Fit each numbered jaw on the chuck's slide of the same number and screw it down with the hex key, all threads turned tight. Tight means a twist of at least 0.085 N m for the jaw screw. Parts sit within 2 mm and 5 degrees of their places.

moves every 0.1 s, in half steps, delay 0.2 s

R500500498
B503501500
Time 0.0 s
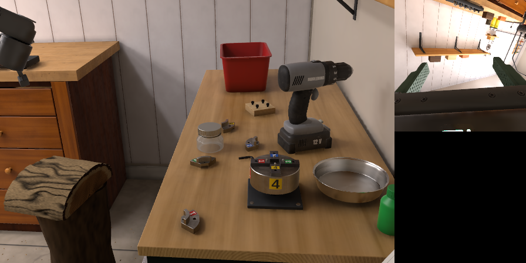C523 R355557560455507589415529455110e327481482

B510505500
B520511500
B531516500
R506500500 B540520500
B546523499
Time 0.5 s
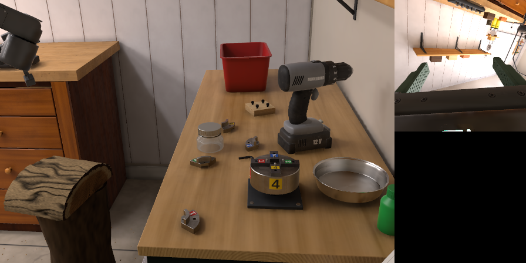C523 R364557561455507589415529455110e336481483

B551526499
B555528500
B557529500
B557528499
B556527499
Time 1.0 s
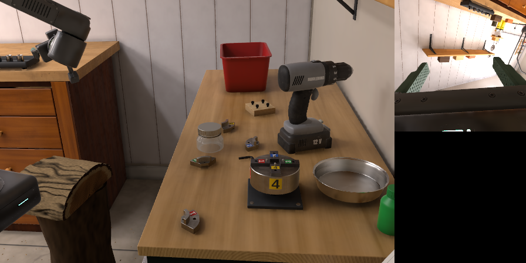C523 R397557564455507589415529455110e368481485

B552526500
B546524500
B539520500
B532516500
B522511500
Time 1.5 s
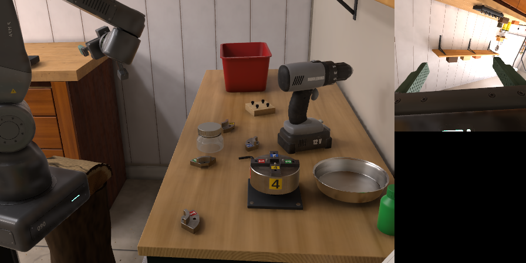C523 R428558566455507589415528455110e398481488

B512506500
hold
hold
hold
hold
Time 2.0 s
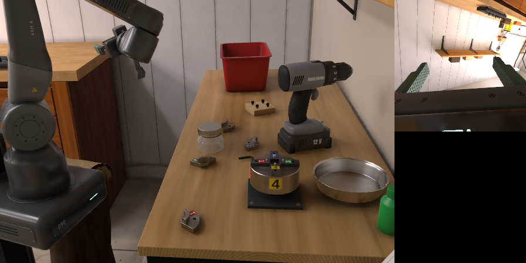C523 R434557566455507589415529455110e405481488

hold
R512508494496500488460
R530520488492502474460
R554536479485500456460
R578550471477498440460
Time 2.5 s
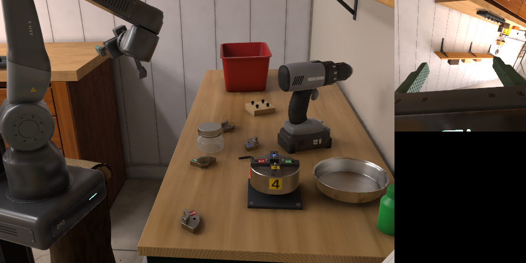C523 R437560565457514589418535455105e405481488

R596558463471496428469
R605560455469492424500
R611558449467486426500
R615556447467480428500
R615552443465474430500
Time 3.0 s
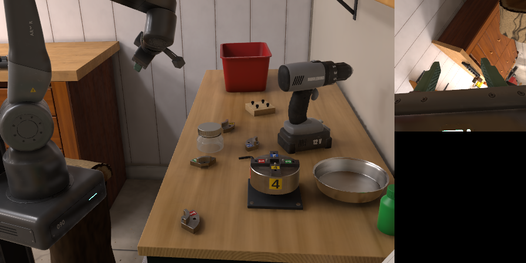C523 R463575555475558577455564437052e408481489

R613550441461468432500
R609548443459458436500
R605546445455450439500
R597544449453440445500
R583538455451432453500
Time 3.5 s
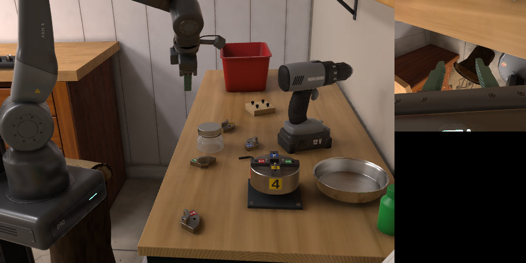C523 R497590538501591541527540412052e419484494

R566534463452430463500
R550530473456432473500
R536532486464446488500
R526534494472462500500
R522538500482478508500
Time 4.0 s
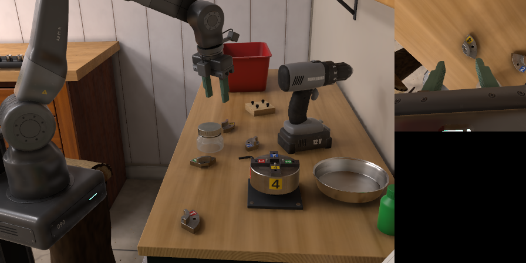C523 R512598531510599510577499436052e431489503

R516536504488492514500
R510528504494500512500
R506516502498500506500
R502506498
R498500498500500502500
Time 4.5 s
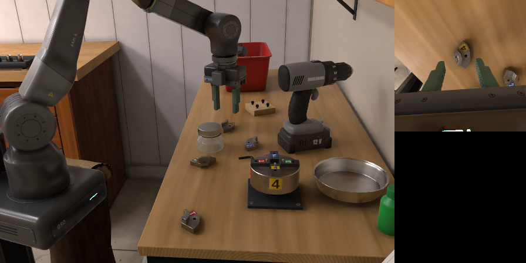C523 R516607532501600500583500444052e442496509

hold
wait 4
R496498498
hold
hold
hold
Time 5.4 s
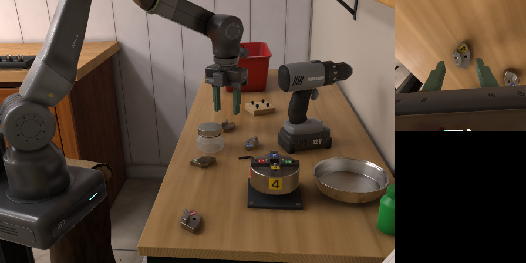C523 R516607532500600500583500444052e443496510

R498508496
R498522494
R498536494
R498542494
R498534494
R498524498
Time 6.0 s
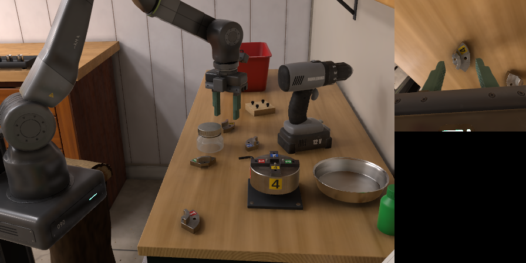C523 R516613531499600500583501444052e446498511

R498512500500498498500
hold
R498498498500500500500
R498498498500500500476
hold
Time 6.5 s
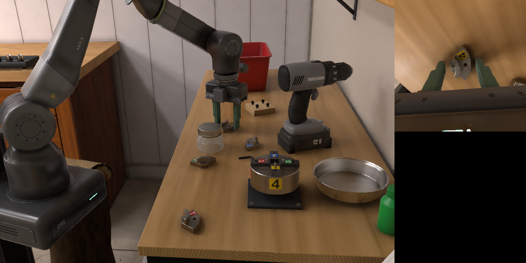C523 R516618531500600500583500445052e448499512

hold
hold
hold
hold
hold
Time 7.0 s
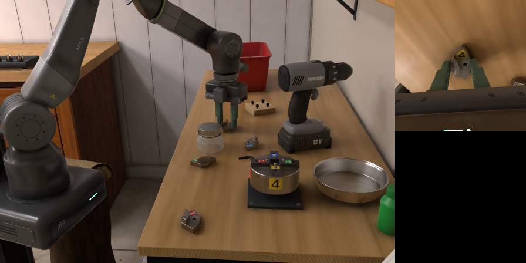C523 R516618530500600500583500445035e447499512

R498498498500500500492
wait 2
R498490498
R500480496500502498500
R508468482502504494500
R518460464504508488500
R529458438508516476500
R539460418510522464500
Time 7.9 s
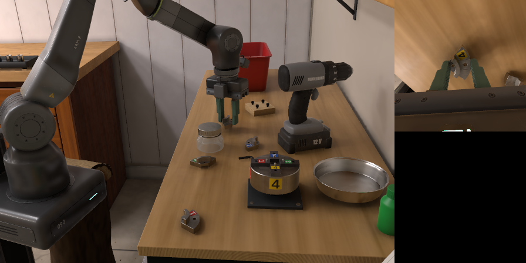C523 R518612527505600501581497442035e444496508

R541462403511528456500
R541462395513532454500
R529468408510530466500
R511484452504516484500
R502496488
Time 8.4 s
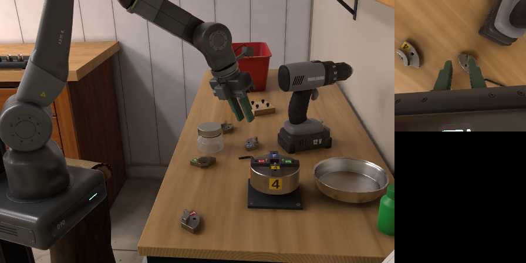C523 R529602501540591506559479422027e435489494

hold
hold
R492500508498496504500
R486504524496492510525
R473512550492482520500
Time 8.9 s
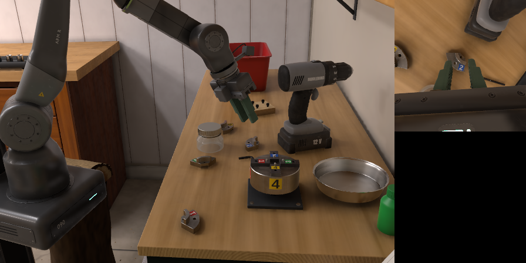C523 R529602501541591505559478422027e434489494

R459518579486470534500
R453520593485464542500
R451524595489464544500
R459520575492472534500
R475512546496482520500
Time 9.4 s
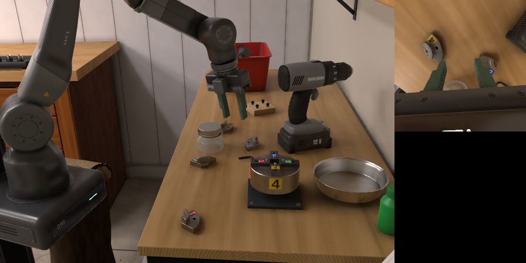C523 R519607521510600501581493442052e440493504

R486506522500492510500
R494502508
hold
hold
R498500498
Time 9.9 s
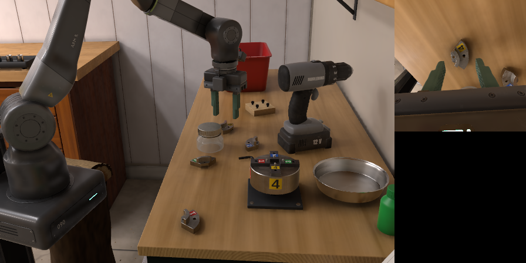C523 R515609528500600500586500449052e443496508

R498508498
R498518500
R498530500500498500500
R498538500
R498532500
R498520500
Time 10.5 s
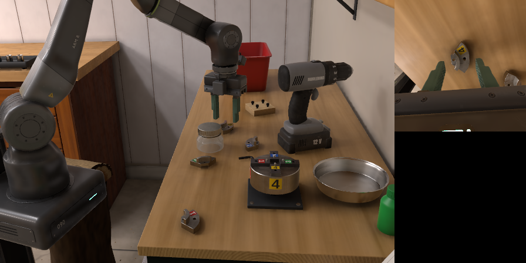C523 R515614528500600500587500450052e446498510

R498510498
R498502498
hold
R498496500500500500476
hold
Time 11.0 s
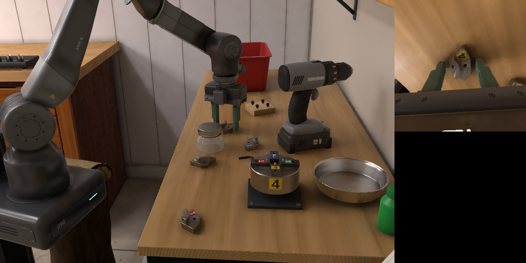C523 R515618528500600500587500450052e447499511

R498498498
hold
hold
hold
R498498500500500498491
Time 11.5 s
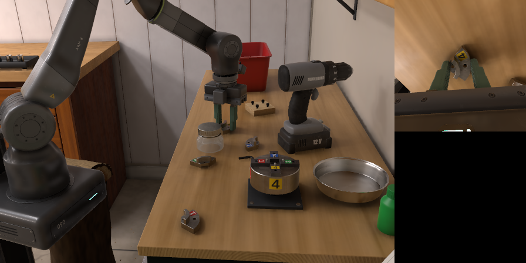C523 R515618528500600500587500450035e447499511

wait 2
R498500498
hold
R498498498
R498492498
R500482496
R510468484502504494500
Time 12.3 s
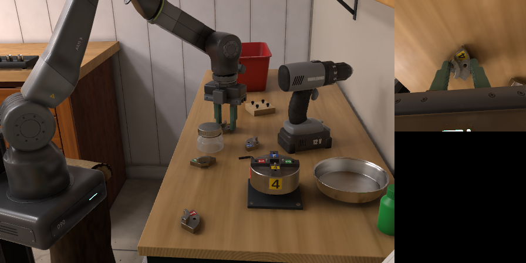C523 R515617528500600500587500450035e447499511

R520460466506510486500
R533456442510520472500
R543456421512526460500
R545458405511532454500
R541460395511538454500
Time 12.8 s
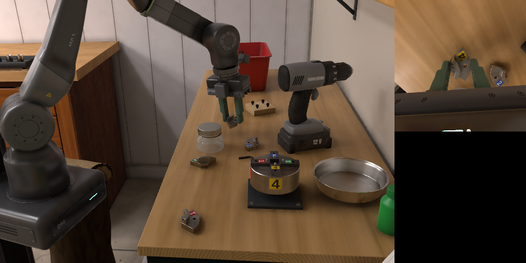C523 R524607514525597506575484436035e440492502

R533462392512542464500
R525464390512542478500
R519466386512544488500
R513470384510544496500
R509474382510542506500
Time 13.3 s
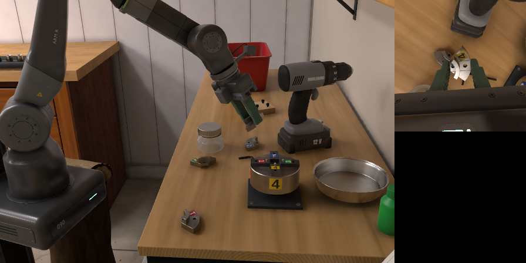C523 R532598487548588501543478412035e433488489

R505478382510542516500
R501482384512542528500
R499486386512540538500
R499490388513536544500
R501494392513532544500
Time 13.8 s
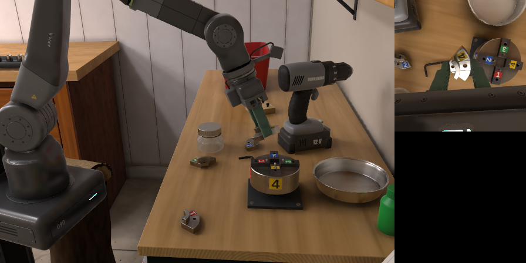C523 R533593455529595495508492401035e439490479

R503500410510524536500
R501504432506518524500
R500506460502510512500
R500506482500504504500
R498504494500502502500
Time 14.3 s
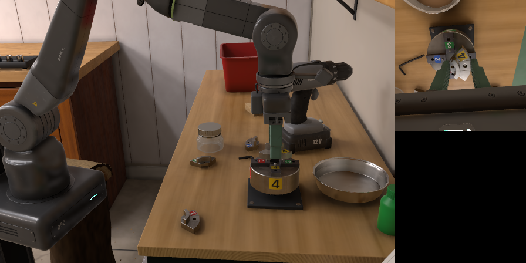C523 R534593433501600500488500401035e454500468

hold
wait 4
R500498502
hold
hold
hold
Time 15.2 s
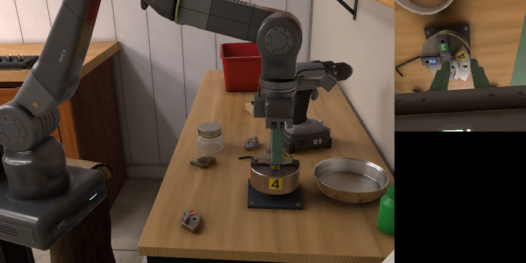C523 R534594433500600500487500401035e455501468

R496504500
R496512498
R496520498
R496522500
R498516500
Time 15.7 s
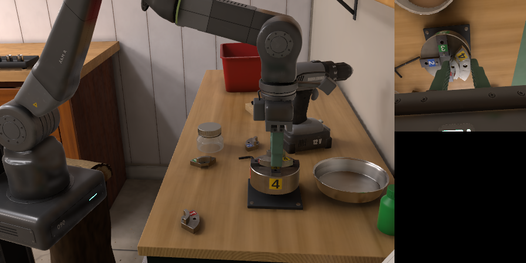C523 R534597432500600500487500401035e456501467

R498508500
R498504500
hold
hold
R498500500500500500510
R498498500500500500509
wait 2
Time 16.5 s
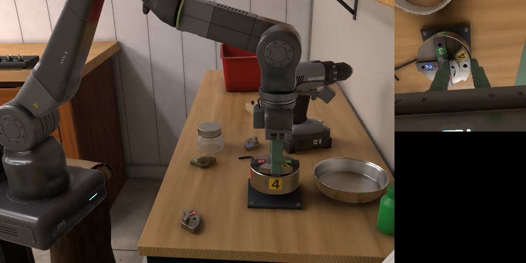C523 R534599432500600500487500401035e457502467

hold
hold
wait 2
R498490500
R498478502
R496464504500500498500
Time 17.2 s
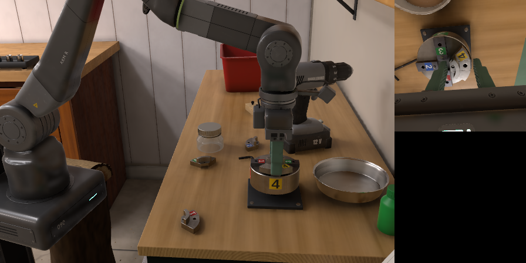C523 R534599432500600500487500401044e457502467

R492456506498498494500
R486460516496498486500
R478474530492496476508
R469492546488494464500
R461506558487492458500
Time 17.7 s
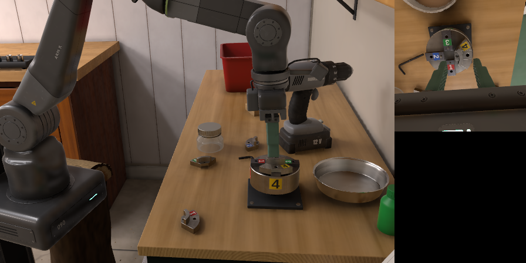C523 R532590436511599497489498401044e447495471

R449518569490488464500
R441526577494486478500
R433532585500486500500
R425536589504486522500
R423540587506486538500
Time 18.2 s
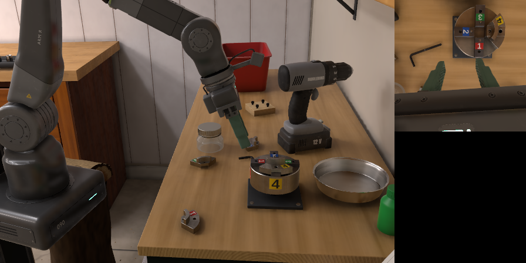C523 R517595456534594493499492400052e426485480

R425542581509488544500
R439540567506492538500
R455536549504496528500
R474528526504498516500
R488518510502498508500
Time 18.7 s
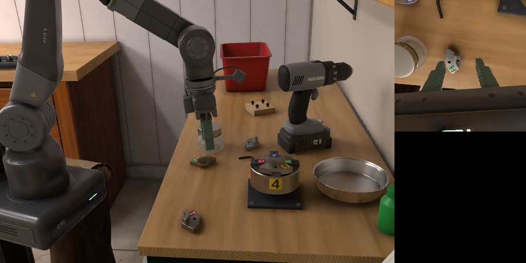C523 R500606476503600499509499400052e429486486

hold
R498500500
hold
hold
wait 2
R498500498
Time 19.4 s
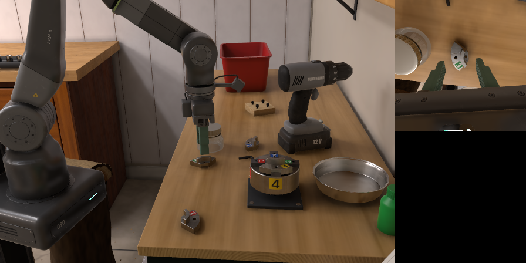C523 R498609477500600500510500401052e431487486

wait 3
R498508500500496500500
R498520502500494500500
R500532502500492500500
R500536500
R498530500500496498500
R496522500
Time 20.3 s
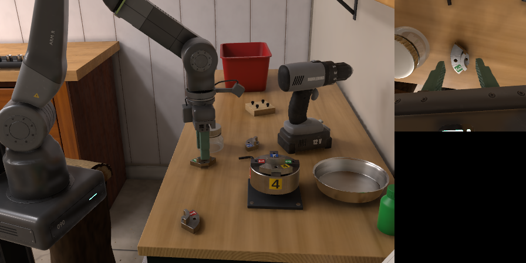C523 R498614477500600500515500401052e436489487

R498510500
hold
hold
R498498500500500500476
hold
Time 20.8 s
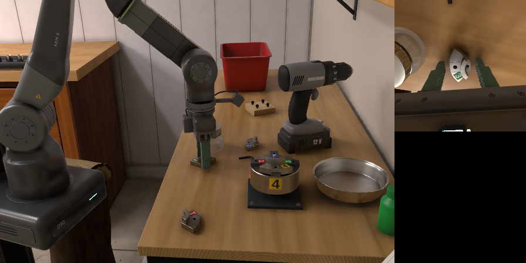C523 R498618477500600500516500401052e438490487

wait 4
R498500498500500500492
hold
hold
R498490500
R502478498500504498500
R514462488500512492500
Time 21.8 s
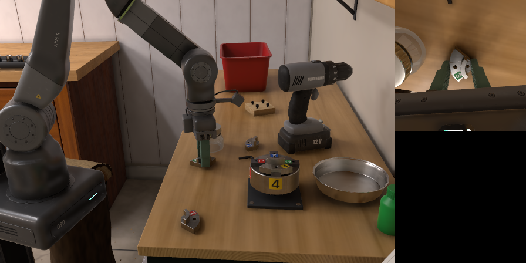C523 R498618477500600500516500401035e438490487

R528446476500522484500
R548438461502538470500
R563436451503554458500
R571440445507568456500
R571444443516578460500
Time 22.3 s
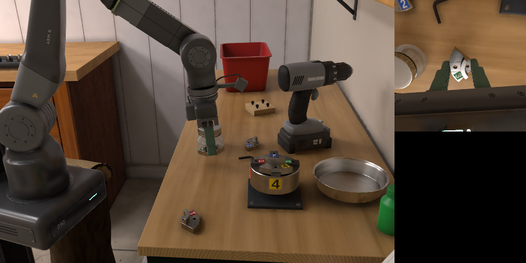C523 R509604469521598498487501401035e428486484

R569450441524586470500
R567456441528588482500
R561466443532588498500
R555474445532586512500
R553484445530582526500
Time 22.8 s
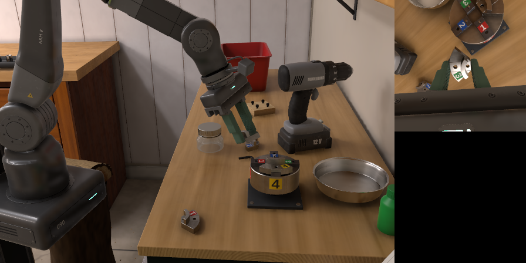C523 R526592455539592492427525436035e431487479

R547492447526574538500
R539502454520560538500
R532508462514544532500
R520510476506526520500
R508508488502512508500
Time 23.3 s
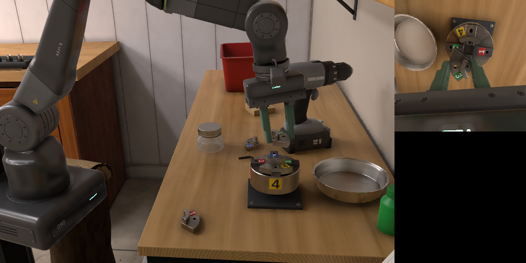C523 R540590441507600498400507503035e456501471

R500502496
hold
R500500500500500500500
hold
hold
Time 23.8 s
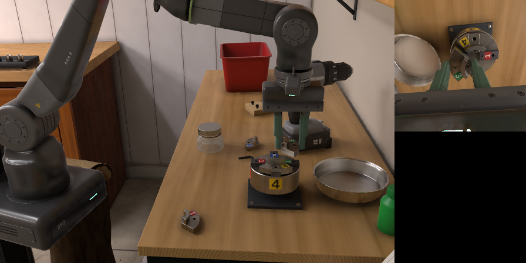C523 R542592438500600500401500512035e460504470

R496502502
R498510502
R498518500
R498526500
R498524500
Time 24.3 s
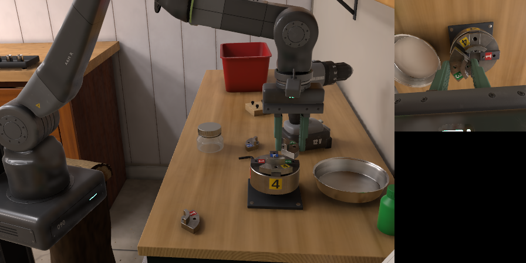C523 R542595439500600500401500512035e461504470

R498518500
R498512500
R498508500
hold
hold
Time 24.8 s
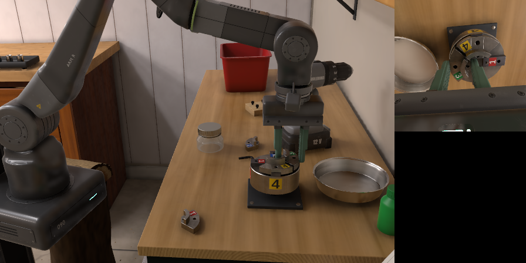C523 R542600438500600500401500512035e462506470

R498500500500500500510
R498498500500500500509
hold
hold
hold
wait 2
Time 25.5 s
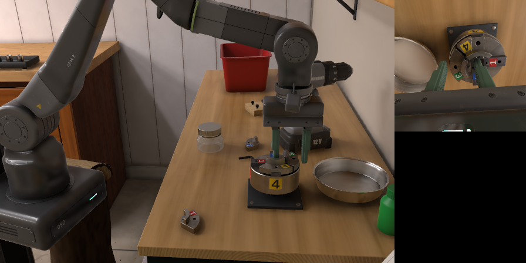C523 R542599438500600500401500512044e462506470

hold
R498490500
R498480500
R494464500500500498500
R490454496500500496500
R480458488496498486500
R468472480492496476508
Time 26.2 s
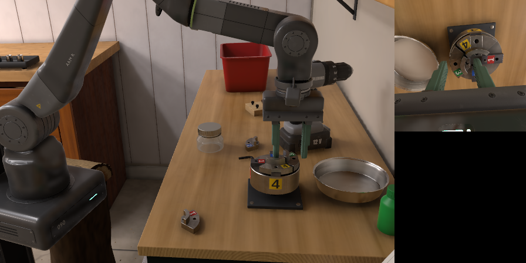C523 R542594438501600500401501512044e459503470

R450488473486494466500
R438504465482492460500
R424516461482490468500
R413526457484488482500
R405534455492486502500
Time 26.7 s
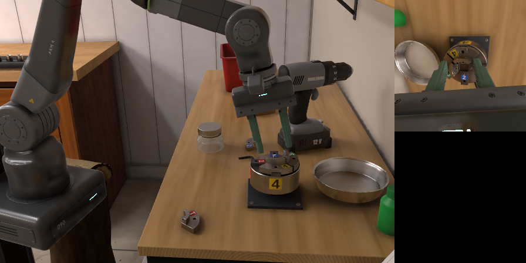C523 R529590431528595489404529505049e437490471

R395540457500488522500
R394544461510488536500
R398544465517490542500
R418540471516492536500
R440536481512494526500
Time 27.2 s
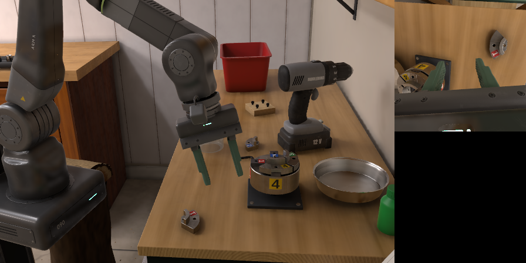C523 R502601420516598492402516493052e432489465

R466526490506498514500
R486518496502500506500
hold
R498500502
hold
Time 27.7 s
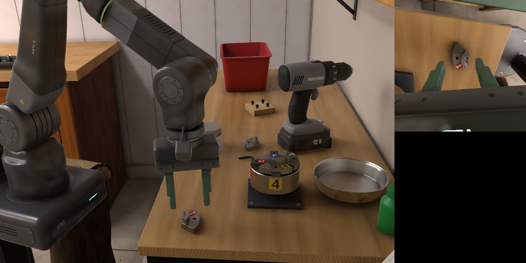C523 R491609416500600500401500490052e436491461

hold
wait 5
R498508504500506500500
R498520506500512500500
R498532506500512500500
R498536504500510500500
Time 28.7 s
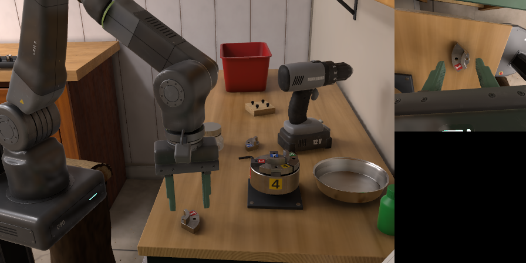C523 R491611416500600500400500494052e437492461

R498530502
R498522502
hold
hold
R496498502500500500476
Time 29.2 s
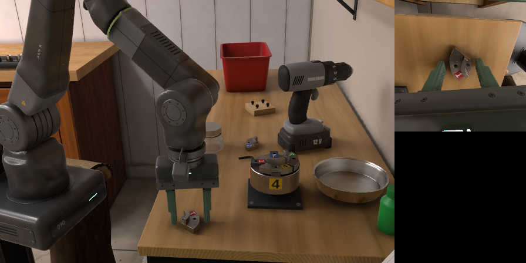C523 R491618417500600500400500499052e441494459

hold
hold
hold
hold
hold
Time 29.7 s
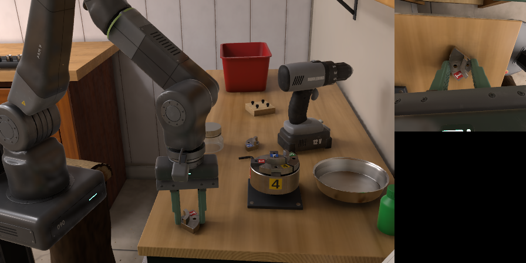C523 R491618417500600500400500499035e441494459

R498498500500500500492
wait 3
R500490502
R502478504498496498500
R512462510496482496500
R524448518496466494500
R538444524492444490500
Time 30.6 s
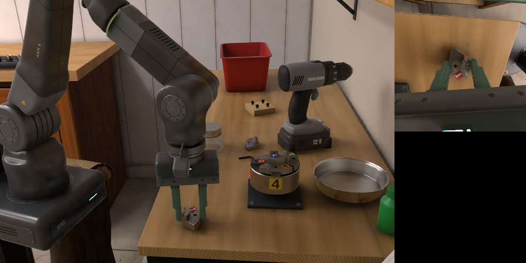C523 R492614418501600499400501493035e439492461

R546446527488424488500
R546454527484410488500
R542460527482406490500
R536464526484404496500
R532468522484402502500
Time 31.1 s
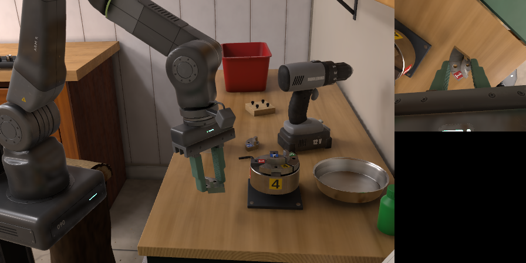C523 R504601425514599492431504428035e432488468

R530472520484402504500
R528474520484402506500
R528476520486402506500
R526478522486404508500
R528482522488404512500
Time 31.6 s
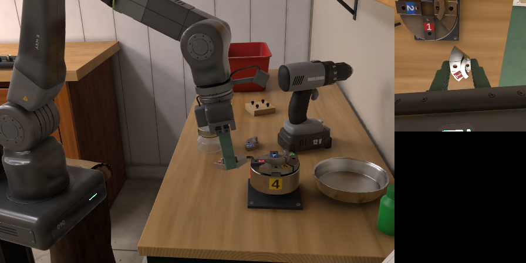C523 R514593431517598493526489404035e433488471

R530484524492402514500
R532488526496404518500
R536490528498406518500
R536500528500420516500
R530506524502438512500
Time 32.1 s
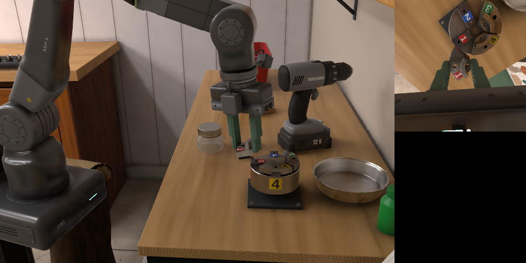C523 R524590438505600499593495463035e442492472

R520508516502460508500
R508508508500480502500
R500504502
hold
R498498500500500500500
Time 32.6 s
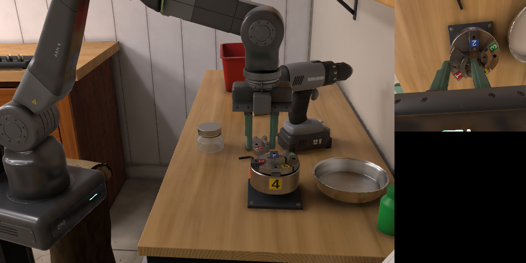C523 R528592441500600500599500488035e449496472

hold
hold
R498504500
R498510500
R498520500
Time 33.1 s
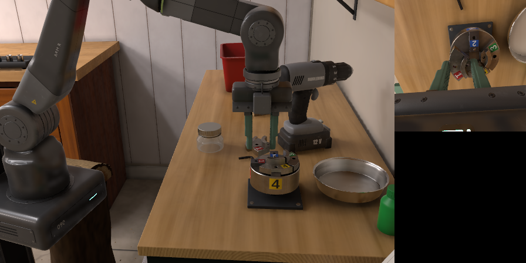C523 R528593441500600500599500488035e449496472

R498526500
R498524500
R498518500
R498512500
R498510500
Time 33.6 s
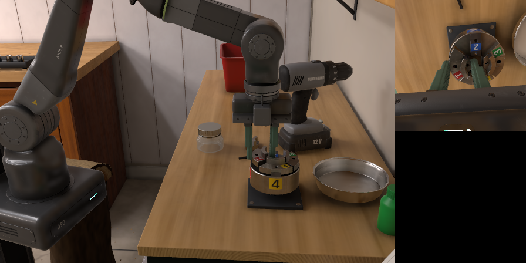C523 R528598441500600500599500488035e451497471

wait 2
R498504500
R498498500
R496496500
hold
R496500500
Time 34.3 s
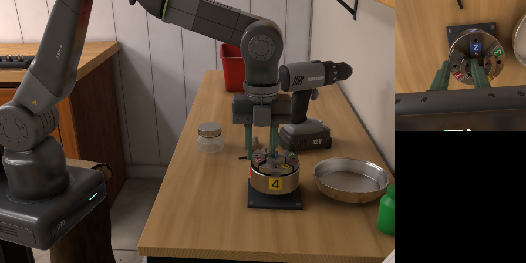C523 R528598441500600500599500488035e451497471

R498504500
R498506500
R498506502
hold
hold
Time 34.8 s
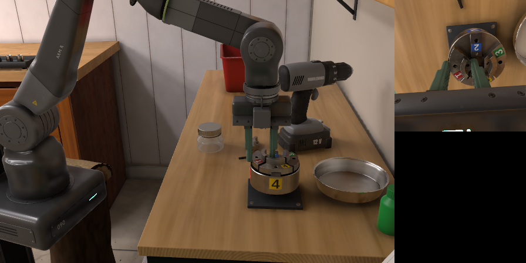C523 R528600440500600500599500488035e452498471

R498500502500500500510
R498498502500500500509
hold
hold
hold
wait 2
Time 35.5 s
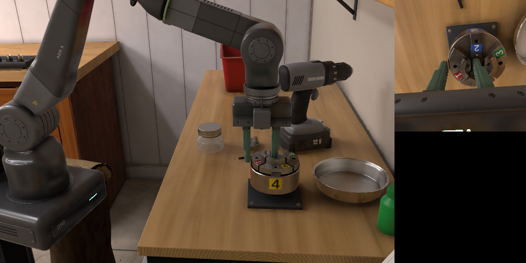C523 R528600441500600500599500488044e452498471

hold
hold
hold
R496498498
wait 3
R498490500
R498480500
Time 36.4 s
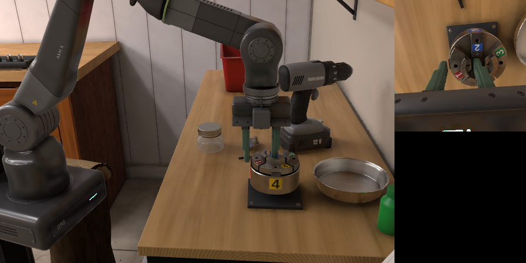C523 R528600440500600500599500488044e451498471

R498466502500500498500
R498456508500500494500
R502460524498502484500
R506474540494502472508
R509494558494504460500
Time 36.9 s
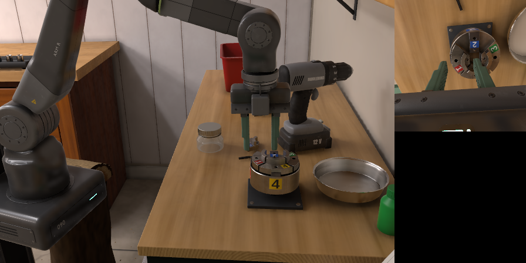C523 R528591443506600499599494487044e445494473

R511510574493504452500
R509520588497506456500
R507526600506506468500
R503530608510506486500
R499534612512506502500
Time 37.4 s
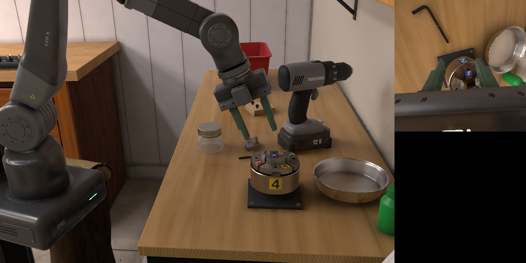C523 R531594464541591495589458483052e433487483

R497538612510506516500
R495538606506506522500
R495538590504504520500
R495534570502502516500
R497524542500502510500
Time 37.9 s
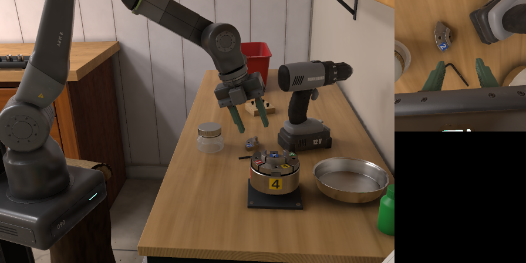C523 R531605493530595499592471475052e440491493

R496514518
R496506504
hold
hold
hold
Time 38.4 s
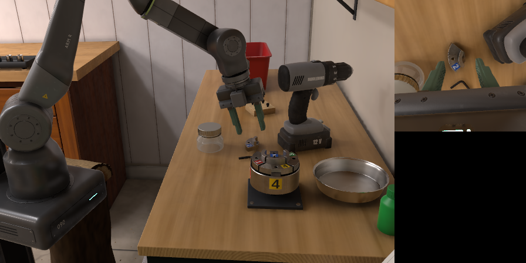C523 R530609499526597499593475474052e444493497

hold
R498504498500500504500
R500514500500500508500
R500524500502500514500
R500530498502500518500
R500530498500500522500
R498526500500500524500
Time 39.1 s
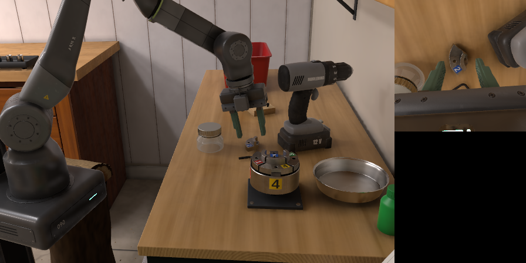C523 R531614499516599500595484474052e450497497

R498516500500500520500
R498508498500500514500
R498502498
R496500498502500502500
hold
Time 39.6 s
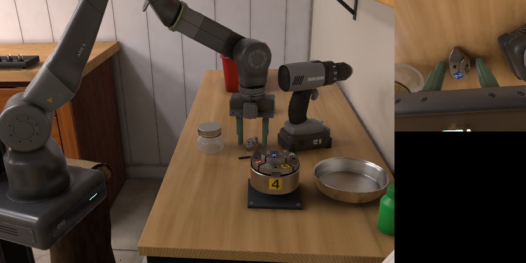C523 R531618499500600500597500474052e457503498

R498498500500500500476
hold
hold
hold
hold
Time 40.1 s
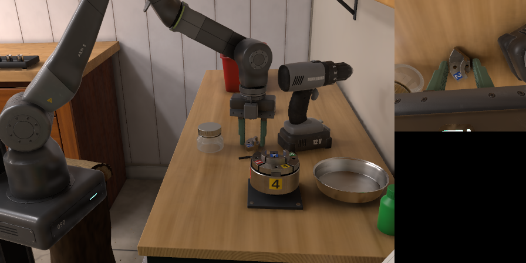C523 R531618500500600500597500474035e458503498

hold
R496498498500500500492
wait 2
R490494498
R482486496500500498500
R478472488500506494500
R478460474502514488500
R491452448504530474500
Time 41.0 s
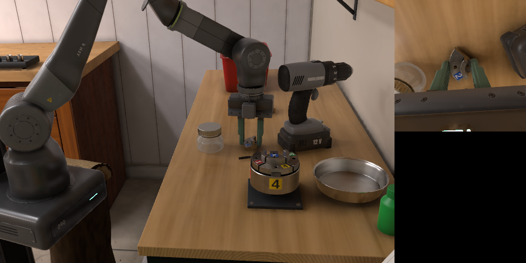C523 R529616499501600500596499473035e454500497

R509446426506546462500
R521440410512564460500
R525438402516576466500
R523442398520584482500
R521448400522588502500
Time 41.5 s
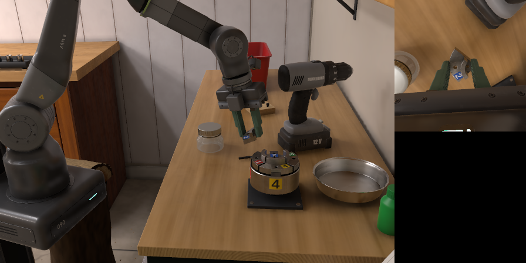C523 R531601478532595500567477429035e438490487

R517458404520586522500
R511468408518578534500
R507482422514562538500
R505494438510546534500
R502502460506528522500
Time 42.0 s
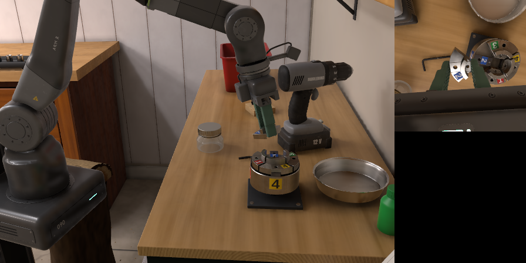C523 R535591454515599497506497400035e448495477

R500504480502512510500
R498502494
hold
R498498500500500500500
R498498500
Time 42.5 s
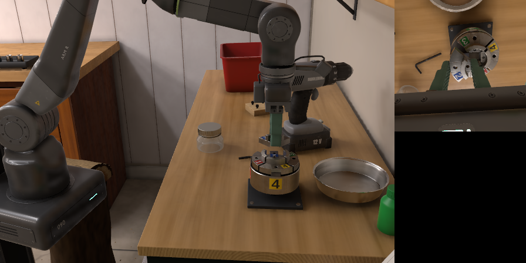C523 R536592447500600500488500401035e454499474

hold
R498504500
R498510500
R498518500
R498526500
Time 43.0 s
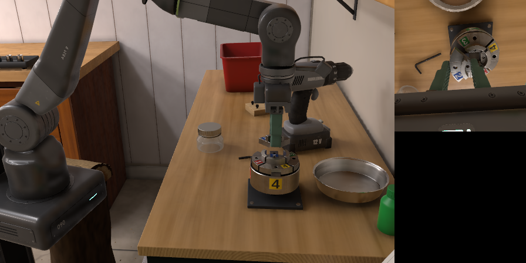C523 R536593447500600500488500401035e455499474

R498526500
R498520500
R498510500
R498506500
hold
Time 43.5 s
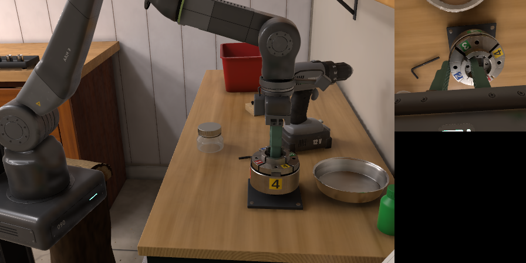C523 R536599447500600500488500401035e457501474

hold
R498500500500500500510
R498498500500500500509
hold
hold
hold
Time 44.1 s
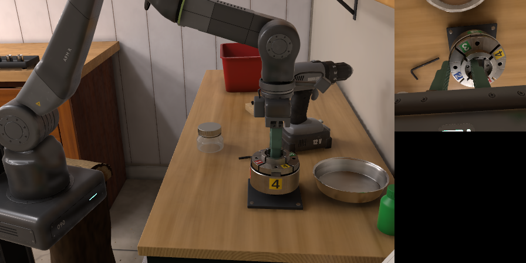C523 R536599447500600500488500401045e457501474

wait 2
R496488500
R496478502
R498464504
R498454512500500498500
R494462536498500490500
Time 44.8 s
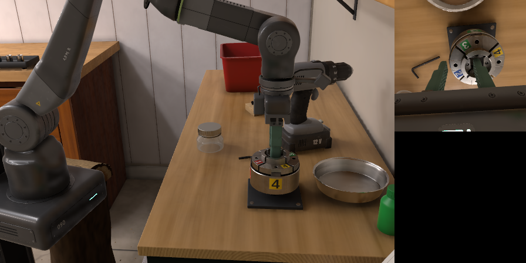C523 R536595447500600500488500401044e455500474

R493478562498500480479
R495496590498500466500
R499510608497500456500
R501514618501500452500
R503516622505500452500
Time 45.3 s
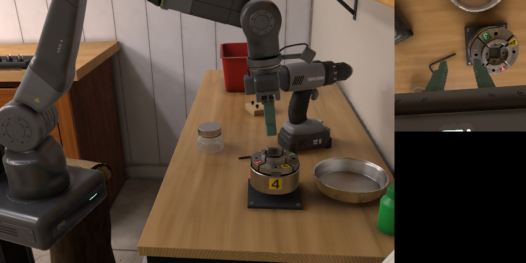C523 R536591463520598498488500401044e441491483

R506516624508498462500
R506514626512496476500
R506516624514496490500
R508516624512496498500
R510518624510496508500
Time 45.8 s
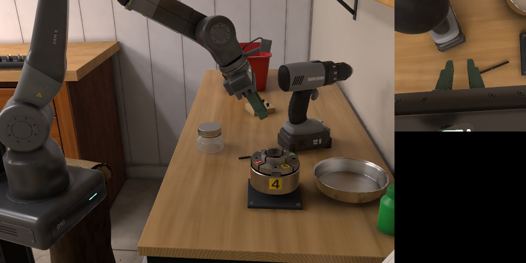C523 R537595497550586504491511401023e434489494

R510518624508498518500
R507520620502498532500
R507520618497498542500
R507518616491498548500
R507518612489500546500
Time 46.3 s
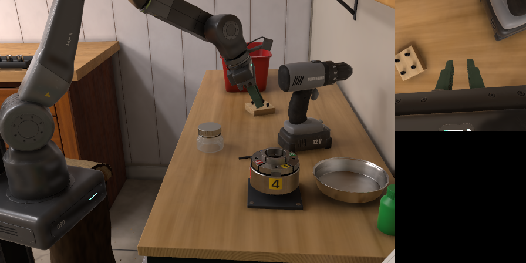C523 R540600531534593510490514401023e446497509

R507518594488500536500
R505518572492500526500
R503516544496500514500
R500512520
R498504506
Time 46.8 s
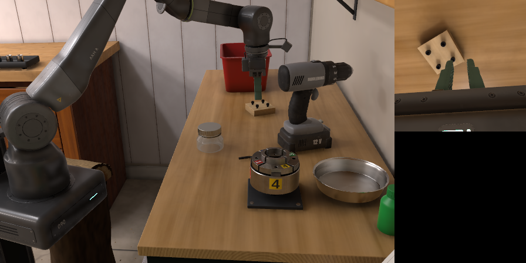C523 R542606557501600500487500401023e461516525

hold
hold
hold
R500504496
R500512496
R500522496
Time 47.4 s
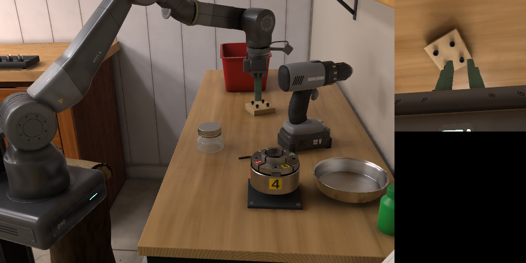C523 R542607559500600500487500401023e462517526

R500524496
R500520496
R498512498
hold
hold
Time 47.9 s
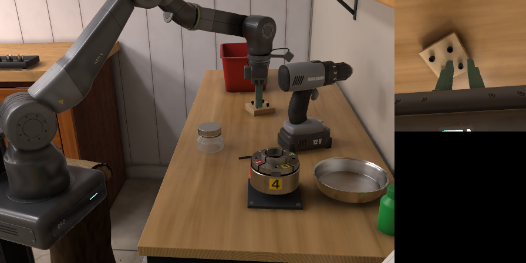C523 R543613558500600500487500401023e463519527

R498498498500500500484
hold
hold
R496498500
hold
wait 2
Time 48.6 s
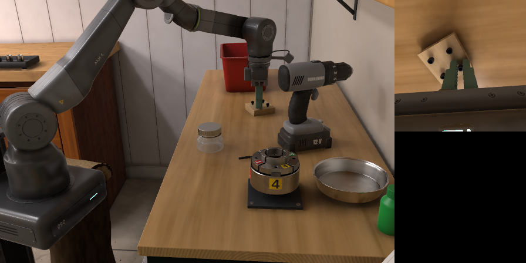C523 R543614558500600500487500401009e463519527

R498498498500500500497
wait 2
R498490500
R498478498
R496462496
R496450490500500498500
R494452472502500492500
R487464448506500486500
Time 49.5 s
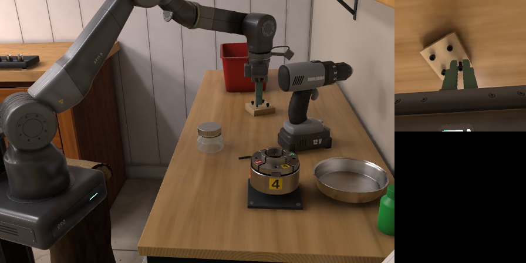C523 R543608558500600500487500401009e461516525

R485476422510500474500
R483486402512500462500
R485488390513500452500
R487484388511500450500
R487480386503500458500
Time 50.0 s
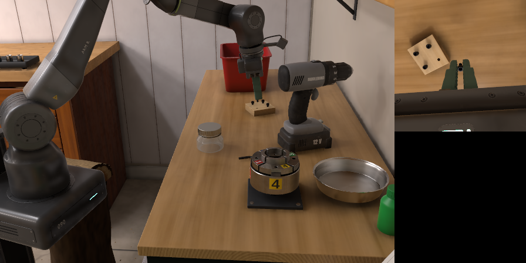C523 R540601538524597508489511401009e446497509

R487478384498502470500
R489478380494504482500
R491476378490504492500
R493476380488504498500
R497476380488504504500
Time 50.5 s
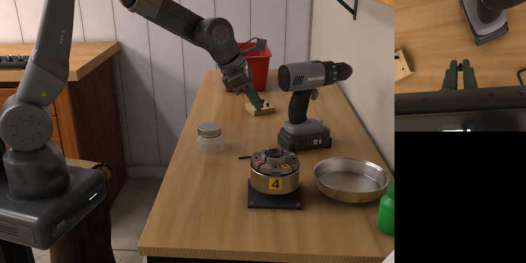C523 R537596506552585508492515401009e434488494

R503478378488504514500
R507480378490502524500
R509486382492502536500
R513488384495502544500
R519494386499500546500
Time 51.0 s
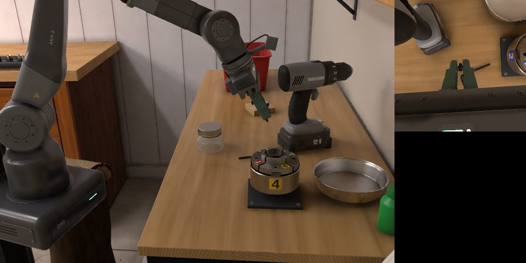C523 R538590473540591499489504401009e437489484

R523498390503500544500
R523504402504500534500
R521508422502500522500
R513506450500500512500
R506506474500500506500
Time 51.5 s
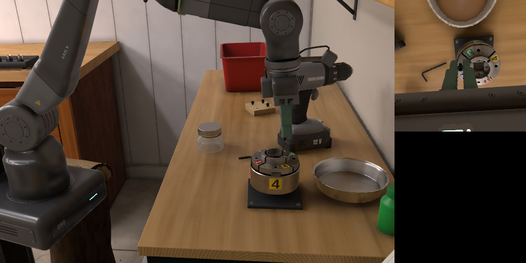C523 R544590444504600500488500401009e459503472

R502502490
R500500498
hold
hold
hold
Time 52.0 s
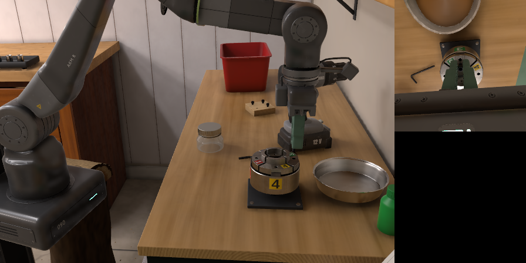C523 R545591438500600500488500401009e462506470

R498504500
R498510500
R498516500
R498518500
R498516500
R498508500
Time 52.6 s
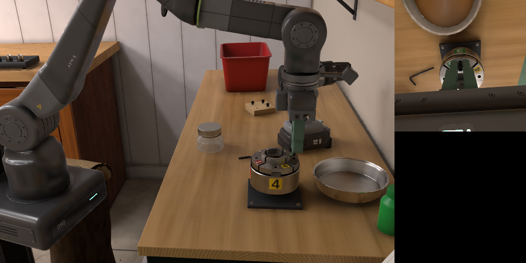C523 R545594438500600500488500401009e463507470

R496502500
hold
R498498500
hold
R498500500
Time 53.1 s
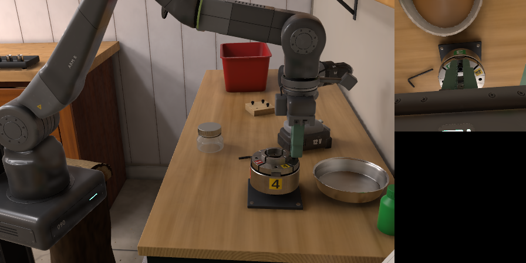C523 R545596438500600500488500401009e463507470

R498506500
R498510500
R498508500
hold
hold
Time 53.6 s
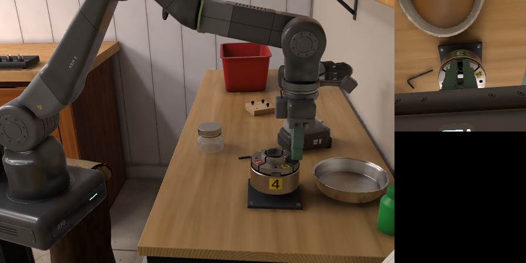C523 R545597438500600500488500401009e464507469

R498500500500500500514
R498498500
hold
hold
hold
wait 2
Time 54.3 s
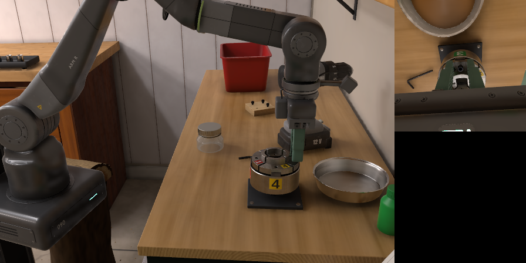C523 R545597438500600500488500401023e464507469

hold
R496490500
R496480502
R494470512500500496500
R490468526500500494500
R485476552498500484500
R481490576496502472500
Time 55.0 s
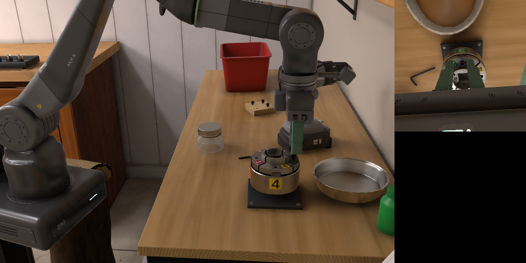C523 R544592441502600500488500401023e460504471

R477500596496500460500
R479508608497500452500
R481510612501500452500
R485510614503498456500
R487510618508498468500
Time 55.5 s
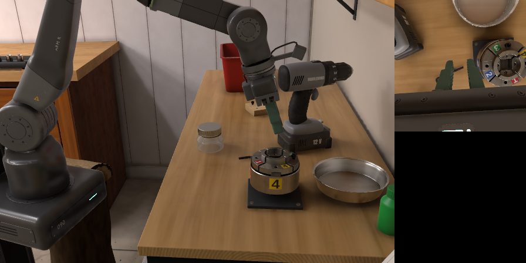C523 R540592468538592497488502401023e439490483

R489512620512498482500
R493512620514496492500
R497512620512496500500
R503514620510496506500
R507516618510496512500
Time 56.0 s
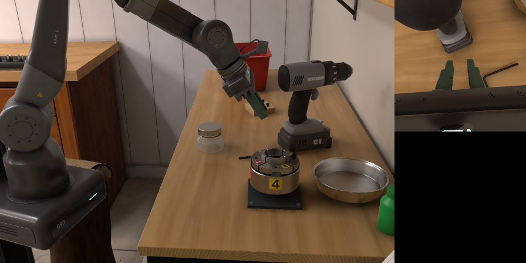C523 R537596501552585506491513401023e434489494

R511516616506498524500
R513516614500498534500
R517516612495498542500
R519516610491498544500
R525516608490500540500
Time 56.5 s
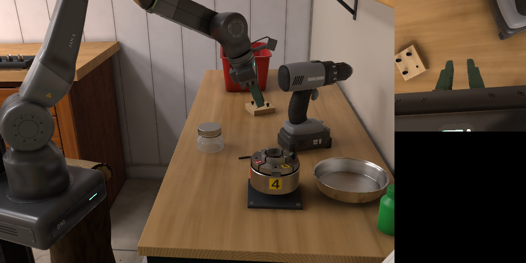C523 R541601533529595509489512401023e447498508

R527514600490500534500
R525514584492500524500
R521516566496500514500
R512514538498500506500
R506510518500500502500
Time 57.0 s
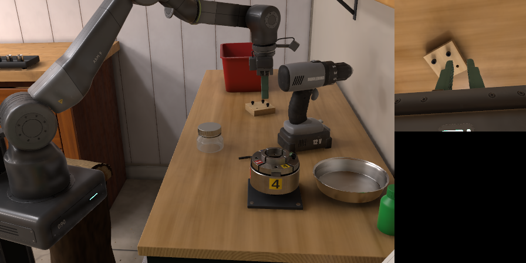C523 R548606559501600500487500401023e465520526

hold
hold
R498498498500500500500
R498498500
hold
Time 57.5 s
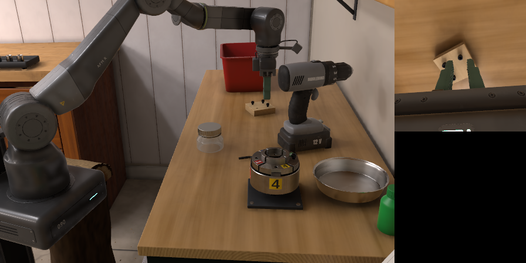C523 R549607561500600500487500401023e466523528

hold
R496504498
R496512498
R498520498
R498524498
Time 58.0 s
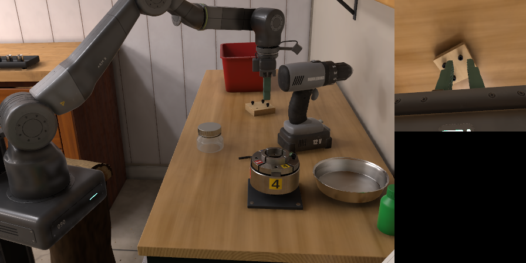C523 R549609561500600500487500401023e467523528

R498520498
R498512500
R496506500
R496500498
hold
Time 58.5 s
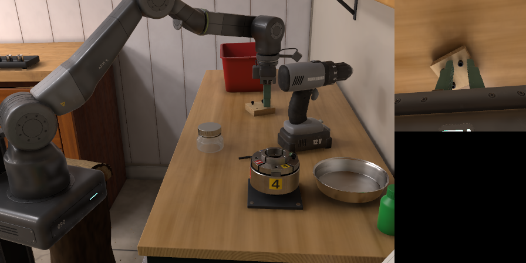C523 R549614561500600500487500401023e468525529

R498496498500500500484
hold
hold
hold
hold
hold
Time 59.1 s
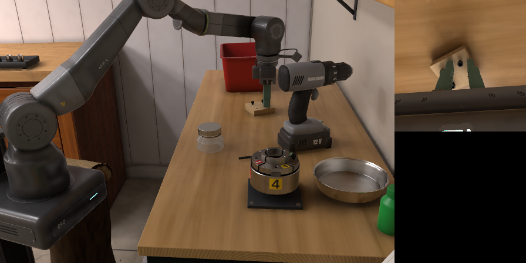C523 R550614561500600500487500401009e468525529

hold
R498498500500500500497
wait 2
R496498498
hold
R498496498
R498490498
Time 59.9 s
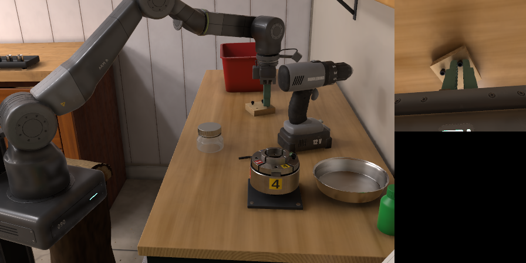C523 R549614561500600500487500401009e468525529

R498478498
R496462498
R494450492502500496500
R490448472504500492500
R483454448506500486500
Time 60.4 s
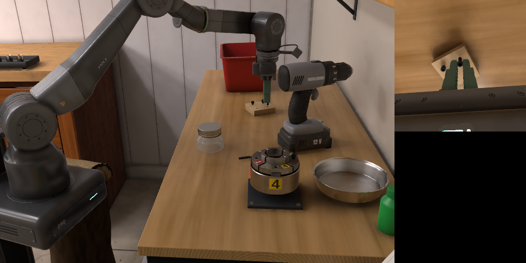C523 R549608561500600500487500401009e466522527

R479466424510500472500
R475476406514500460500
R473478394513500454500
R473478392511500452500
R473478390506500460500
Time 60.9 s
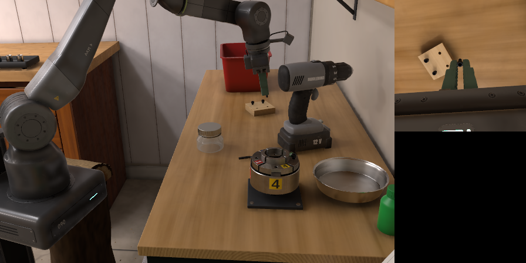C523 R545599542525596509489512401009e448499510

R471478386498502472500
R471480382494504484500
R469480382490504494500
R471480380488504500500
R473482380488502506500
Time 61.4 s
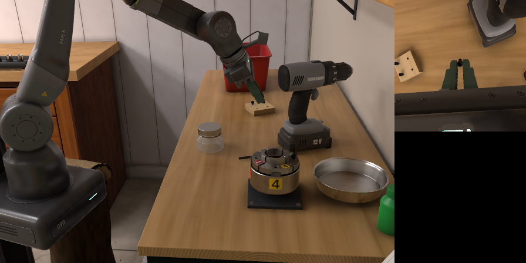C523 R537593511551586509492516402009e432488495

R473486378488502514500
R475488378488504524500
R475494378490502534500
R475496380495502542500
R477498380499502546500
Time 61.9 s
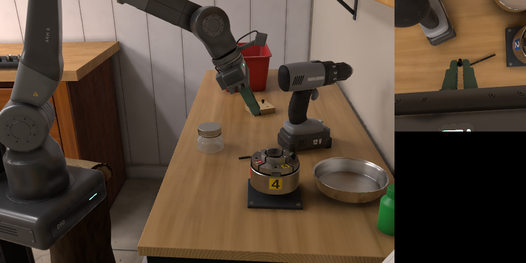C523 R530589478539592499489504401009e430486485

R481500382501500544500
R487506396502500534500
R491508414502500524500
R493508444502500514500
R496508470
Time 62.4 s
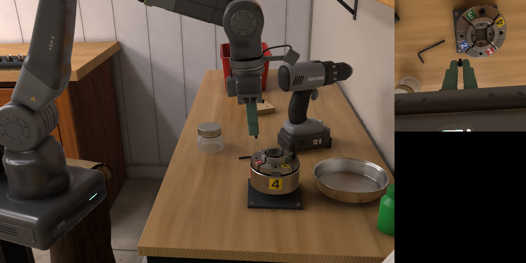C523 R525590447505600500488500401009e444493474

hold
R498500498
hold
hold
R498504500
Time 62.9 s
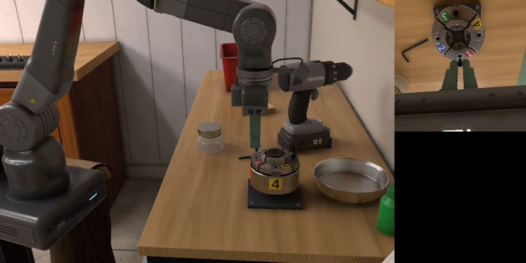C523 R525591441501600500488500401009e446494472

R498510500
R498516500
R498518500
R498514502
R498508502
R498502500500500500500
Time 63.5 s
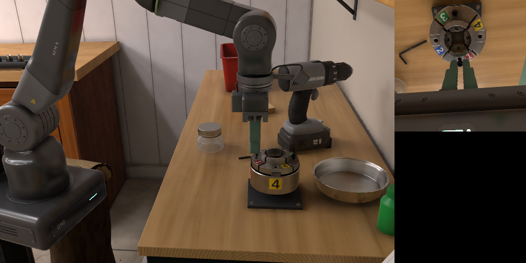C523 R525595441500600500488500401009e447495472

hold
hold
hold
R498506500
R498512500
R498508500
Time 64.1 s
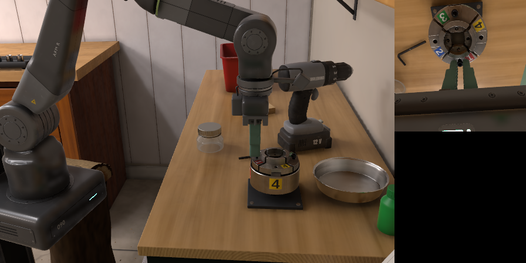C523 R525596441500600500488500401009e448495472

R498502500500500500504
hold
hold
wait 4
R498500500500500500514
R498498500
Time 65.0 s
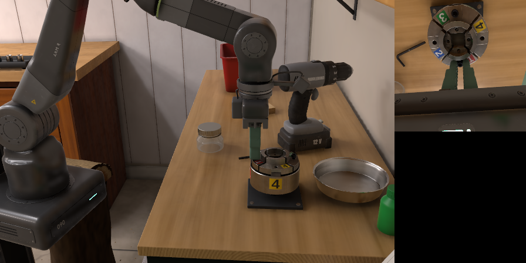C523 R525597441500600500488500401009e449496472

hold
hold
R496498500
hold
hold
R498490500
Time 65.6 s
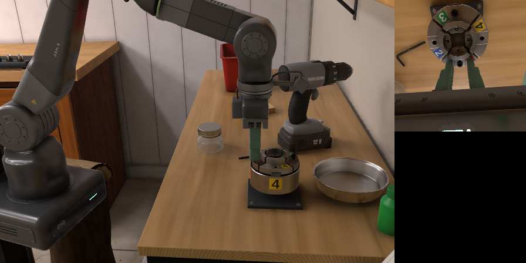C523 R525597441500600500488500401023e448496472

R498478502
R498468510500498498500
R502462524498494496500
R505470552496488488500
R509482578496482478500
R513494600494474466500
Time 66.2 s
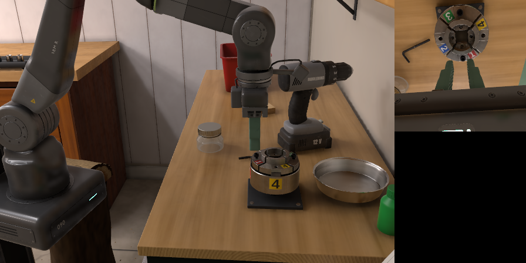C523 R525590445503600499491499400023e443492475

R517504614491468458500
R519508620491462456500
R519508622491460458500
R517508622490458468500
R513510622490454478500
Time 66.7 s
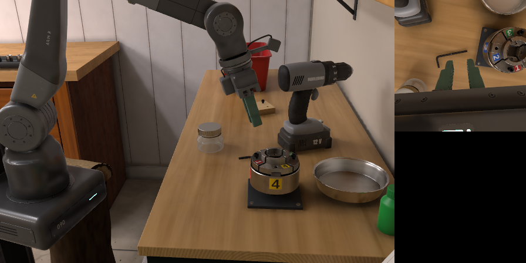C523 R530590474537593498519490402023e430486486

R514514624490452488500
R513514622488452494500
R513514622486452496500
R513516622486450498500
R511518620484450506500
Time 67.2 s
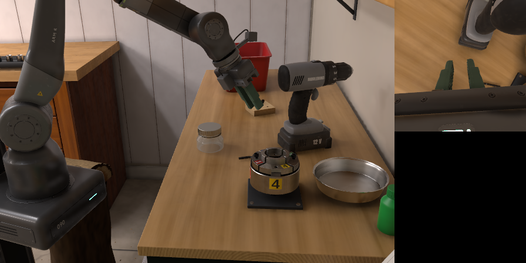C523 R534594508549587508556475421023e432488497

R509520618482452516500
R507522618480456528500
R505522616478458536500
R505522612478460540500
R505522608480464538500
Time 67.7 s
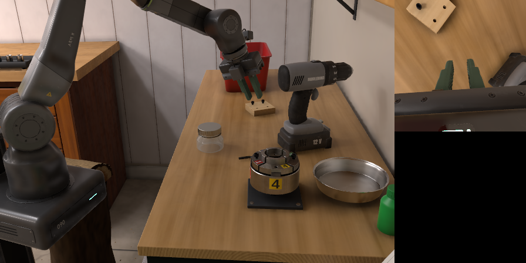C523 R537599542530595511588477458023e446499513

R503522590486470530500
R503522570490480520500
R503516542494488510500
R500512520
R498504504
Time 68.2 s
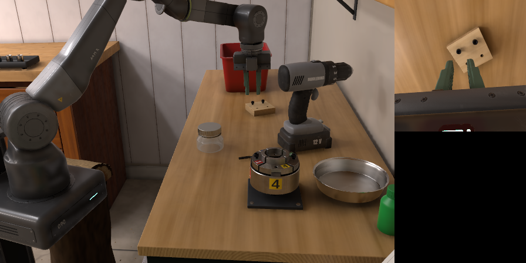C523 R539607567500600500599500487023e459517530

R498500500502500500500
hold
hold
R498504498
R498512498
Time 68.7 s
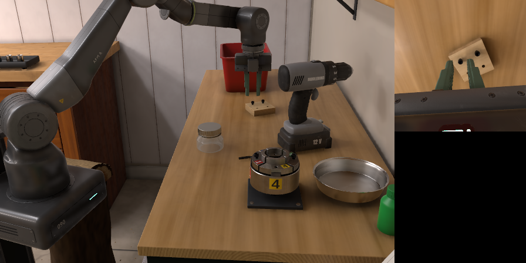C523 R539607568500600500599500488023e460518531

R498520498
R498524498
R496520498
R498512498
R498504500
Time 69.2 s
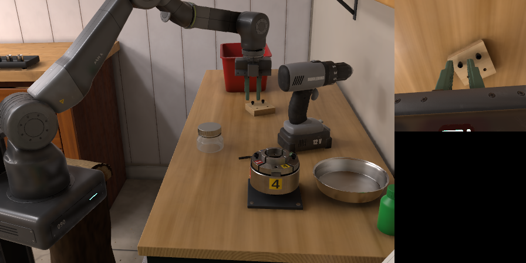C523 R539612568500600500599500488023e461520531

hold
R496498498500500500484
R498498498
hold
hold
hold
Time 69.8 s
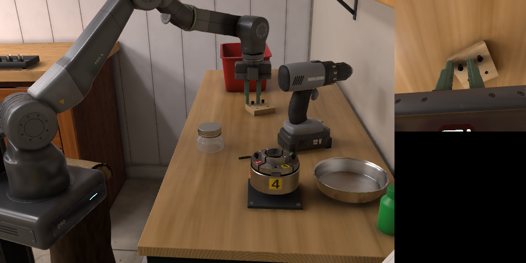C523 R539614568500600500599500488023e461520531

hold
hold
R496498498500500500497
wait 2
R498498500
R498496500
R498488498
R498478498
R498464496
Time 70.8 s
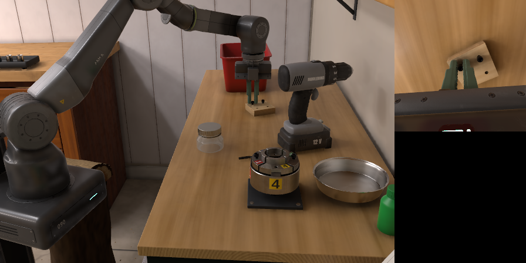C523 R539614568500600500599500488009e461520531

R498452492500500498500
R494450474502500492500
R491454452506500486500
R489462426512500476500
R489474406516500464500
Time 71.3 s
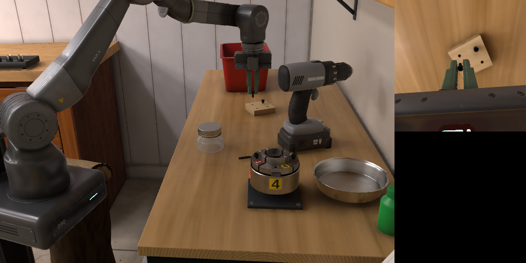C523 R539603564504600501599496488009e456511525

R489478394515500456500
R489480392513500454500
R489482388508502460500
R489484386502502468500
R489486384496502480500
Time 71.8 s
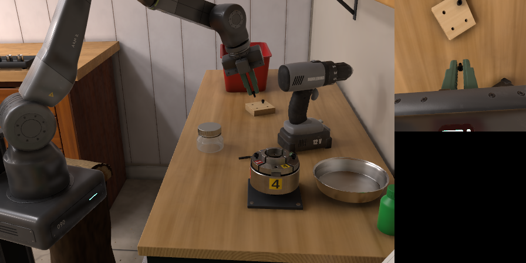C523 R537596537539591514592463485009e437492505

R487486382492502490500
R489488380488504498500
R491490378488504504500
R493490380488504512500
R495490380488502522500
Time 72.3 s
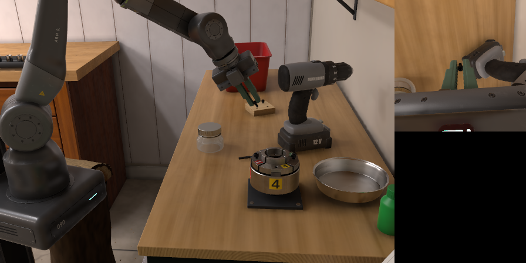C523 R534593505550586508586451486009e430487493

R497492380488502534500
R501494380491502542500
R505494384495500546500
R507494388499500544500
R511496402500502534500
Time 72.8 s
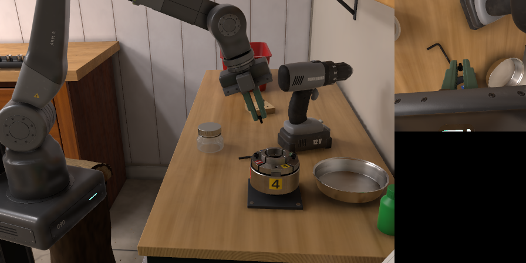C523 R533591472524597499596476488009e440491483

R511498422502502524500
R505500450500500514500
R502502472
R500502490500500500500
R500500498500500500500
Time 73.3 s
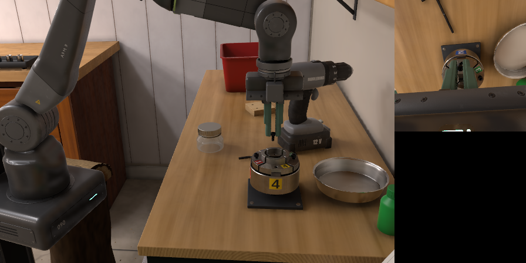C523 R536591450500600500599500488009e453498476

hold
hold
R498504500
R498510500
R498516500
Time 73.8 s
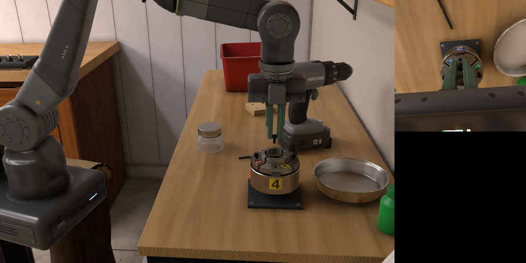C523 R536591450500600500599500488009e454499475

R496520500
R496516500
R498508500
hold
hold
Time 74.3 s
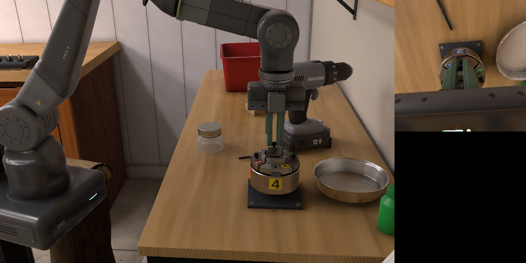C523 R536596450500600500599500488009e455500475

hold
R498506500
R498512500
R498508500
hold
hold
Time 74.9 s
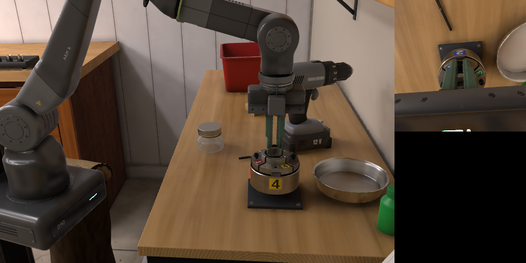C523 R536597450500600500599500488009e456500475

R498500500
R498496500
R498494500
hold
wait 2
R498500502
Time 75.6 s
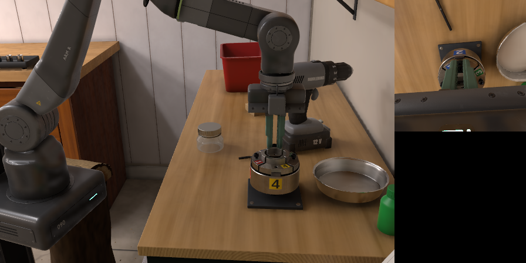C523 R536596450500600500599500488009e455500475

hold
R498504502
R498508500
hold
hold
R498500498500500500514
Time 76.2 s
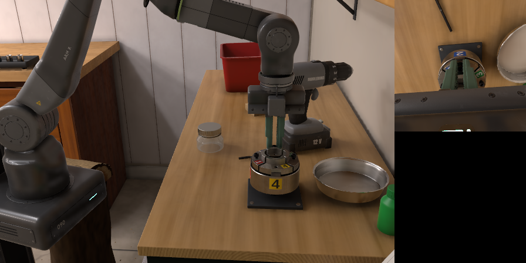C523 R536597450500600500599500488009e456500475

hold
R498498498
R498498500
hold
hold
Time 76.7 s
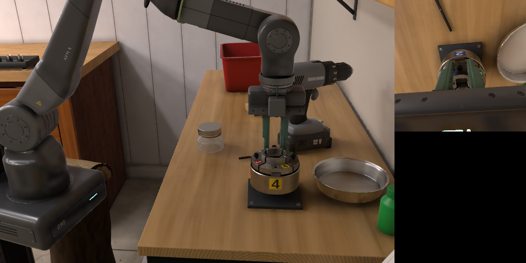C523 R536597450500600500599500488023e456500475

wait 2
R498490500
R496480500
R494468506500500498500
R492462518500500496500
R488470540500500488500
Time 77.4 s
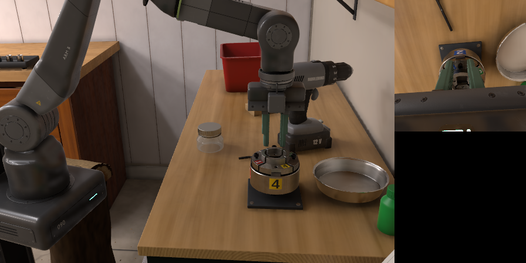C523 R536593451501600500599499488023e454499476

R485486564498500478500
R483500588498500464500
R485512604499500454500
R489516612503500452500
R493516616507498456500
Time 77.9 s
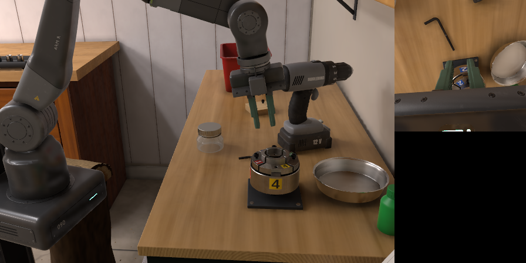C523 R533591470526596498596474488023e438489484

R497516616510498466500
R501514618512498478500
R507514620512496490500
R511516618512496496500
R515516616512498504500
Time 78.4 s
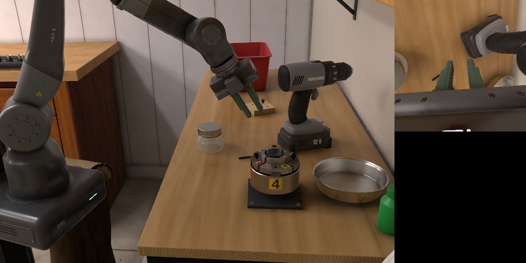C523 R533596506551586508585450486023e431487494

R519514616510498510500
R521516616504496520500
R521516612498496530500
R523516608494498540500
R523514606491500544500
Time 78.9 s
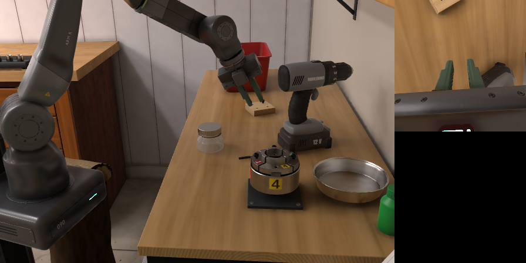C523 R539601538534593512593467486023e442495508

R525514604487500542500
R527512600486500536500
R525512584490500524500
R519514564494500514500
R510510538498500508500
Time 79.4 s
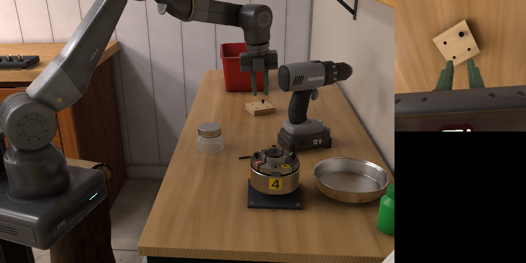C523 R546605565503600501599497487023e462518528

R504508518
R500502504
R498500500
R498498498500500500500
hold
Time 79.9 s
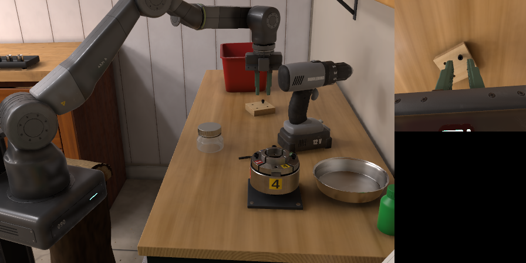C523 R548607569500600500599500487023e465525532

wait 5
R498496498
hold
hold
hold
R496506500
R496514500
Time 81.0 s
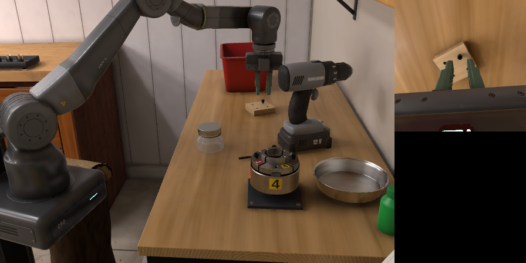C523 R548607568500600500599500487023e466525532

R498522498
R498524498
R498520498
R498512500
hold
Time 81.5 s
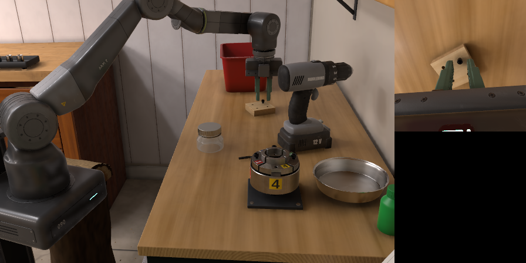C523 R548613568500600500599500487023e467526532

R496500498
R496498498500500500484
hold
hold
hold
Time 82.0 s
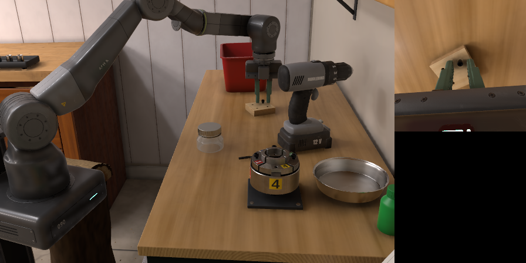C523 R548614568500600500599500487023e467527533

hold
hold
hold
R498498500500500500497
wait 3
R498488498
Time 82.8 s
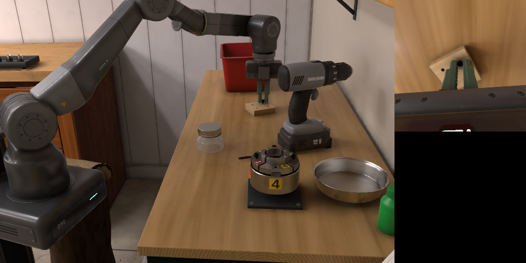C523 R548614569500600500599500487009e467527533

R496476498
R496460494500500498500
R494450488502500496500
R488452466504500492500
R479462442506500486500
R475472416510500474500
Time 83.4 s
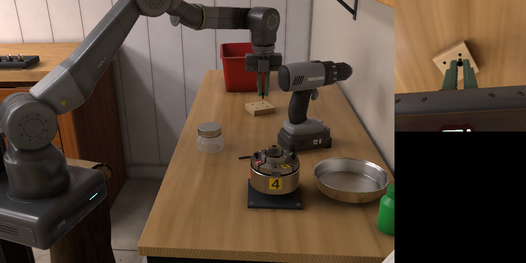C523 R547605567502600501599498487009e463520529

R471480398514500462500
R471482388513500454500
R473482386511500452500
R475480384506500460500
R477478380500502470500
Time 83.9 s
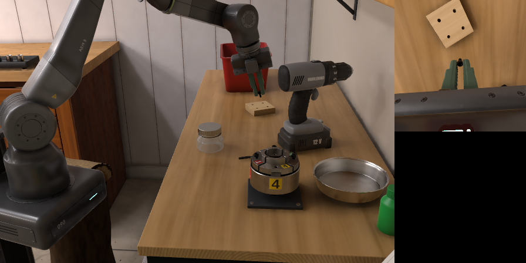C523 R541599541533594511594468486009e443496509

R477480380494504482500
R479480378490504492500
R480480376488504498500
R482482374488504502500
R486482374486504506500
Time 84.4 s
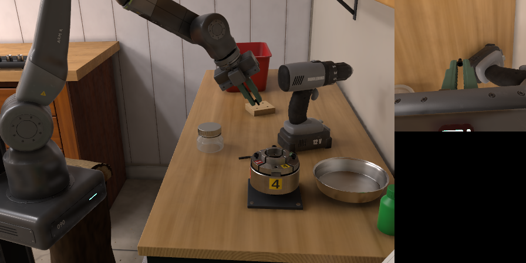C523 R535593508552585508585450486009e430487494

R490484374486504512500
R492488376490502522500
R492492376492502532500
R494494376494502538500
R498494376499502542500
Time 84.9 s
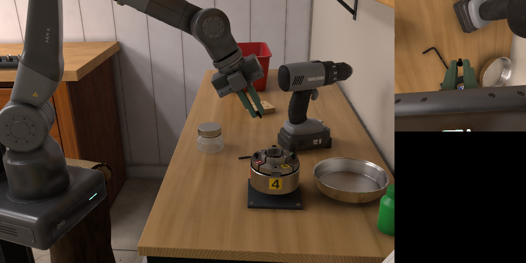C523 R532589474541591498591459488009e431487484

R503498378502500540500
R505502382504500536500
R505504394504500528500
R507508414504500518500
R503508444502500510500
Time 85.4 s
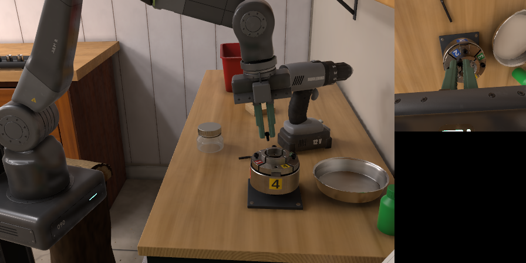C523 R532589440507600499599493488009e450497471

R502506470
R500502490
hold
R498500500
hold
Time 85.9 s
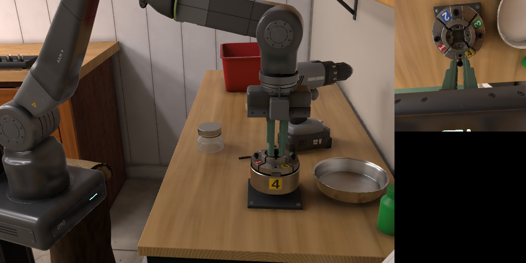C523 R533591429500600500599500488009e454500466

hold
hold
R498498502
R500500504
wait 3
R496502500
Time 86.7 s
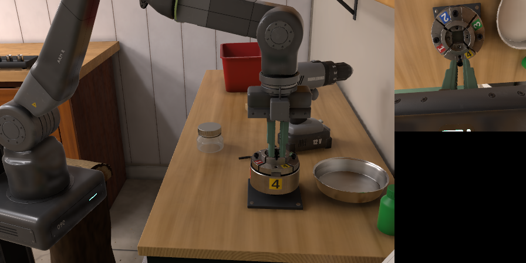C523 R534591430500600500599500488009e455501466

R496508500
R498516500
R498518500
R498514500
R498508500
hold
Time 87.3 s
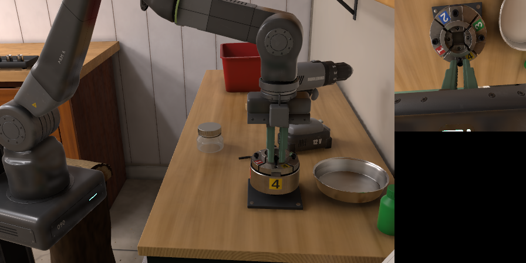C523 R534595429500600500599500488009e456501466

hold
hold
R498506500
R498512500
hold
R498502500500500500504
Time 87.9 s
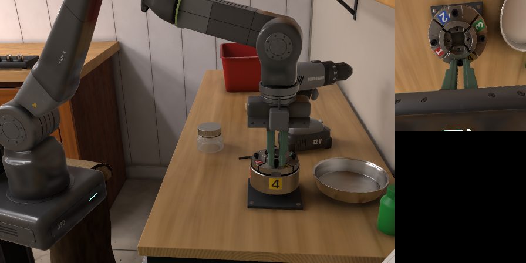C523 R534597429500600500599500488009e456502466

hold
hold
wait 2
R498500500500502500514
R498498500
hold
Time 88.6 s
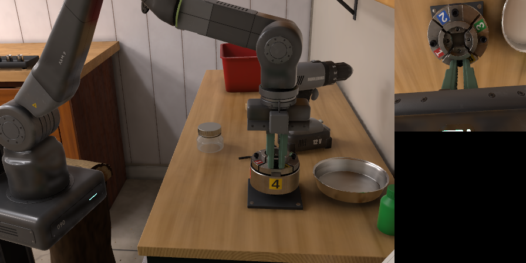C523 R534597429500600500599500488019e457502466

hold
hold
R498490502
R498480502
R498470508496498500500
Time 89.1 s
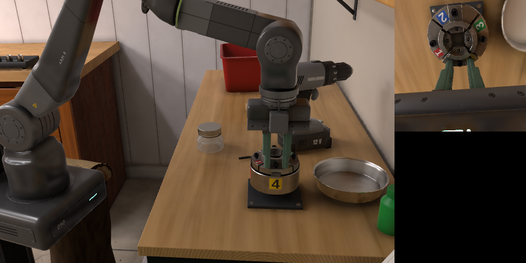C523 R534596429500600500599500487023e456502466

R496464518492496498500
R494470538484492496500
R493482558472488494500
R493500578458482495500
R493518590446478495500
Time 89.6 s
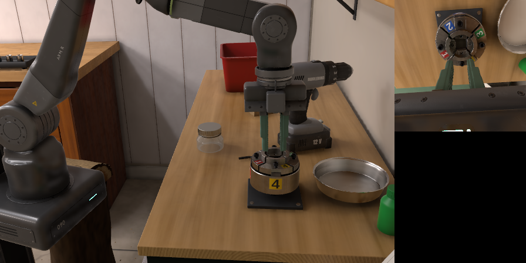C523 R533590437503599487600496493023e450497473

R493532590442476497500
R493542586444476499500
R495552580450480499500
R497556572460486498500
R497556556472492500500
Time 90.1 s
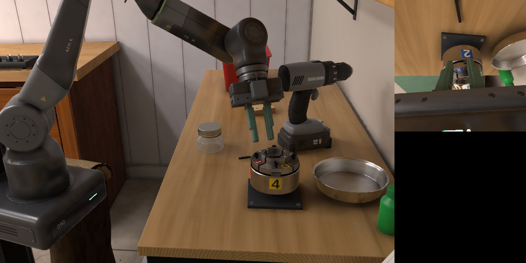C523 R532599461513580442599497517023e451497493

R496550538484494500500
R498534518492496500500
R498518504
hold
R496500500
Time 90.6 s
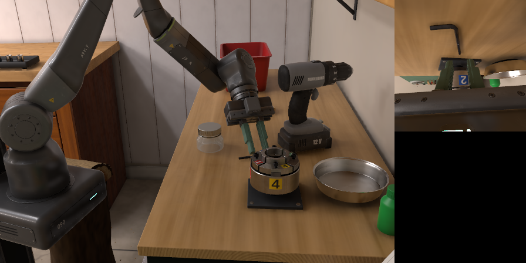C523 R532611471516570431598500522023e459505502

hold
hold
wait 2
R498498496
hold
hold
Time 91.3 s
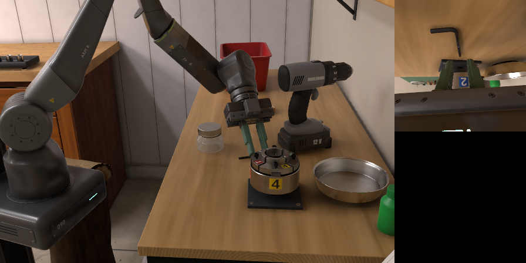C523 R531611471516571431598500522023e459505502

hold
R496508498
R496518498
R496524498
R498526498500502500500
R498522498
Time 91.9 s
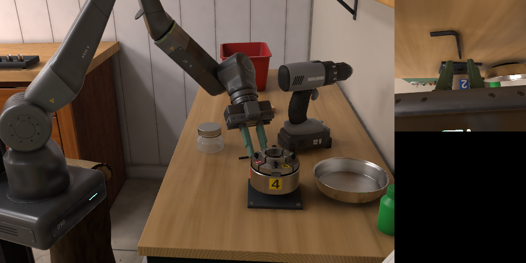C523 R531614471516571431598500522023e461506503

R498516498
hold
hold
R496502498500500500477
hold
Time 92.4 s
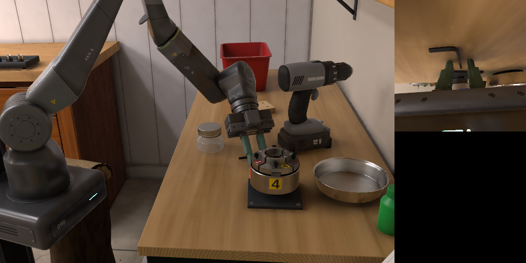C523 R531618471515570431598500521023e463508503

hold
R498502498
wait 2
R498494498
R498482498502500498500
R498464492508504490500
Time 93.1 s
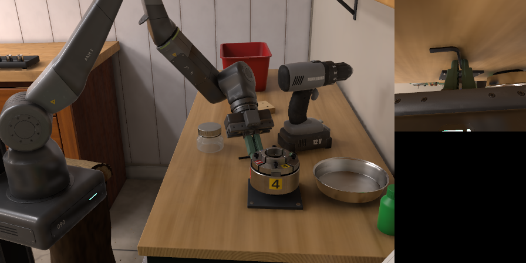C523 R531618471515570431598500521005e463508503

R496450486518510480500
R498442480532520466500
R500440476545532451500
R502442476559540443500
R504446480567546443500
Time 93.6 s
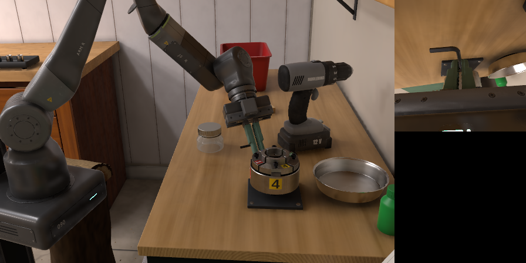C523 R531607467523578442597477508005e450497495

R506450482571548447500
R506452484573546453500
R506454482572544461500
R506458478568540469500
R504464474564536475500
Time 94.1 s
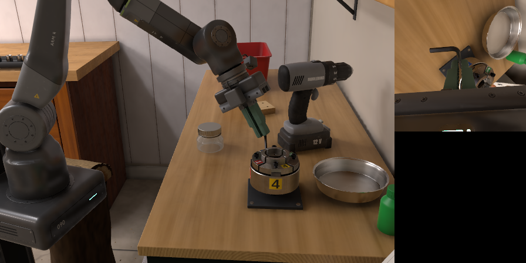C523 R533592461551585486562453437005e431487483

R504466470562532481500
R502470464558526485500
R502476460550522487500
R500486464538516492500
R500496474526510496500
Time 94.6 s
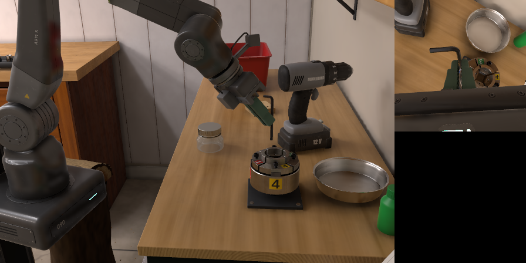C523 R535584453564575512535486407005e426485474

R498504488512504498500
R498506498
R498504502
hold
hold
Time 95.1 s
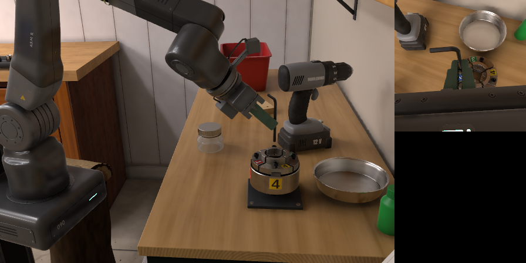C523 R535584448568571520528500404005e428486471

hold
hold
hold
R498500502
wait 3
R496506502
R496514502
R498516502
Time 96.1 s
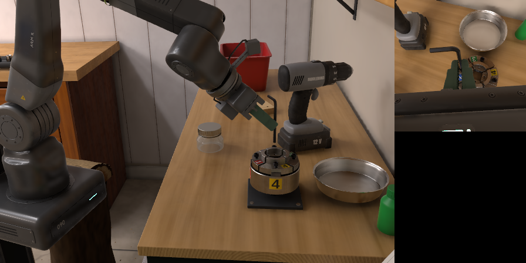C523 R535585449568571520528500404005e428486471

R498512500
hold
R498508500
hold
hold
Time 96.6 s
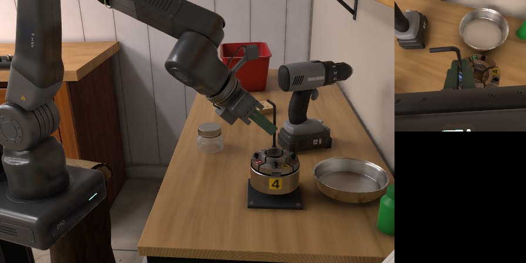C523 R535586449569570520528499404005e429487470

R498502500
R498496500500502502500
R498496502500506502500
R498496502500510500500
R498502502
R498506500
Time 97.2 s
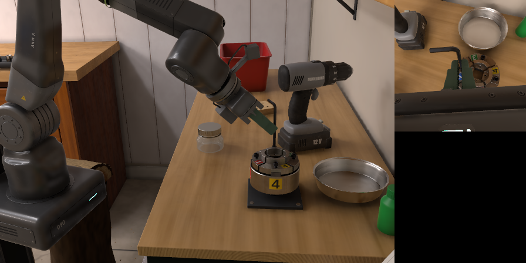C523 R535586449569571517524500403005e428486471

R498506500
hold
R498506500500502502500
hold
hold
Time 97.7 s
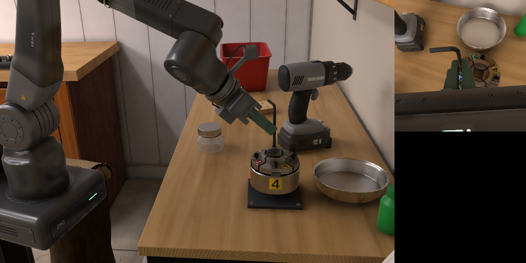C523 R535586449570570516523500403005e428486471

R498500500
R498496500500496502500
R498494500500482502500
R498496498500470500500
R498504498500478500500
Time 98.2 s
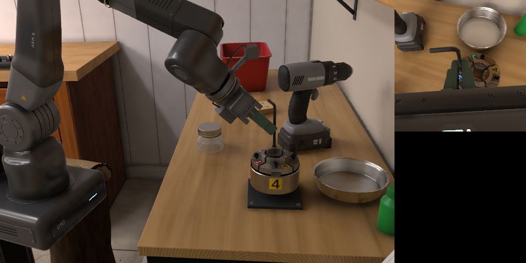C523 R535586449568571520528500404005e429487471

R498508500
R498508502500498500500
hold
hold
R498502502
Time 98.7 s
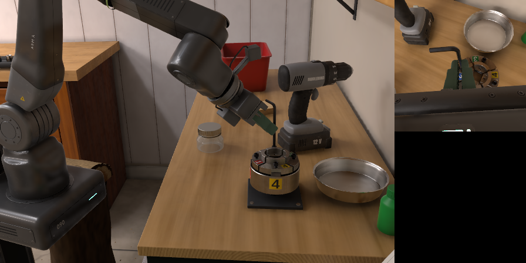C523 R535586448566570527538500408005e431488468

R498496502
R498494502
R498496502
R498504502
R498510500
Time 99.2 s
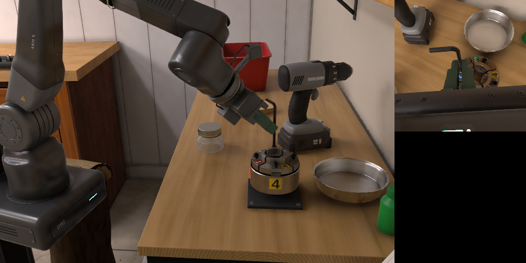C523 R535586449565571527538500408005e430487469

R498508500
hold
hold
R498500500
R498496500500504502500
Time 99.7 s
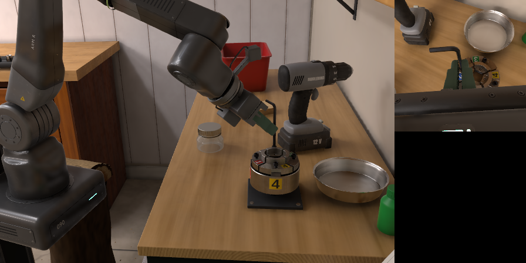C523 R535586449566570527538500408005e431488468

R498496502500528502500
R496498504498552502500
R496496506498544498500
R498496504500520498500
R500502498
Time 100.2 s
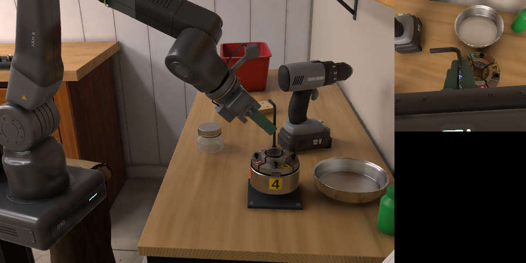C523 R535586449570571508512500401005e427486474

R500506498
R498508500
hold
hold
R498502500
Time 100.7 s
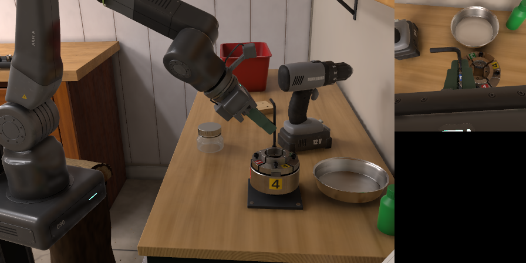C523 R535586449571570507510500400005e427486474

R498496500
R498496500500502502500
R498496502500504500500
R498504502500504498500
R498508500
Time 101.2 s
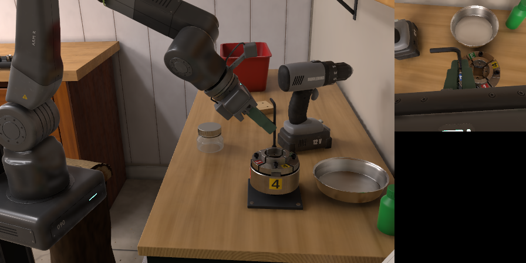C523 R535586449570571506508500400005e426485475

R498508498
hold
hold
R498508500
R498506500
R498502500
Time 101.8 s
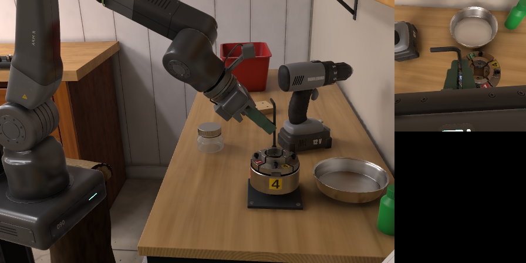C523 R535586449572570505507500400005e427485475

R498496500500496504500
R498496498500476504500
R498496496500452500500
R500498496500440498500
R500498496500440498500
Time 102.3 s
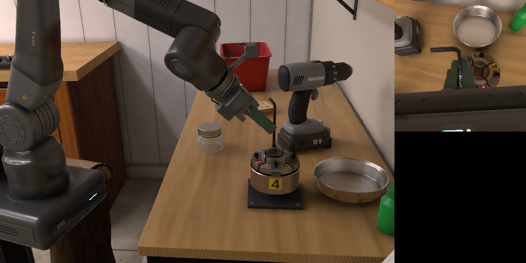C523 R535586449568571518525500403005e428486471

R500496498502462500500
R498498500502486500500
R496504504
R498510502
hold
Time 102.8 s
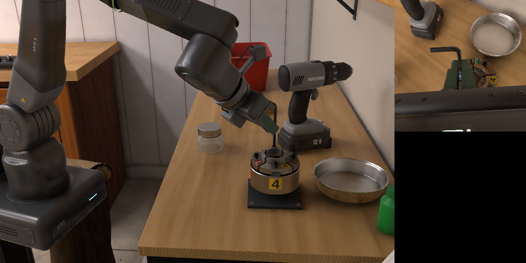C523 R535586448560571537552500415005e434489465

hold
hold
R498502502
R500496502
hold
hold
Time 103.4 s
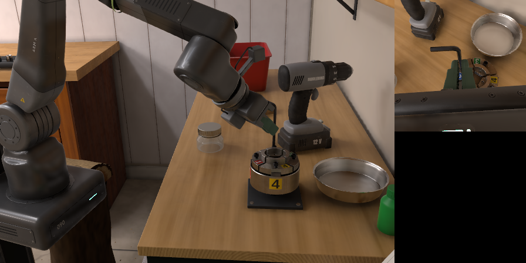C523 R535586448560571537552500415005e434489465

R498502502
R498508502
R498508500
hold
hold
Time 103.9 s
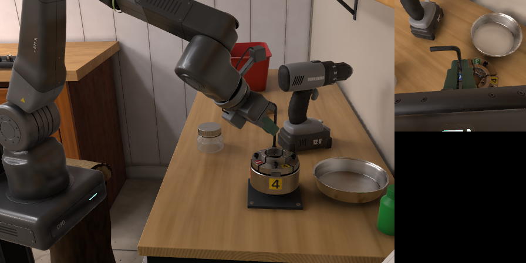C523 R535586448561570537552500415005e434489465

R498500502
R498496502498504502500
R498496502498526502500
R498496502500548500500
R496498504500556500500
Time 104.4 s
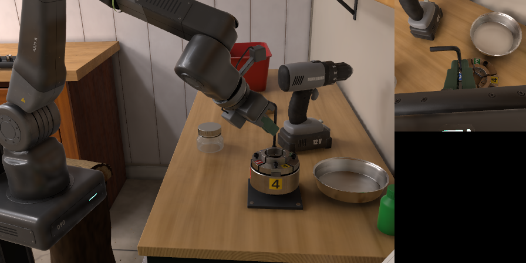C523 R535586448563571532545500411005e432488467

R496498502498554500500
R498498502498534498500
hold
R498504500
R498508498
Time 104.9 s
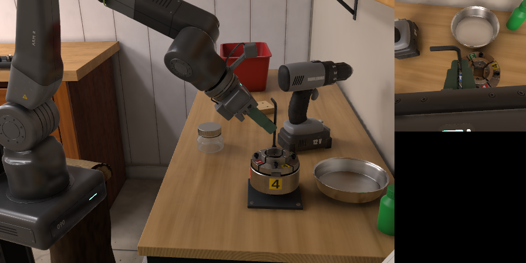C523 R535586449570571507510500400005e427486474

R498506500
hold
hold
R498500500500500500521
hold
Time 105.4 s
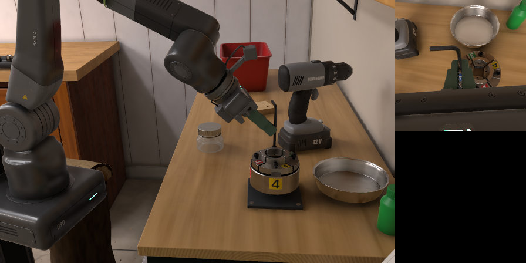C523 R535587449571570507510500400005e427486474

R498498500
hold
hold
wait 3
R498500500500490504500
R498502500498478508500
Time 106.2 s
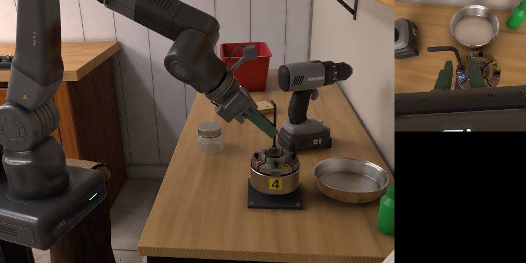C523 R535587449571571507510500401026e427486474

R498504498496462512500
R498504498494448514500
R498504498492438516500
R500504500490434518500
R502506500486432518500
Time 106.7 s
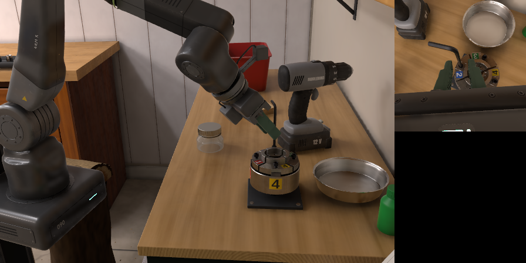C523 R535588448551580531554499416026e434489468

R500506500484432516500
R500506502478432516500
R500504502474430514500
R500506504470430512500
R500506504464434508500
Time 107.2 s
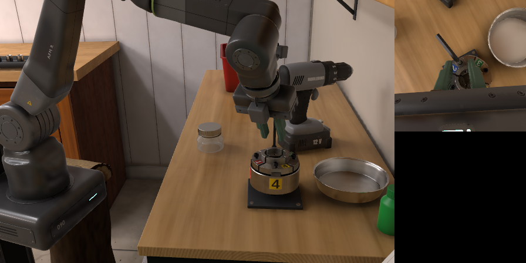C523 R536590448517591537592498461026e449497465

R498506504458442507500
R498504504456454505500
R498504504462474500500
R498502502472490498500
R498502500484496498500
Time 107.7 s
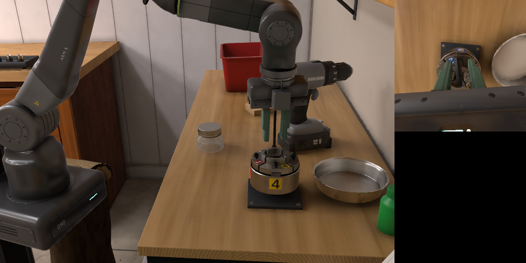C523 R536592449500600504600500509026e454499474

hold
hold
R498498500
R498498500500502500474
hold
hold
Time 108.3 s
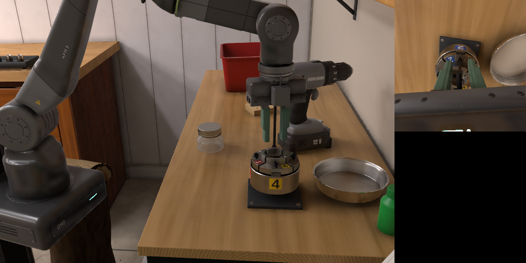C523 R536592449500600497599500510026e454499476

R496498500
hold
hold
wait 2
R498500500504500500500
R498500500506508500500
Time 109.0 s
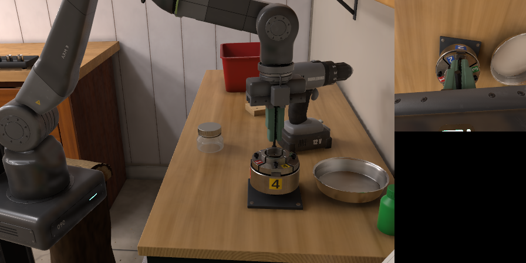C523 R536592449500600497600500510005e454499476

R498502500504548500500
R498502500502590500500
R498502500500608500500
R498502500500614500500
R498502500500614500500
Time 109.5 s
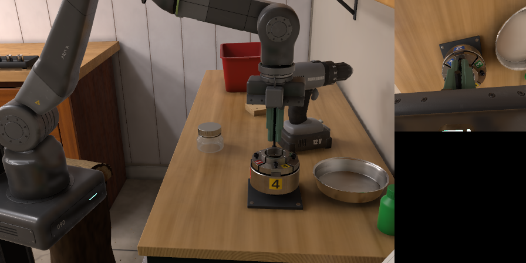C523 R536592449500600500589500455005e454499475

R498502500500614500500
R498502500500614500500
R498502500500614500500
R498502500500614500500
R498502500500614500500
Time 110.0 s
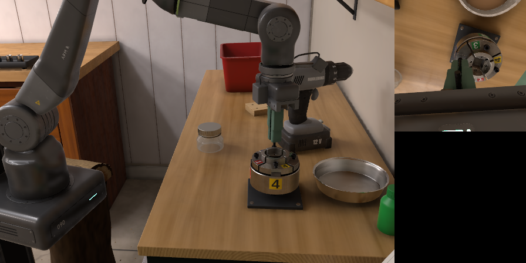C523 R536592449500600500502500400005e454499475

R498502500500614498500
R498502500500614498500
R498502500500614500500
R498502500500616500500
R498502500500616500500
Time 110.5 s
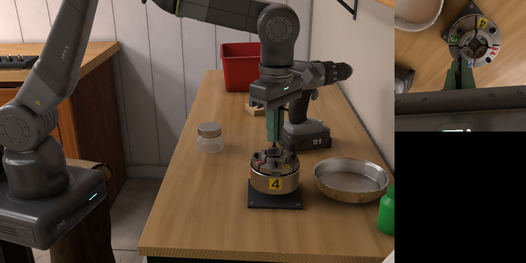C523 R536592449500600500413500451005e454499475

R498502500500614500500
R498502500500614500500
R498502500500614498500
R498502500498614498500
R498502500500614500500
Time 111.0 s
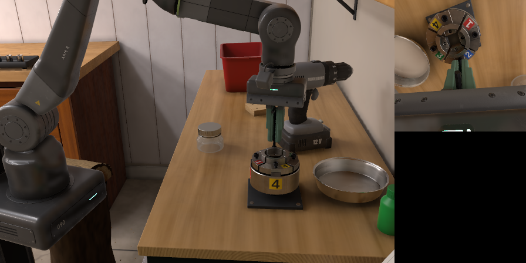C523 R536592449500600500416500554005e454499475

R498502500500614500500
R498500500500606500500
R498494500500562500500
R498488500500510500500
R498486500500452498500
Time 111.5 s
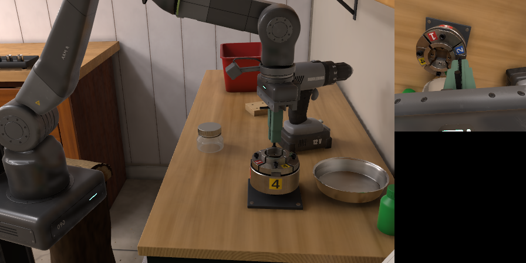C523 R536592449499600500492499600005e454499475

R498492500500406498500
R498498500500388500500
R498500500500386500500
R498500500500384500500
R496498500500384500500
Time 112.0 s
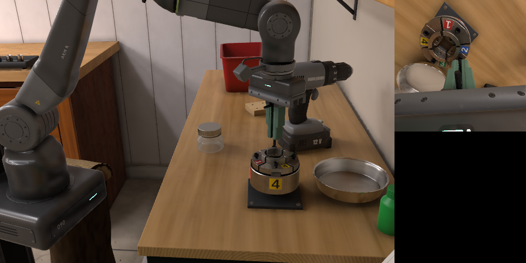C523 R536591449500600500423500563005e454499475

R496498500500384500500
R498498500500386500500
R498498500500386500500
R498498500500384500500
R498498500500384500500
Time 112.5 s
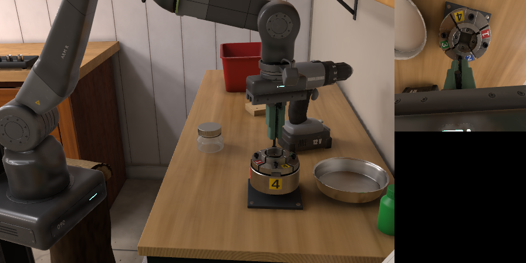C523 R536591449500600500408500460005e454499475

R498500500500384500500
R498500500500384500500
R498498500500384500500
R498498500500386500500
R498498500500386500500
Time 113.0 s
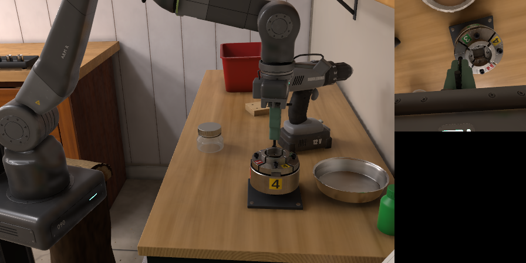C523 R536591449500600500495500400005e454499475

R498498500500384500500
R496498500500384500500
R496498500500384500500
R498498500500384500500
R498498500500386500500
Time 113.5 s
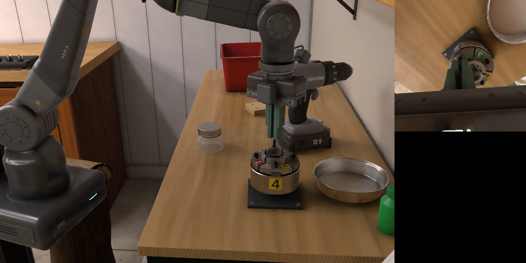C523 R536591449500600500587500451005e453499475

R498498500500386500500
R498498500500384500500
R498500500500392500500
R498502500500434500500
R498504500500476500500
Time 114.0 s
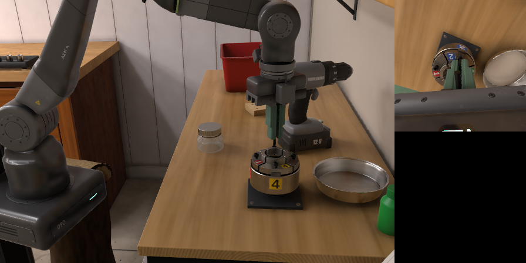C523 R536591449500600500585501553005e454499475

R498508500
R496508500
R498506500
hold
hold
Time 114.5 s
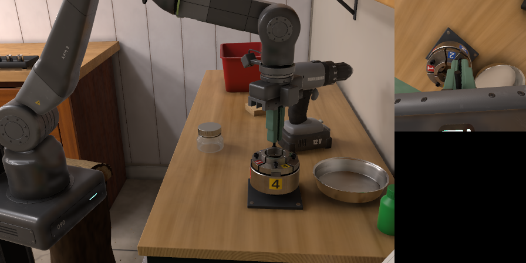C523 R536592449500600500579501562005e454499475

R498502500502550498500
R498502500500600498500
R498502500500616500500
R498502500500618500500
R498502500500618500500
R498502500500618500500
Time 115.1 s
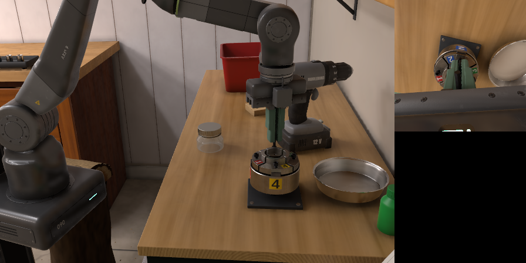C523 R536592449500600500600500497005e454499475

R498502500500618500500
R498502502500618500500
R498502502500618500500
R498502500500618498500
R498502500500618498500
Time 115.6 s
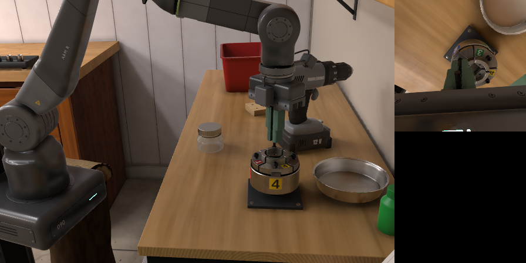C523 R536592449500600500542500409005e454499475

R498502500500618500500
R498502500502618500500
R498502500500618498500
R498502500500618500500
R498502500500618500500
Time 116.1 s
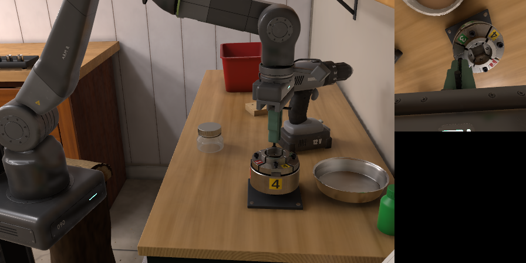C523 R536592449500600500438500422005e454499475

R498502500500618500500
R498502500500618498500
R498502500500618498500
R498502500500618500500
R498502500500618500500
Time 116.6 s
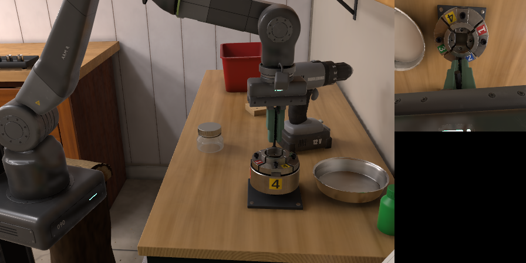C523 R536593449500600500402500521005e454499475

R498502500500618500500
R498502502500618500500
R498500502500610500500
R498494502500566498500
R498488500500512498500
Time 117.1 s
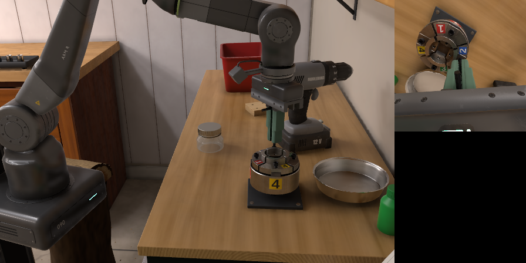C523 R536593449499600500474500597005e454499475

R498486500500452500500
R498494500500406500500
R498498500500388500500
R498498500500386500500
R498498500500384500500
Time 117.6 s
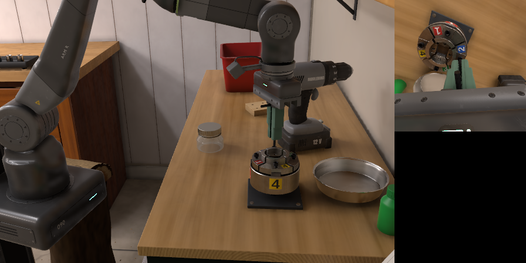C523 R536591449500600500447500585005e454499475

R496498500500384500500
R496498500500386500500
R498498500500386500500
R498500500500384500500
R498500500500384500500
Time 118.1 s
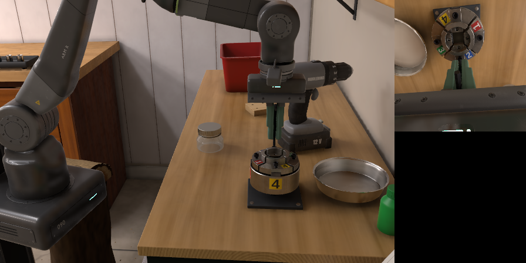C523 R536591449500600500400500492005e453499475

R498498500500384500500
R498498500500384500500
R498498500500384500500
R498498500500386500500
R498498500500386500500
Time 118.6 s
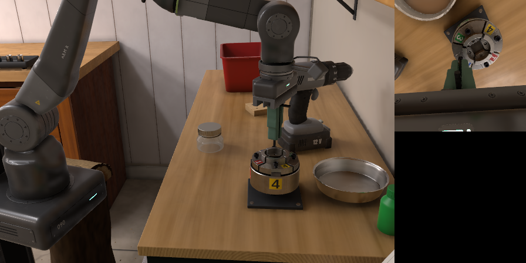C523 R536591449500600500463500407005e453499475

R498498500500384500500
R496498500500384500500
R496500500500384500500
R498498500500384500500
R498498500500384500500
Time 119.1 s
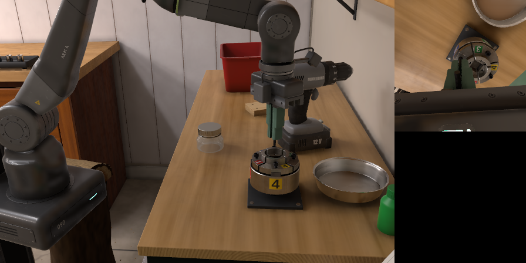C523 R536591449500600500566500425005e453499475

R498498500500386500500
R498498500500386500500
R498498500500384498500
R498500500500392498500
R496502500500434500500
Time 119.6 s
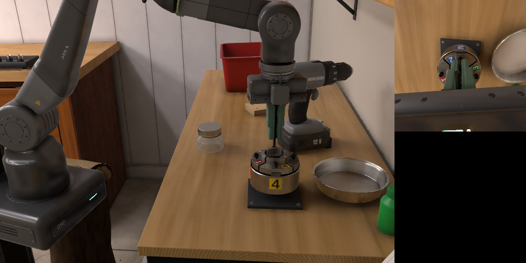C523 R536591449500600500597500525005e454499475

R498506500500476500500
R498508500
R498508500
hold
R498502500
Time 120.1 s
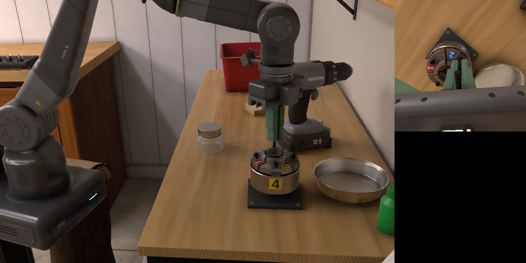C523 R536592449500600500579500562005e454499475

hold
hold
R498502500500550500500
R498502500500600500500
R498502500500616500500
R498502500500618500500
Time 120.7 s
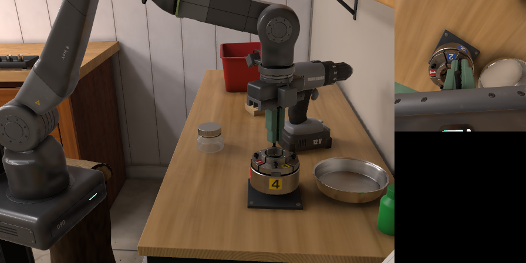C523 R536593449500600500595500530005e454499475

R498502500500618500500
R498502500500618500500
R498502500500618500500
R498502500500618500500
R498502500500618500500
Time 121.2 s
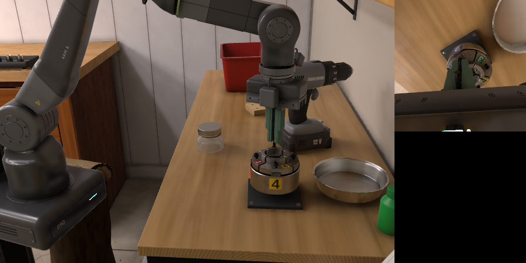C523 R536593449500600500569500428005e454499475

R498502500500618500500
R498502500500618498500
R498502500500618498500
R498502500500618500500
R498502500500618500500
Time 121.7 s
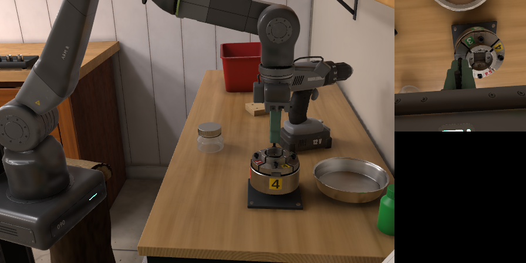C523 R536593449500600500467500406005e454499475

R498502502500618500500
R498502502500618500500
R498502500500618500500
R498502500500618498500
R498502500500618498500
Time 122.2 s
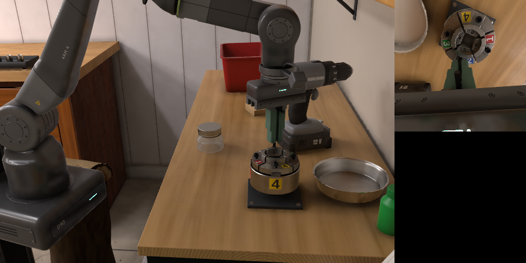C523 R536593449499600500401499488005e455499475

R498502500500618500500
R498502500500618500500
R498502502500618500500
R498502502500618498500
R498500502500610498500
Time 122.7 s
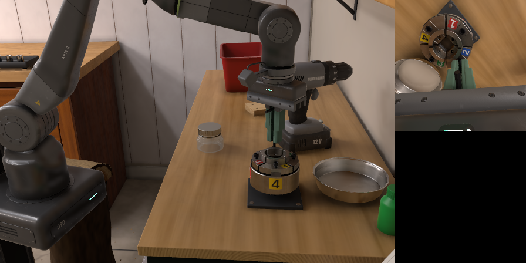C523 R536593449500600500445500583005e454499475

R498494500500566500500
R498488500500512500500
R498486500500452500500
R498492502500406498500
R498498500500388500500
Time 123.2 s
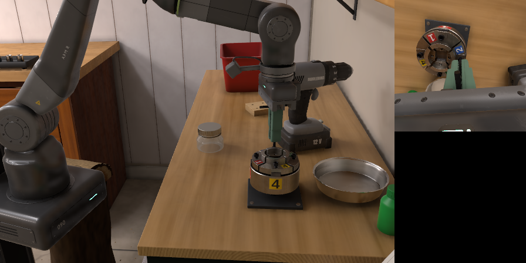C523 R536591449500600500476500597005e454499475

R496500500500386500500
R498500500500386500500
R498498500500384500500
R498498500500384500500
R498498500500386500500
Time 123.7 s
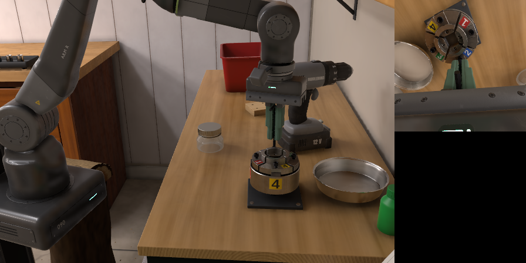C523 R536591449500600500403500524005e454499475

R496498500500386500500
R496498500500384500500
R498498500500384500500
R498500498500384500500
R498500500500384500500
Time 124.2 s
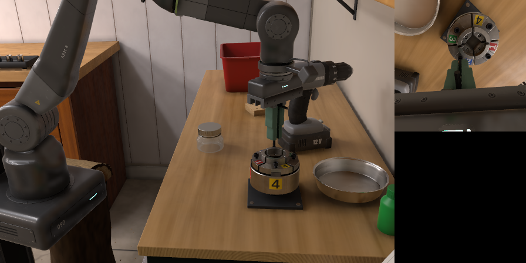C523 R536591449500600500435500424005e453498475

R498498500500384500500
R498498500500386500500
R498498500500386500500
R498498500500384500500
R498498500500384500500
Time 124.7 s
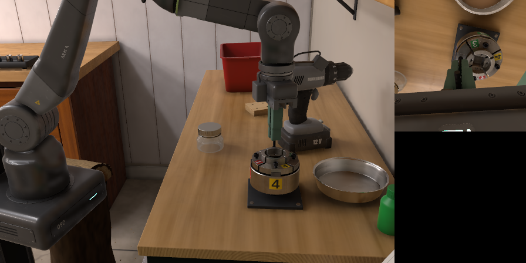C523 R536591449500600500538500407005e454499475

R498498500500384500500
R498498500500384498500
R496498500500384498500
R496498500500386500500
R498498500500386500500
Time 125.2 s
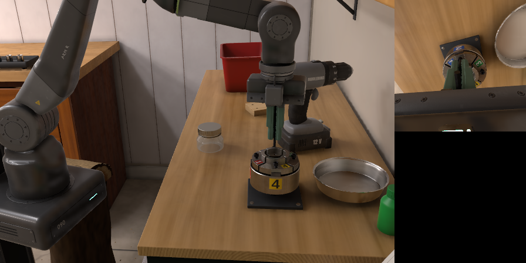C523 R536591449500600500600500493005e454499475

R498500500500392500500
R498502500500432498500
R498504500
R498506500
R496508500500500500500
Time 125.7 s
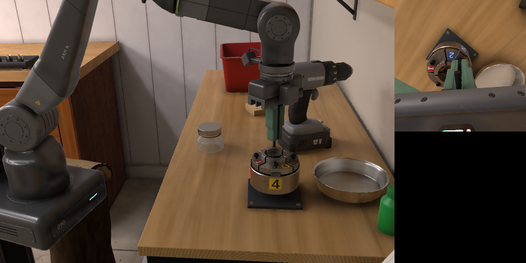C523 R536592449500600500579500561005e454499475

R498508500
hold
hold
R498502500500550500500
R498502500500598500500
R498502500500616500500
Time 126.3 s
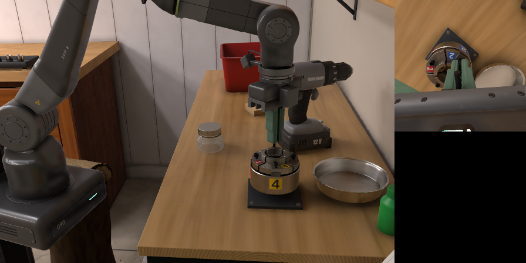C523 R536593449500600500582500558005e454499475

R498502500500618500500
R498502500500618500500
R498502500500618500500
R498502500500618500500
R498502500500618500500
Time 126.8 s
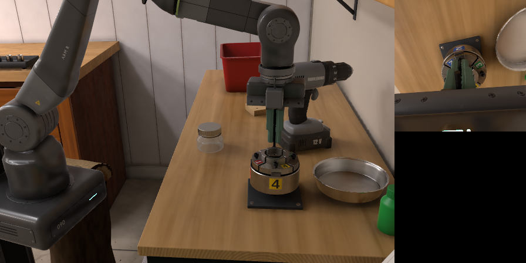C523 R536593449500600500589500454005e454499475

R498502500500618500500
R498502500500618500500
R498502500500618500500
R498502500500618498500
R498502500500618498500
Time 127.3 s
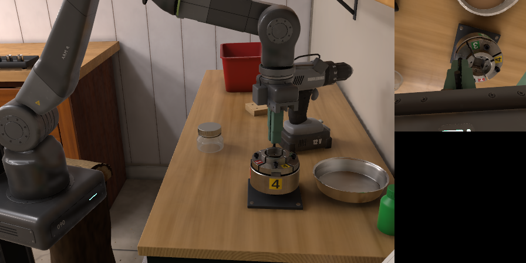C523 R536593449500600500499500400005e455499475

R498502500500618500500
R498502500500618500500
R498502500500618500500
R498502500500618500500
R498502500500618500500
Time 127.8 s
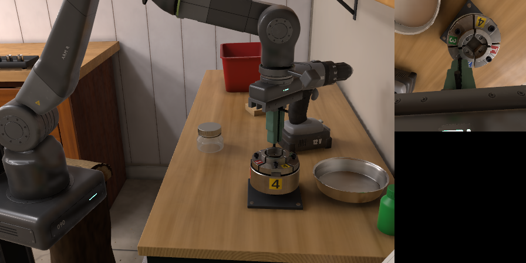C523 R536593449500600500410500456005e454499475

R498502500500618498500
R498502500500618498500
R498502500500618500500
R498502500500618500500
R498502500500618500500
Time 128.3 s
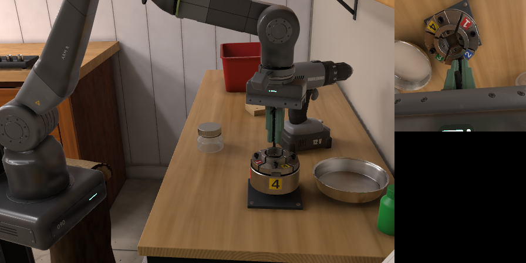C523 R536593449500600500421500561005e454499475

R498500502500610500500
R498494502500566500500
R498488500500512500500
R496486500500452498500
R496492500500406498500
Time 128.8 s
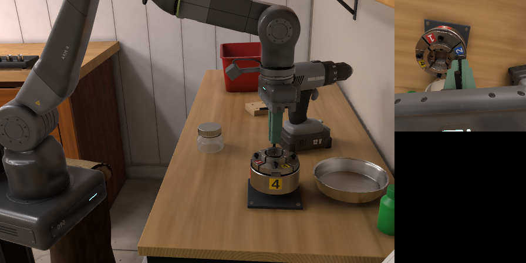C523 R536593449499600500491500600005e454499475

R498498500500388500500
R500500500500386500500
R498500500500386500500
R496498500500384500500
R498498500500384500500
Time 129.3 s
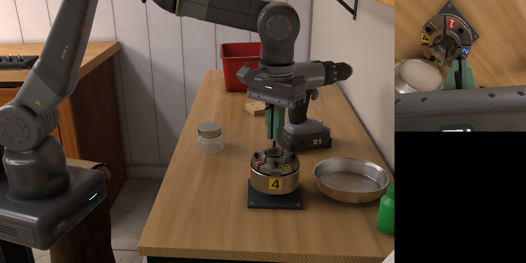C523 R536592449500600500416500554005e454499475

R498498500500386500500
R498498500500386500500
R498498500500384500500
R498498500500384500500
R498500500500384500500
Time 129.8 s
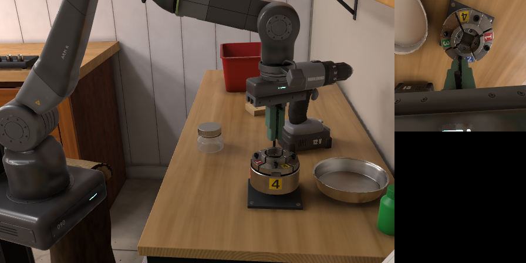C523 R536591449500600500413500450005e454499475

R498498500500384500500
R496498500500386500500
R496498500500386500500
R498498500500384500500
R498498500500384500500
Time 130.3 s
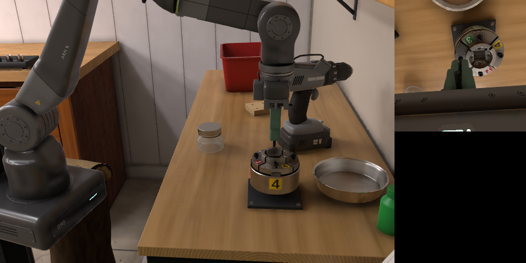C523 R536591449500600500505500400005e454499475

R498500500500384500500
R498498500500384500500
R498498500500386500500
R498498500500386498500
R498498500500384498500
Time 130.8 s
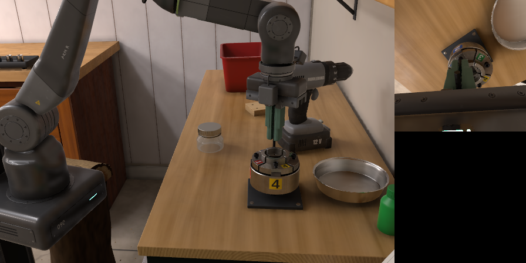C523 R536591449499600500592500460005e454499475

R496498500500384500500
R496500500500392500500
R498502500500434500500
R498504500500478500500
R498508500500496500500
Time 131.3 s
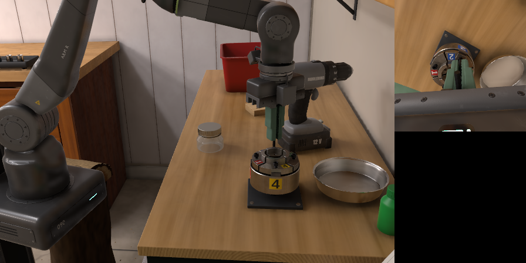C523 R536592449500600500582500558005e454499475

R498508500
hold
R498502500
hold
hold
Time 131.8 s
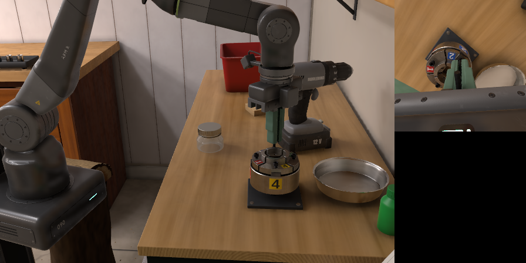C523 R536593449500600500579500561005e454499475

R498502500500548500500
R498502500500596500500
R498502500500614500500
R498502500500616500500
R498502500500616500500
R498502500500616500500
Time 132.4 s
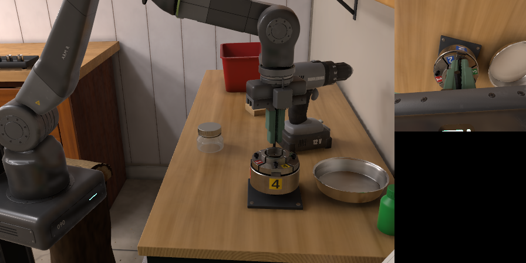C523 R536593449500600500600500498005e454499475

R498502500500616500500
R498502500500616498500
R498502500500616498500
R498502500500616500500
R498502500500616500500
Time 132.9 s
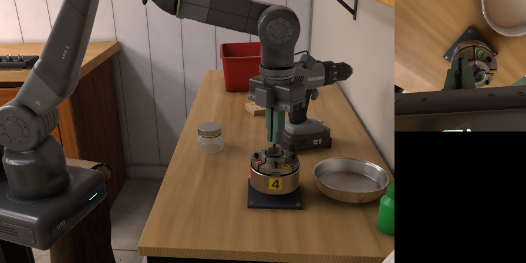C523 R536593449500600500545500411005e454499475

R498502500500616500500
R498502500500616500500
R498502500500616500500
R498502500500616498500
R498502500500616498500
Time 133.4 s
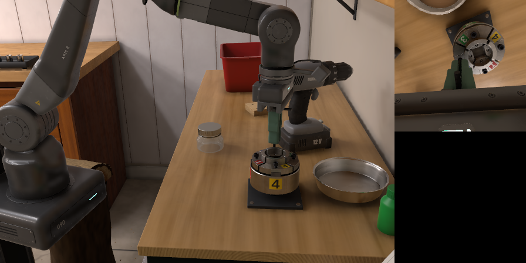C523 R536593449499600500442499419005e455499475

R498502500500614500500
R498502500500614500500
R498502500500616498500
R498502500500616498500
R498502500500616500500
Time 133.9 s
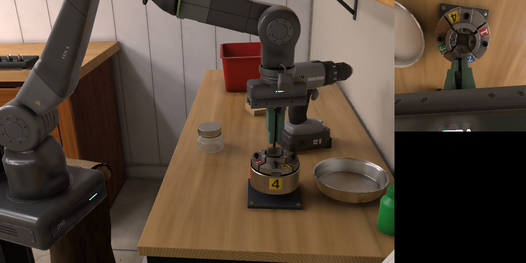C523 R536593449500600500401500513005e454499475

R498502500500616500500
R498502500500616500500
R498502500500608500500
R498502500500568500500
R498502500500526498500
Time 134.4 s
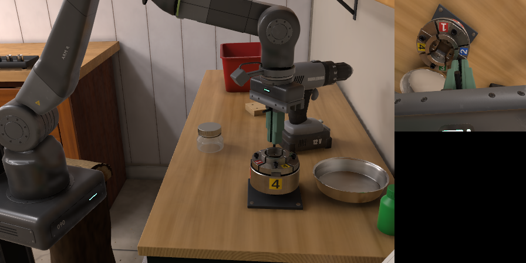C523 R536593449500600500465500594005e455499475

hold
hold
R498500500500486500500
R498498500500470500500
R496492500500474500500
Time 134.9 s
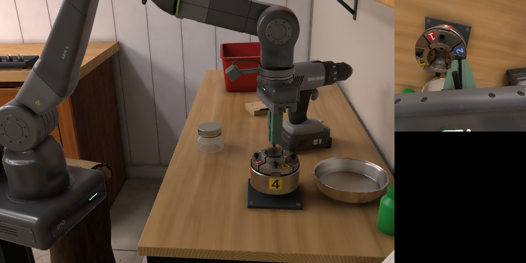C523 R536593449500600500482500598005e454499475

R496484500500480500500
R498480500500456500500
R498480500500424500500
R500488500500402500500
R500494498500392500500
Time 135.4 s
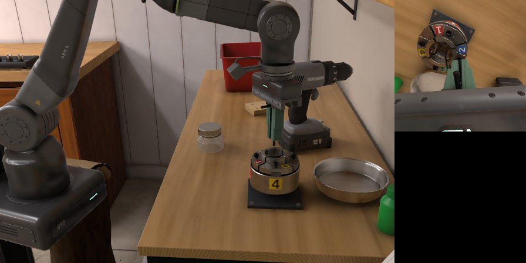C523 R536590449500600500441500581005e453498475

R502498494500388500500
R504500490500388500500
R506500490500388500500
R506498488500388500500
R508498486500386500500
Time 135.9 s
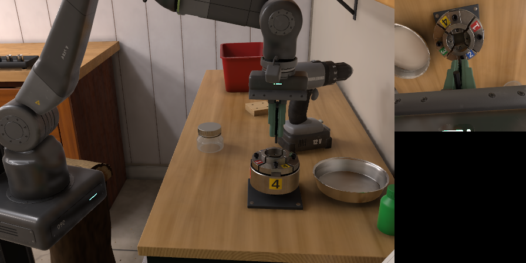C523 R537589448500600500400500499005e455499474

R510498484500386500500
R510500484500388500500
R510498486500388500500
R510498486500386500500
R510498486500386500500
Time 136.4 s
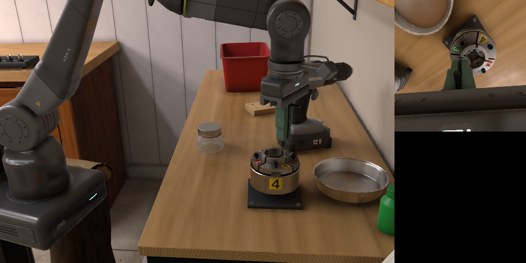C523 R540589444500600500454500411005e457502472

R508500486500388500500
R506498486500388500500
R506498488500388500500
R504498492500386500500
R502498494500386500500
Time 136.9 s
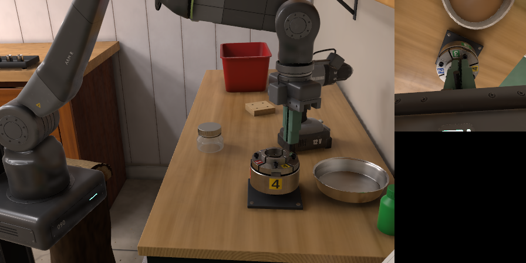C523 R543589440500600500556500417005e460504471

R502500496500388498500
R500504498500388498500
R498506500500394500500
R496504500500434500500
R498502500500478500500
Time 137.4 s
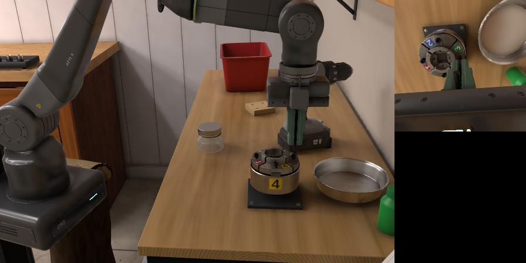C523 R544590438500600500600500510005e461505470

hold
R498498502
R498498502500500500500
hold
hold
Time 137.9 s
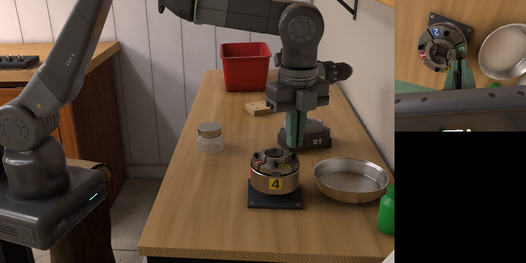C523 R544591439500600500596500529005e461505470

R496502500
R496506500
R498508500
R498506500
hold
hold
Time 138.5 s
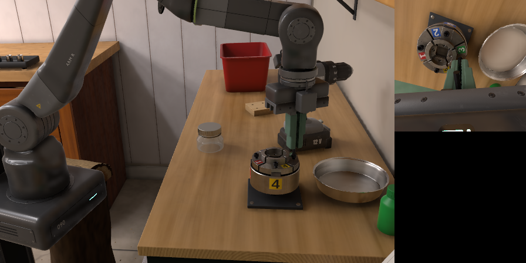C523 R544592438500600500596500529005e461505470

R498502500500546500500
R498502500500592500500
R498502500500608500500
R498502500500610500500
R498502500500610500500
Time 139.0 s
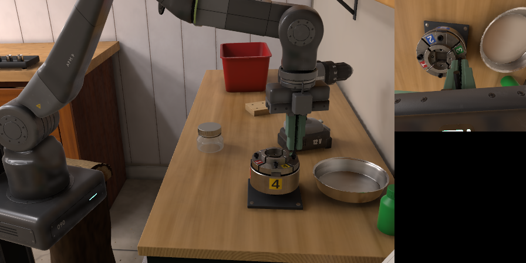C523 R544592438500600500599500485005e462505470

R498502500500610500500
R498502500500610500500
R498502500500612500500
R498502500500612500500
R498502500500610498500
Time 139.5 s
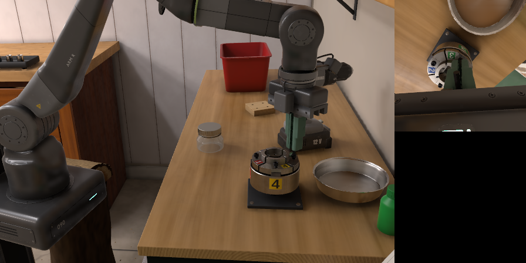C523 R544592438500600500527500404005e462505470

R498502500500610498500
R498502500500610500500
R498502500500610500500
R498502500500610500500
R498502500500612500500
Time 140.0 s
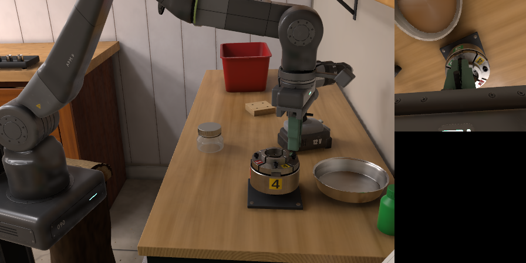C523 R544592438500600500438500421005e462505470

R498502500500612500500
R498502500500610498500
R498502500500610498500
R498502500500610500500
R498502500500610500500
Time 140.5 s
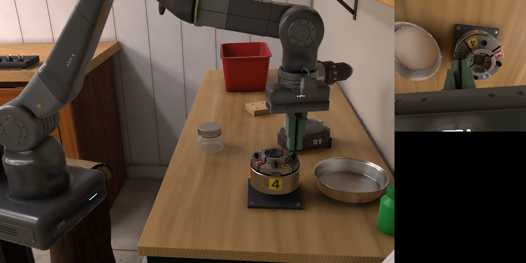C523 R544592439500600500401500514005e461505470

R496502500500610500500
R496502500500610500500
R496502500500612500500
R496500500500604500500
R496494500500562500500
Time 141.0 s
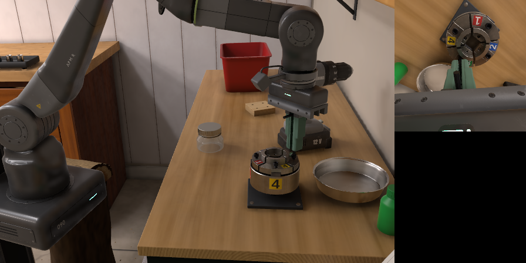C523 R544592438500600500462500593005e461505470

R496488500500510500500
R496486500500450500500
R498492500500406500500
R500498500500388500500
R498500500500386500500
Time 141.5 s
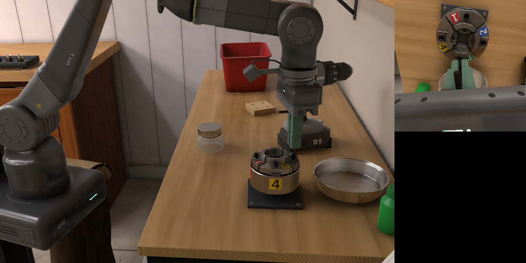C523 R544591438500600500462500593005e461505470

R496498500500386500500
R498498500500384500500
R498498500500384500500
R498500500500386500500
R498498500500386500500
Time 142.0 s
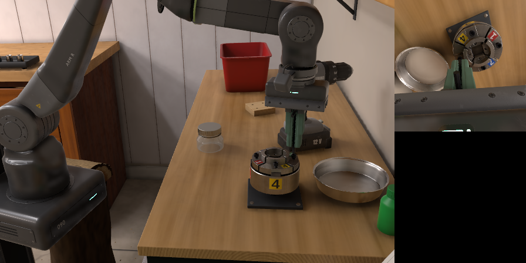C523 R544591438500600500402500519005e461505470

R498498500500384500500
R498498500500384500500
R496498500500384500500
R496498500500384500500
R498498500500384500500
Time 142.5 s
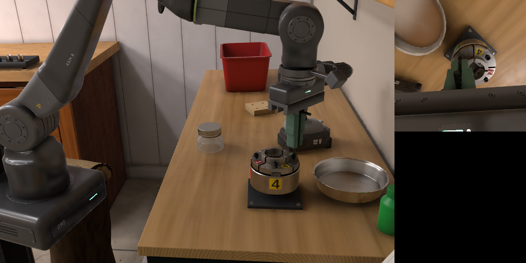C523 R544591438500600500438500421005e461505470

R498500500500386500500
R498500500500386500500
R498498500500384500500
R498498500500384500500
R498498500500384500500
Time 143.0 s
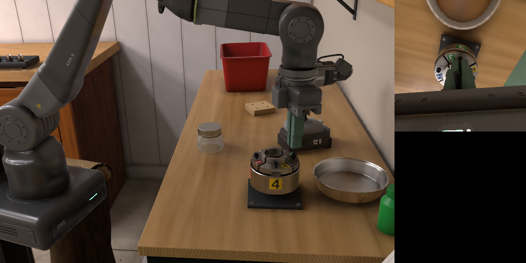C523 R544591438500600500542500409005e461505470

R498498500500384498500
R498498500500384498500
R496498500500386500500
R498498500500386500500
R498498500500392500500
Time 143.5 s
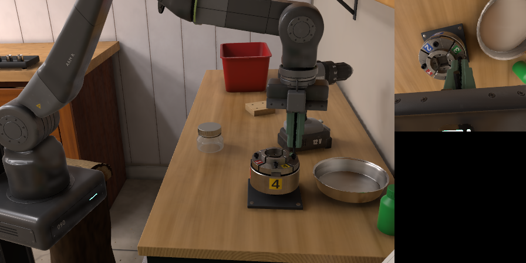C523 R544591438500600500600500497005e461505470

R498502500500432500500
R498506500
R498508500
R498506500
hold
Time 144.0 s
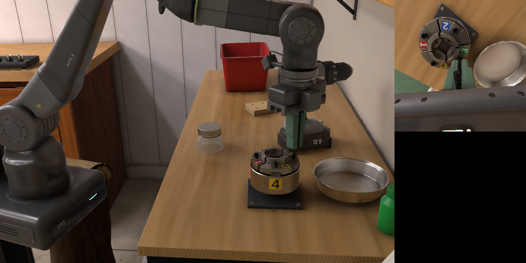C523 R544592438500600500583500556005e462505470

R498502500
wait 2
R498502500500548500500
R498502500500598500500
R498502500500616500500
R498502500500616500500
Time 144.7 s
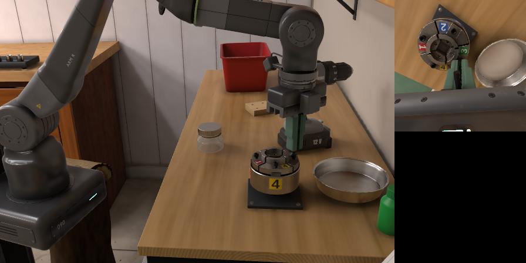C523 R544592438500600500594500534005e462505470

R498502500500616500500
R498502500500618500500
R498502500500618500500
R498502500500618500500
R498502500500618500500
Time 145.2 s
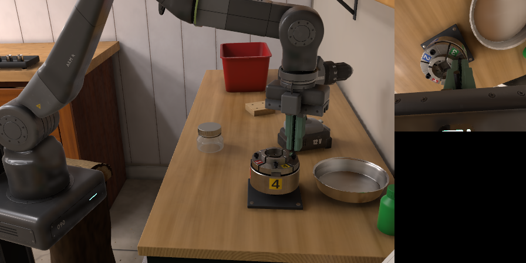C523 R544592438500600500573500432005e462505470

R498502500500618500500
R498502500500618500500
R498502500500618500500
R498502500500618500500
R498502500500618500500
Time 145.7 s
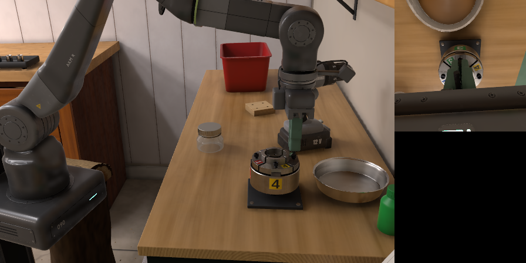C523 R544593438500600500471500404005e462505470

R498502500500618500500
R498502500500618500500
R498502500500618500500
R498502500500618500500
R498502500500618500500
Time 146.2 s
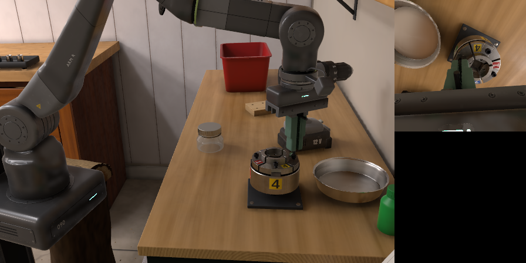C523 R544593438500600500401500483005e462505470

R498502500500618500500
R496502500498618500500
R496502500498618500500
R496502500500618500500
R496500500500608500500
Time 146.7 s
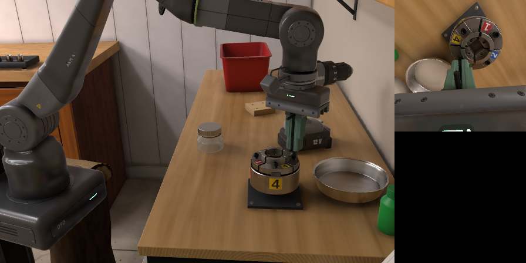C523 R544593438500600500441500581005e462505470

R496494500500564500500
R496488500500512500500
R496488500500452500500
R498492500500406500500
R500498500500388500500
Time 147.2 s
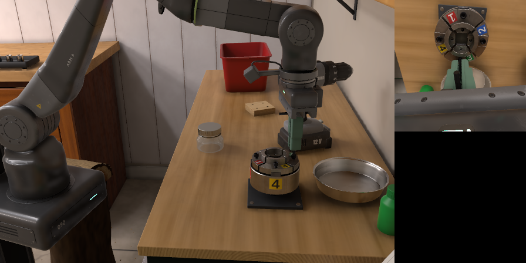C523 R544591438500600500491500600005e461505470

R498500500500386500500
R498498500500386500500
R498498500500386500500
R498498500500384500500
R498498500500384500500
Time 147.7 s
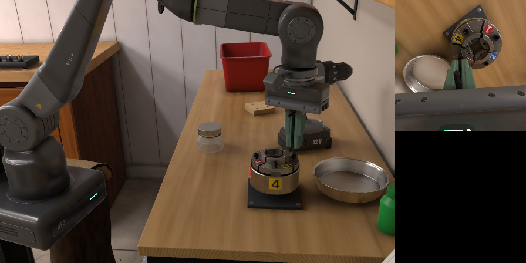C523 R544591438500600500409500541005e461505470

R498498500500384500500
R498498500500384500500
R498498500500386500500
R496498500500386500500
R496500500500384500500
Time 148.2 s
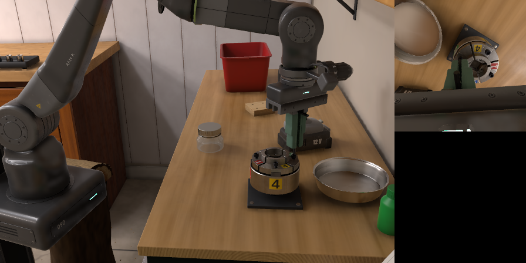C523 R544591438500600500423500437005e461505470

R498498500500384500500
R498498500500384500500
R498498500500384500500
R498500500500386500500
R498498500500386500500
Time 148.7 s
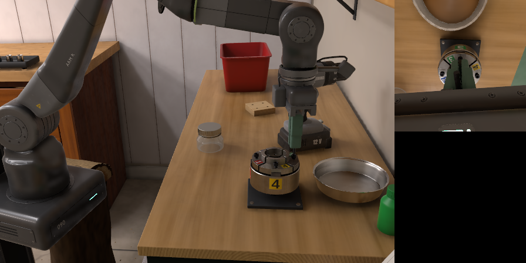C523 R544591438500600500522500402005e461505470

R498498500500384500500
R496498500500384500500
R496498500500384498500
R498498500500384498500
R498498500500384500500
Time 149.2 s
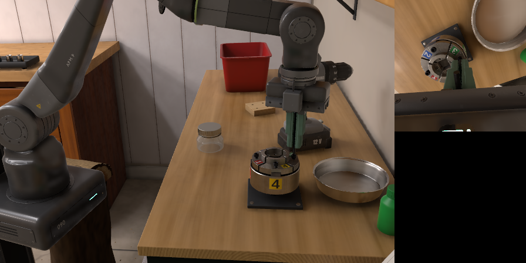C523 R544591438500600500597501475005e461505470

R498500502500394500500
R498502500500434500500
R498504500
R498506500500496500500
R498508500
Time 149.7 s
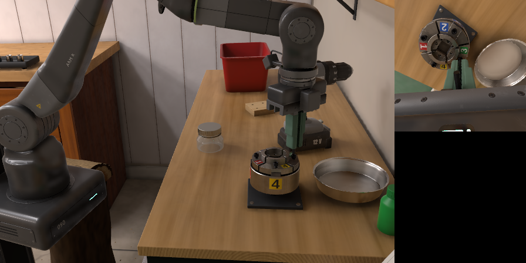C523 R544592438500600500583500556005e462505470

hold
hold
R498502500500550500500
R498502500500598500500
R498502500500616500500
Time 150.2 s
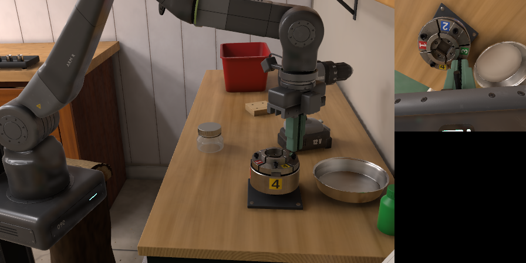C523 R544593438500600500585500552005e462505470

R498502500500618500500
R498502500500618500500
R498502500500618500500
R498502500500618500500
R498502500500618500500
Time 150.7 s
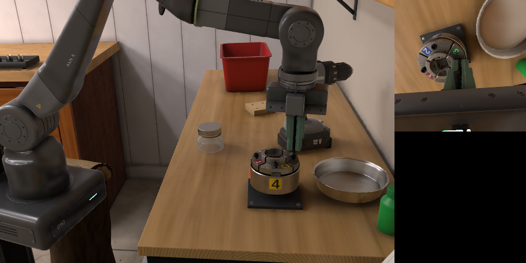C523 R544593438500600500586500449005e462505470

R498502500500618500500
R498502500500618500500
R498502500500618500500
R498502500500618500500
R498502500500618500500
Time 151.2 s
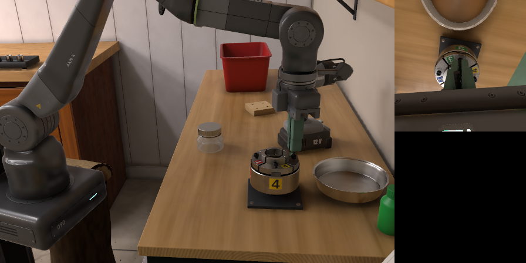C523 R544593438500600500493500400005e462505470

R498502500500618500500
R498502500500618500500
R498502500500618500500
R498502500500618500500
R498502500500618500500
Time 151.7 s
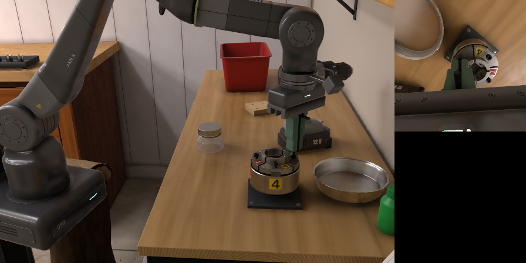C523 R544593438500600500408500462005e462505470

R498502500500618500500
R498502500500618500500
R498502500498618500500
R496502500498618500500
R496502500500618500500
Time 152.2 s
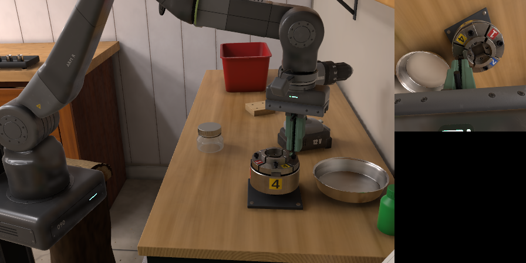C523 R544593438500600500432500574005e462505470

R498500500500608500500
R498494500500566500500
R496488500500512500500
R496486500500452498500
R498494500500406500500
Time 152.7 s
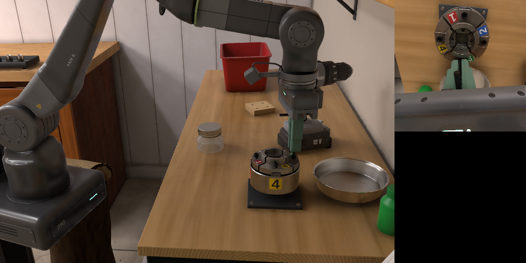C523 R544592438500600500498500600005e461505470

R498498500500388500500
R498500500500386500500
R498498500500386500500
R498498500500384500500
R498498500500384500500
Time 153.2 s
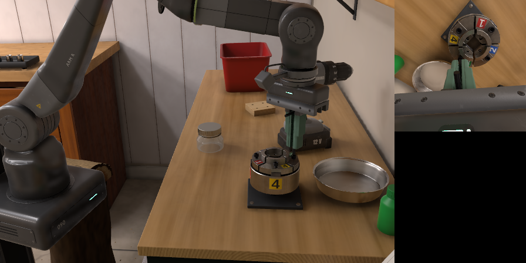C523 R544591438500600500420500560005e461505470

R498498500500386500500
R498498500500386500500
R498498500500384500500
R498498500500384500500
R498498500500384500500
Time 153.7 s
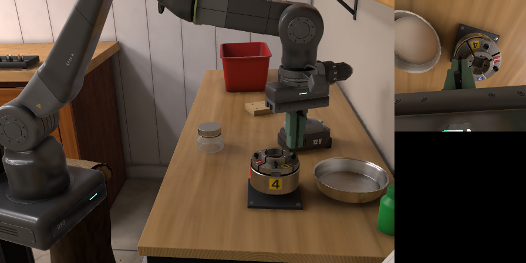C523 R544591438500600500411500455005e461505470

R496500500500384500500
R496500500500386500500
R498498500500386500500
R498498500500384500500
R498498500500384500500
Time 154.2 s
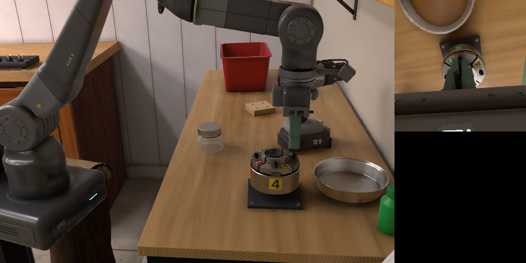C523 R544591438500600500499500400005e461505470

R498498500500384500500
R498498500500384500500
R498498500500384500500
R498498500500386498500
R496498500500386498500
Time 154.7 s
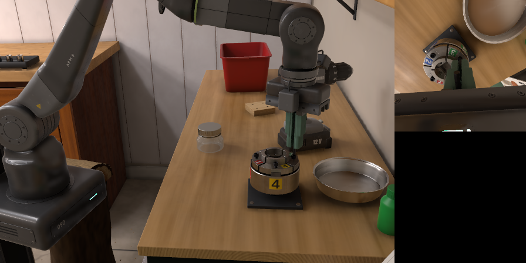C523 R544591438500600500589500455005e461505470

R496498500500384500500
R498498500500392500500
R498502500500434500500
R498506500500476500500
R498508500
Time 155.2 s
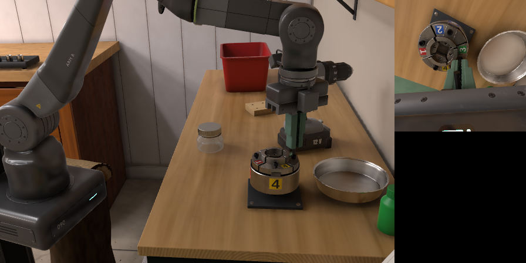C523 R544591438500600500585500553005e461505470

R498508500
hold
hold
R498502500500550500500
R498502500500600500500
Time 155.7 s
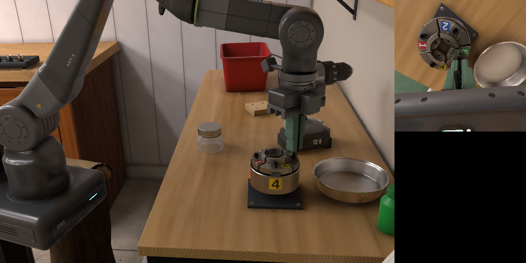C523 R544593438500600500582500557005e462505470

R498502500500616500500
R498502500500616500500
R498502500500618500500
R498502500500618500500
R498502500500618500500
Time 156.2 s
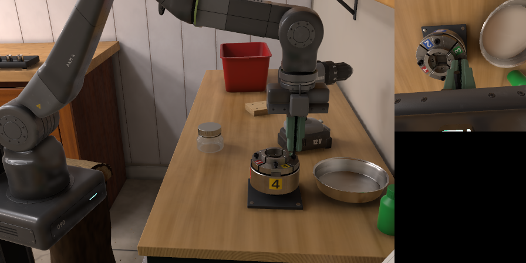C523 R544593438500600500595500470005e462505470

R498502500500618500500
R498502500500618500500
R498502500500618500500
R498502500500618500500
R498502500500618500500
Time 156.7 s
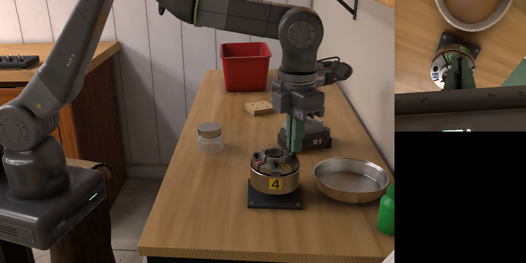C523 R544593438500600500515500401005e462505470

R498502500500618500500
R498502500500618500500
R498502500500618500500
R498502500500618500500
R498502500500618500500
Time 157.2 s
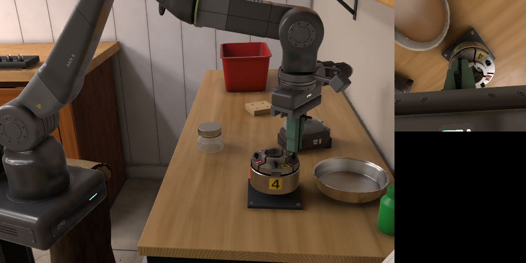C523 R544593438500600500418500443005e462506470

R498502500500618500500
R498502500500618500500
R498502500500618500500
R498502500498618500500
R496502500498618500500
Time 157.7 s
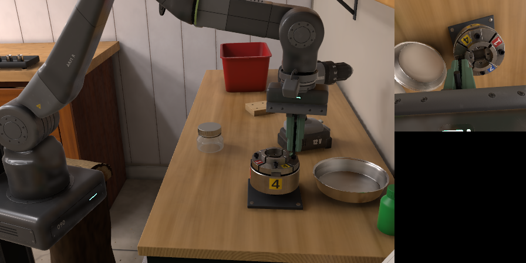C523 R544593438500600500412500548005e462506470

R496502500500618500500
R496500500500608500500
R496494500500566500500
R496488500500512500500
R496486500500452500500
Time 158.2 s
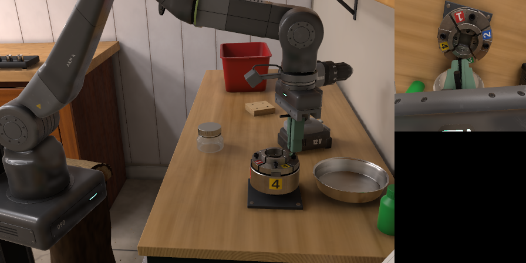C523 R544593438500600500495500600005e462505470

R498492500500406500500
R500498500500388500500
R498500500500386500500
R498498500500386500500
R498498500500384500500
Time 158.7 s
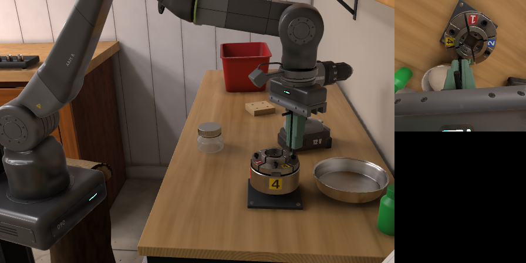C523 R544592438500600500434500576005e461505470

R498498500500384500500
R498498500500384500500
R498498500500384500500
R498498500500386500500
R498500500500386500500
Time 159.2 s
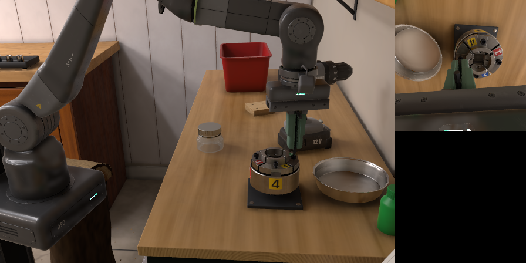C523 R544591438500600500403500475005e461505470

R496498500500384500500
R496498500500384500500
R498498500500384500500
R498500500500384500500
R498498500500386500500
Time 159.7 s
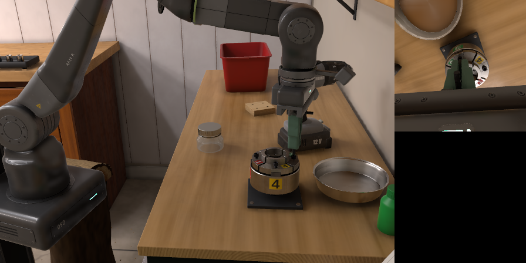C523 R544591438500600500478500402005e461505470

R498498500500386500500
R498498500500384500500
R498498500500384500500
R498498500500384500500
R498498500500384500500
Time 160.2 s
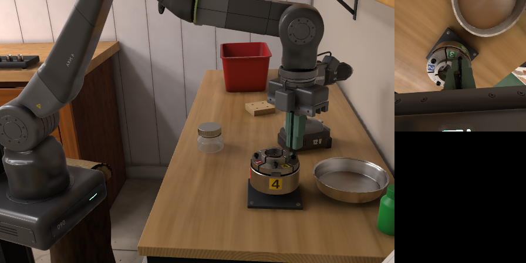C523 R544591438500600500584500445005e461505470

R496498500500386500500
R496498500500386498500
R498500502500392498500
R498502500500432500500
R498506500
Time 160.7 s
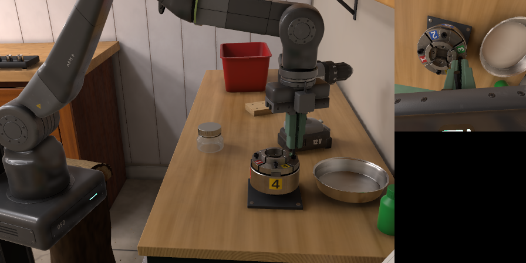C523 R544591438500600500592500539005e461505470

R498506500
R498506500
hold
R498502500
hold
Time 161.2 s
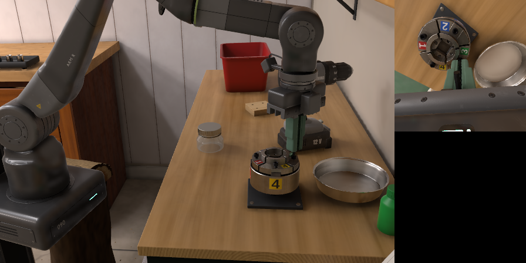C523 R544593438500600500583500556005e462505470

hold
R498502500500544500500
R498502500500590500500
R498502500500608500500
R498502500500610500500
R498502500500610500500
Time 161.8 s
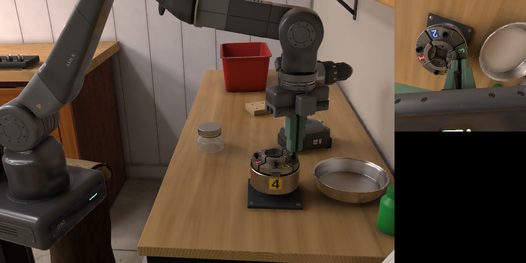C523 R544593438500600500600500506005e462505470

R498502500500610500500
R498502500500610500500
R498502500500610500500
R498502500500610500500
R498502500500610500500
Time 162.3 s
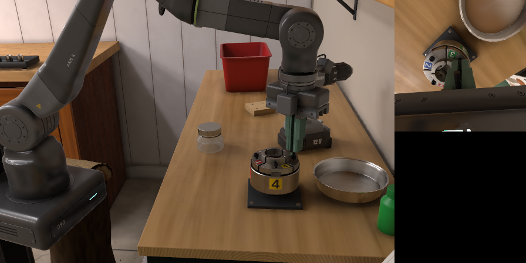C523 R544593438500600500556500417005e462505470

R498502500500610500500
R498502500500610500500
R498502500500610500500
R498502500500610500500
R498502500500610500500
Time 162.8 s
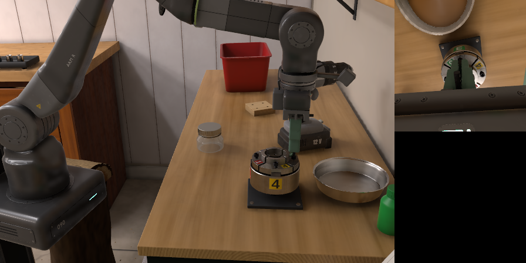C523 R544593438500600500457500410005e462506470

R498502500500610500500
R498502500500610500500
R498502500500610500500
R498502500500610500500
R498502500498610500500
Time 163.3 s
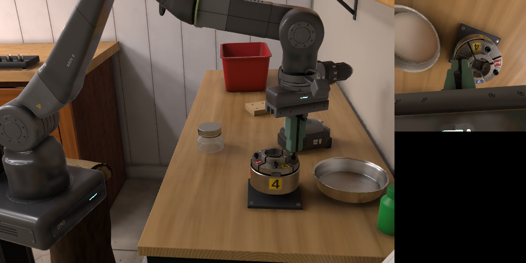C523 R544593438500600500400500490005e462506470

R498502500498610500500
R498502500500610500500
R498502500500610498500
R496502500500602500500
R496502500500564500500
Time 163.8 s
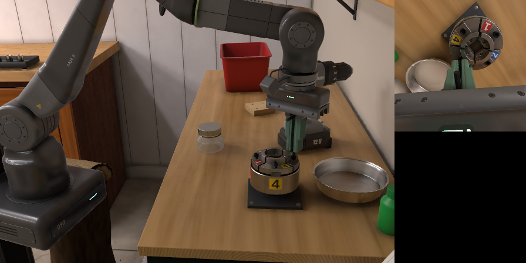C523 R544593438500600500441500581005e462505470

R498502500500526500500
hold
hold
R498500500500482498500
R498498500500464498500
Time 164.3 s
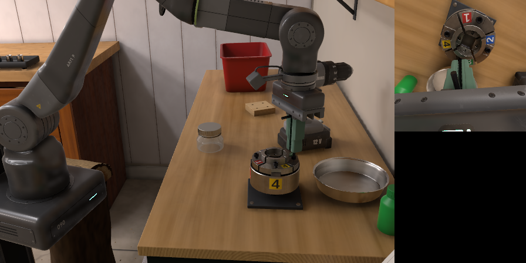C523 R544593438500600500465500594005e462506470

R496492500500470500500
R496484500500478500500
R498480500500456500500
R498480500500424500500
R496488500500404500500
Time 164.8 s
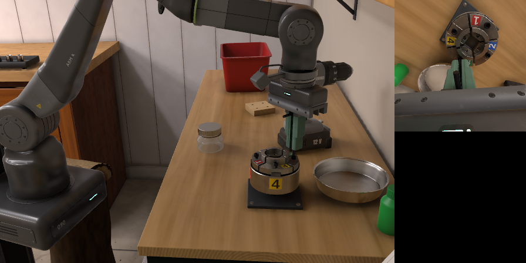C523 R544591438500600500437500577005e461505470

R494494498500396500500
R492498496500394500500
R490500494500394500500
R488500492500394500500
R486498490500394500500
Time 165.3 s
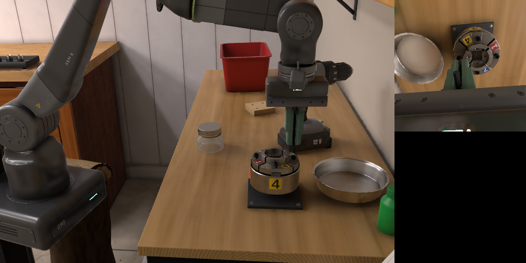C523 R543589438500600500400500491005e460504470

R484498488500392500500
R482498488500392500500
R482498488500394500500
R484498488500394500500
R484498488500392500500
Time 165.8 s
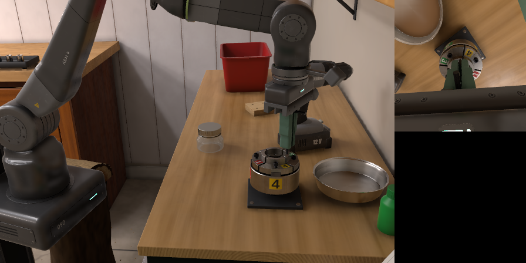C523 R539589435500600500455500411005e457502468

R484498488500392500500
R484498490500394500500
R484498490500394500500
R486498492500392500500
R488498494500392500500
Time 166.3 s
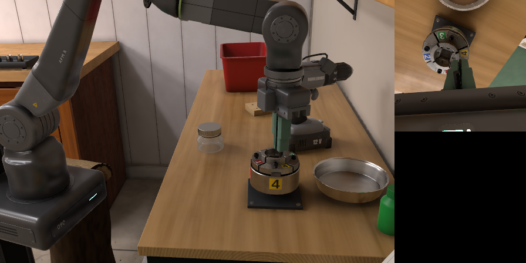C523 R535589432500600500553500415005e455501467

R492500496500394500500
R494500498500394498500
R496504498500392498500
R498506500500400500500
R498506500500438500500
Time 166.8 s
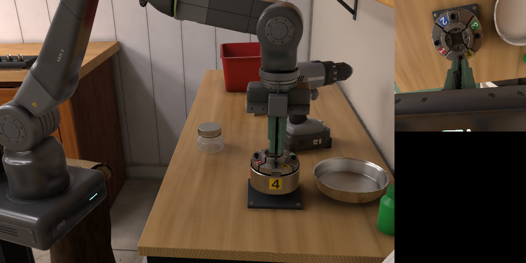C523 R534590430500600500600500501005e454500467

hold
hold
R498498500500500500500
hold
hold
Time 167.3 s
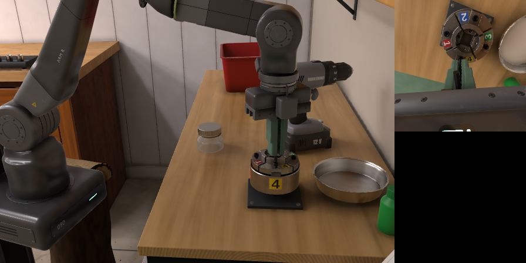C523 R534591430500600500596500529005e454500467

R498500502
R498504502
R498508500
R498508500
hold
hold
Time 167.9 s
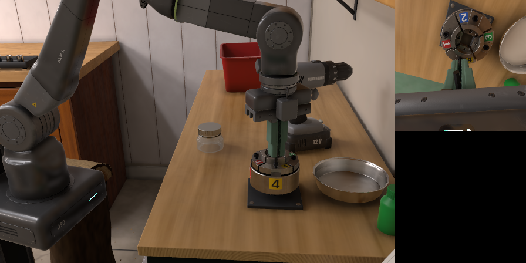C523 R534592430500600500596500528005e455500467

R498500500
R498496500
R498496502500504500500
R498496502500510500500
R498502500500508500500
R498506500
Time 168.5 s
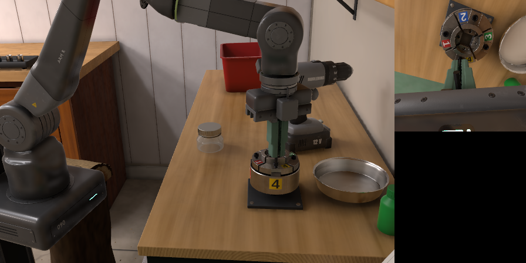C523 R534591430500600500597500525005e455501467

hold
R498504502
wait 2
R498500500
R498496502500498500500
R498494502500482500500
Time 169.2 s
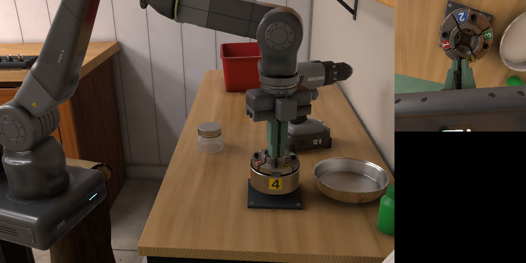C523 R534592430500600500597500524005e455501467

R498496502500470498500
R498502500500478498500
R498506500500492500500
R498506500
hold
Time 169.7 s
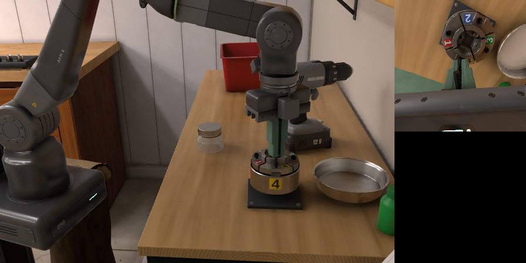C523 R534591431500600500592500539005e455500467

hold
R498500500
R498496500
R496494500
R496496500
R496504500
R498510500
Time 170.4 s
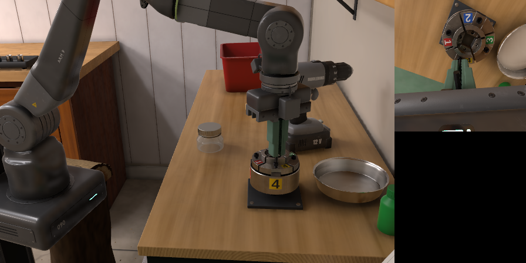C523 R534591430500600500592500539005e454500467

R498506500
hold
hold
R498500500
R498496500500504500500
R498496500500532500500
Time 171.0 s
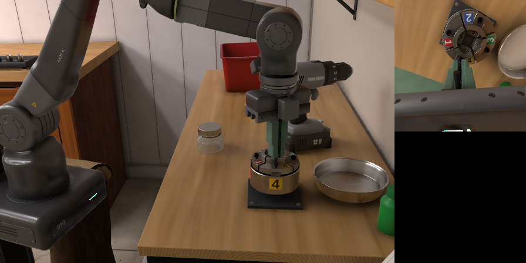C523 R534592430500600500592500539005e455501467

R498496500500556500500
R498496502500540500500
R498498502500514500500
R498504500
R498508500
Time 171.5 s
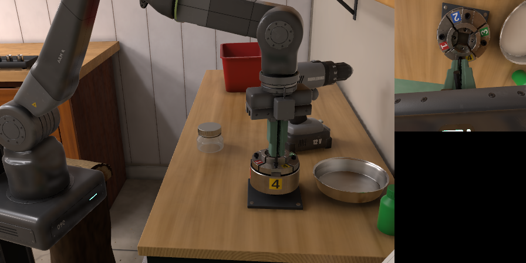C523 R534591430500600500599500511005e455500467

hold
hold
hold
R498500500500550500500
R498502500500598500500
R498502500500614500500
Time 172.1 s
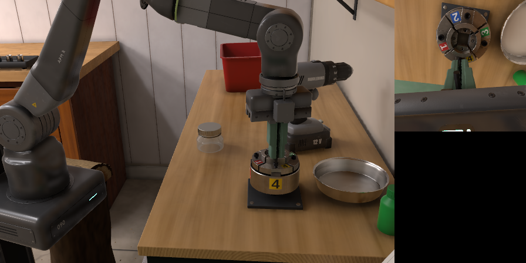C523 R534592430500600500600500506005e455501467

R498502500500616500500
R498502502500616500500
R498502502500616500500
R498502500500616500500
R498502500500618500500
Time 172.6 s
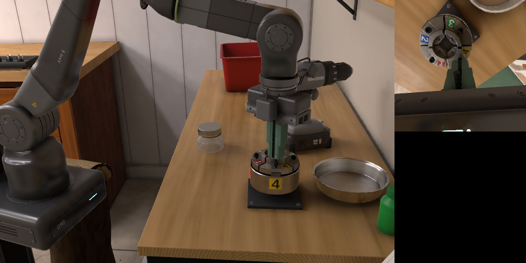C523 R534592430500600500541500409005e455501467

R498502500500618500500
R498502500500616500500
R498502500500616500500
R498502500500616500500
R498502500500616500500
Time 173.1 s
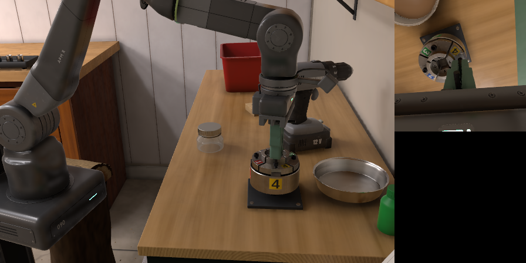C523 R534592430500600500446500416005e455501467

R498502500500616500500
R498502500500618500500
R498502500500618500500
R498502500500616500500
R498502500500616500500
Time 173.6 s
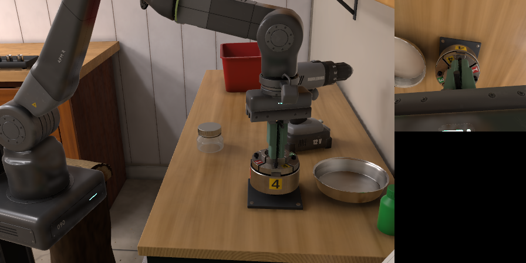C523 R534592430500600500401500512005e455501467

R498502500498616500500
R498502500498616500500
R498502500500616500500
R498500500500608500500
R498494500500566500500
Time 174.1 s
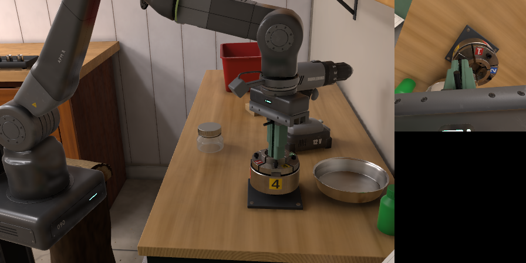C523 R534592430500600500477500597005e455501467

R498488500500510498500
R498486500500450498500
R496492500500406500500
R498498500500388500500
R498500500500386500500
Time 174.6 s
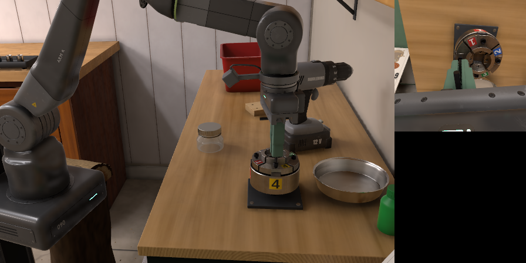C523 R534591430500600500479500598005e454500467

R498500500500386500500
R498500502500386500500
R498498502500384500500
R498498500500384500500
R498498500500384500500
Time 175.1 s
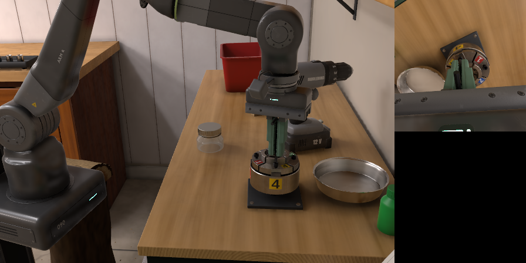C523 R534591430500600500401500515005e455500467

R498498500500386500500
R498498500500386500500
R498498500500384500500
R498500500500384500500
R498500500500384500500
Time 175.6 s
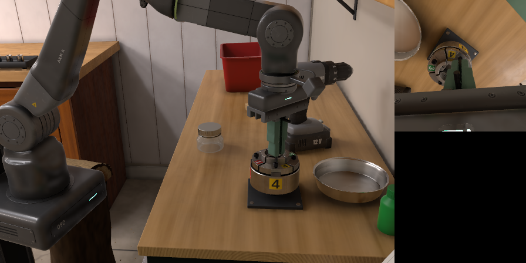C523 R534591430500600500433500426005e455500467

R496498502500384500500
R496498502500386500500
R498498500500386500500
R498498500500384500500
R498498500500384500500
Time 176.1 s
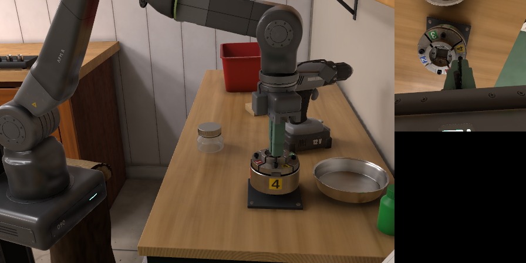C523 R534591430500600500536500407005e455500467

R498498500500384500500
R498498500500384500500
R498500500500384500500
R498500500500386500500
R498498500500394500500
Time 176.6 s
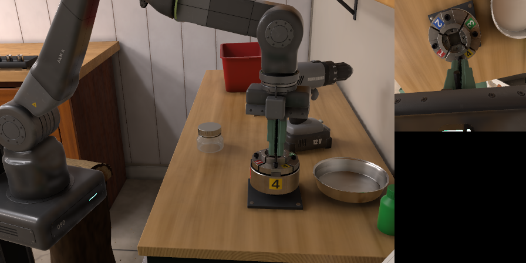C523 R534591430500600500600500491005e455500467

R498500502500434498500
R498504502500476498500
R498508500
R498508500
hold
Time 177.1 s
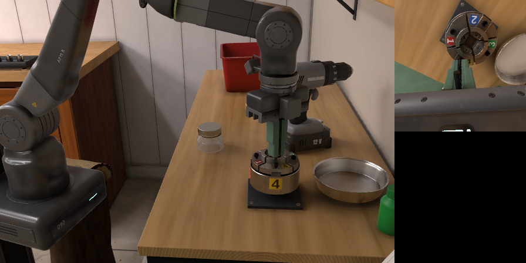C523 R534592430500600500586500551005e455500467

R498502500
hold
hold
R498502500500550500500
R498502500500598500500
R498502500500614500500
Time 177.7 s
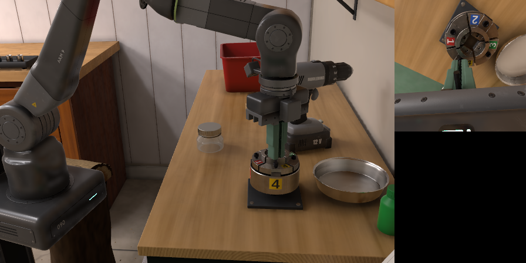C523 R534593430500600500589500546005e455501467

R498502500500618500500
R498502500500618500500
R498502500500618500500
R498502500500618500500
R498502500500618500500
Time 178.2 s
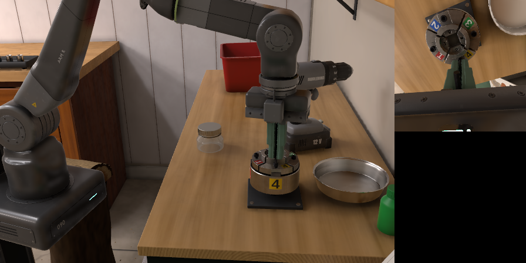C523 R534593430500600500576500435005e455501467

R498502500500618500500
R498502500500618500500
R498502500500618498500
R498502500500618498500
R498502500500618500500
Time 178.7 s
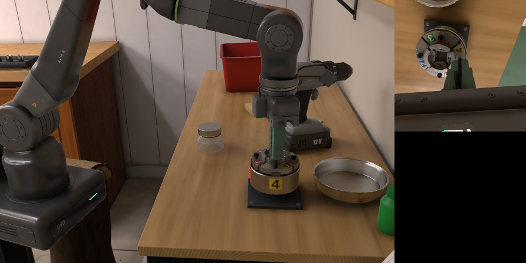C523 R534593430500600500486500401005e455501467

R498502500500618500500
R498502500500618500500
R498502500500618500500
R498502500500618500500
R498502500500618498500
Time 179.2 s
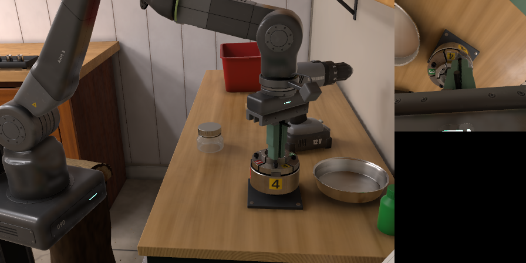C523 R534593430500600500405500468005e455501467

R498502500500618498500
R498502500500616500500
R498502500500616500500
R498502500500618500500
R498502500500618500500
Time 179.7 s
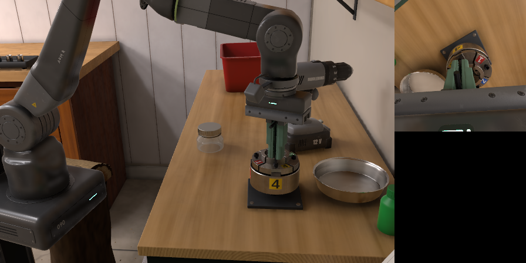C523 R534593430500600500429500570005e455501467

R498500500500610500500
R498494500498566500500
R498488500498512500500
R498486500500452498500
R496492500500408498500
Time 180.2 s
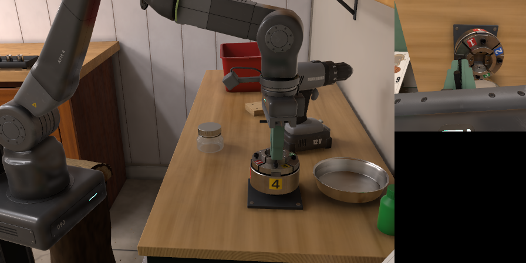C523 R534592430499600500504500600005e455501467

R496498500500390500500
R498500502500384502500
R500500502500384500500
R498498500500386500500
R496498500500386500500
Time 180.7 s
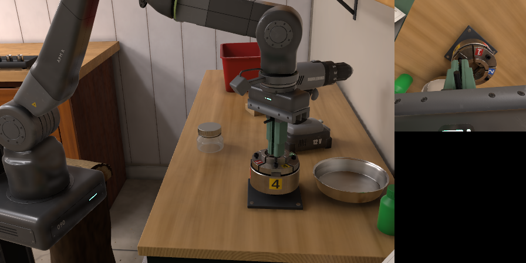C523 R534591430500600500417500556005e455500467

R498498500500384500500
R498498500500384500500
R498498500500384500500
R498500500500384500500
R498500500500384500500
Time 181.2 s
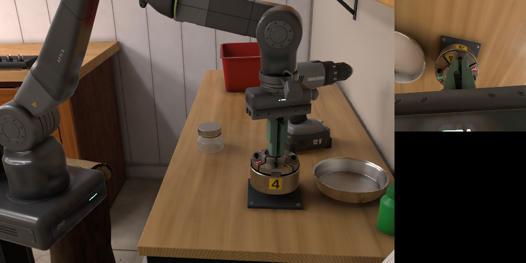C523 R534591430500600500408500461005e454500467

R498498500500386500500
R498498500500386500500
R498498500500384500500
R498498502500384500500
R498498502500384500500
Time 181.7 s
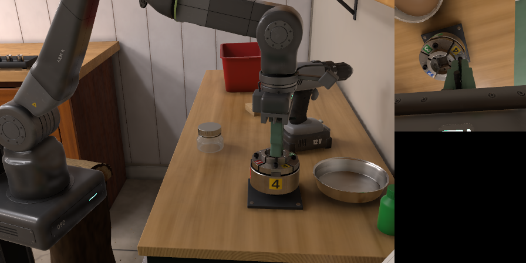C523 R534591430500600500493500400005e455500467

R498498500498384500500
R498500500498384500500
R496500500500386500500
R498498500500386500500
R498498500500384500500
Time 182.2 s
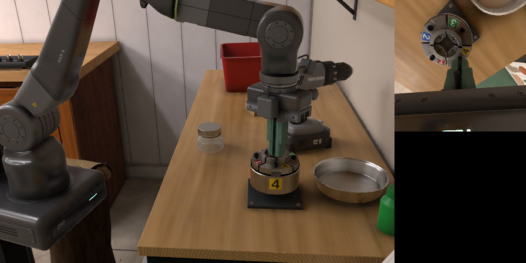C523 R534591430500600500586500449005e455500467

R498498502500384500500
R498498500500392500500
R498500500500434500500
R498506500502478500500
R498508500
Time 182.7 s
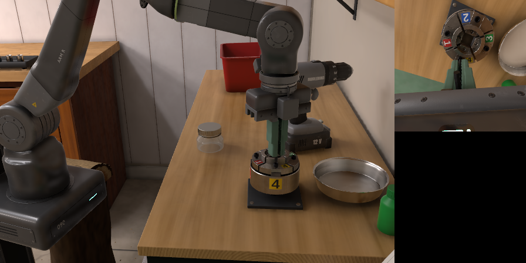C523 R534591430500600499587500549005e455500467

R498508500
hold
hold
R498502502500548500500
R498502502500598500500
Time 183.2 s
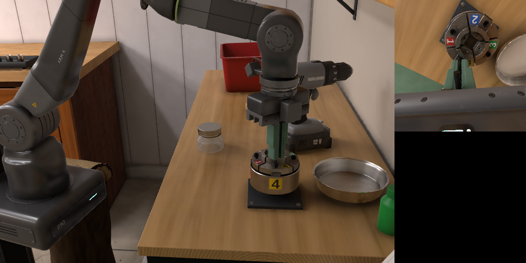C523 R534593430500600500586500551005e455501467

R498502502500616500500
R498502502500618500500
R498502502500618500500
R498502502500616500500
R498502500500618500500
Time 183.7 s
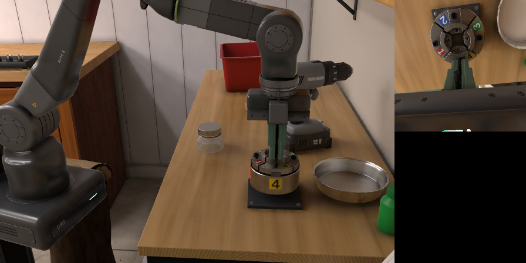C523 R534593430500600500593500463005e455501467

R498502500500618500500
R498502500500618500500
R498502500500618500500
R498502500500618500500
R498502500500618498500
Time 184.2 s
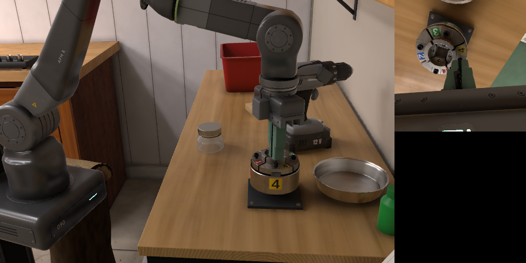C523 R534593430500600500508500400005e455501467

R498502500500618498500
R498502500500618500500
R498502500500618500500
R498502500500618500500
R498502500500618500500
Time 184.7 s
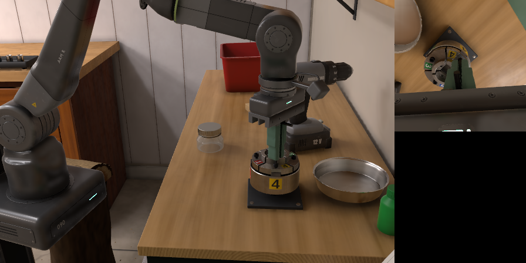C523 R534593430500600500414500448005e455501467

R498502500500618500500
R498502500500616500500
R498502500500616500500
R498502500500618500500
R498502500500618500500
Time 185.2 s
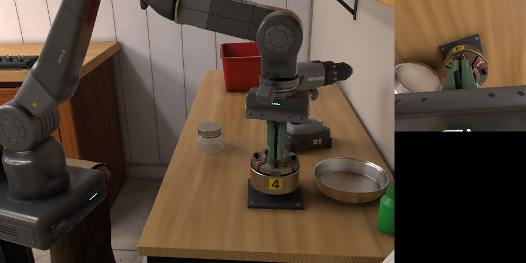C523 R534593430500600500415500553005e455501467

R498502500500618500500
R498500500498610500500
R498494500498566500500
R498488500500512500500
R498486500500452498500
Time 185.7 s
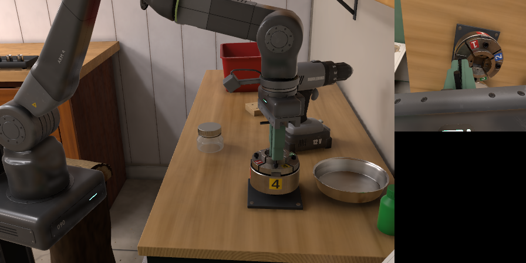C523 R534593430500600500502500600005e455501467

R498492500500406498500
R498498502500388500500
R498500500500386500500
R498500500500386500500
R496498500500384500500
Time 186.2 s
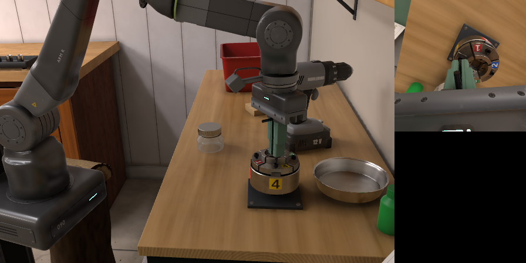C523 R534591430500600500439500580005e455500467

R498498500500384500500
R498498500500386500500
R498500500500386500500
R498498502500384500500
R498498502500384500500
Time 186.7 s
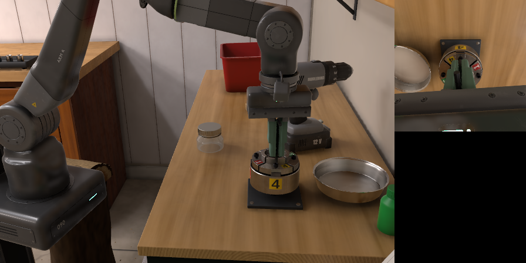C523 R534591430500600500402500483005e455500467

R498498500500384500500
R498500500500384500500
R498498500500386500500
R498498500500386500500
R498498500500384500500
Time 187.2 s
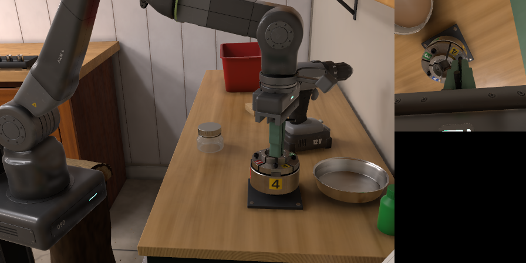C523 R534591430500600500472500404005e455501467

R498500500500384500500
R498498500500384498500
R496498502500384498500
R496498500500384500500
R498498500498384500500
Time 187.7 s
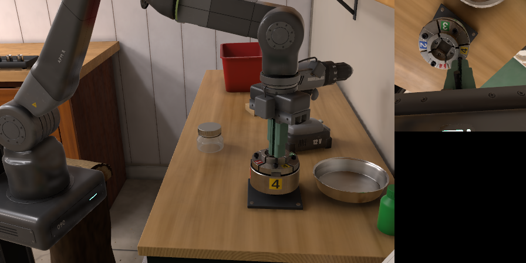C523 R534591430500600500573500431005e455500467

R498498500500386500500
R498498502500386500500
R498500500500392498500
R498502500500432498500
R498504500
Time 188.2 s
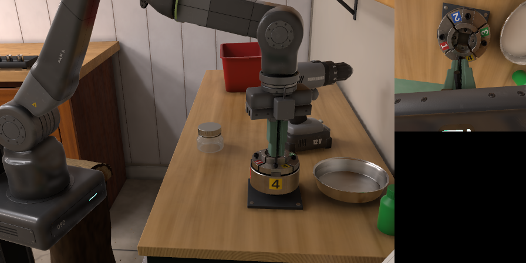C523 R534591430500600500594500533005e455500467

R498508500
R498508500500500500500
hold
hold
R498502500500548500500
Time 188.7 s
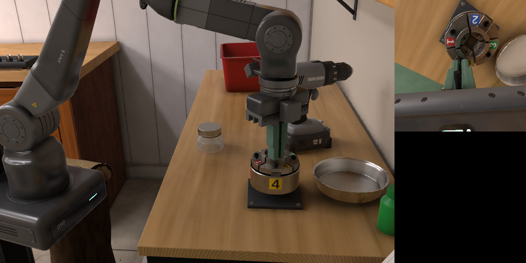C523 R534593430500600500586500551005e455501467

R498502500500598500500
R498502500500616500500
R498502502500618500500
R498502502500618500500
R498502500500618500500
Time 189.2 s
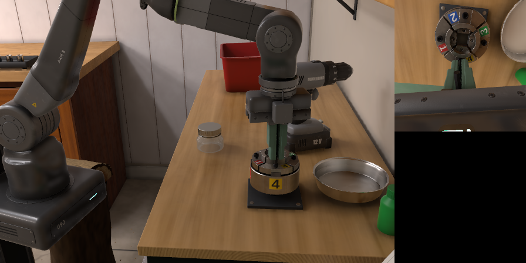C523 R534593430500600500599500484005e455501467

R498502500502618500500
R498502500500618500500
R498502500500618500500
R498502500500616500500
R498502500500616500500
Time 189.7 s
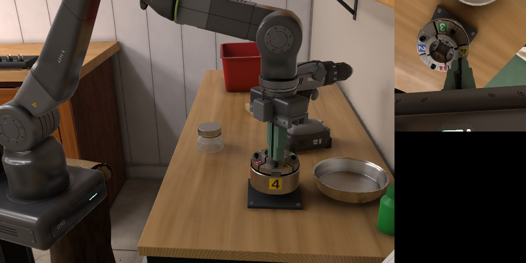C523 R534593430500600500530500405005e455501467

R498502500500618500500
R498502500500618500500
R498502500500618500500
R498502500500618500500
R498502500500618500500
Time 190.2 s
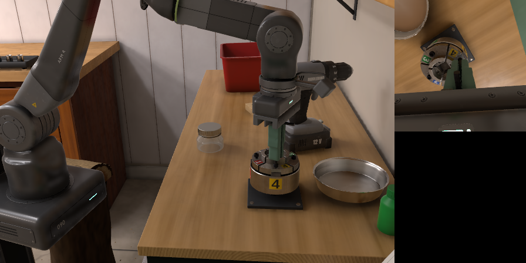C523 R534593430500600500428500430005e455501467

R498502500500618500500
R498502500500618500500
R498502500500618500500
R498502500500618500500
R498502500498618500500
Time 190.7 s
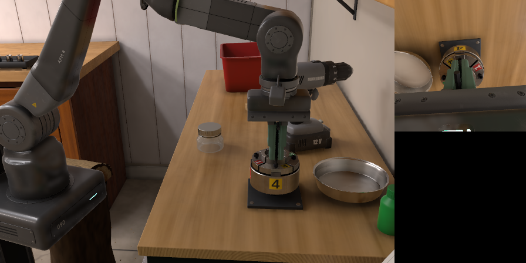C523 R534593430500600500406500533005e455501467

R498502500498618500500
R498502500500618500500
R498500500500608500500
R498494500500566500500
R498488500500512498500
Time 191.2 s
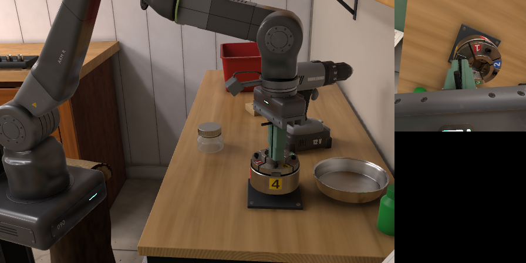C523 R534593430500600500487500599005e455501467

R498486500500452498500
R498492500500406500500
R498498500500388500500
R498500502500386500500
R496498502500386500500
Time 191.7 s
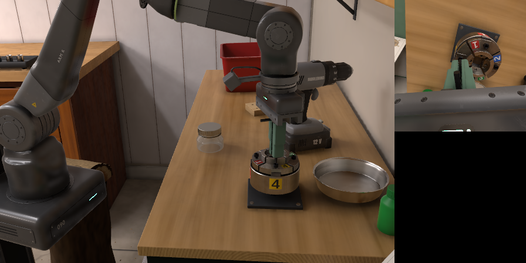C523 R534591430500600500448500586005e455501467

R496498500500384500500
R498500500500384500500
R498500500500386500500
R498498500500386500500
R498498500500384500500
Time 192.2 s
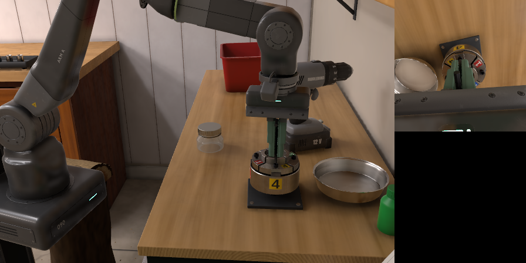C523 R534592430500600500400500504005e455501467

R498498500500384500500
R498498500500384500500
R498498500500384500500
R498498502500384500500
R498498502500386500500
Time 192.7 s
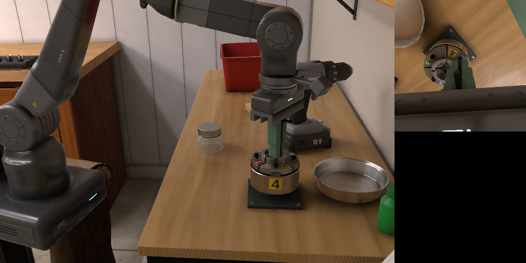C523 R534592430500600500451500413005e455500467

R498498500500386500500
R498500500500384500500
R498500500500384500500
R498498500500384500500
R498498500500384500500
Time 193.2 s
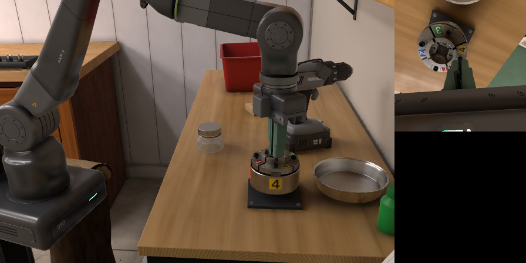C523 R534592430500600500556500417005e455501467

R498498500500384500500
R498498500500386500500
R496498502500386498500
R496500502500392498500
R498502500500432500500
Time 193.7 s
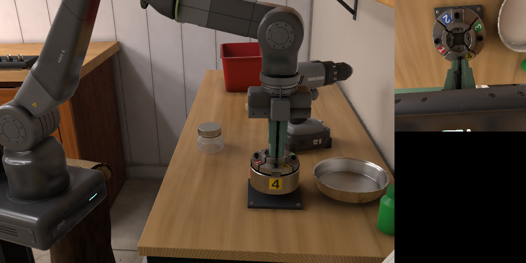C523 R534592430500600500599500512005e455500467

R500504500
R498506500
R496508500500500500500
hold
hold
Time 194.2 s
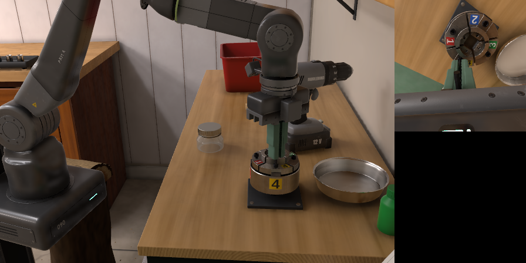C523 R534593430500600500586500551005e455501467

R498502500500548500500
R498502500500594500500
R498502500500610500500
R498502500500612500500
R498502500500612500500
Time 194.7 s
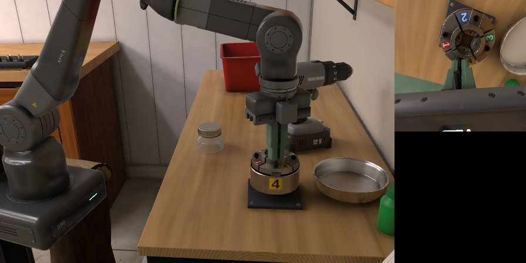C523 R534593430500600500600500509005e455501467

R498502500500612500500
R498502500500614500500
R498502500500614500500
R498502500500612500500
R498502500500612500500
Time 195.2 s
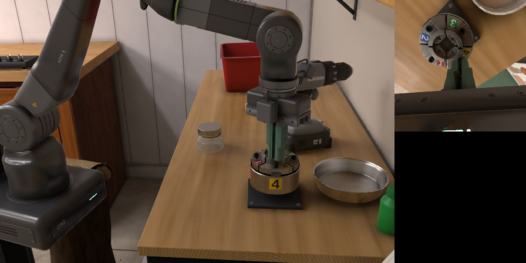C523 R534593430500600500556500417005e455501467

R498502500500612500500
R498502500500612500500
R498502500500614500500
R498502500500614500500
R498502500500612500500
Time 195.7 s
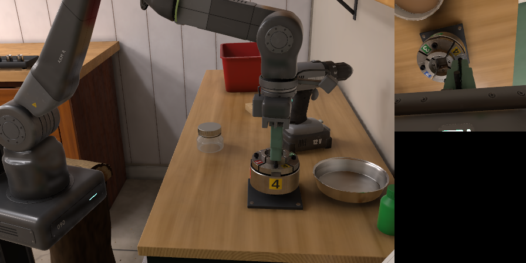C523 R534593430500600500446500416005e455501467

R498502500500612500500
R498502500500612500500
R498502500500614500500
R498502500500614500500
R498502500500612500500
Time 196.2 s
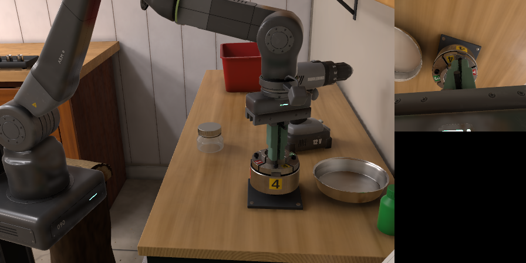C523 R534593430500600500400500495005e455501467

R498502500498612500500
R498502500498614500500
R498502500500614500500
R498502500500604498500
R498502500500566500500
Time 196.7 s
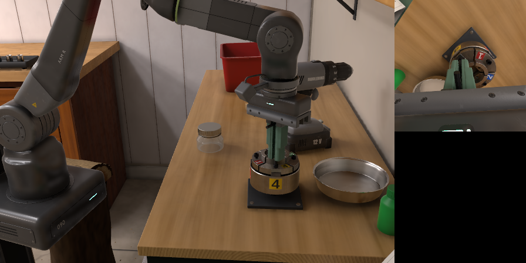C523 R534593430500600500447500585005e456501467

R498502500500526500500
hold
hold
R498500500500482498500
R498498500500462498500
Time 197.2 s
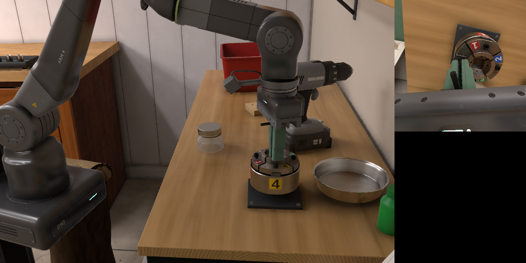C523 R534593430500600500483500598005e455501467

R498492500500468500500
R498484502500478500500
R498480502500456500500
R496480500500424500500
R496488500500402500500
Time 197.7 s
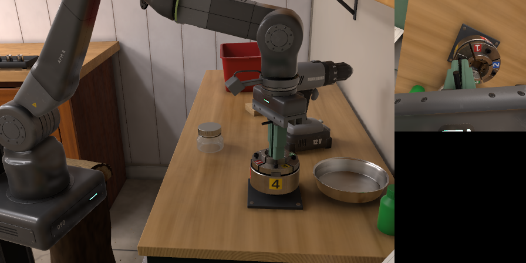C523 R534591430500600500457500590005e454500467

R496496502500392500500
R494500506500390500500
R492498510500390500500
R490498512500388500500
R488498512500388500500
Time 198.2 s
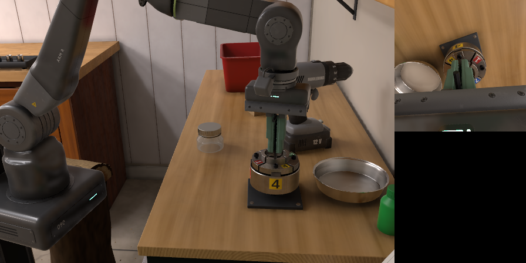C523 R533590431500600500401500516005e453499468

R486498514500390500500
R486498514500390500500
R486498514500388500500
R486500516500388500500
R486498516500388500500
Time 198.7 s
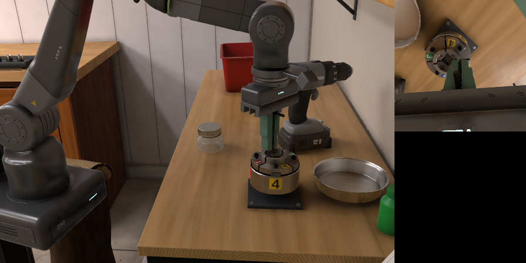C523 R530589435500600500447500415005e450497470

R486498516500388500500
R488498514500390500500
R488498512500390500500
R488498510500388500500
R490498508500388500500
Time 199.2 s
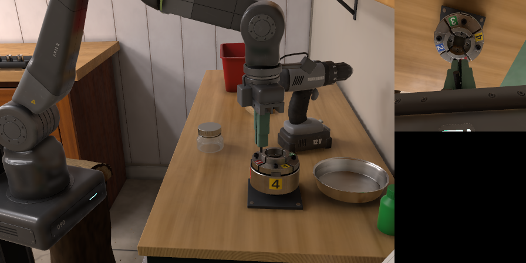C523 R527589439500600500539500408005e447495472

R494500506500388500500
R496500504500390500500
R496504502500390500500
R496508502500396500500
R498506500500436500500
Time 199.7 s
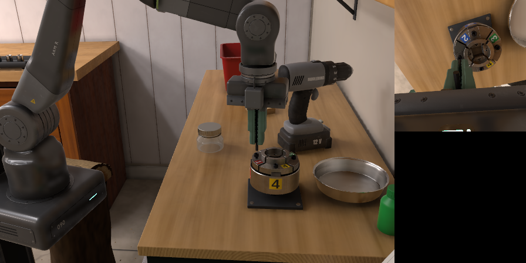C523 R526590441500600500600500500005e446494472

R498500500500478500500
hold
hold
R498502500
R498506500
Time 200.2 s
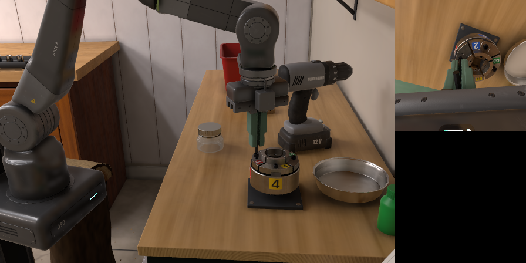C523 R526591441500600500596500528005e447495472

R498508500
R498506500
hold
hold
R498502500500546500500
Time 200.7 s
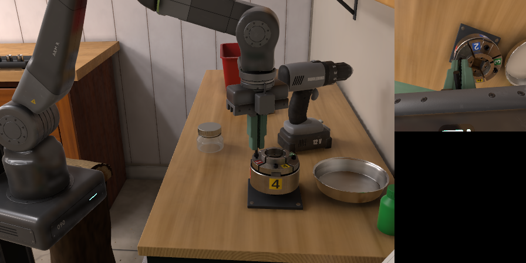C523 R526592441500600500596500528005e447495472

R498502500500592500500
R498502500500608500500
R498502500500610500500
R498502500500610500500
R498502500500610500500
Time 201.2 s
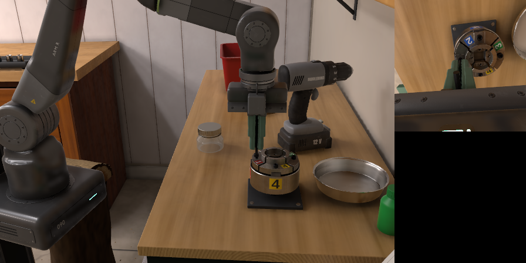C523 R526592441500600500589500455005e447495472

R498502500500610500500
R498502500500612500500
R498502500500612500500
R498502500500610500500
R498502500500610500500
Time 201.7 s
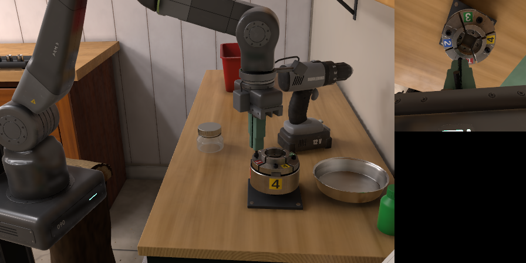C523 R526592441500600500516500401005e447495472

R498502500500610500500
R498502500500610500500
R498502500500612500500
R498502500500612500500
R498502500500610500500
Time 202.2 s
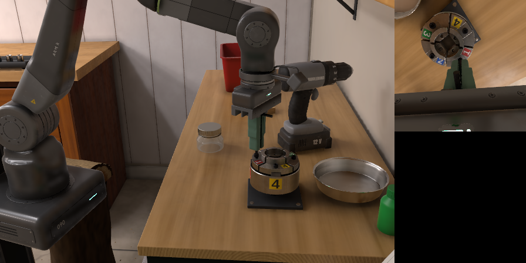C523 R526592441500600500423500436005e448495472

R498502500500610500500
R498502500498612500500
R498502500498612500500
R498502500500610498500
R498502500500610498500
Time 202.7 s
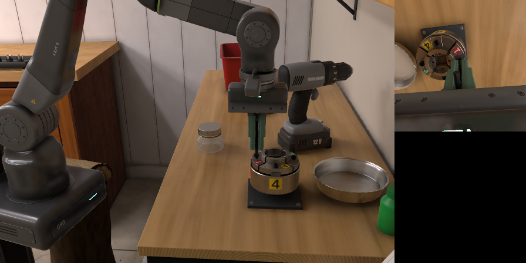C523 R526592441499600500406500535005e448495472

R498502500500610500500
R498502500500610500500
R498500500500604500500
R498494500500562500500
R498488500500510500500
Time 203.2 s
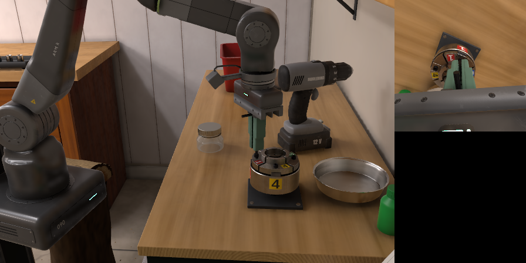C523 R526593441500600500482500598005e447495472

R498486500500452498500
R498494500500406498500
R496498500500388500500
R498500500500386500500
R498498502500386500500
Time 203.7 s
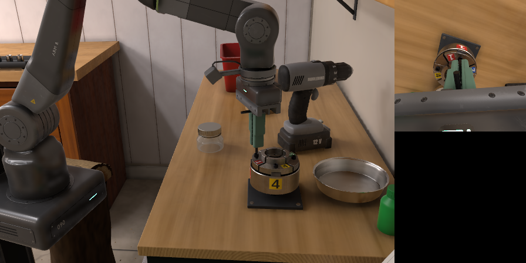C523 R526591441500600500453500588005e447495472

R498498502500384500500
R498498500500384500500
R498500500500384500500
R498500500500384500500
R498498500500386500500
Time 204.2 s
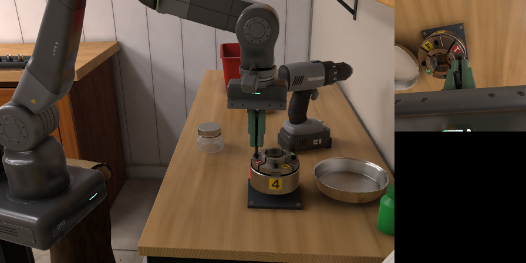C523 R526591441500600500400500498005e447495472

R498498500500386500500
R496498500500384500500
R496498500500384500500
R498498500500384500500
R498498500500384500500
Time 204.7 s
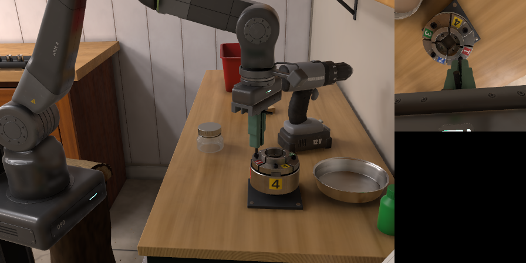C523 R525591441500600500457500410005e447495472

R498500500500386500500
R498498500500386500500
R498498500500384500500
R498498500500384500500
R498500500500384500500
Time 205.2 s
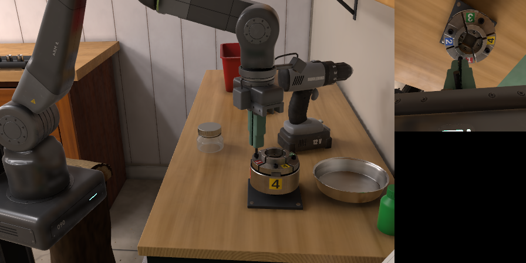C523 R526591441500600500569500428005e447495472

R498500500500384500500
R498498500500386498500
R498498502500386498500
R498498500500392500500
R498502500500432500500
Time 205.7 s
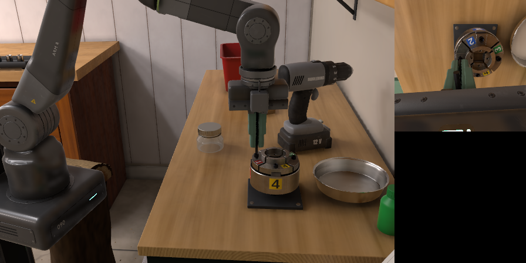C523 R526591441500600500598500518005e447495472

R498506500
R496506500
R498506500500500500500
R498506500
hold
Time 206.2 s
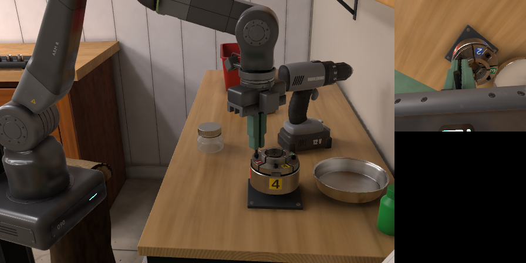C523 R526592441500600500583500556005e447495472

hold
R498502502500548500500
R498502502500598500500
R498502502500616500500
R498502500500618500500
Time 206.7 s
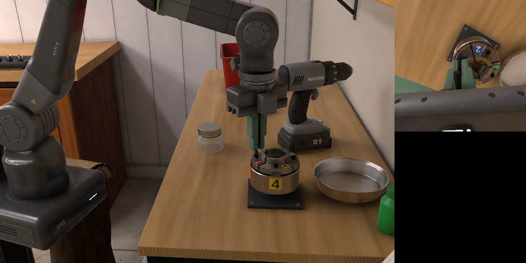C523 R526593441500600500597500523005e447495472

R498502500500618500500
R498502500500618500500
R498502500500618500500
R498502502500618500500
R498502502500618500500
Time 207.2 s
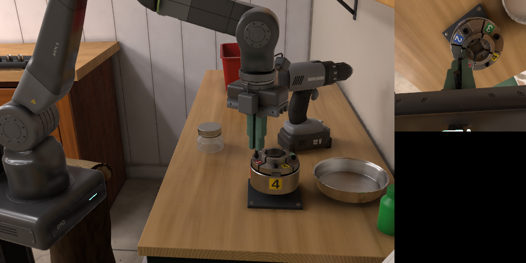C523 R526593441500600500564500423005e448495472

R498502500500618498500
R498502500500618498500
R498502500500618500500
R498502500500616500500
R498502500500616500500
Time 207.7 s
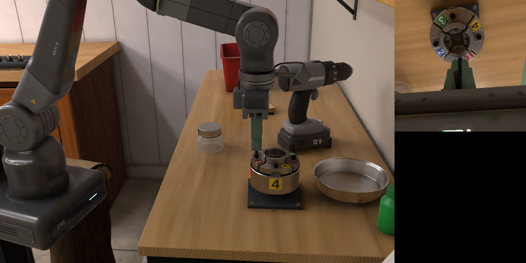C523 R526593441500600500460500408005e447495472

R498502500500618500500
R498502500500618498500
R498502500500618498500
R498502500500618500500
R498502500500618500500
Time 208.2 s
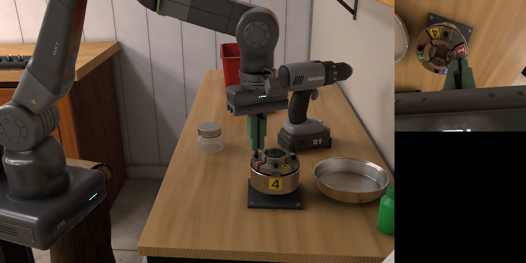C523 R526593441500600500400500494005e447495472

R498502500500618500500
R498502500500618500500
R498502500500618500500
R498502500500618500500
R498500500500610500500
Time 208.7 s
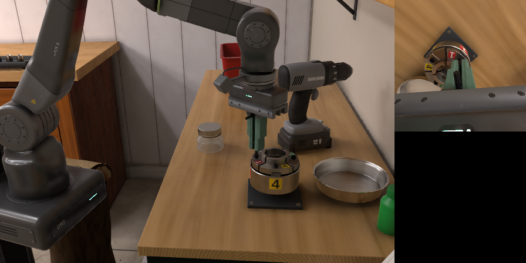C523 R526593441500600500450500587005e448495472

R498494500500566500500
R498488500498512500500
R498486500498452498500
R498492502500406498500
R496498500500388500500
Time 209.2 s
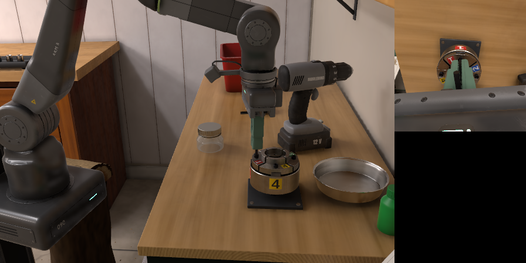C523 R526591441500600500482500598005e447495472

R498500500500386500500
R498500500500386500500
R498498500500386500500
R498498500500384500500
R498498500500384500500
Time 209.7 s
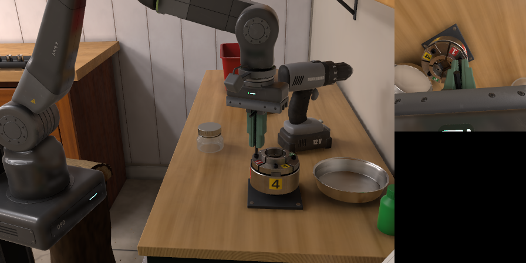C523 R526591441500600500405500531005e447495472

R498500500500386500500
R498500500500386500500
R498498500500384500500
R498498500500384500500
R496498500500384500500
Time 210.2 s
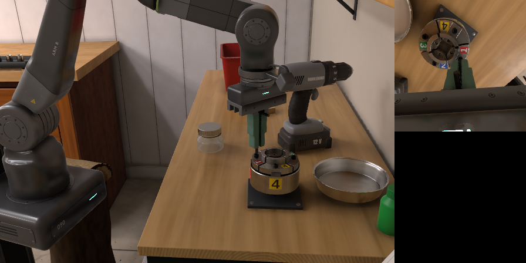C523 R526591441500600500430500429005e447495472

R496498500500384500500
R498498500498384500500
R498498500498386500500
R498500502500386500500
R498500502500384500500
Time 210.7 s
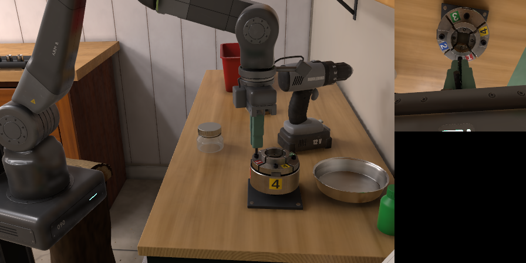C523 R526591441500600500541500409005e447495472

R498498500500384500500
R498498500500384500500
R498498500500384500500
R498498500500384500500
R498498500500386500500
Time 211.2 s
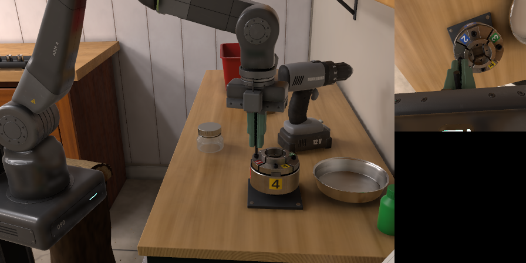C523 R526591441500600500599500486005e447495472

R498500500500394500500
R498502500500434498500
R498504500500476498500
R496506500
R498508500
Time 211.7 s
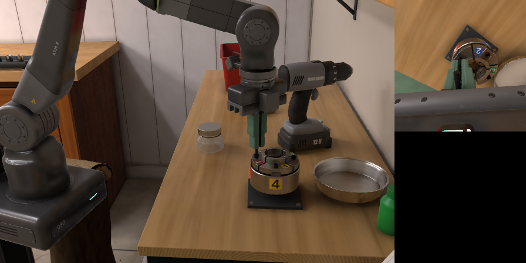C523 R526592441500600500583500556005e447495472

R498506502
hold
hold
R498502500502550500500
R498502500502598500500
R498502500500614500500
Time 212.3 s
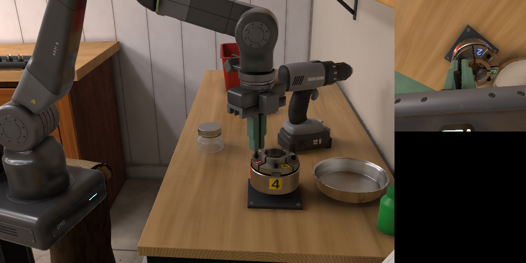C523 R526593441500600500586500552005e447495472

R498502502500618500500
R498502502500618500500
R498502502500618500500
R498502502502618500500
R498502502502618500500
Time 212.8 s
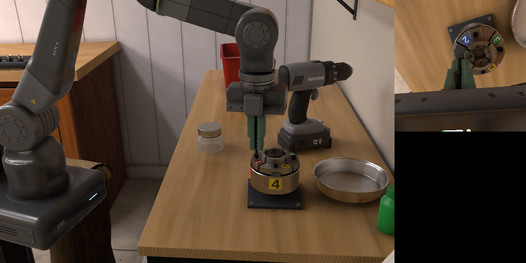C523 R526593441500600500586500449005e447495472

R498502500500618500500
R498502500500618500500
R498502500500618500500
R498502500500618500500
R498502500500616500500
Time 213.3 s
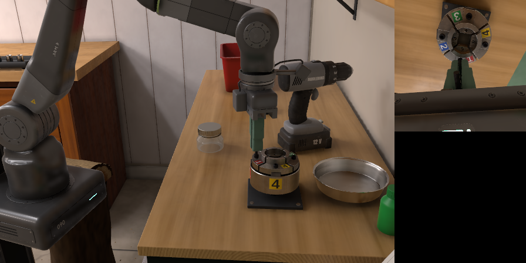C523 R526593441500600500492500400005e448495472

R498502500500616498500
R498502500500618498500
R498502500500618500500
R498502500500618500500
R498502500500618500500
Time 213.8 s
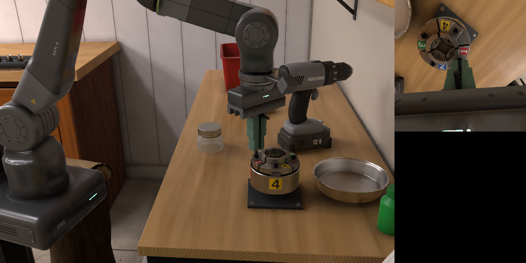C523 R526593441500600500404500473005e448495472

R498502500500618500500
R498502500500618500500
R498502500500618500500
R498502500500618500500
R498502500500618500500
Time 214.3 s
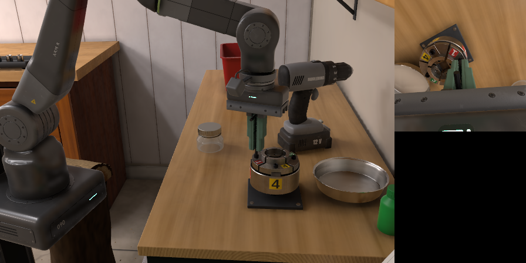C523 R526593441500600500425500566005e448495472

R498500500498608500500
R498494500498566500500
R498488500500512498500
R498486500500452498500
R498492500500406500500
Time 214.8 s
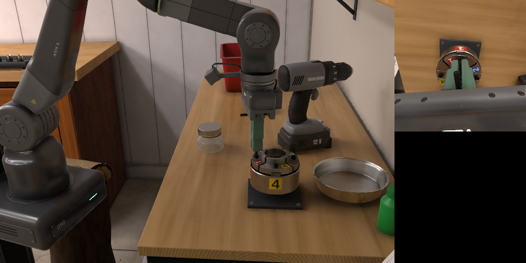C523 R526593441499600500498500600005e447495472

R498498502500388500500
R498500500500386500500
R496498500500386500500
R498498500500384500500
R498500500500384500500
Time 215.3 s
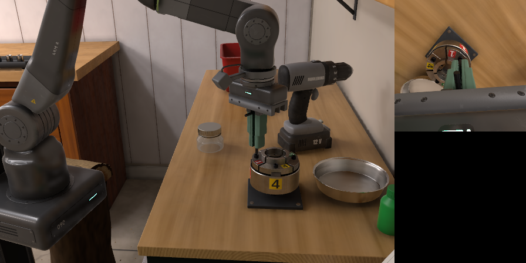C523 R526591441500600500420500560005e447495472

R498500500500386500500
R498498500500386500500
R498498500500384500500
R498498500500384500500
R498498500500384500500
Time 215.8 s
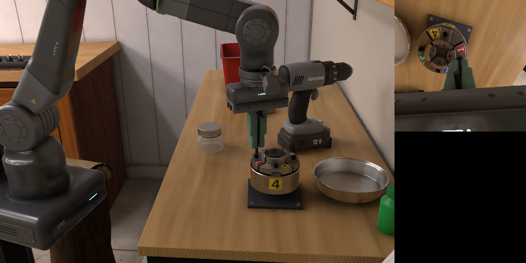C523 R526591441500600500410500456005e447495472

R498498500500384500500
R498500500500386500500
R498500500500386500500
R496498500500384500500
R496498502500384500500
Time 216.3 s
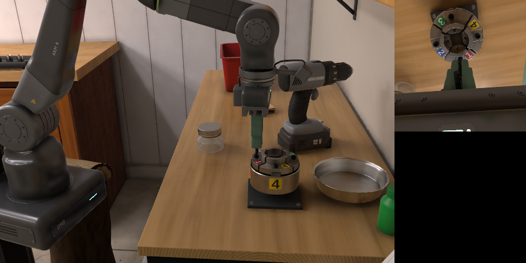C523 R526592441500600500510500400005e447495472

R498498502500384500500
R498498500500384500500
R498498500500384498500
R498498500500386498500
R498498500500386500500
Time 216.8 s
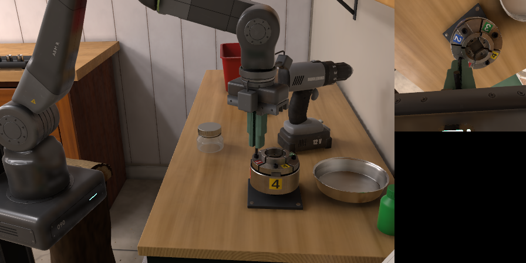C523 R526591441500600500589501454005e447495472

R498500500500384500500
R498500500500392500500
R498502500500434498500
R498504500500476498500
R496506500
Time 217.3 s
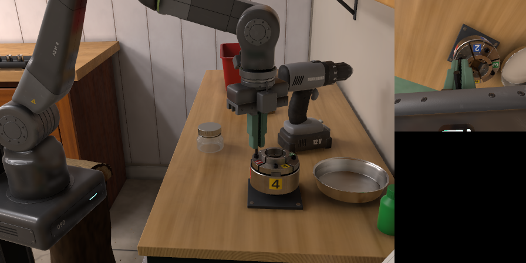C523 R526592441500600500585500552005e447495472

R498508500
hold
hold
R498502500500550500500
R498502500500600500500
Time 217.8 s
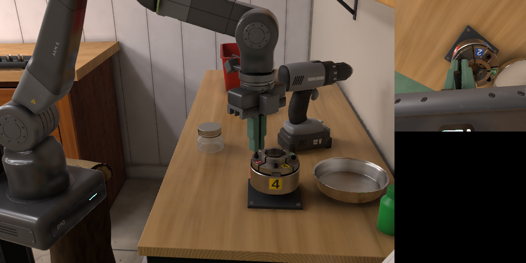C523 R526593441500600500583500556005e447495472

R498502500500616500500
R498502500500616500500
R498502502500618500500
R498502502500618500500
R498502502500618500500
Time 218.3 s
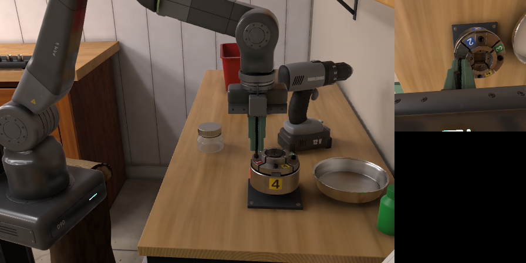C523 R526593441500600500595500469005e448495472

R498502500500618500500
R498502500500618500500
R498502500500618498500
R498502500500618498500
R498502500500618500500
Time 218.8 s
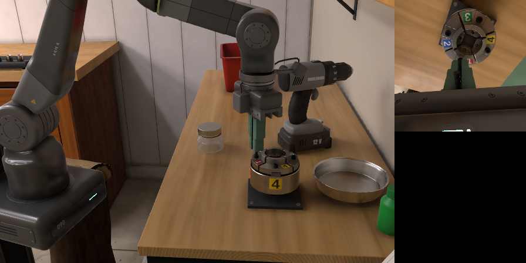C523 R526593441500600500514500401005e448495472

R498502500502618500500
R498502500500618500500
R498502500500618500500
R498502500500618500500
R498502500500618498500
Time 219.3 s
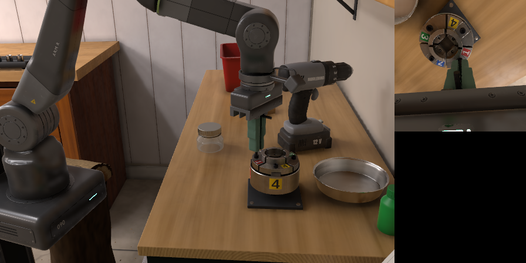C523 R526593441500600500418500443005e448495472

R498502500500618500500
R498502500500618500500
R498502500500618500500
R498502500500618500500
R498502500500618500500
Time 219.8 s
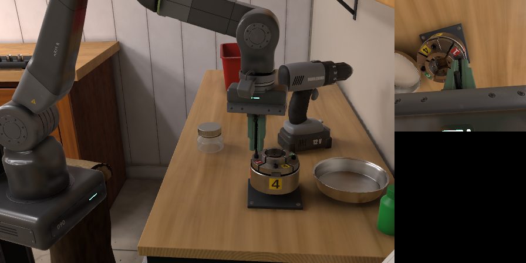C523 R526593441500600500412500548005e448495472

R498502500500618500500
R498500500498608500500
R498494500498566500500
R498488500500512500500
R498486500500452498500
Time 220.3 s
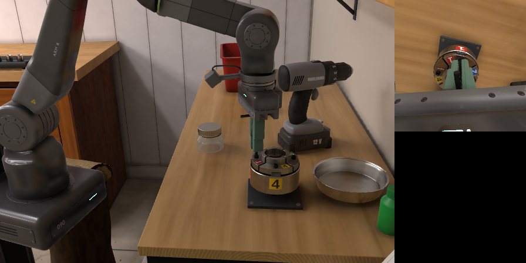C523 R526593441500600500496500600005e448495472

R498494500500406498500
R498498502500388500500
R498500500500386500500
R498498500500386500500
R496498500500386500500
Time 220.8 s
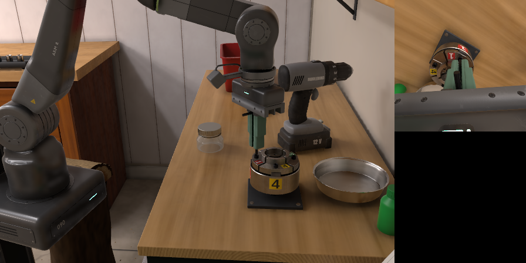C523 R526592441500600500435500576005e447495472

R498498500500384500500
R498498500500384500500
R498500500500384500500
R498500500500384500500
R498498500500386500500
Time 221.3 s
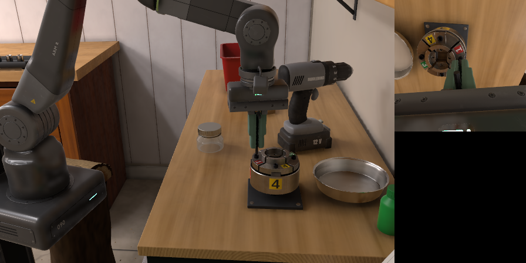C523 R526592441500600500403500476005e447495472

R498498500500386500500
R498498500500384500500
R498498500500384500500
R496498500500384500500
R496498500500384500500
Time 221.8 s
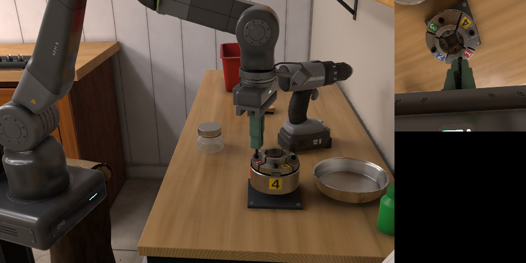C523 R526592441500600500477500403005e447495472

R498498500498386500500
R498500500500386500500
R498500502500384500500
R498498500500384498500
R498498500500384498500
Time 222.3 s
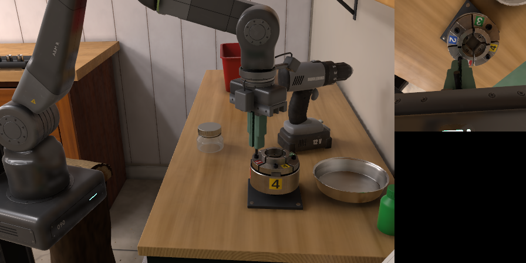C523 R526592441499600500576501435005e447495472

R498498500500384500500
R498498500500384500500
R498500500500394500500
R498502500500434500500
R498504502500476500500
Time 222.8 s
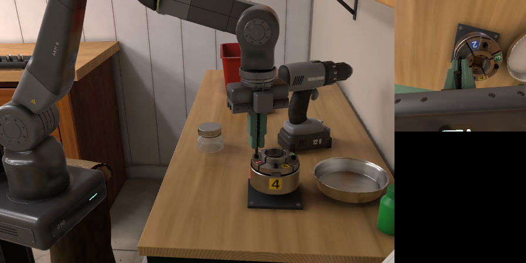C523 R526592441500600500592500539005e447495472

R498506502
R498508500
hold
hold
R498502500500548500500
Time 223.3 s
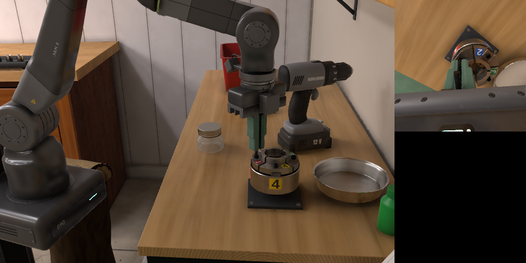C523 R526593441500600500583500556005e448495472

R498502500500594498500
R498502500500610498500
R498502502500612500500
R498502502500612500500
R498502502500612500500
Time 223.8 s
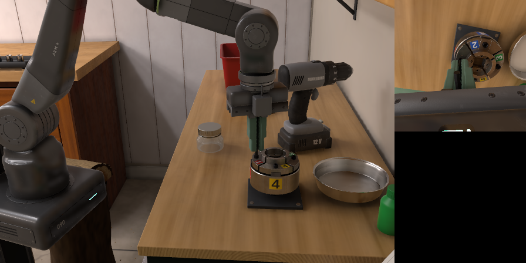C523 R526593441500600500600500493005e448495472

R498502502502614500500
R498502500502614500500
R498502502500612500500
R498502502500612500500
R498502502500612500500
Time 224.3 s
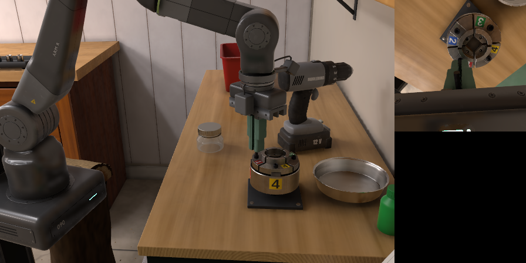C523 R526593441500600500543500410005e448495472

R498502500500612500500
R498502500500612500500
R498502500500614498500
R498502500500614498500
R498502500500612500500
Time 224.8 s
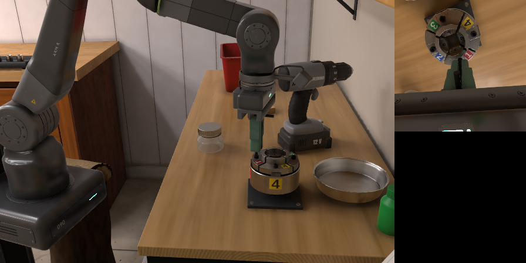C523 R526593441500600500443500418005e448495472

R498502500500612500500
R498502500500612500500
R498502500500612498500
R498500500500604498500
R498494500500564500500
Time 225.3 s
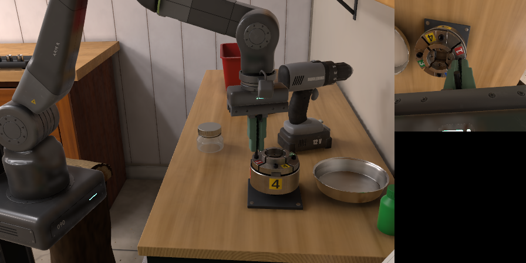C523 R526593441500600500400500509005e448495472

R498488500500512500500
R498486500500456500500
R498492500500416498500
R498498500500400500500
R498500500500396500500
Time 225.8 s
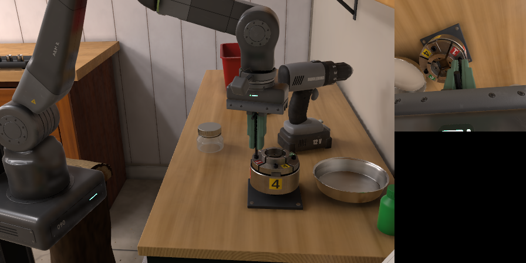C523 R526592441500600500403500523005e447495472

R498500500500394500500
R498498500500396500500
R498498500500396500500
R498498502500396500500
R498498502500396500500
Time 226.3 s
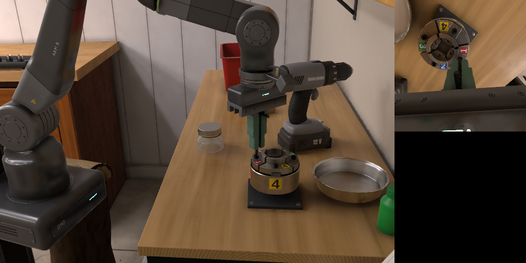C523 R526592441500600500427500431005e447495472

R498498500500396500500
R498500500500396500500
R496500500500394500500
R496498500500394500500
R498498500500396500500
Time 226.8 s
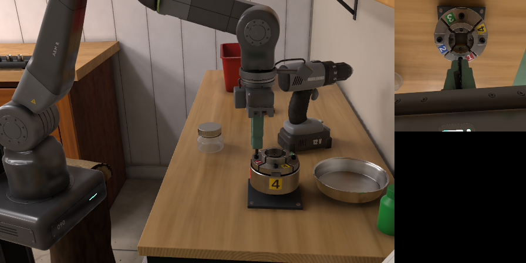C523 R526592441500600500518500402005e447495472

R498498500500396498500
R498498500500402498500
R498502500500440500500
R498506500500480500500
R498508500
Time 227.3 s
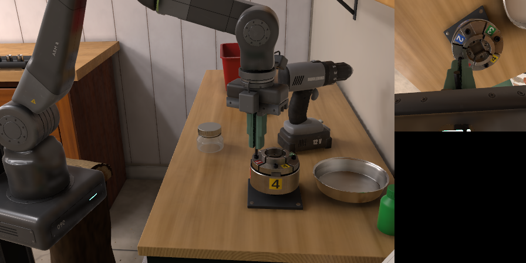C523 R526592441500600500590500457005e447495472

R498506500
R498506502
hold
R498502502500500500500
hold
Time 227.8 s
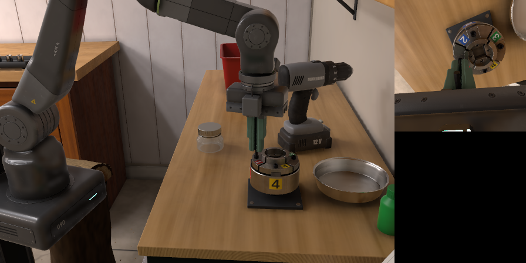C523 R526593441500600500592500460005e448495472

R498502500500508500500
R498502500500546500500
R498502500500588500500
R498502500500606500500
R498502502500602500500
R498502502500566500500
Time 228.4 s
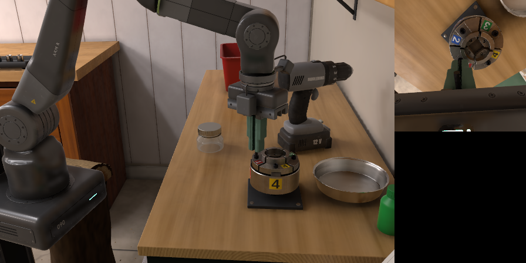C523 R526593441500600500558500418005e448495472

hold
hold
hold
R498500500500486500500
R498498500502470500521
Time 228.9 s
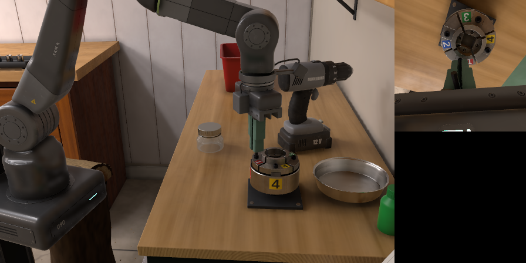C523 R526593441500600500533500406005e448495472

R498498500502476500500
hold
hold
hold
hold
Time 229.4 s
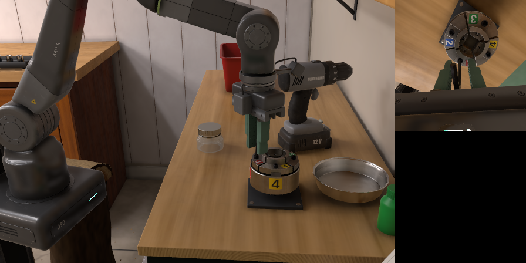C523 R526593441500600500547500412026e448495472

R496496500502504492500
R496494500506510482500
R494492500510526472500
R496492500512542464500
R496492502510554462500
R496492502506562464500
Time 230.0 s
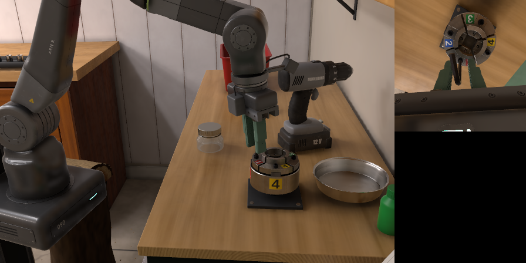C523 R525592441516599504534499406026e439491472

R496492502502560468500
R496494502500554472500
R496494502498548478500
R496494500496544482500
R498496502494540484500
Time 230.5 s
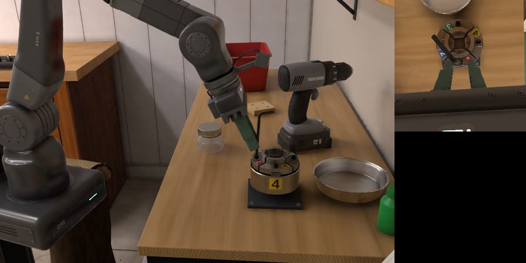C523 R525591441545589490480499402026e428486476

R498496502494538486500
R498496502496538486500
R500494502494538488500
R500494502492540488500
R500496502492542488500
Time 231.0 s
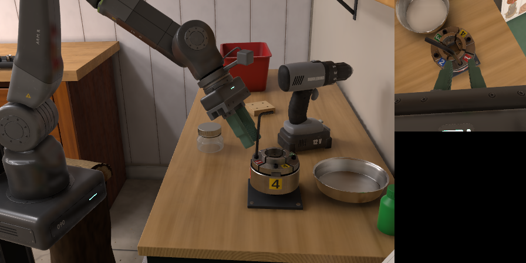C523 R524590442548581468445499416026e427485479

R500494500490546488500
R502494500488548490500
R502494500490540492500
R500496500494526494500
R498496498498512496500
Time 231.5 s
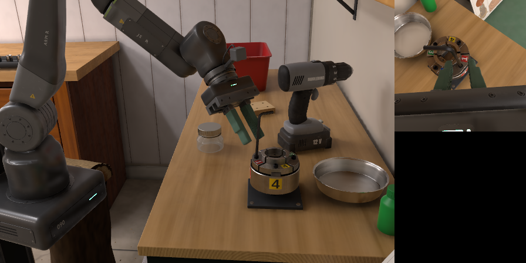C523 R525589442537573442416499445026e435488483

hold
hold
hold
R498500500500500500474
hold
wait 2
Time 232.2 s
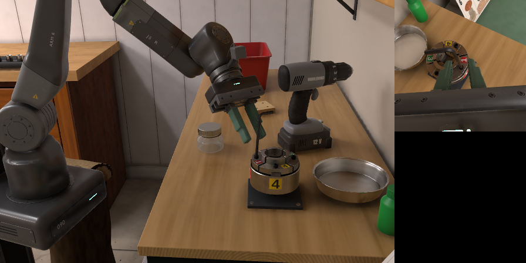C523 R525588442533571438412500453026e436489484

hold
hold
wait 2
R498490500
R498478500
R496468504496494504500
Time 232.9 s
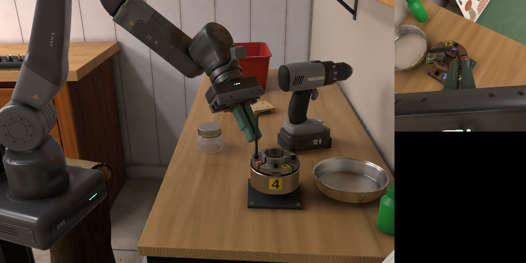C523 R525588442533571438412500453005e436489484

R494466510492486514500
R494476518484472530500
R494492526479456544500
R494510530473444556500
R494522532469436566500
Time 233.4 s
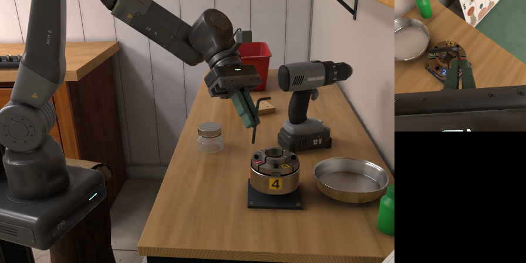C523 R524582446531571437427476436005e432487485

R496528530469432570500
R498526526471432570500
R498528524473432570500
R502530526473432570500
R502534526473432572500
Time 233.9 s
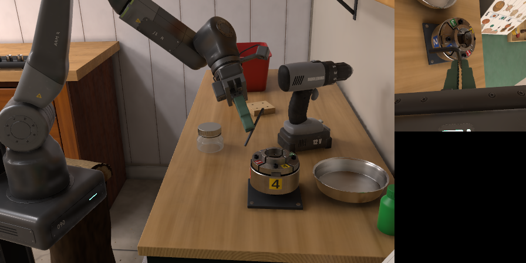C523 R524589454526571435507431427005e438490490

R504536526475432572500
R506540528477432572500
R510544532479432572500
R516552536479432572500
R518560538481436568500
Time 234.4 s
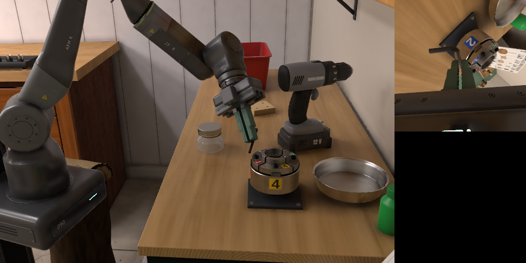C523 R526600462519571432585453475005e449496495

R518560536485446558500
R516556530491460544500
R508544518494476524500
R502530508498490510500
R498516502
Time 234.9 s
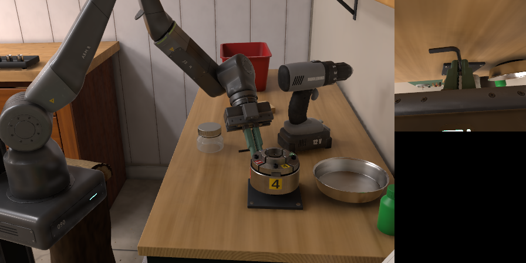C523 R531616471515570431598498520005e461507503

R498508500
R498502498500498500500
R498500498
hold
hold
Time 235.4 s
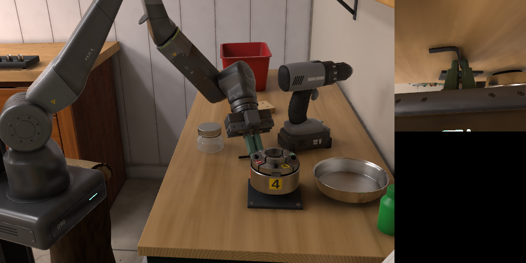C523 R531618471515571431598500522005e463508503

R498500498500500500517
hold
hold
hold
R500498498
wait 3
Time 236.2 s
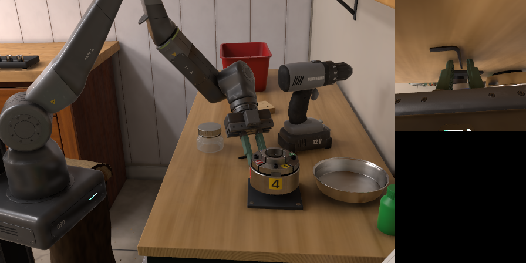C523 R531618471515571431598500522022e463508503

hold
hold
R496498498
R496498496
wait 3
R498490500
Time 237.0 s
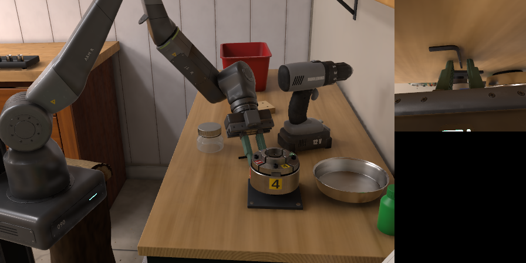C523 R531618471515571431598500522022e463508503

R496476500
R488456504
R478438510500502500518
R468424516
R462422520
R468440516
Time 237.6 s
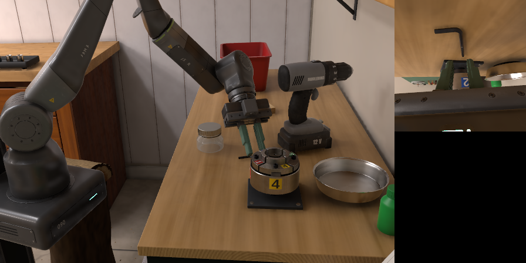C523 R528607472515571431598500521022e454501502

R478462510
R488480504500500500500
hold
hold
hold
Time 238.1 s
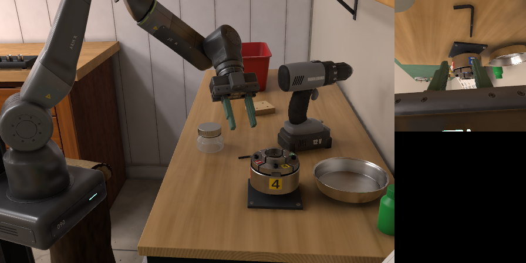C523 R523595476515571431598500522040e445495502

hold
hold
hold
hold
hold
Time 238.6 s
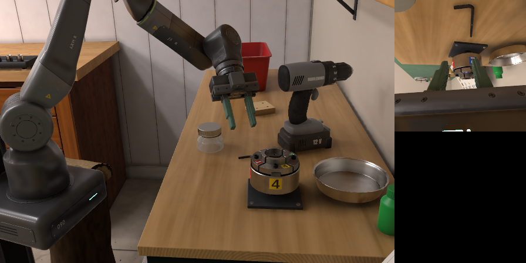C523 R523596476515571431598500521040e446496502

hold
hold
hold
hold
hold
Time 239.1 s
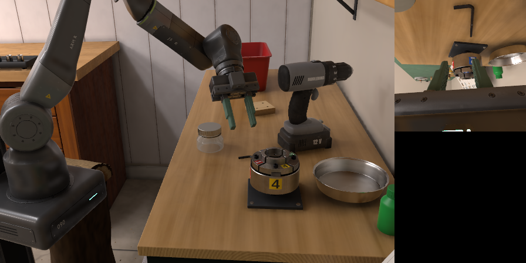C523 R523596476515571431598500521040e446496502

done
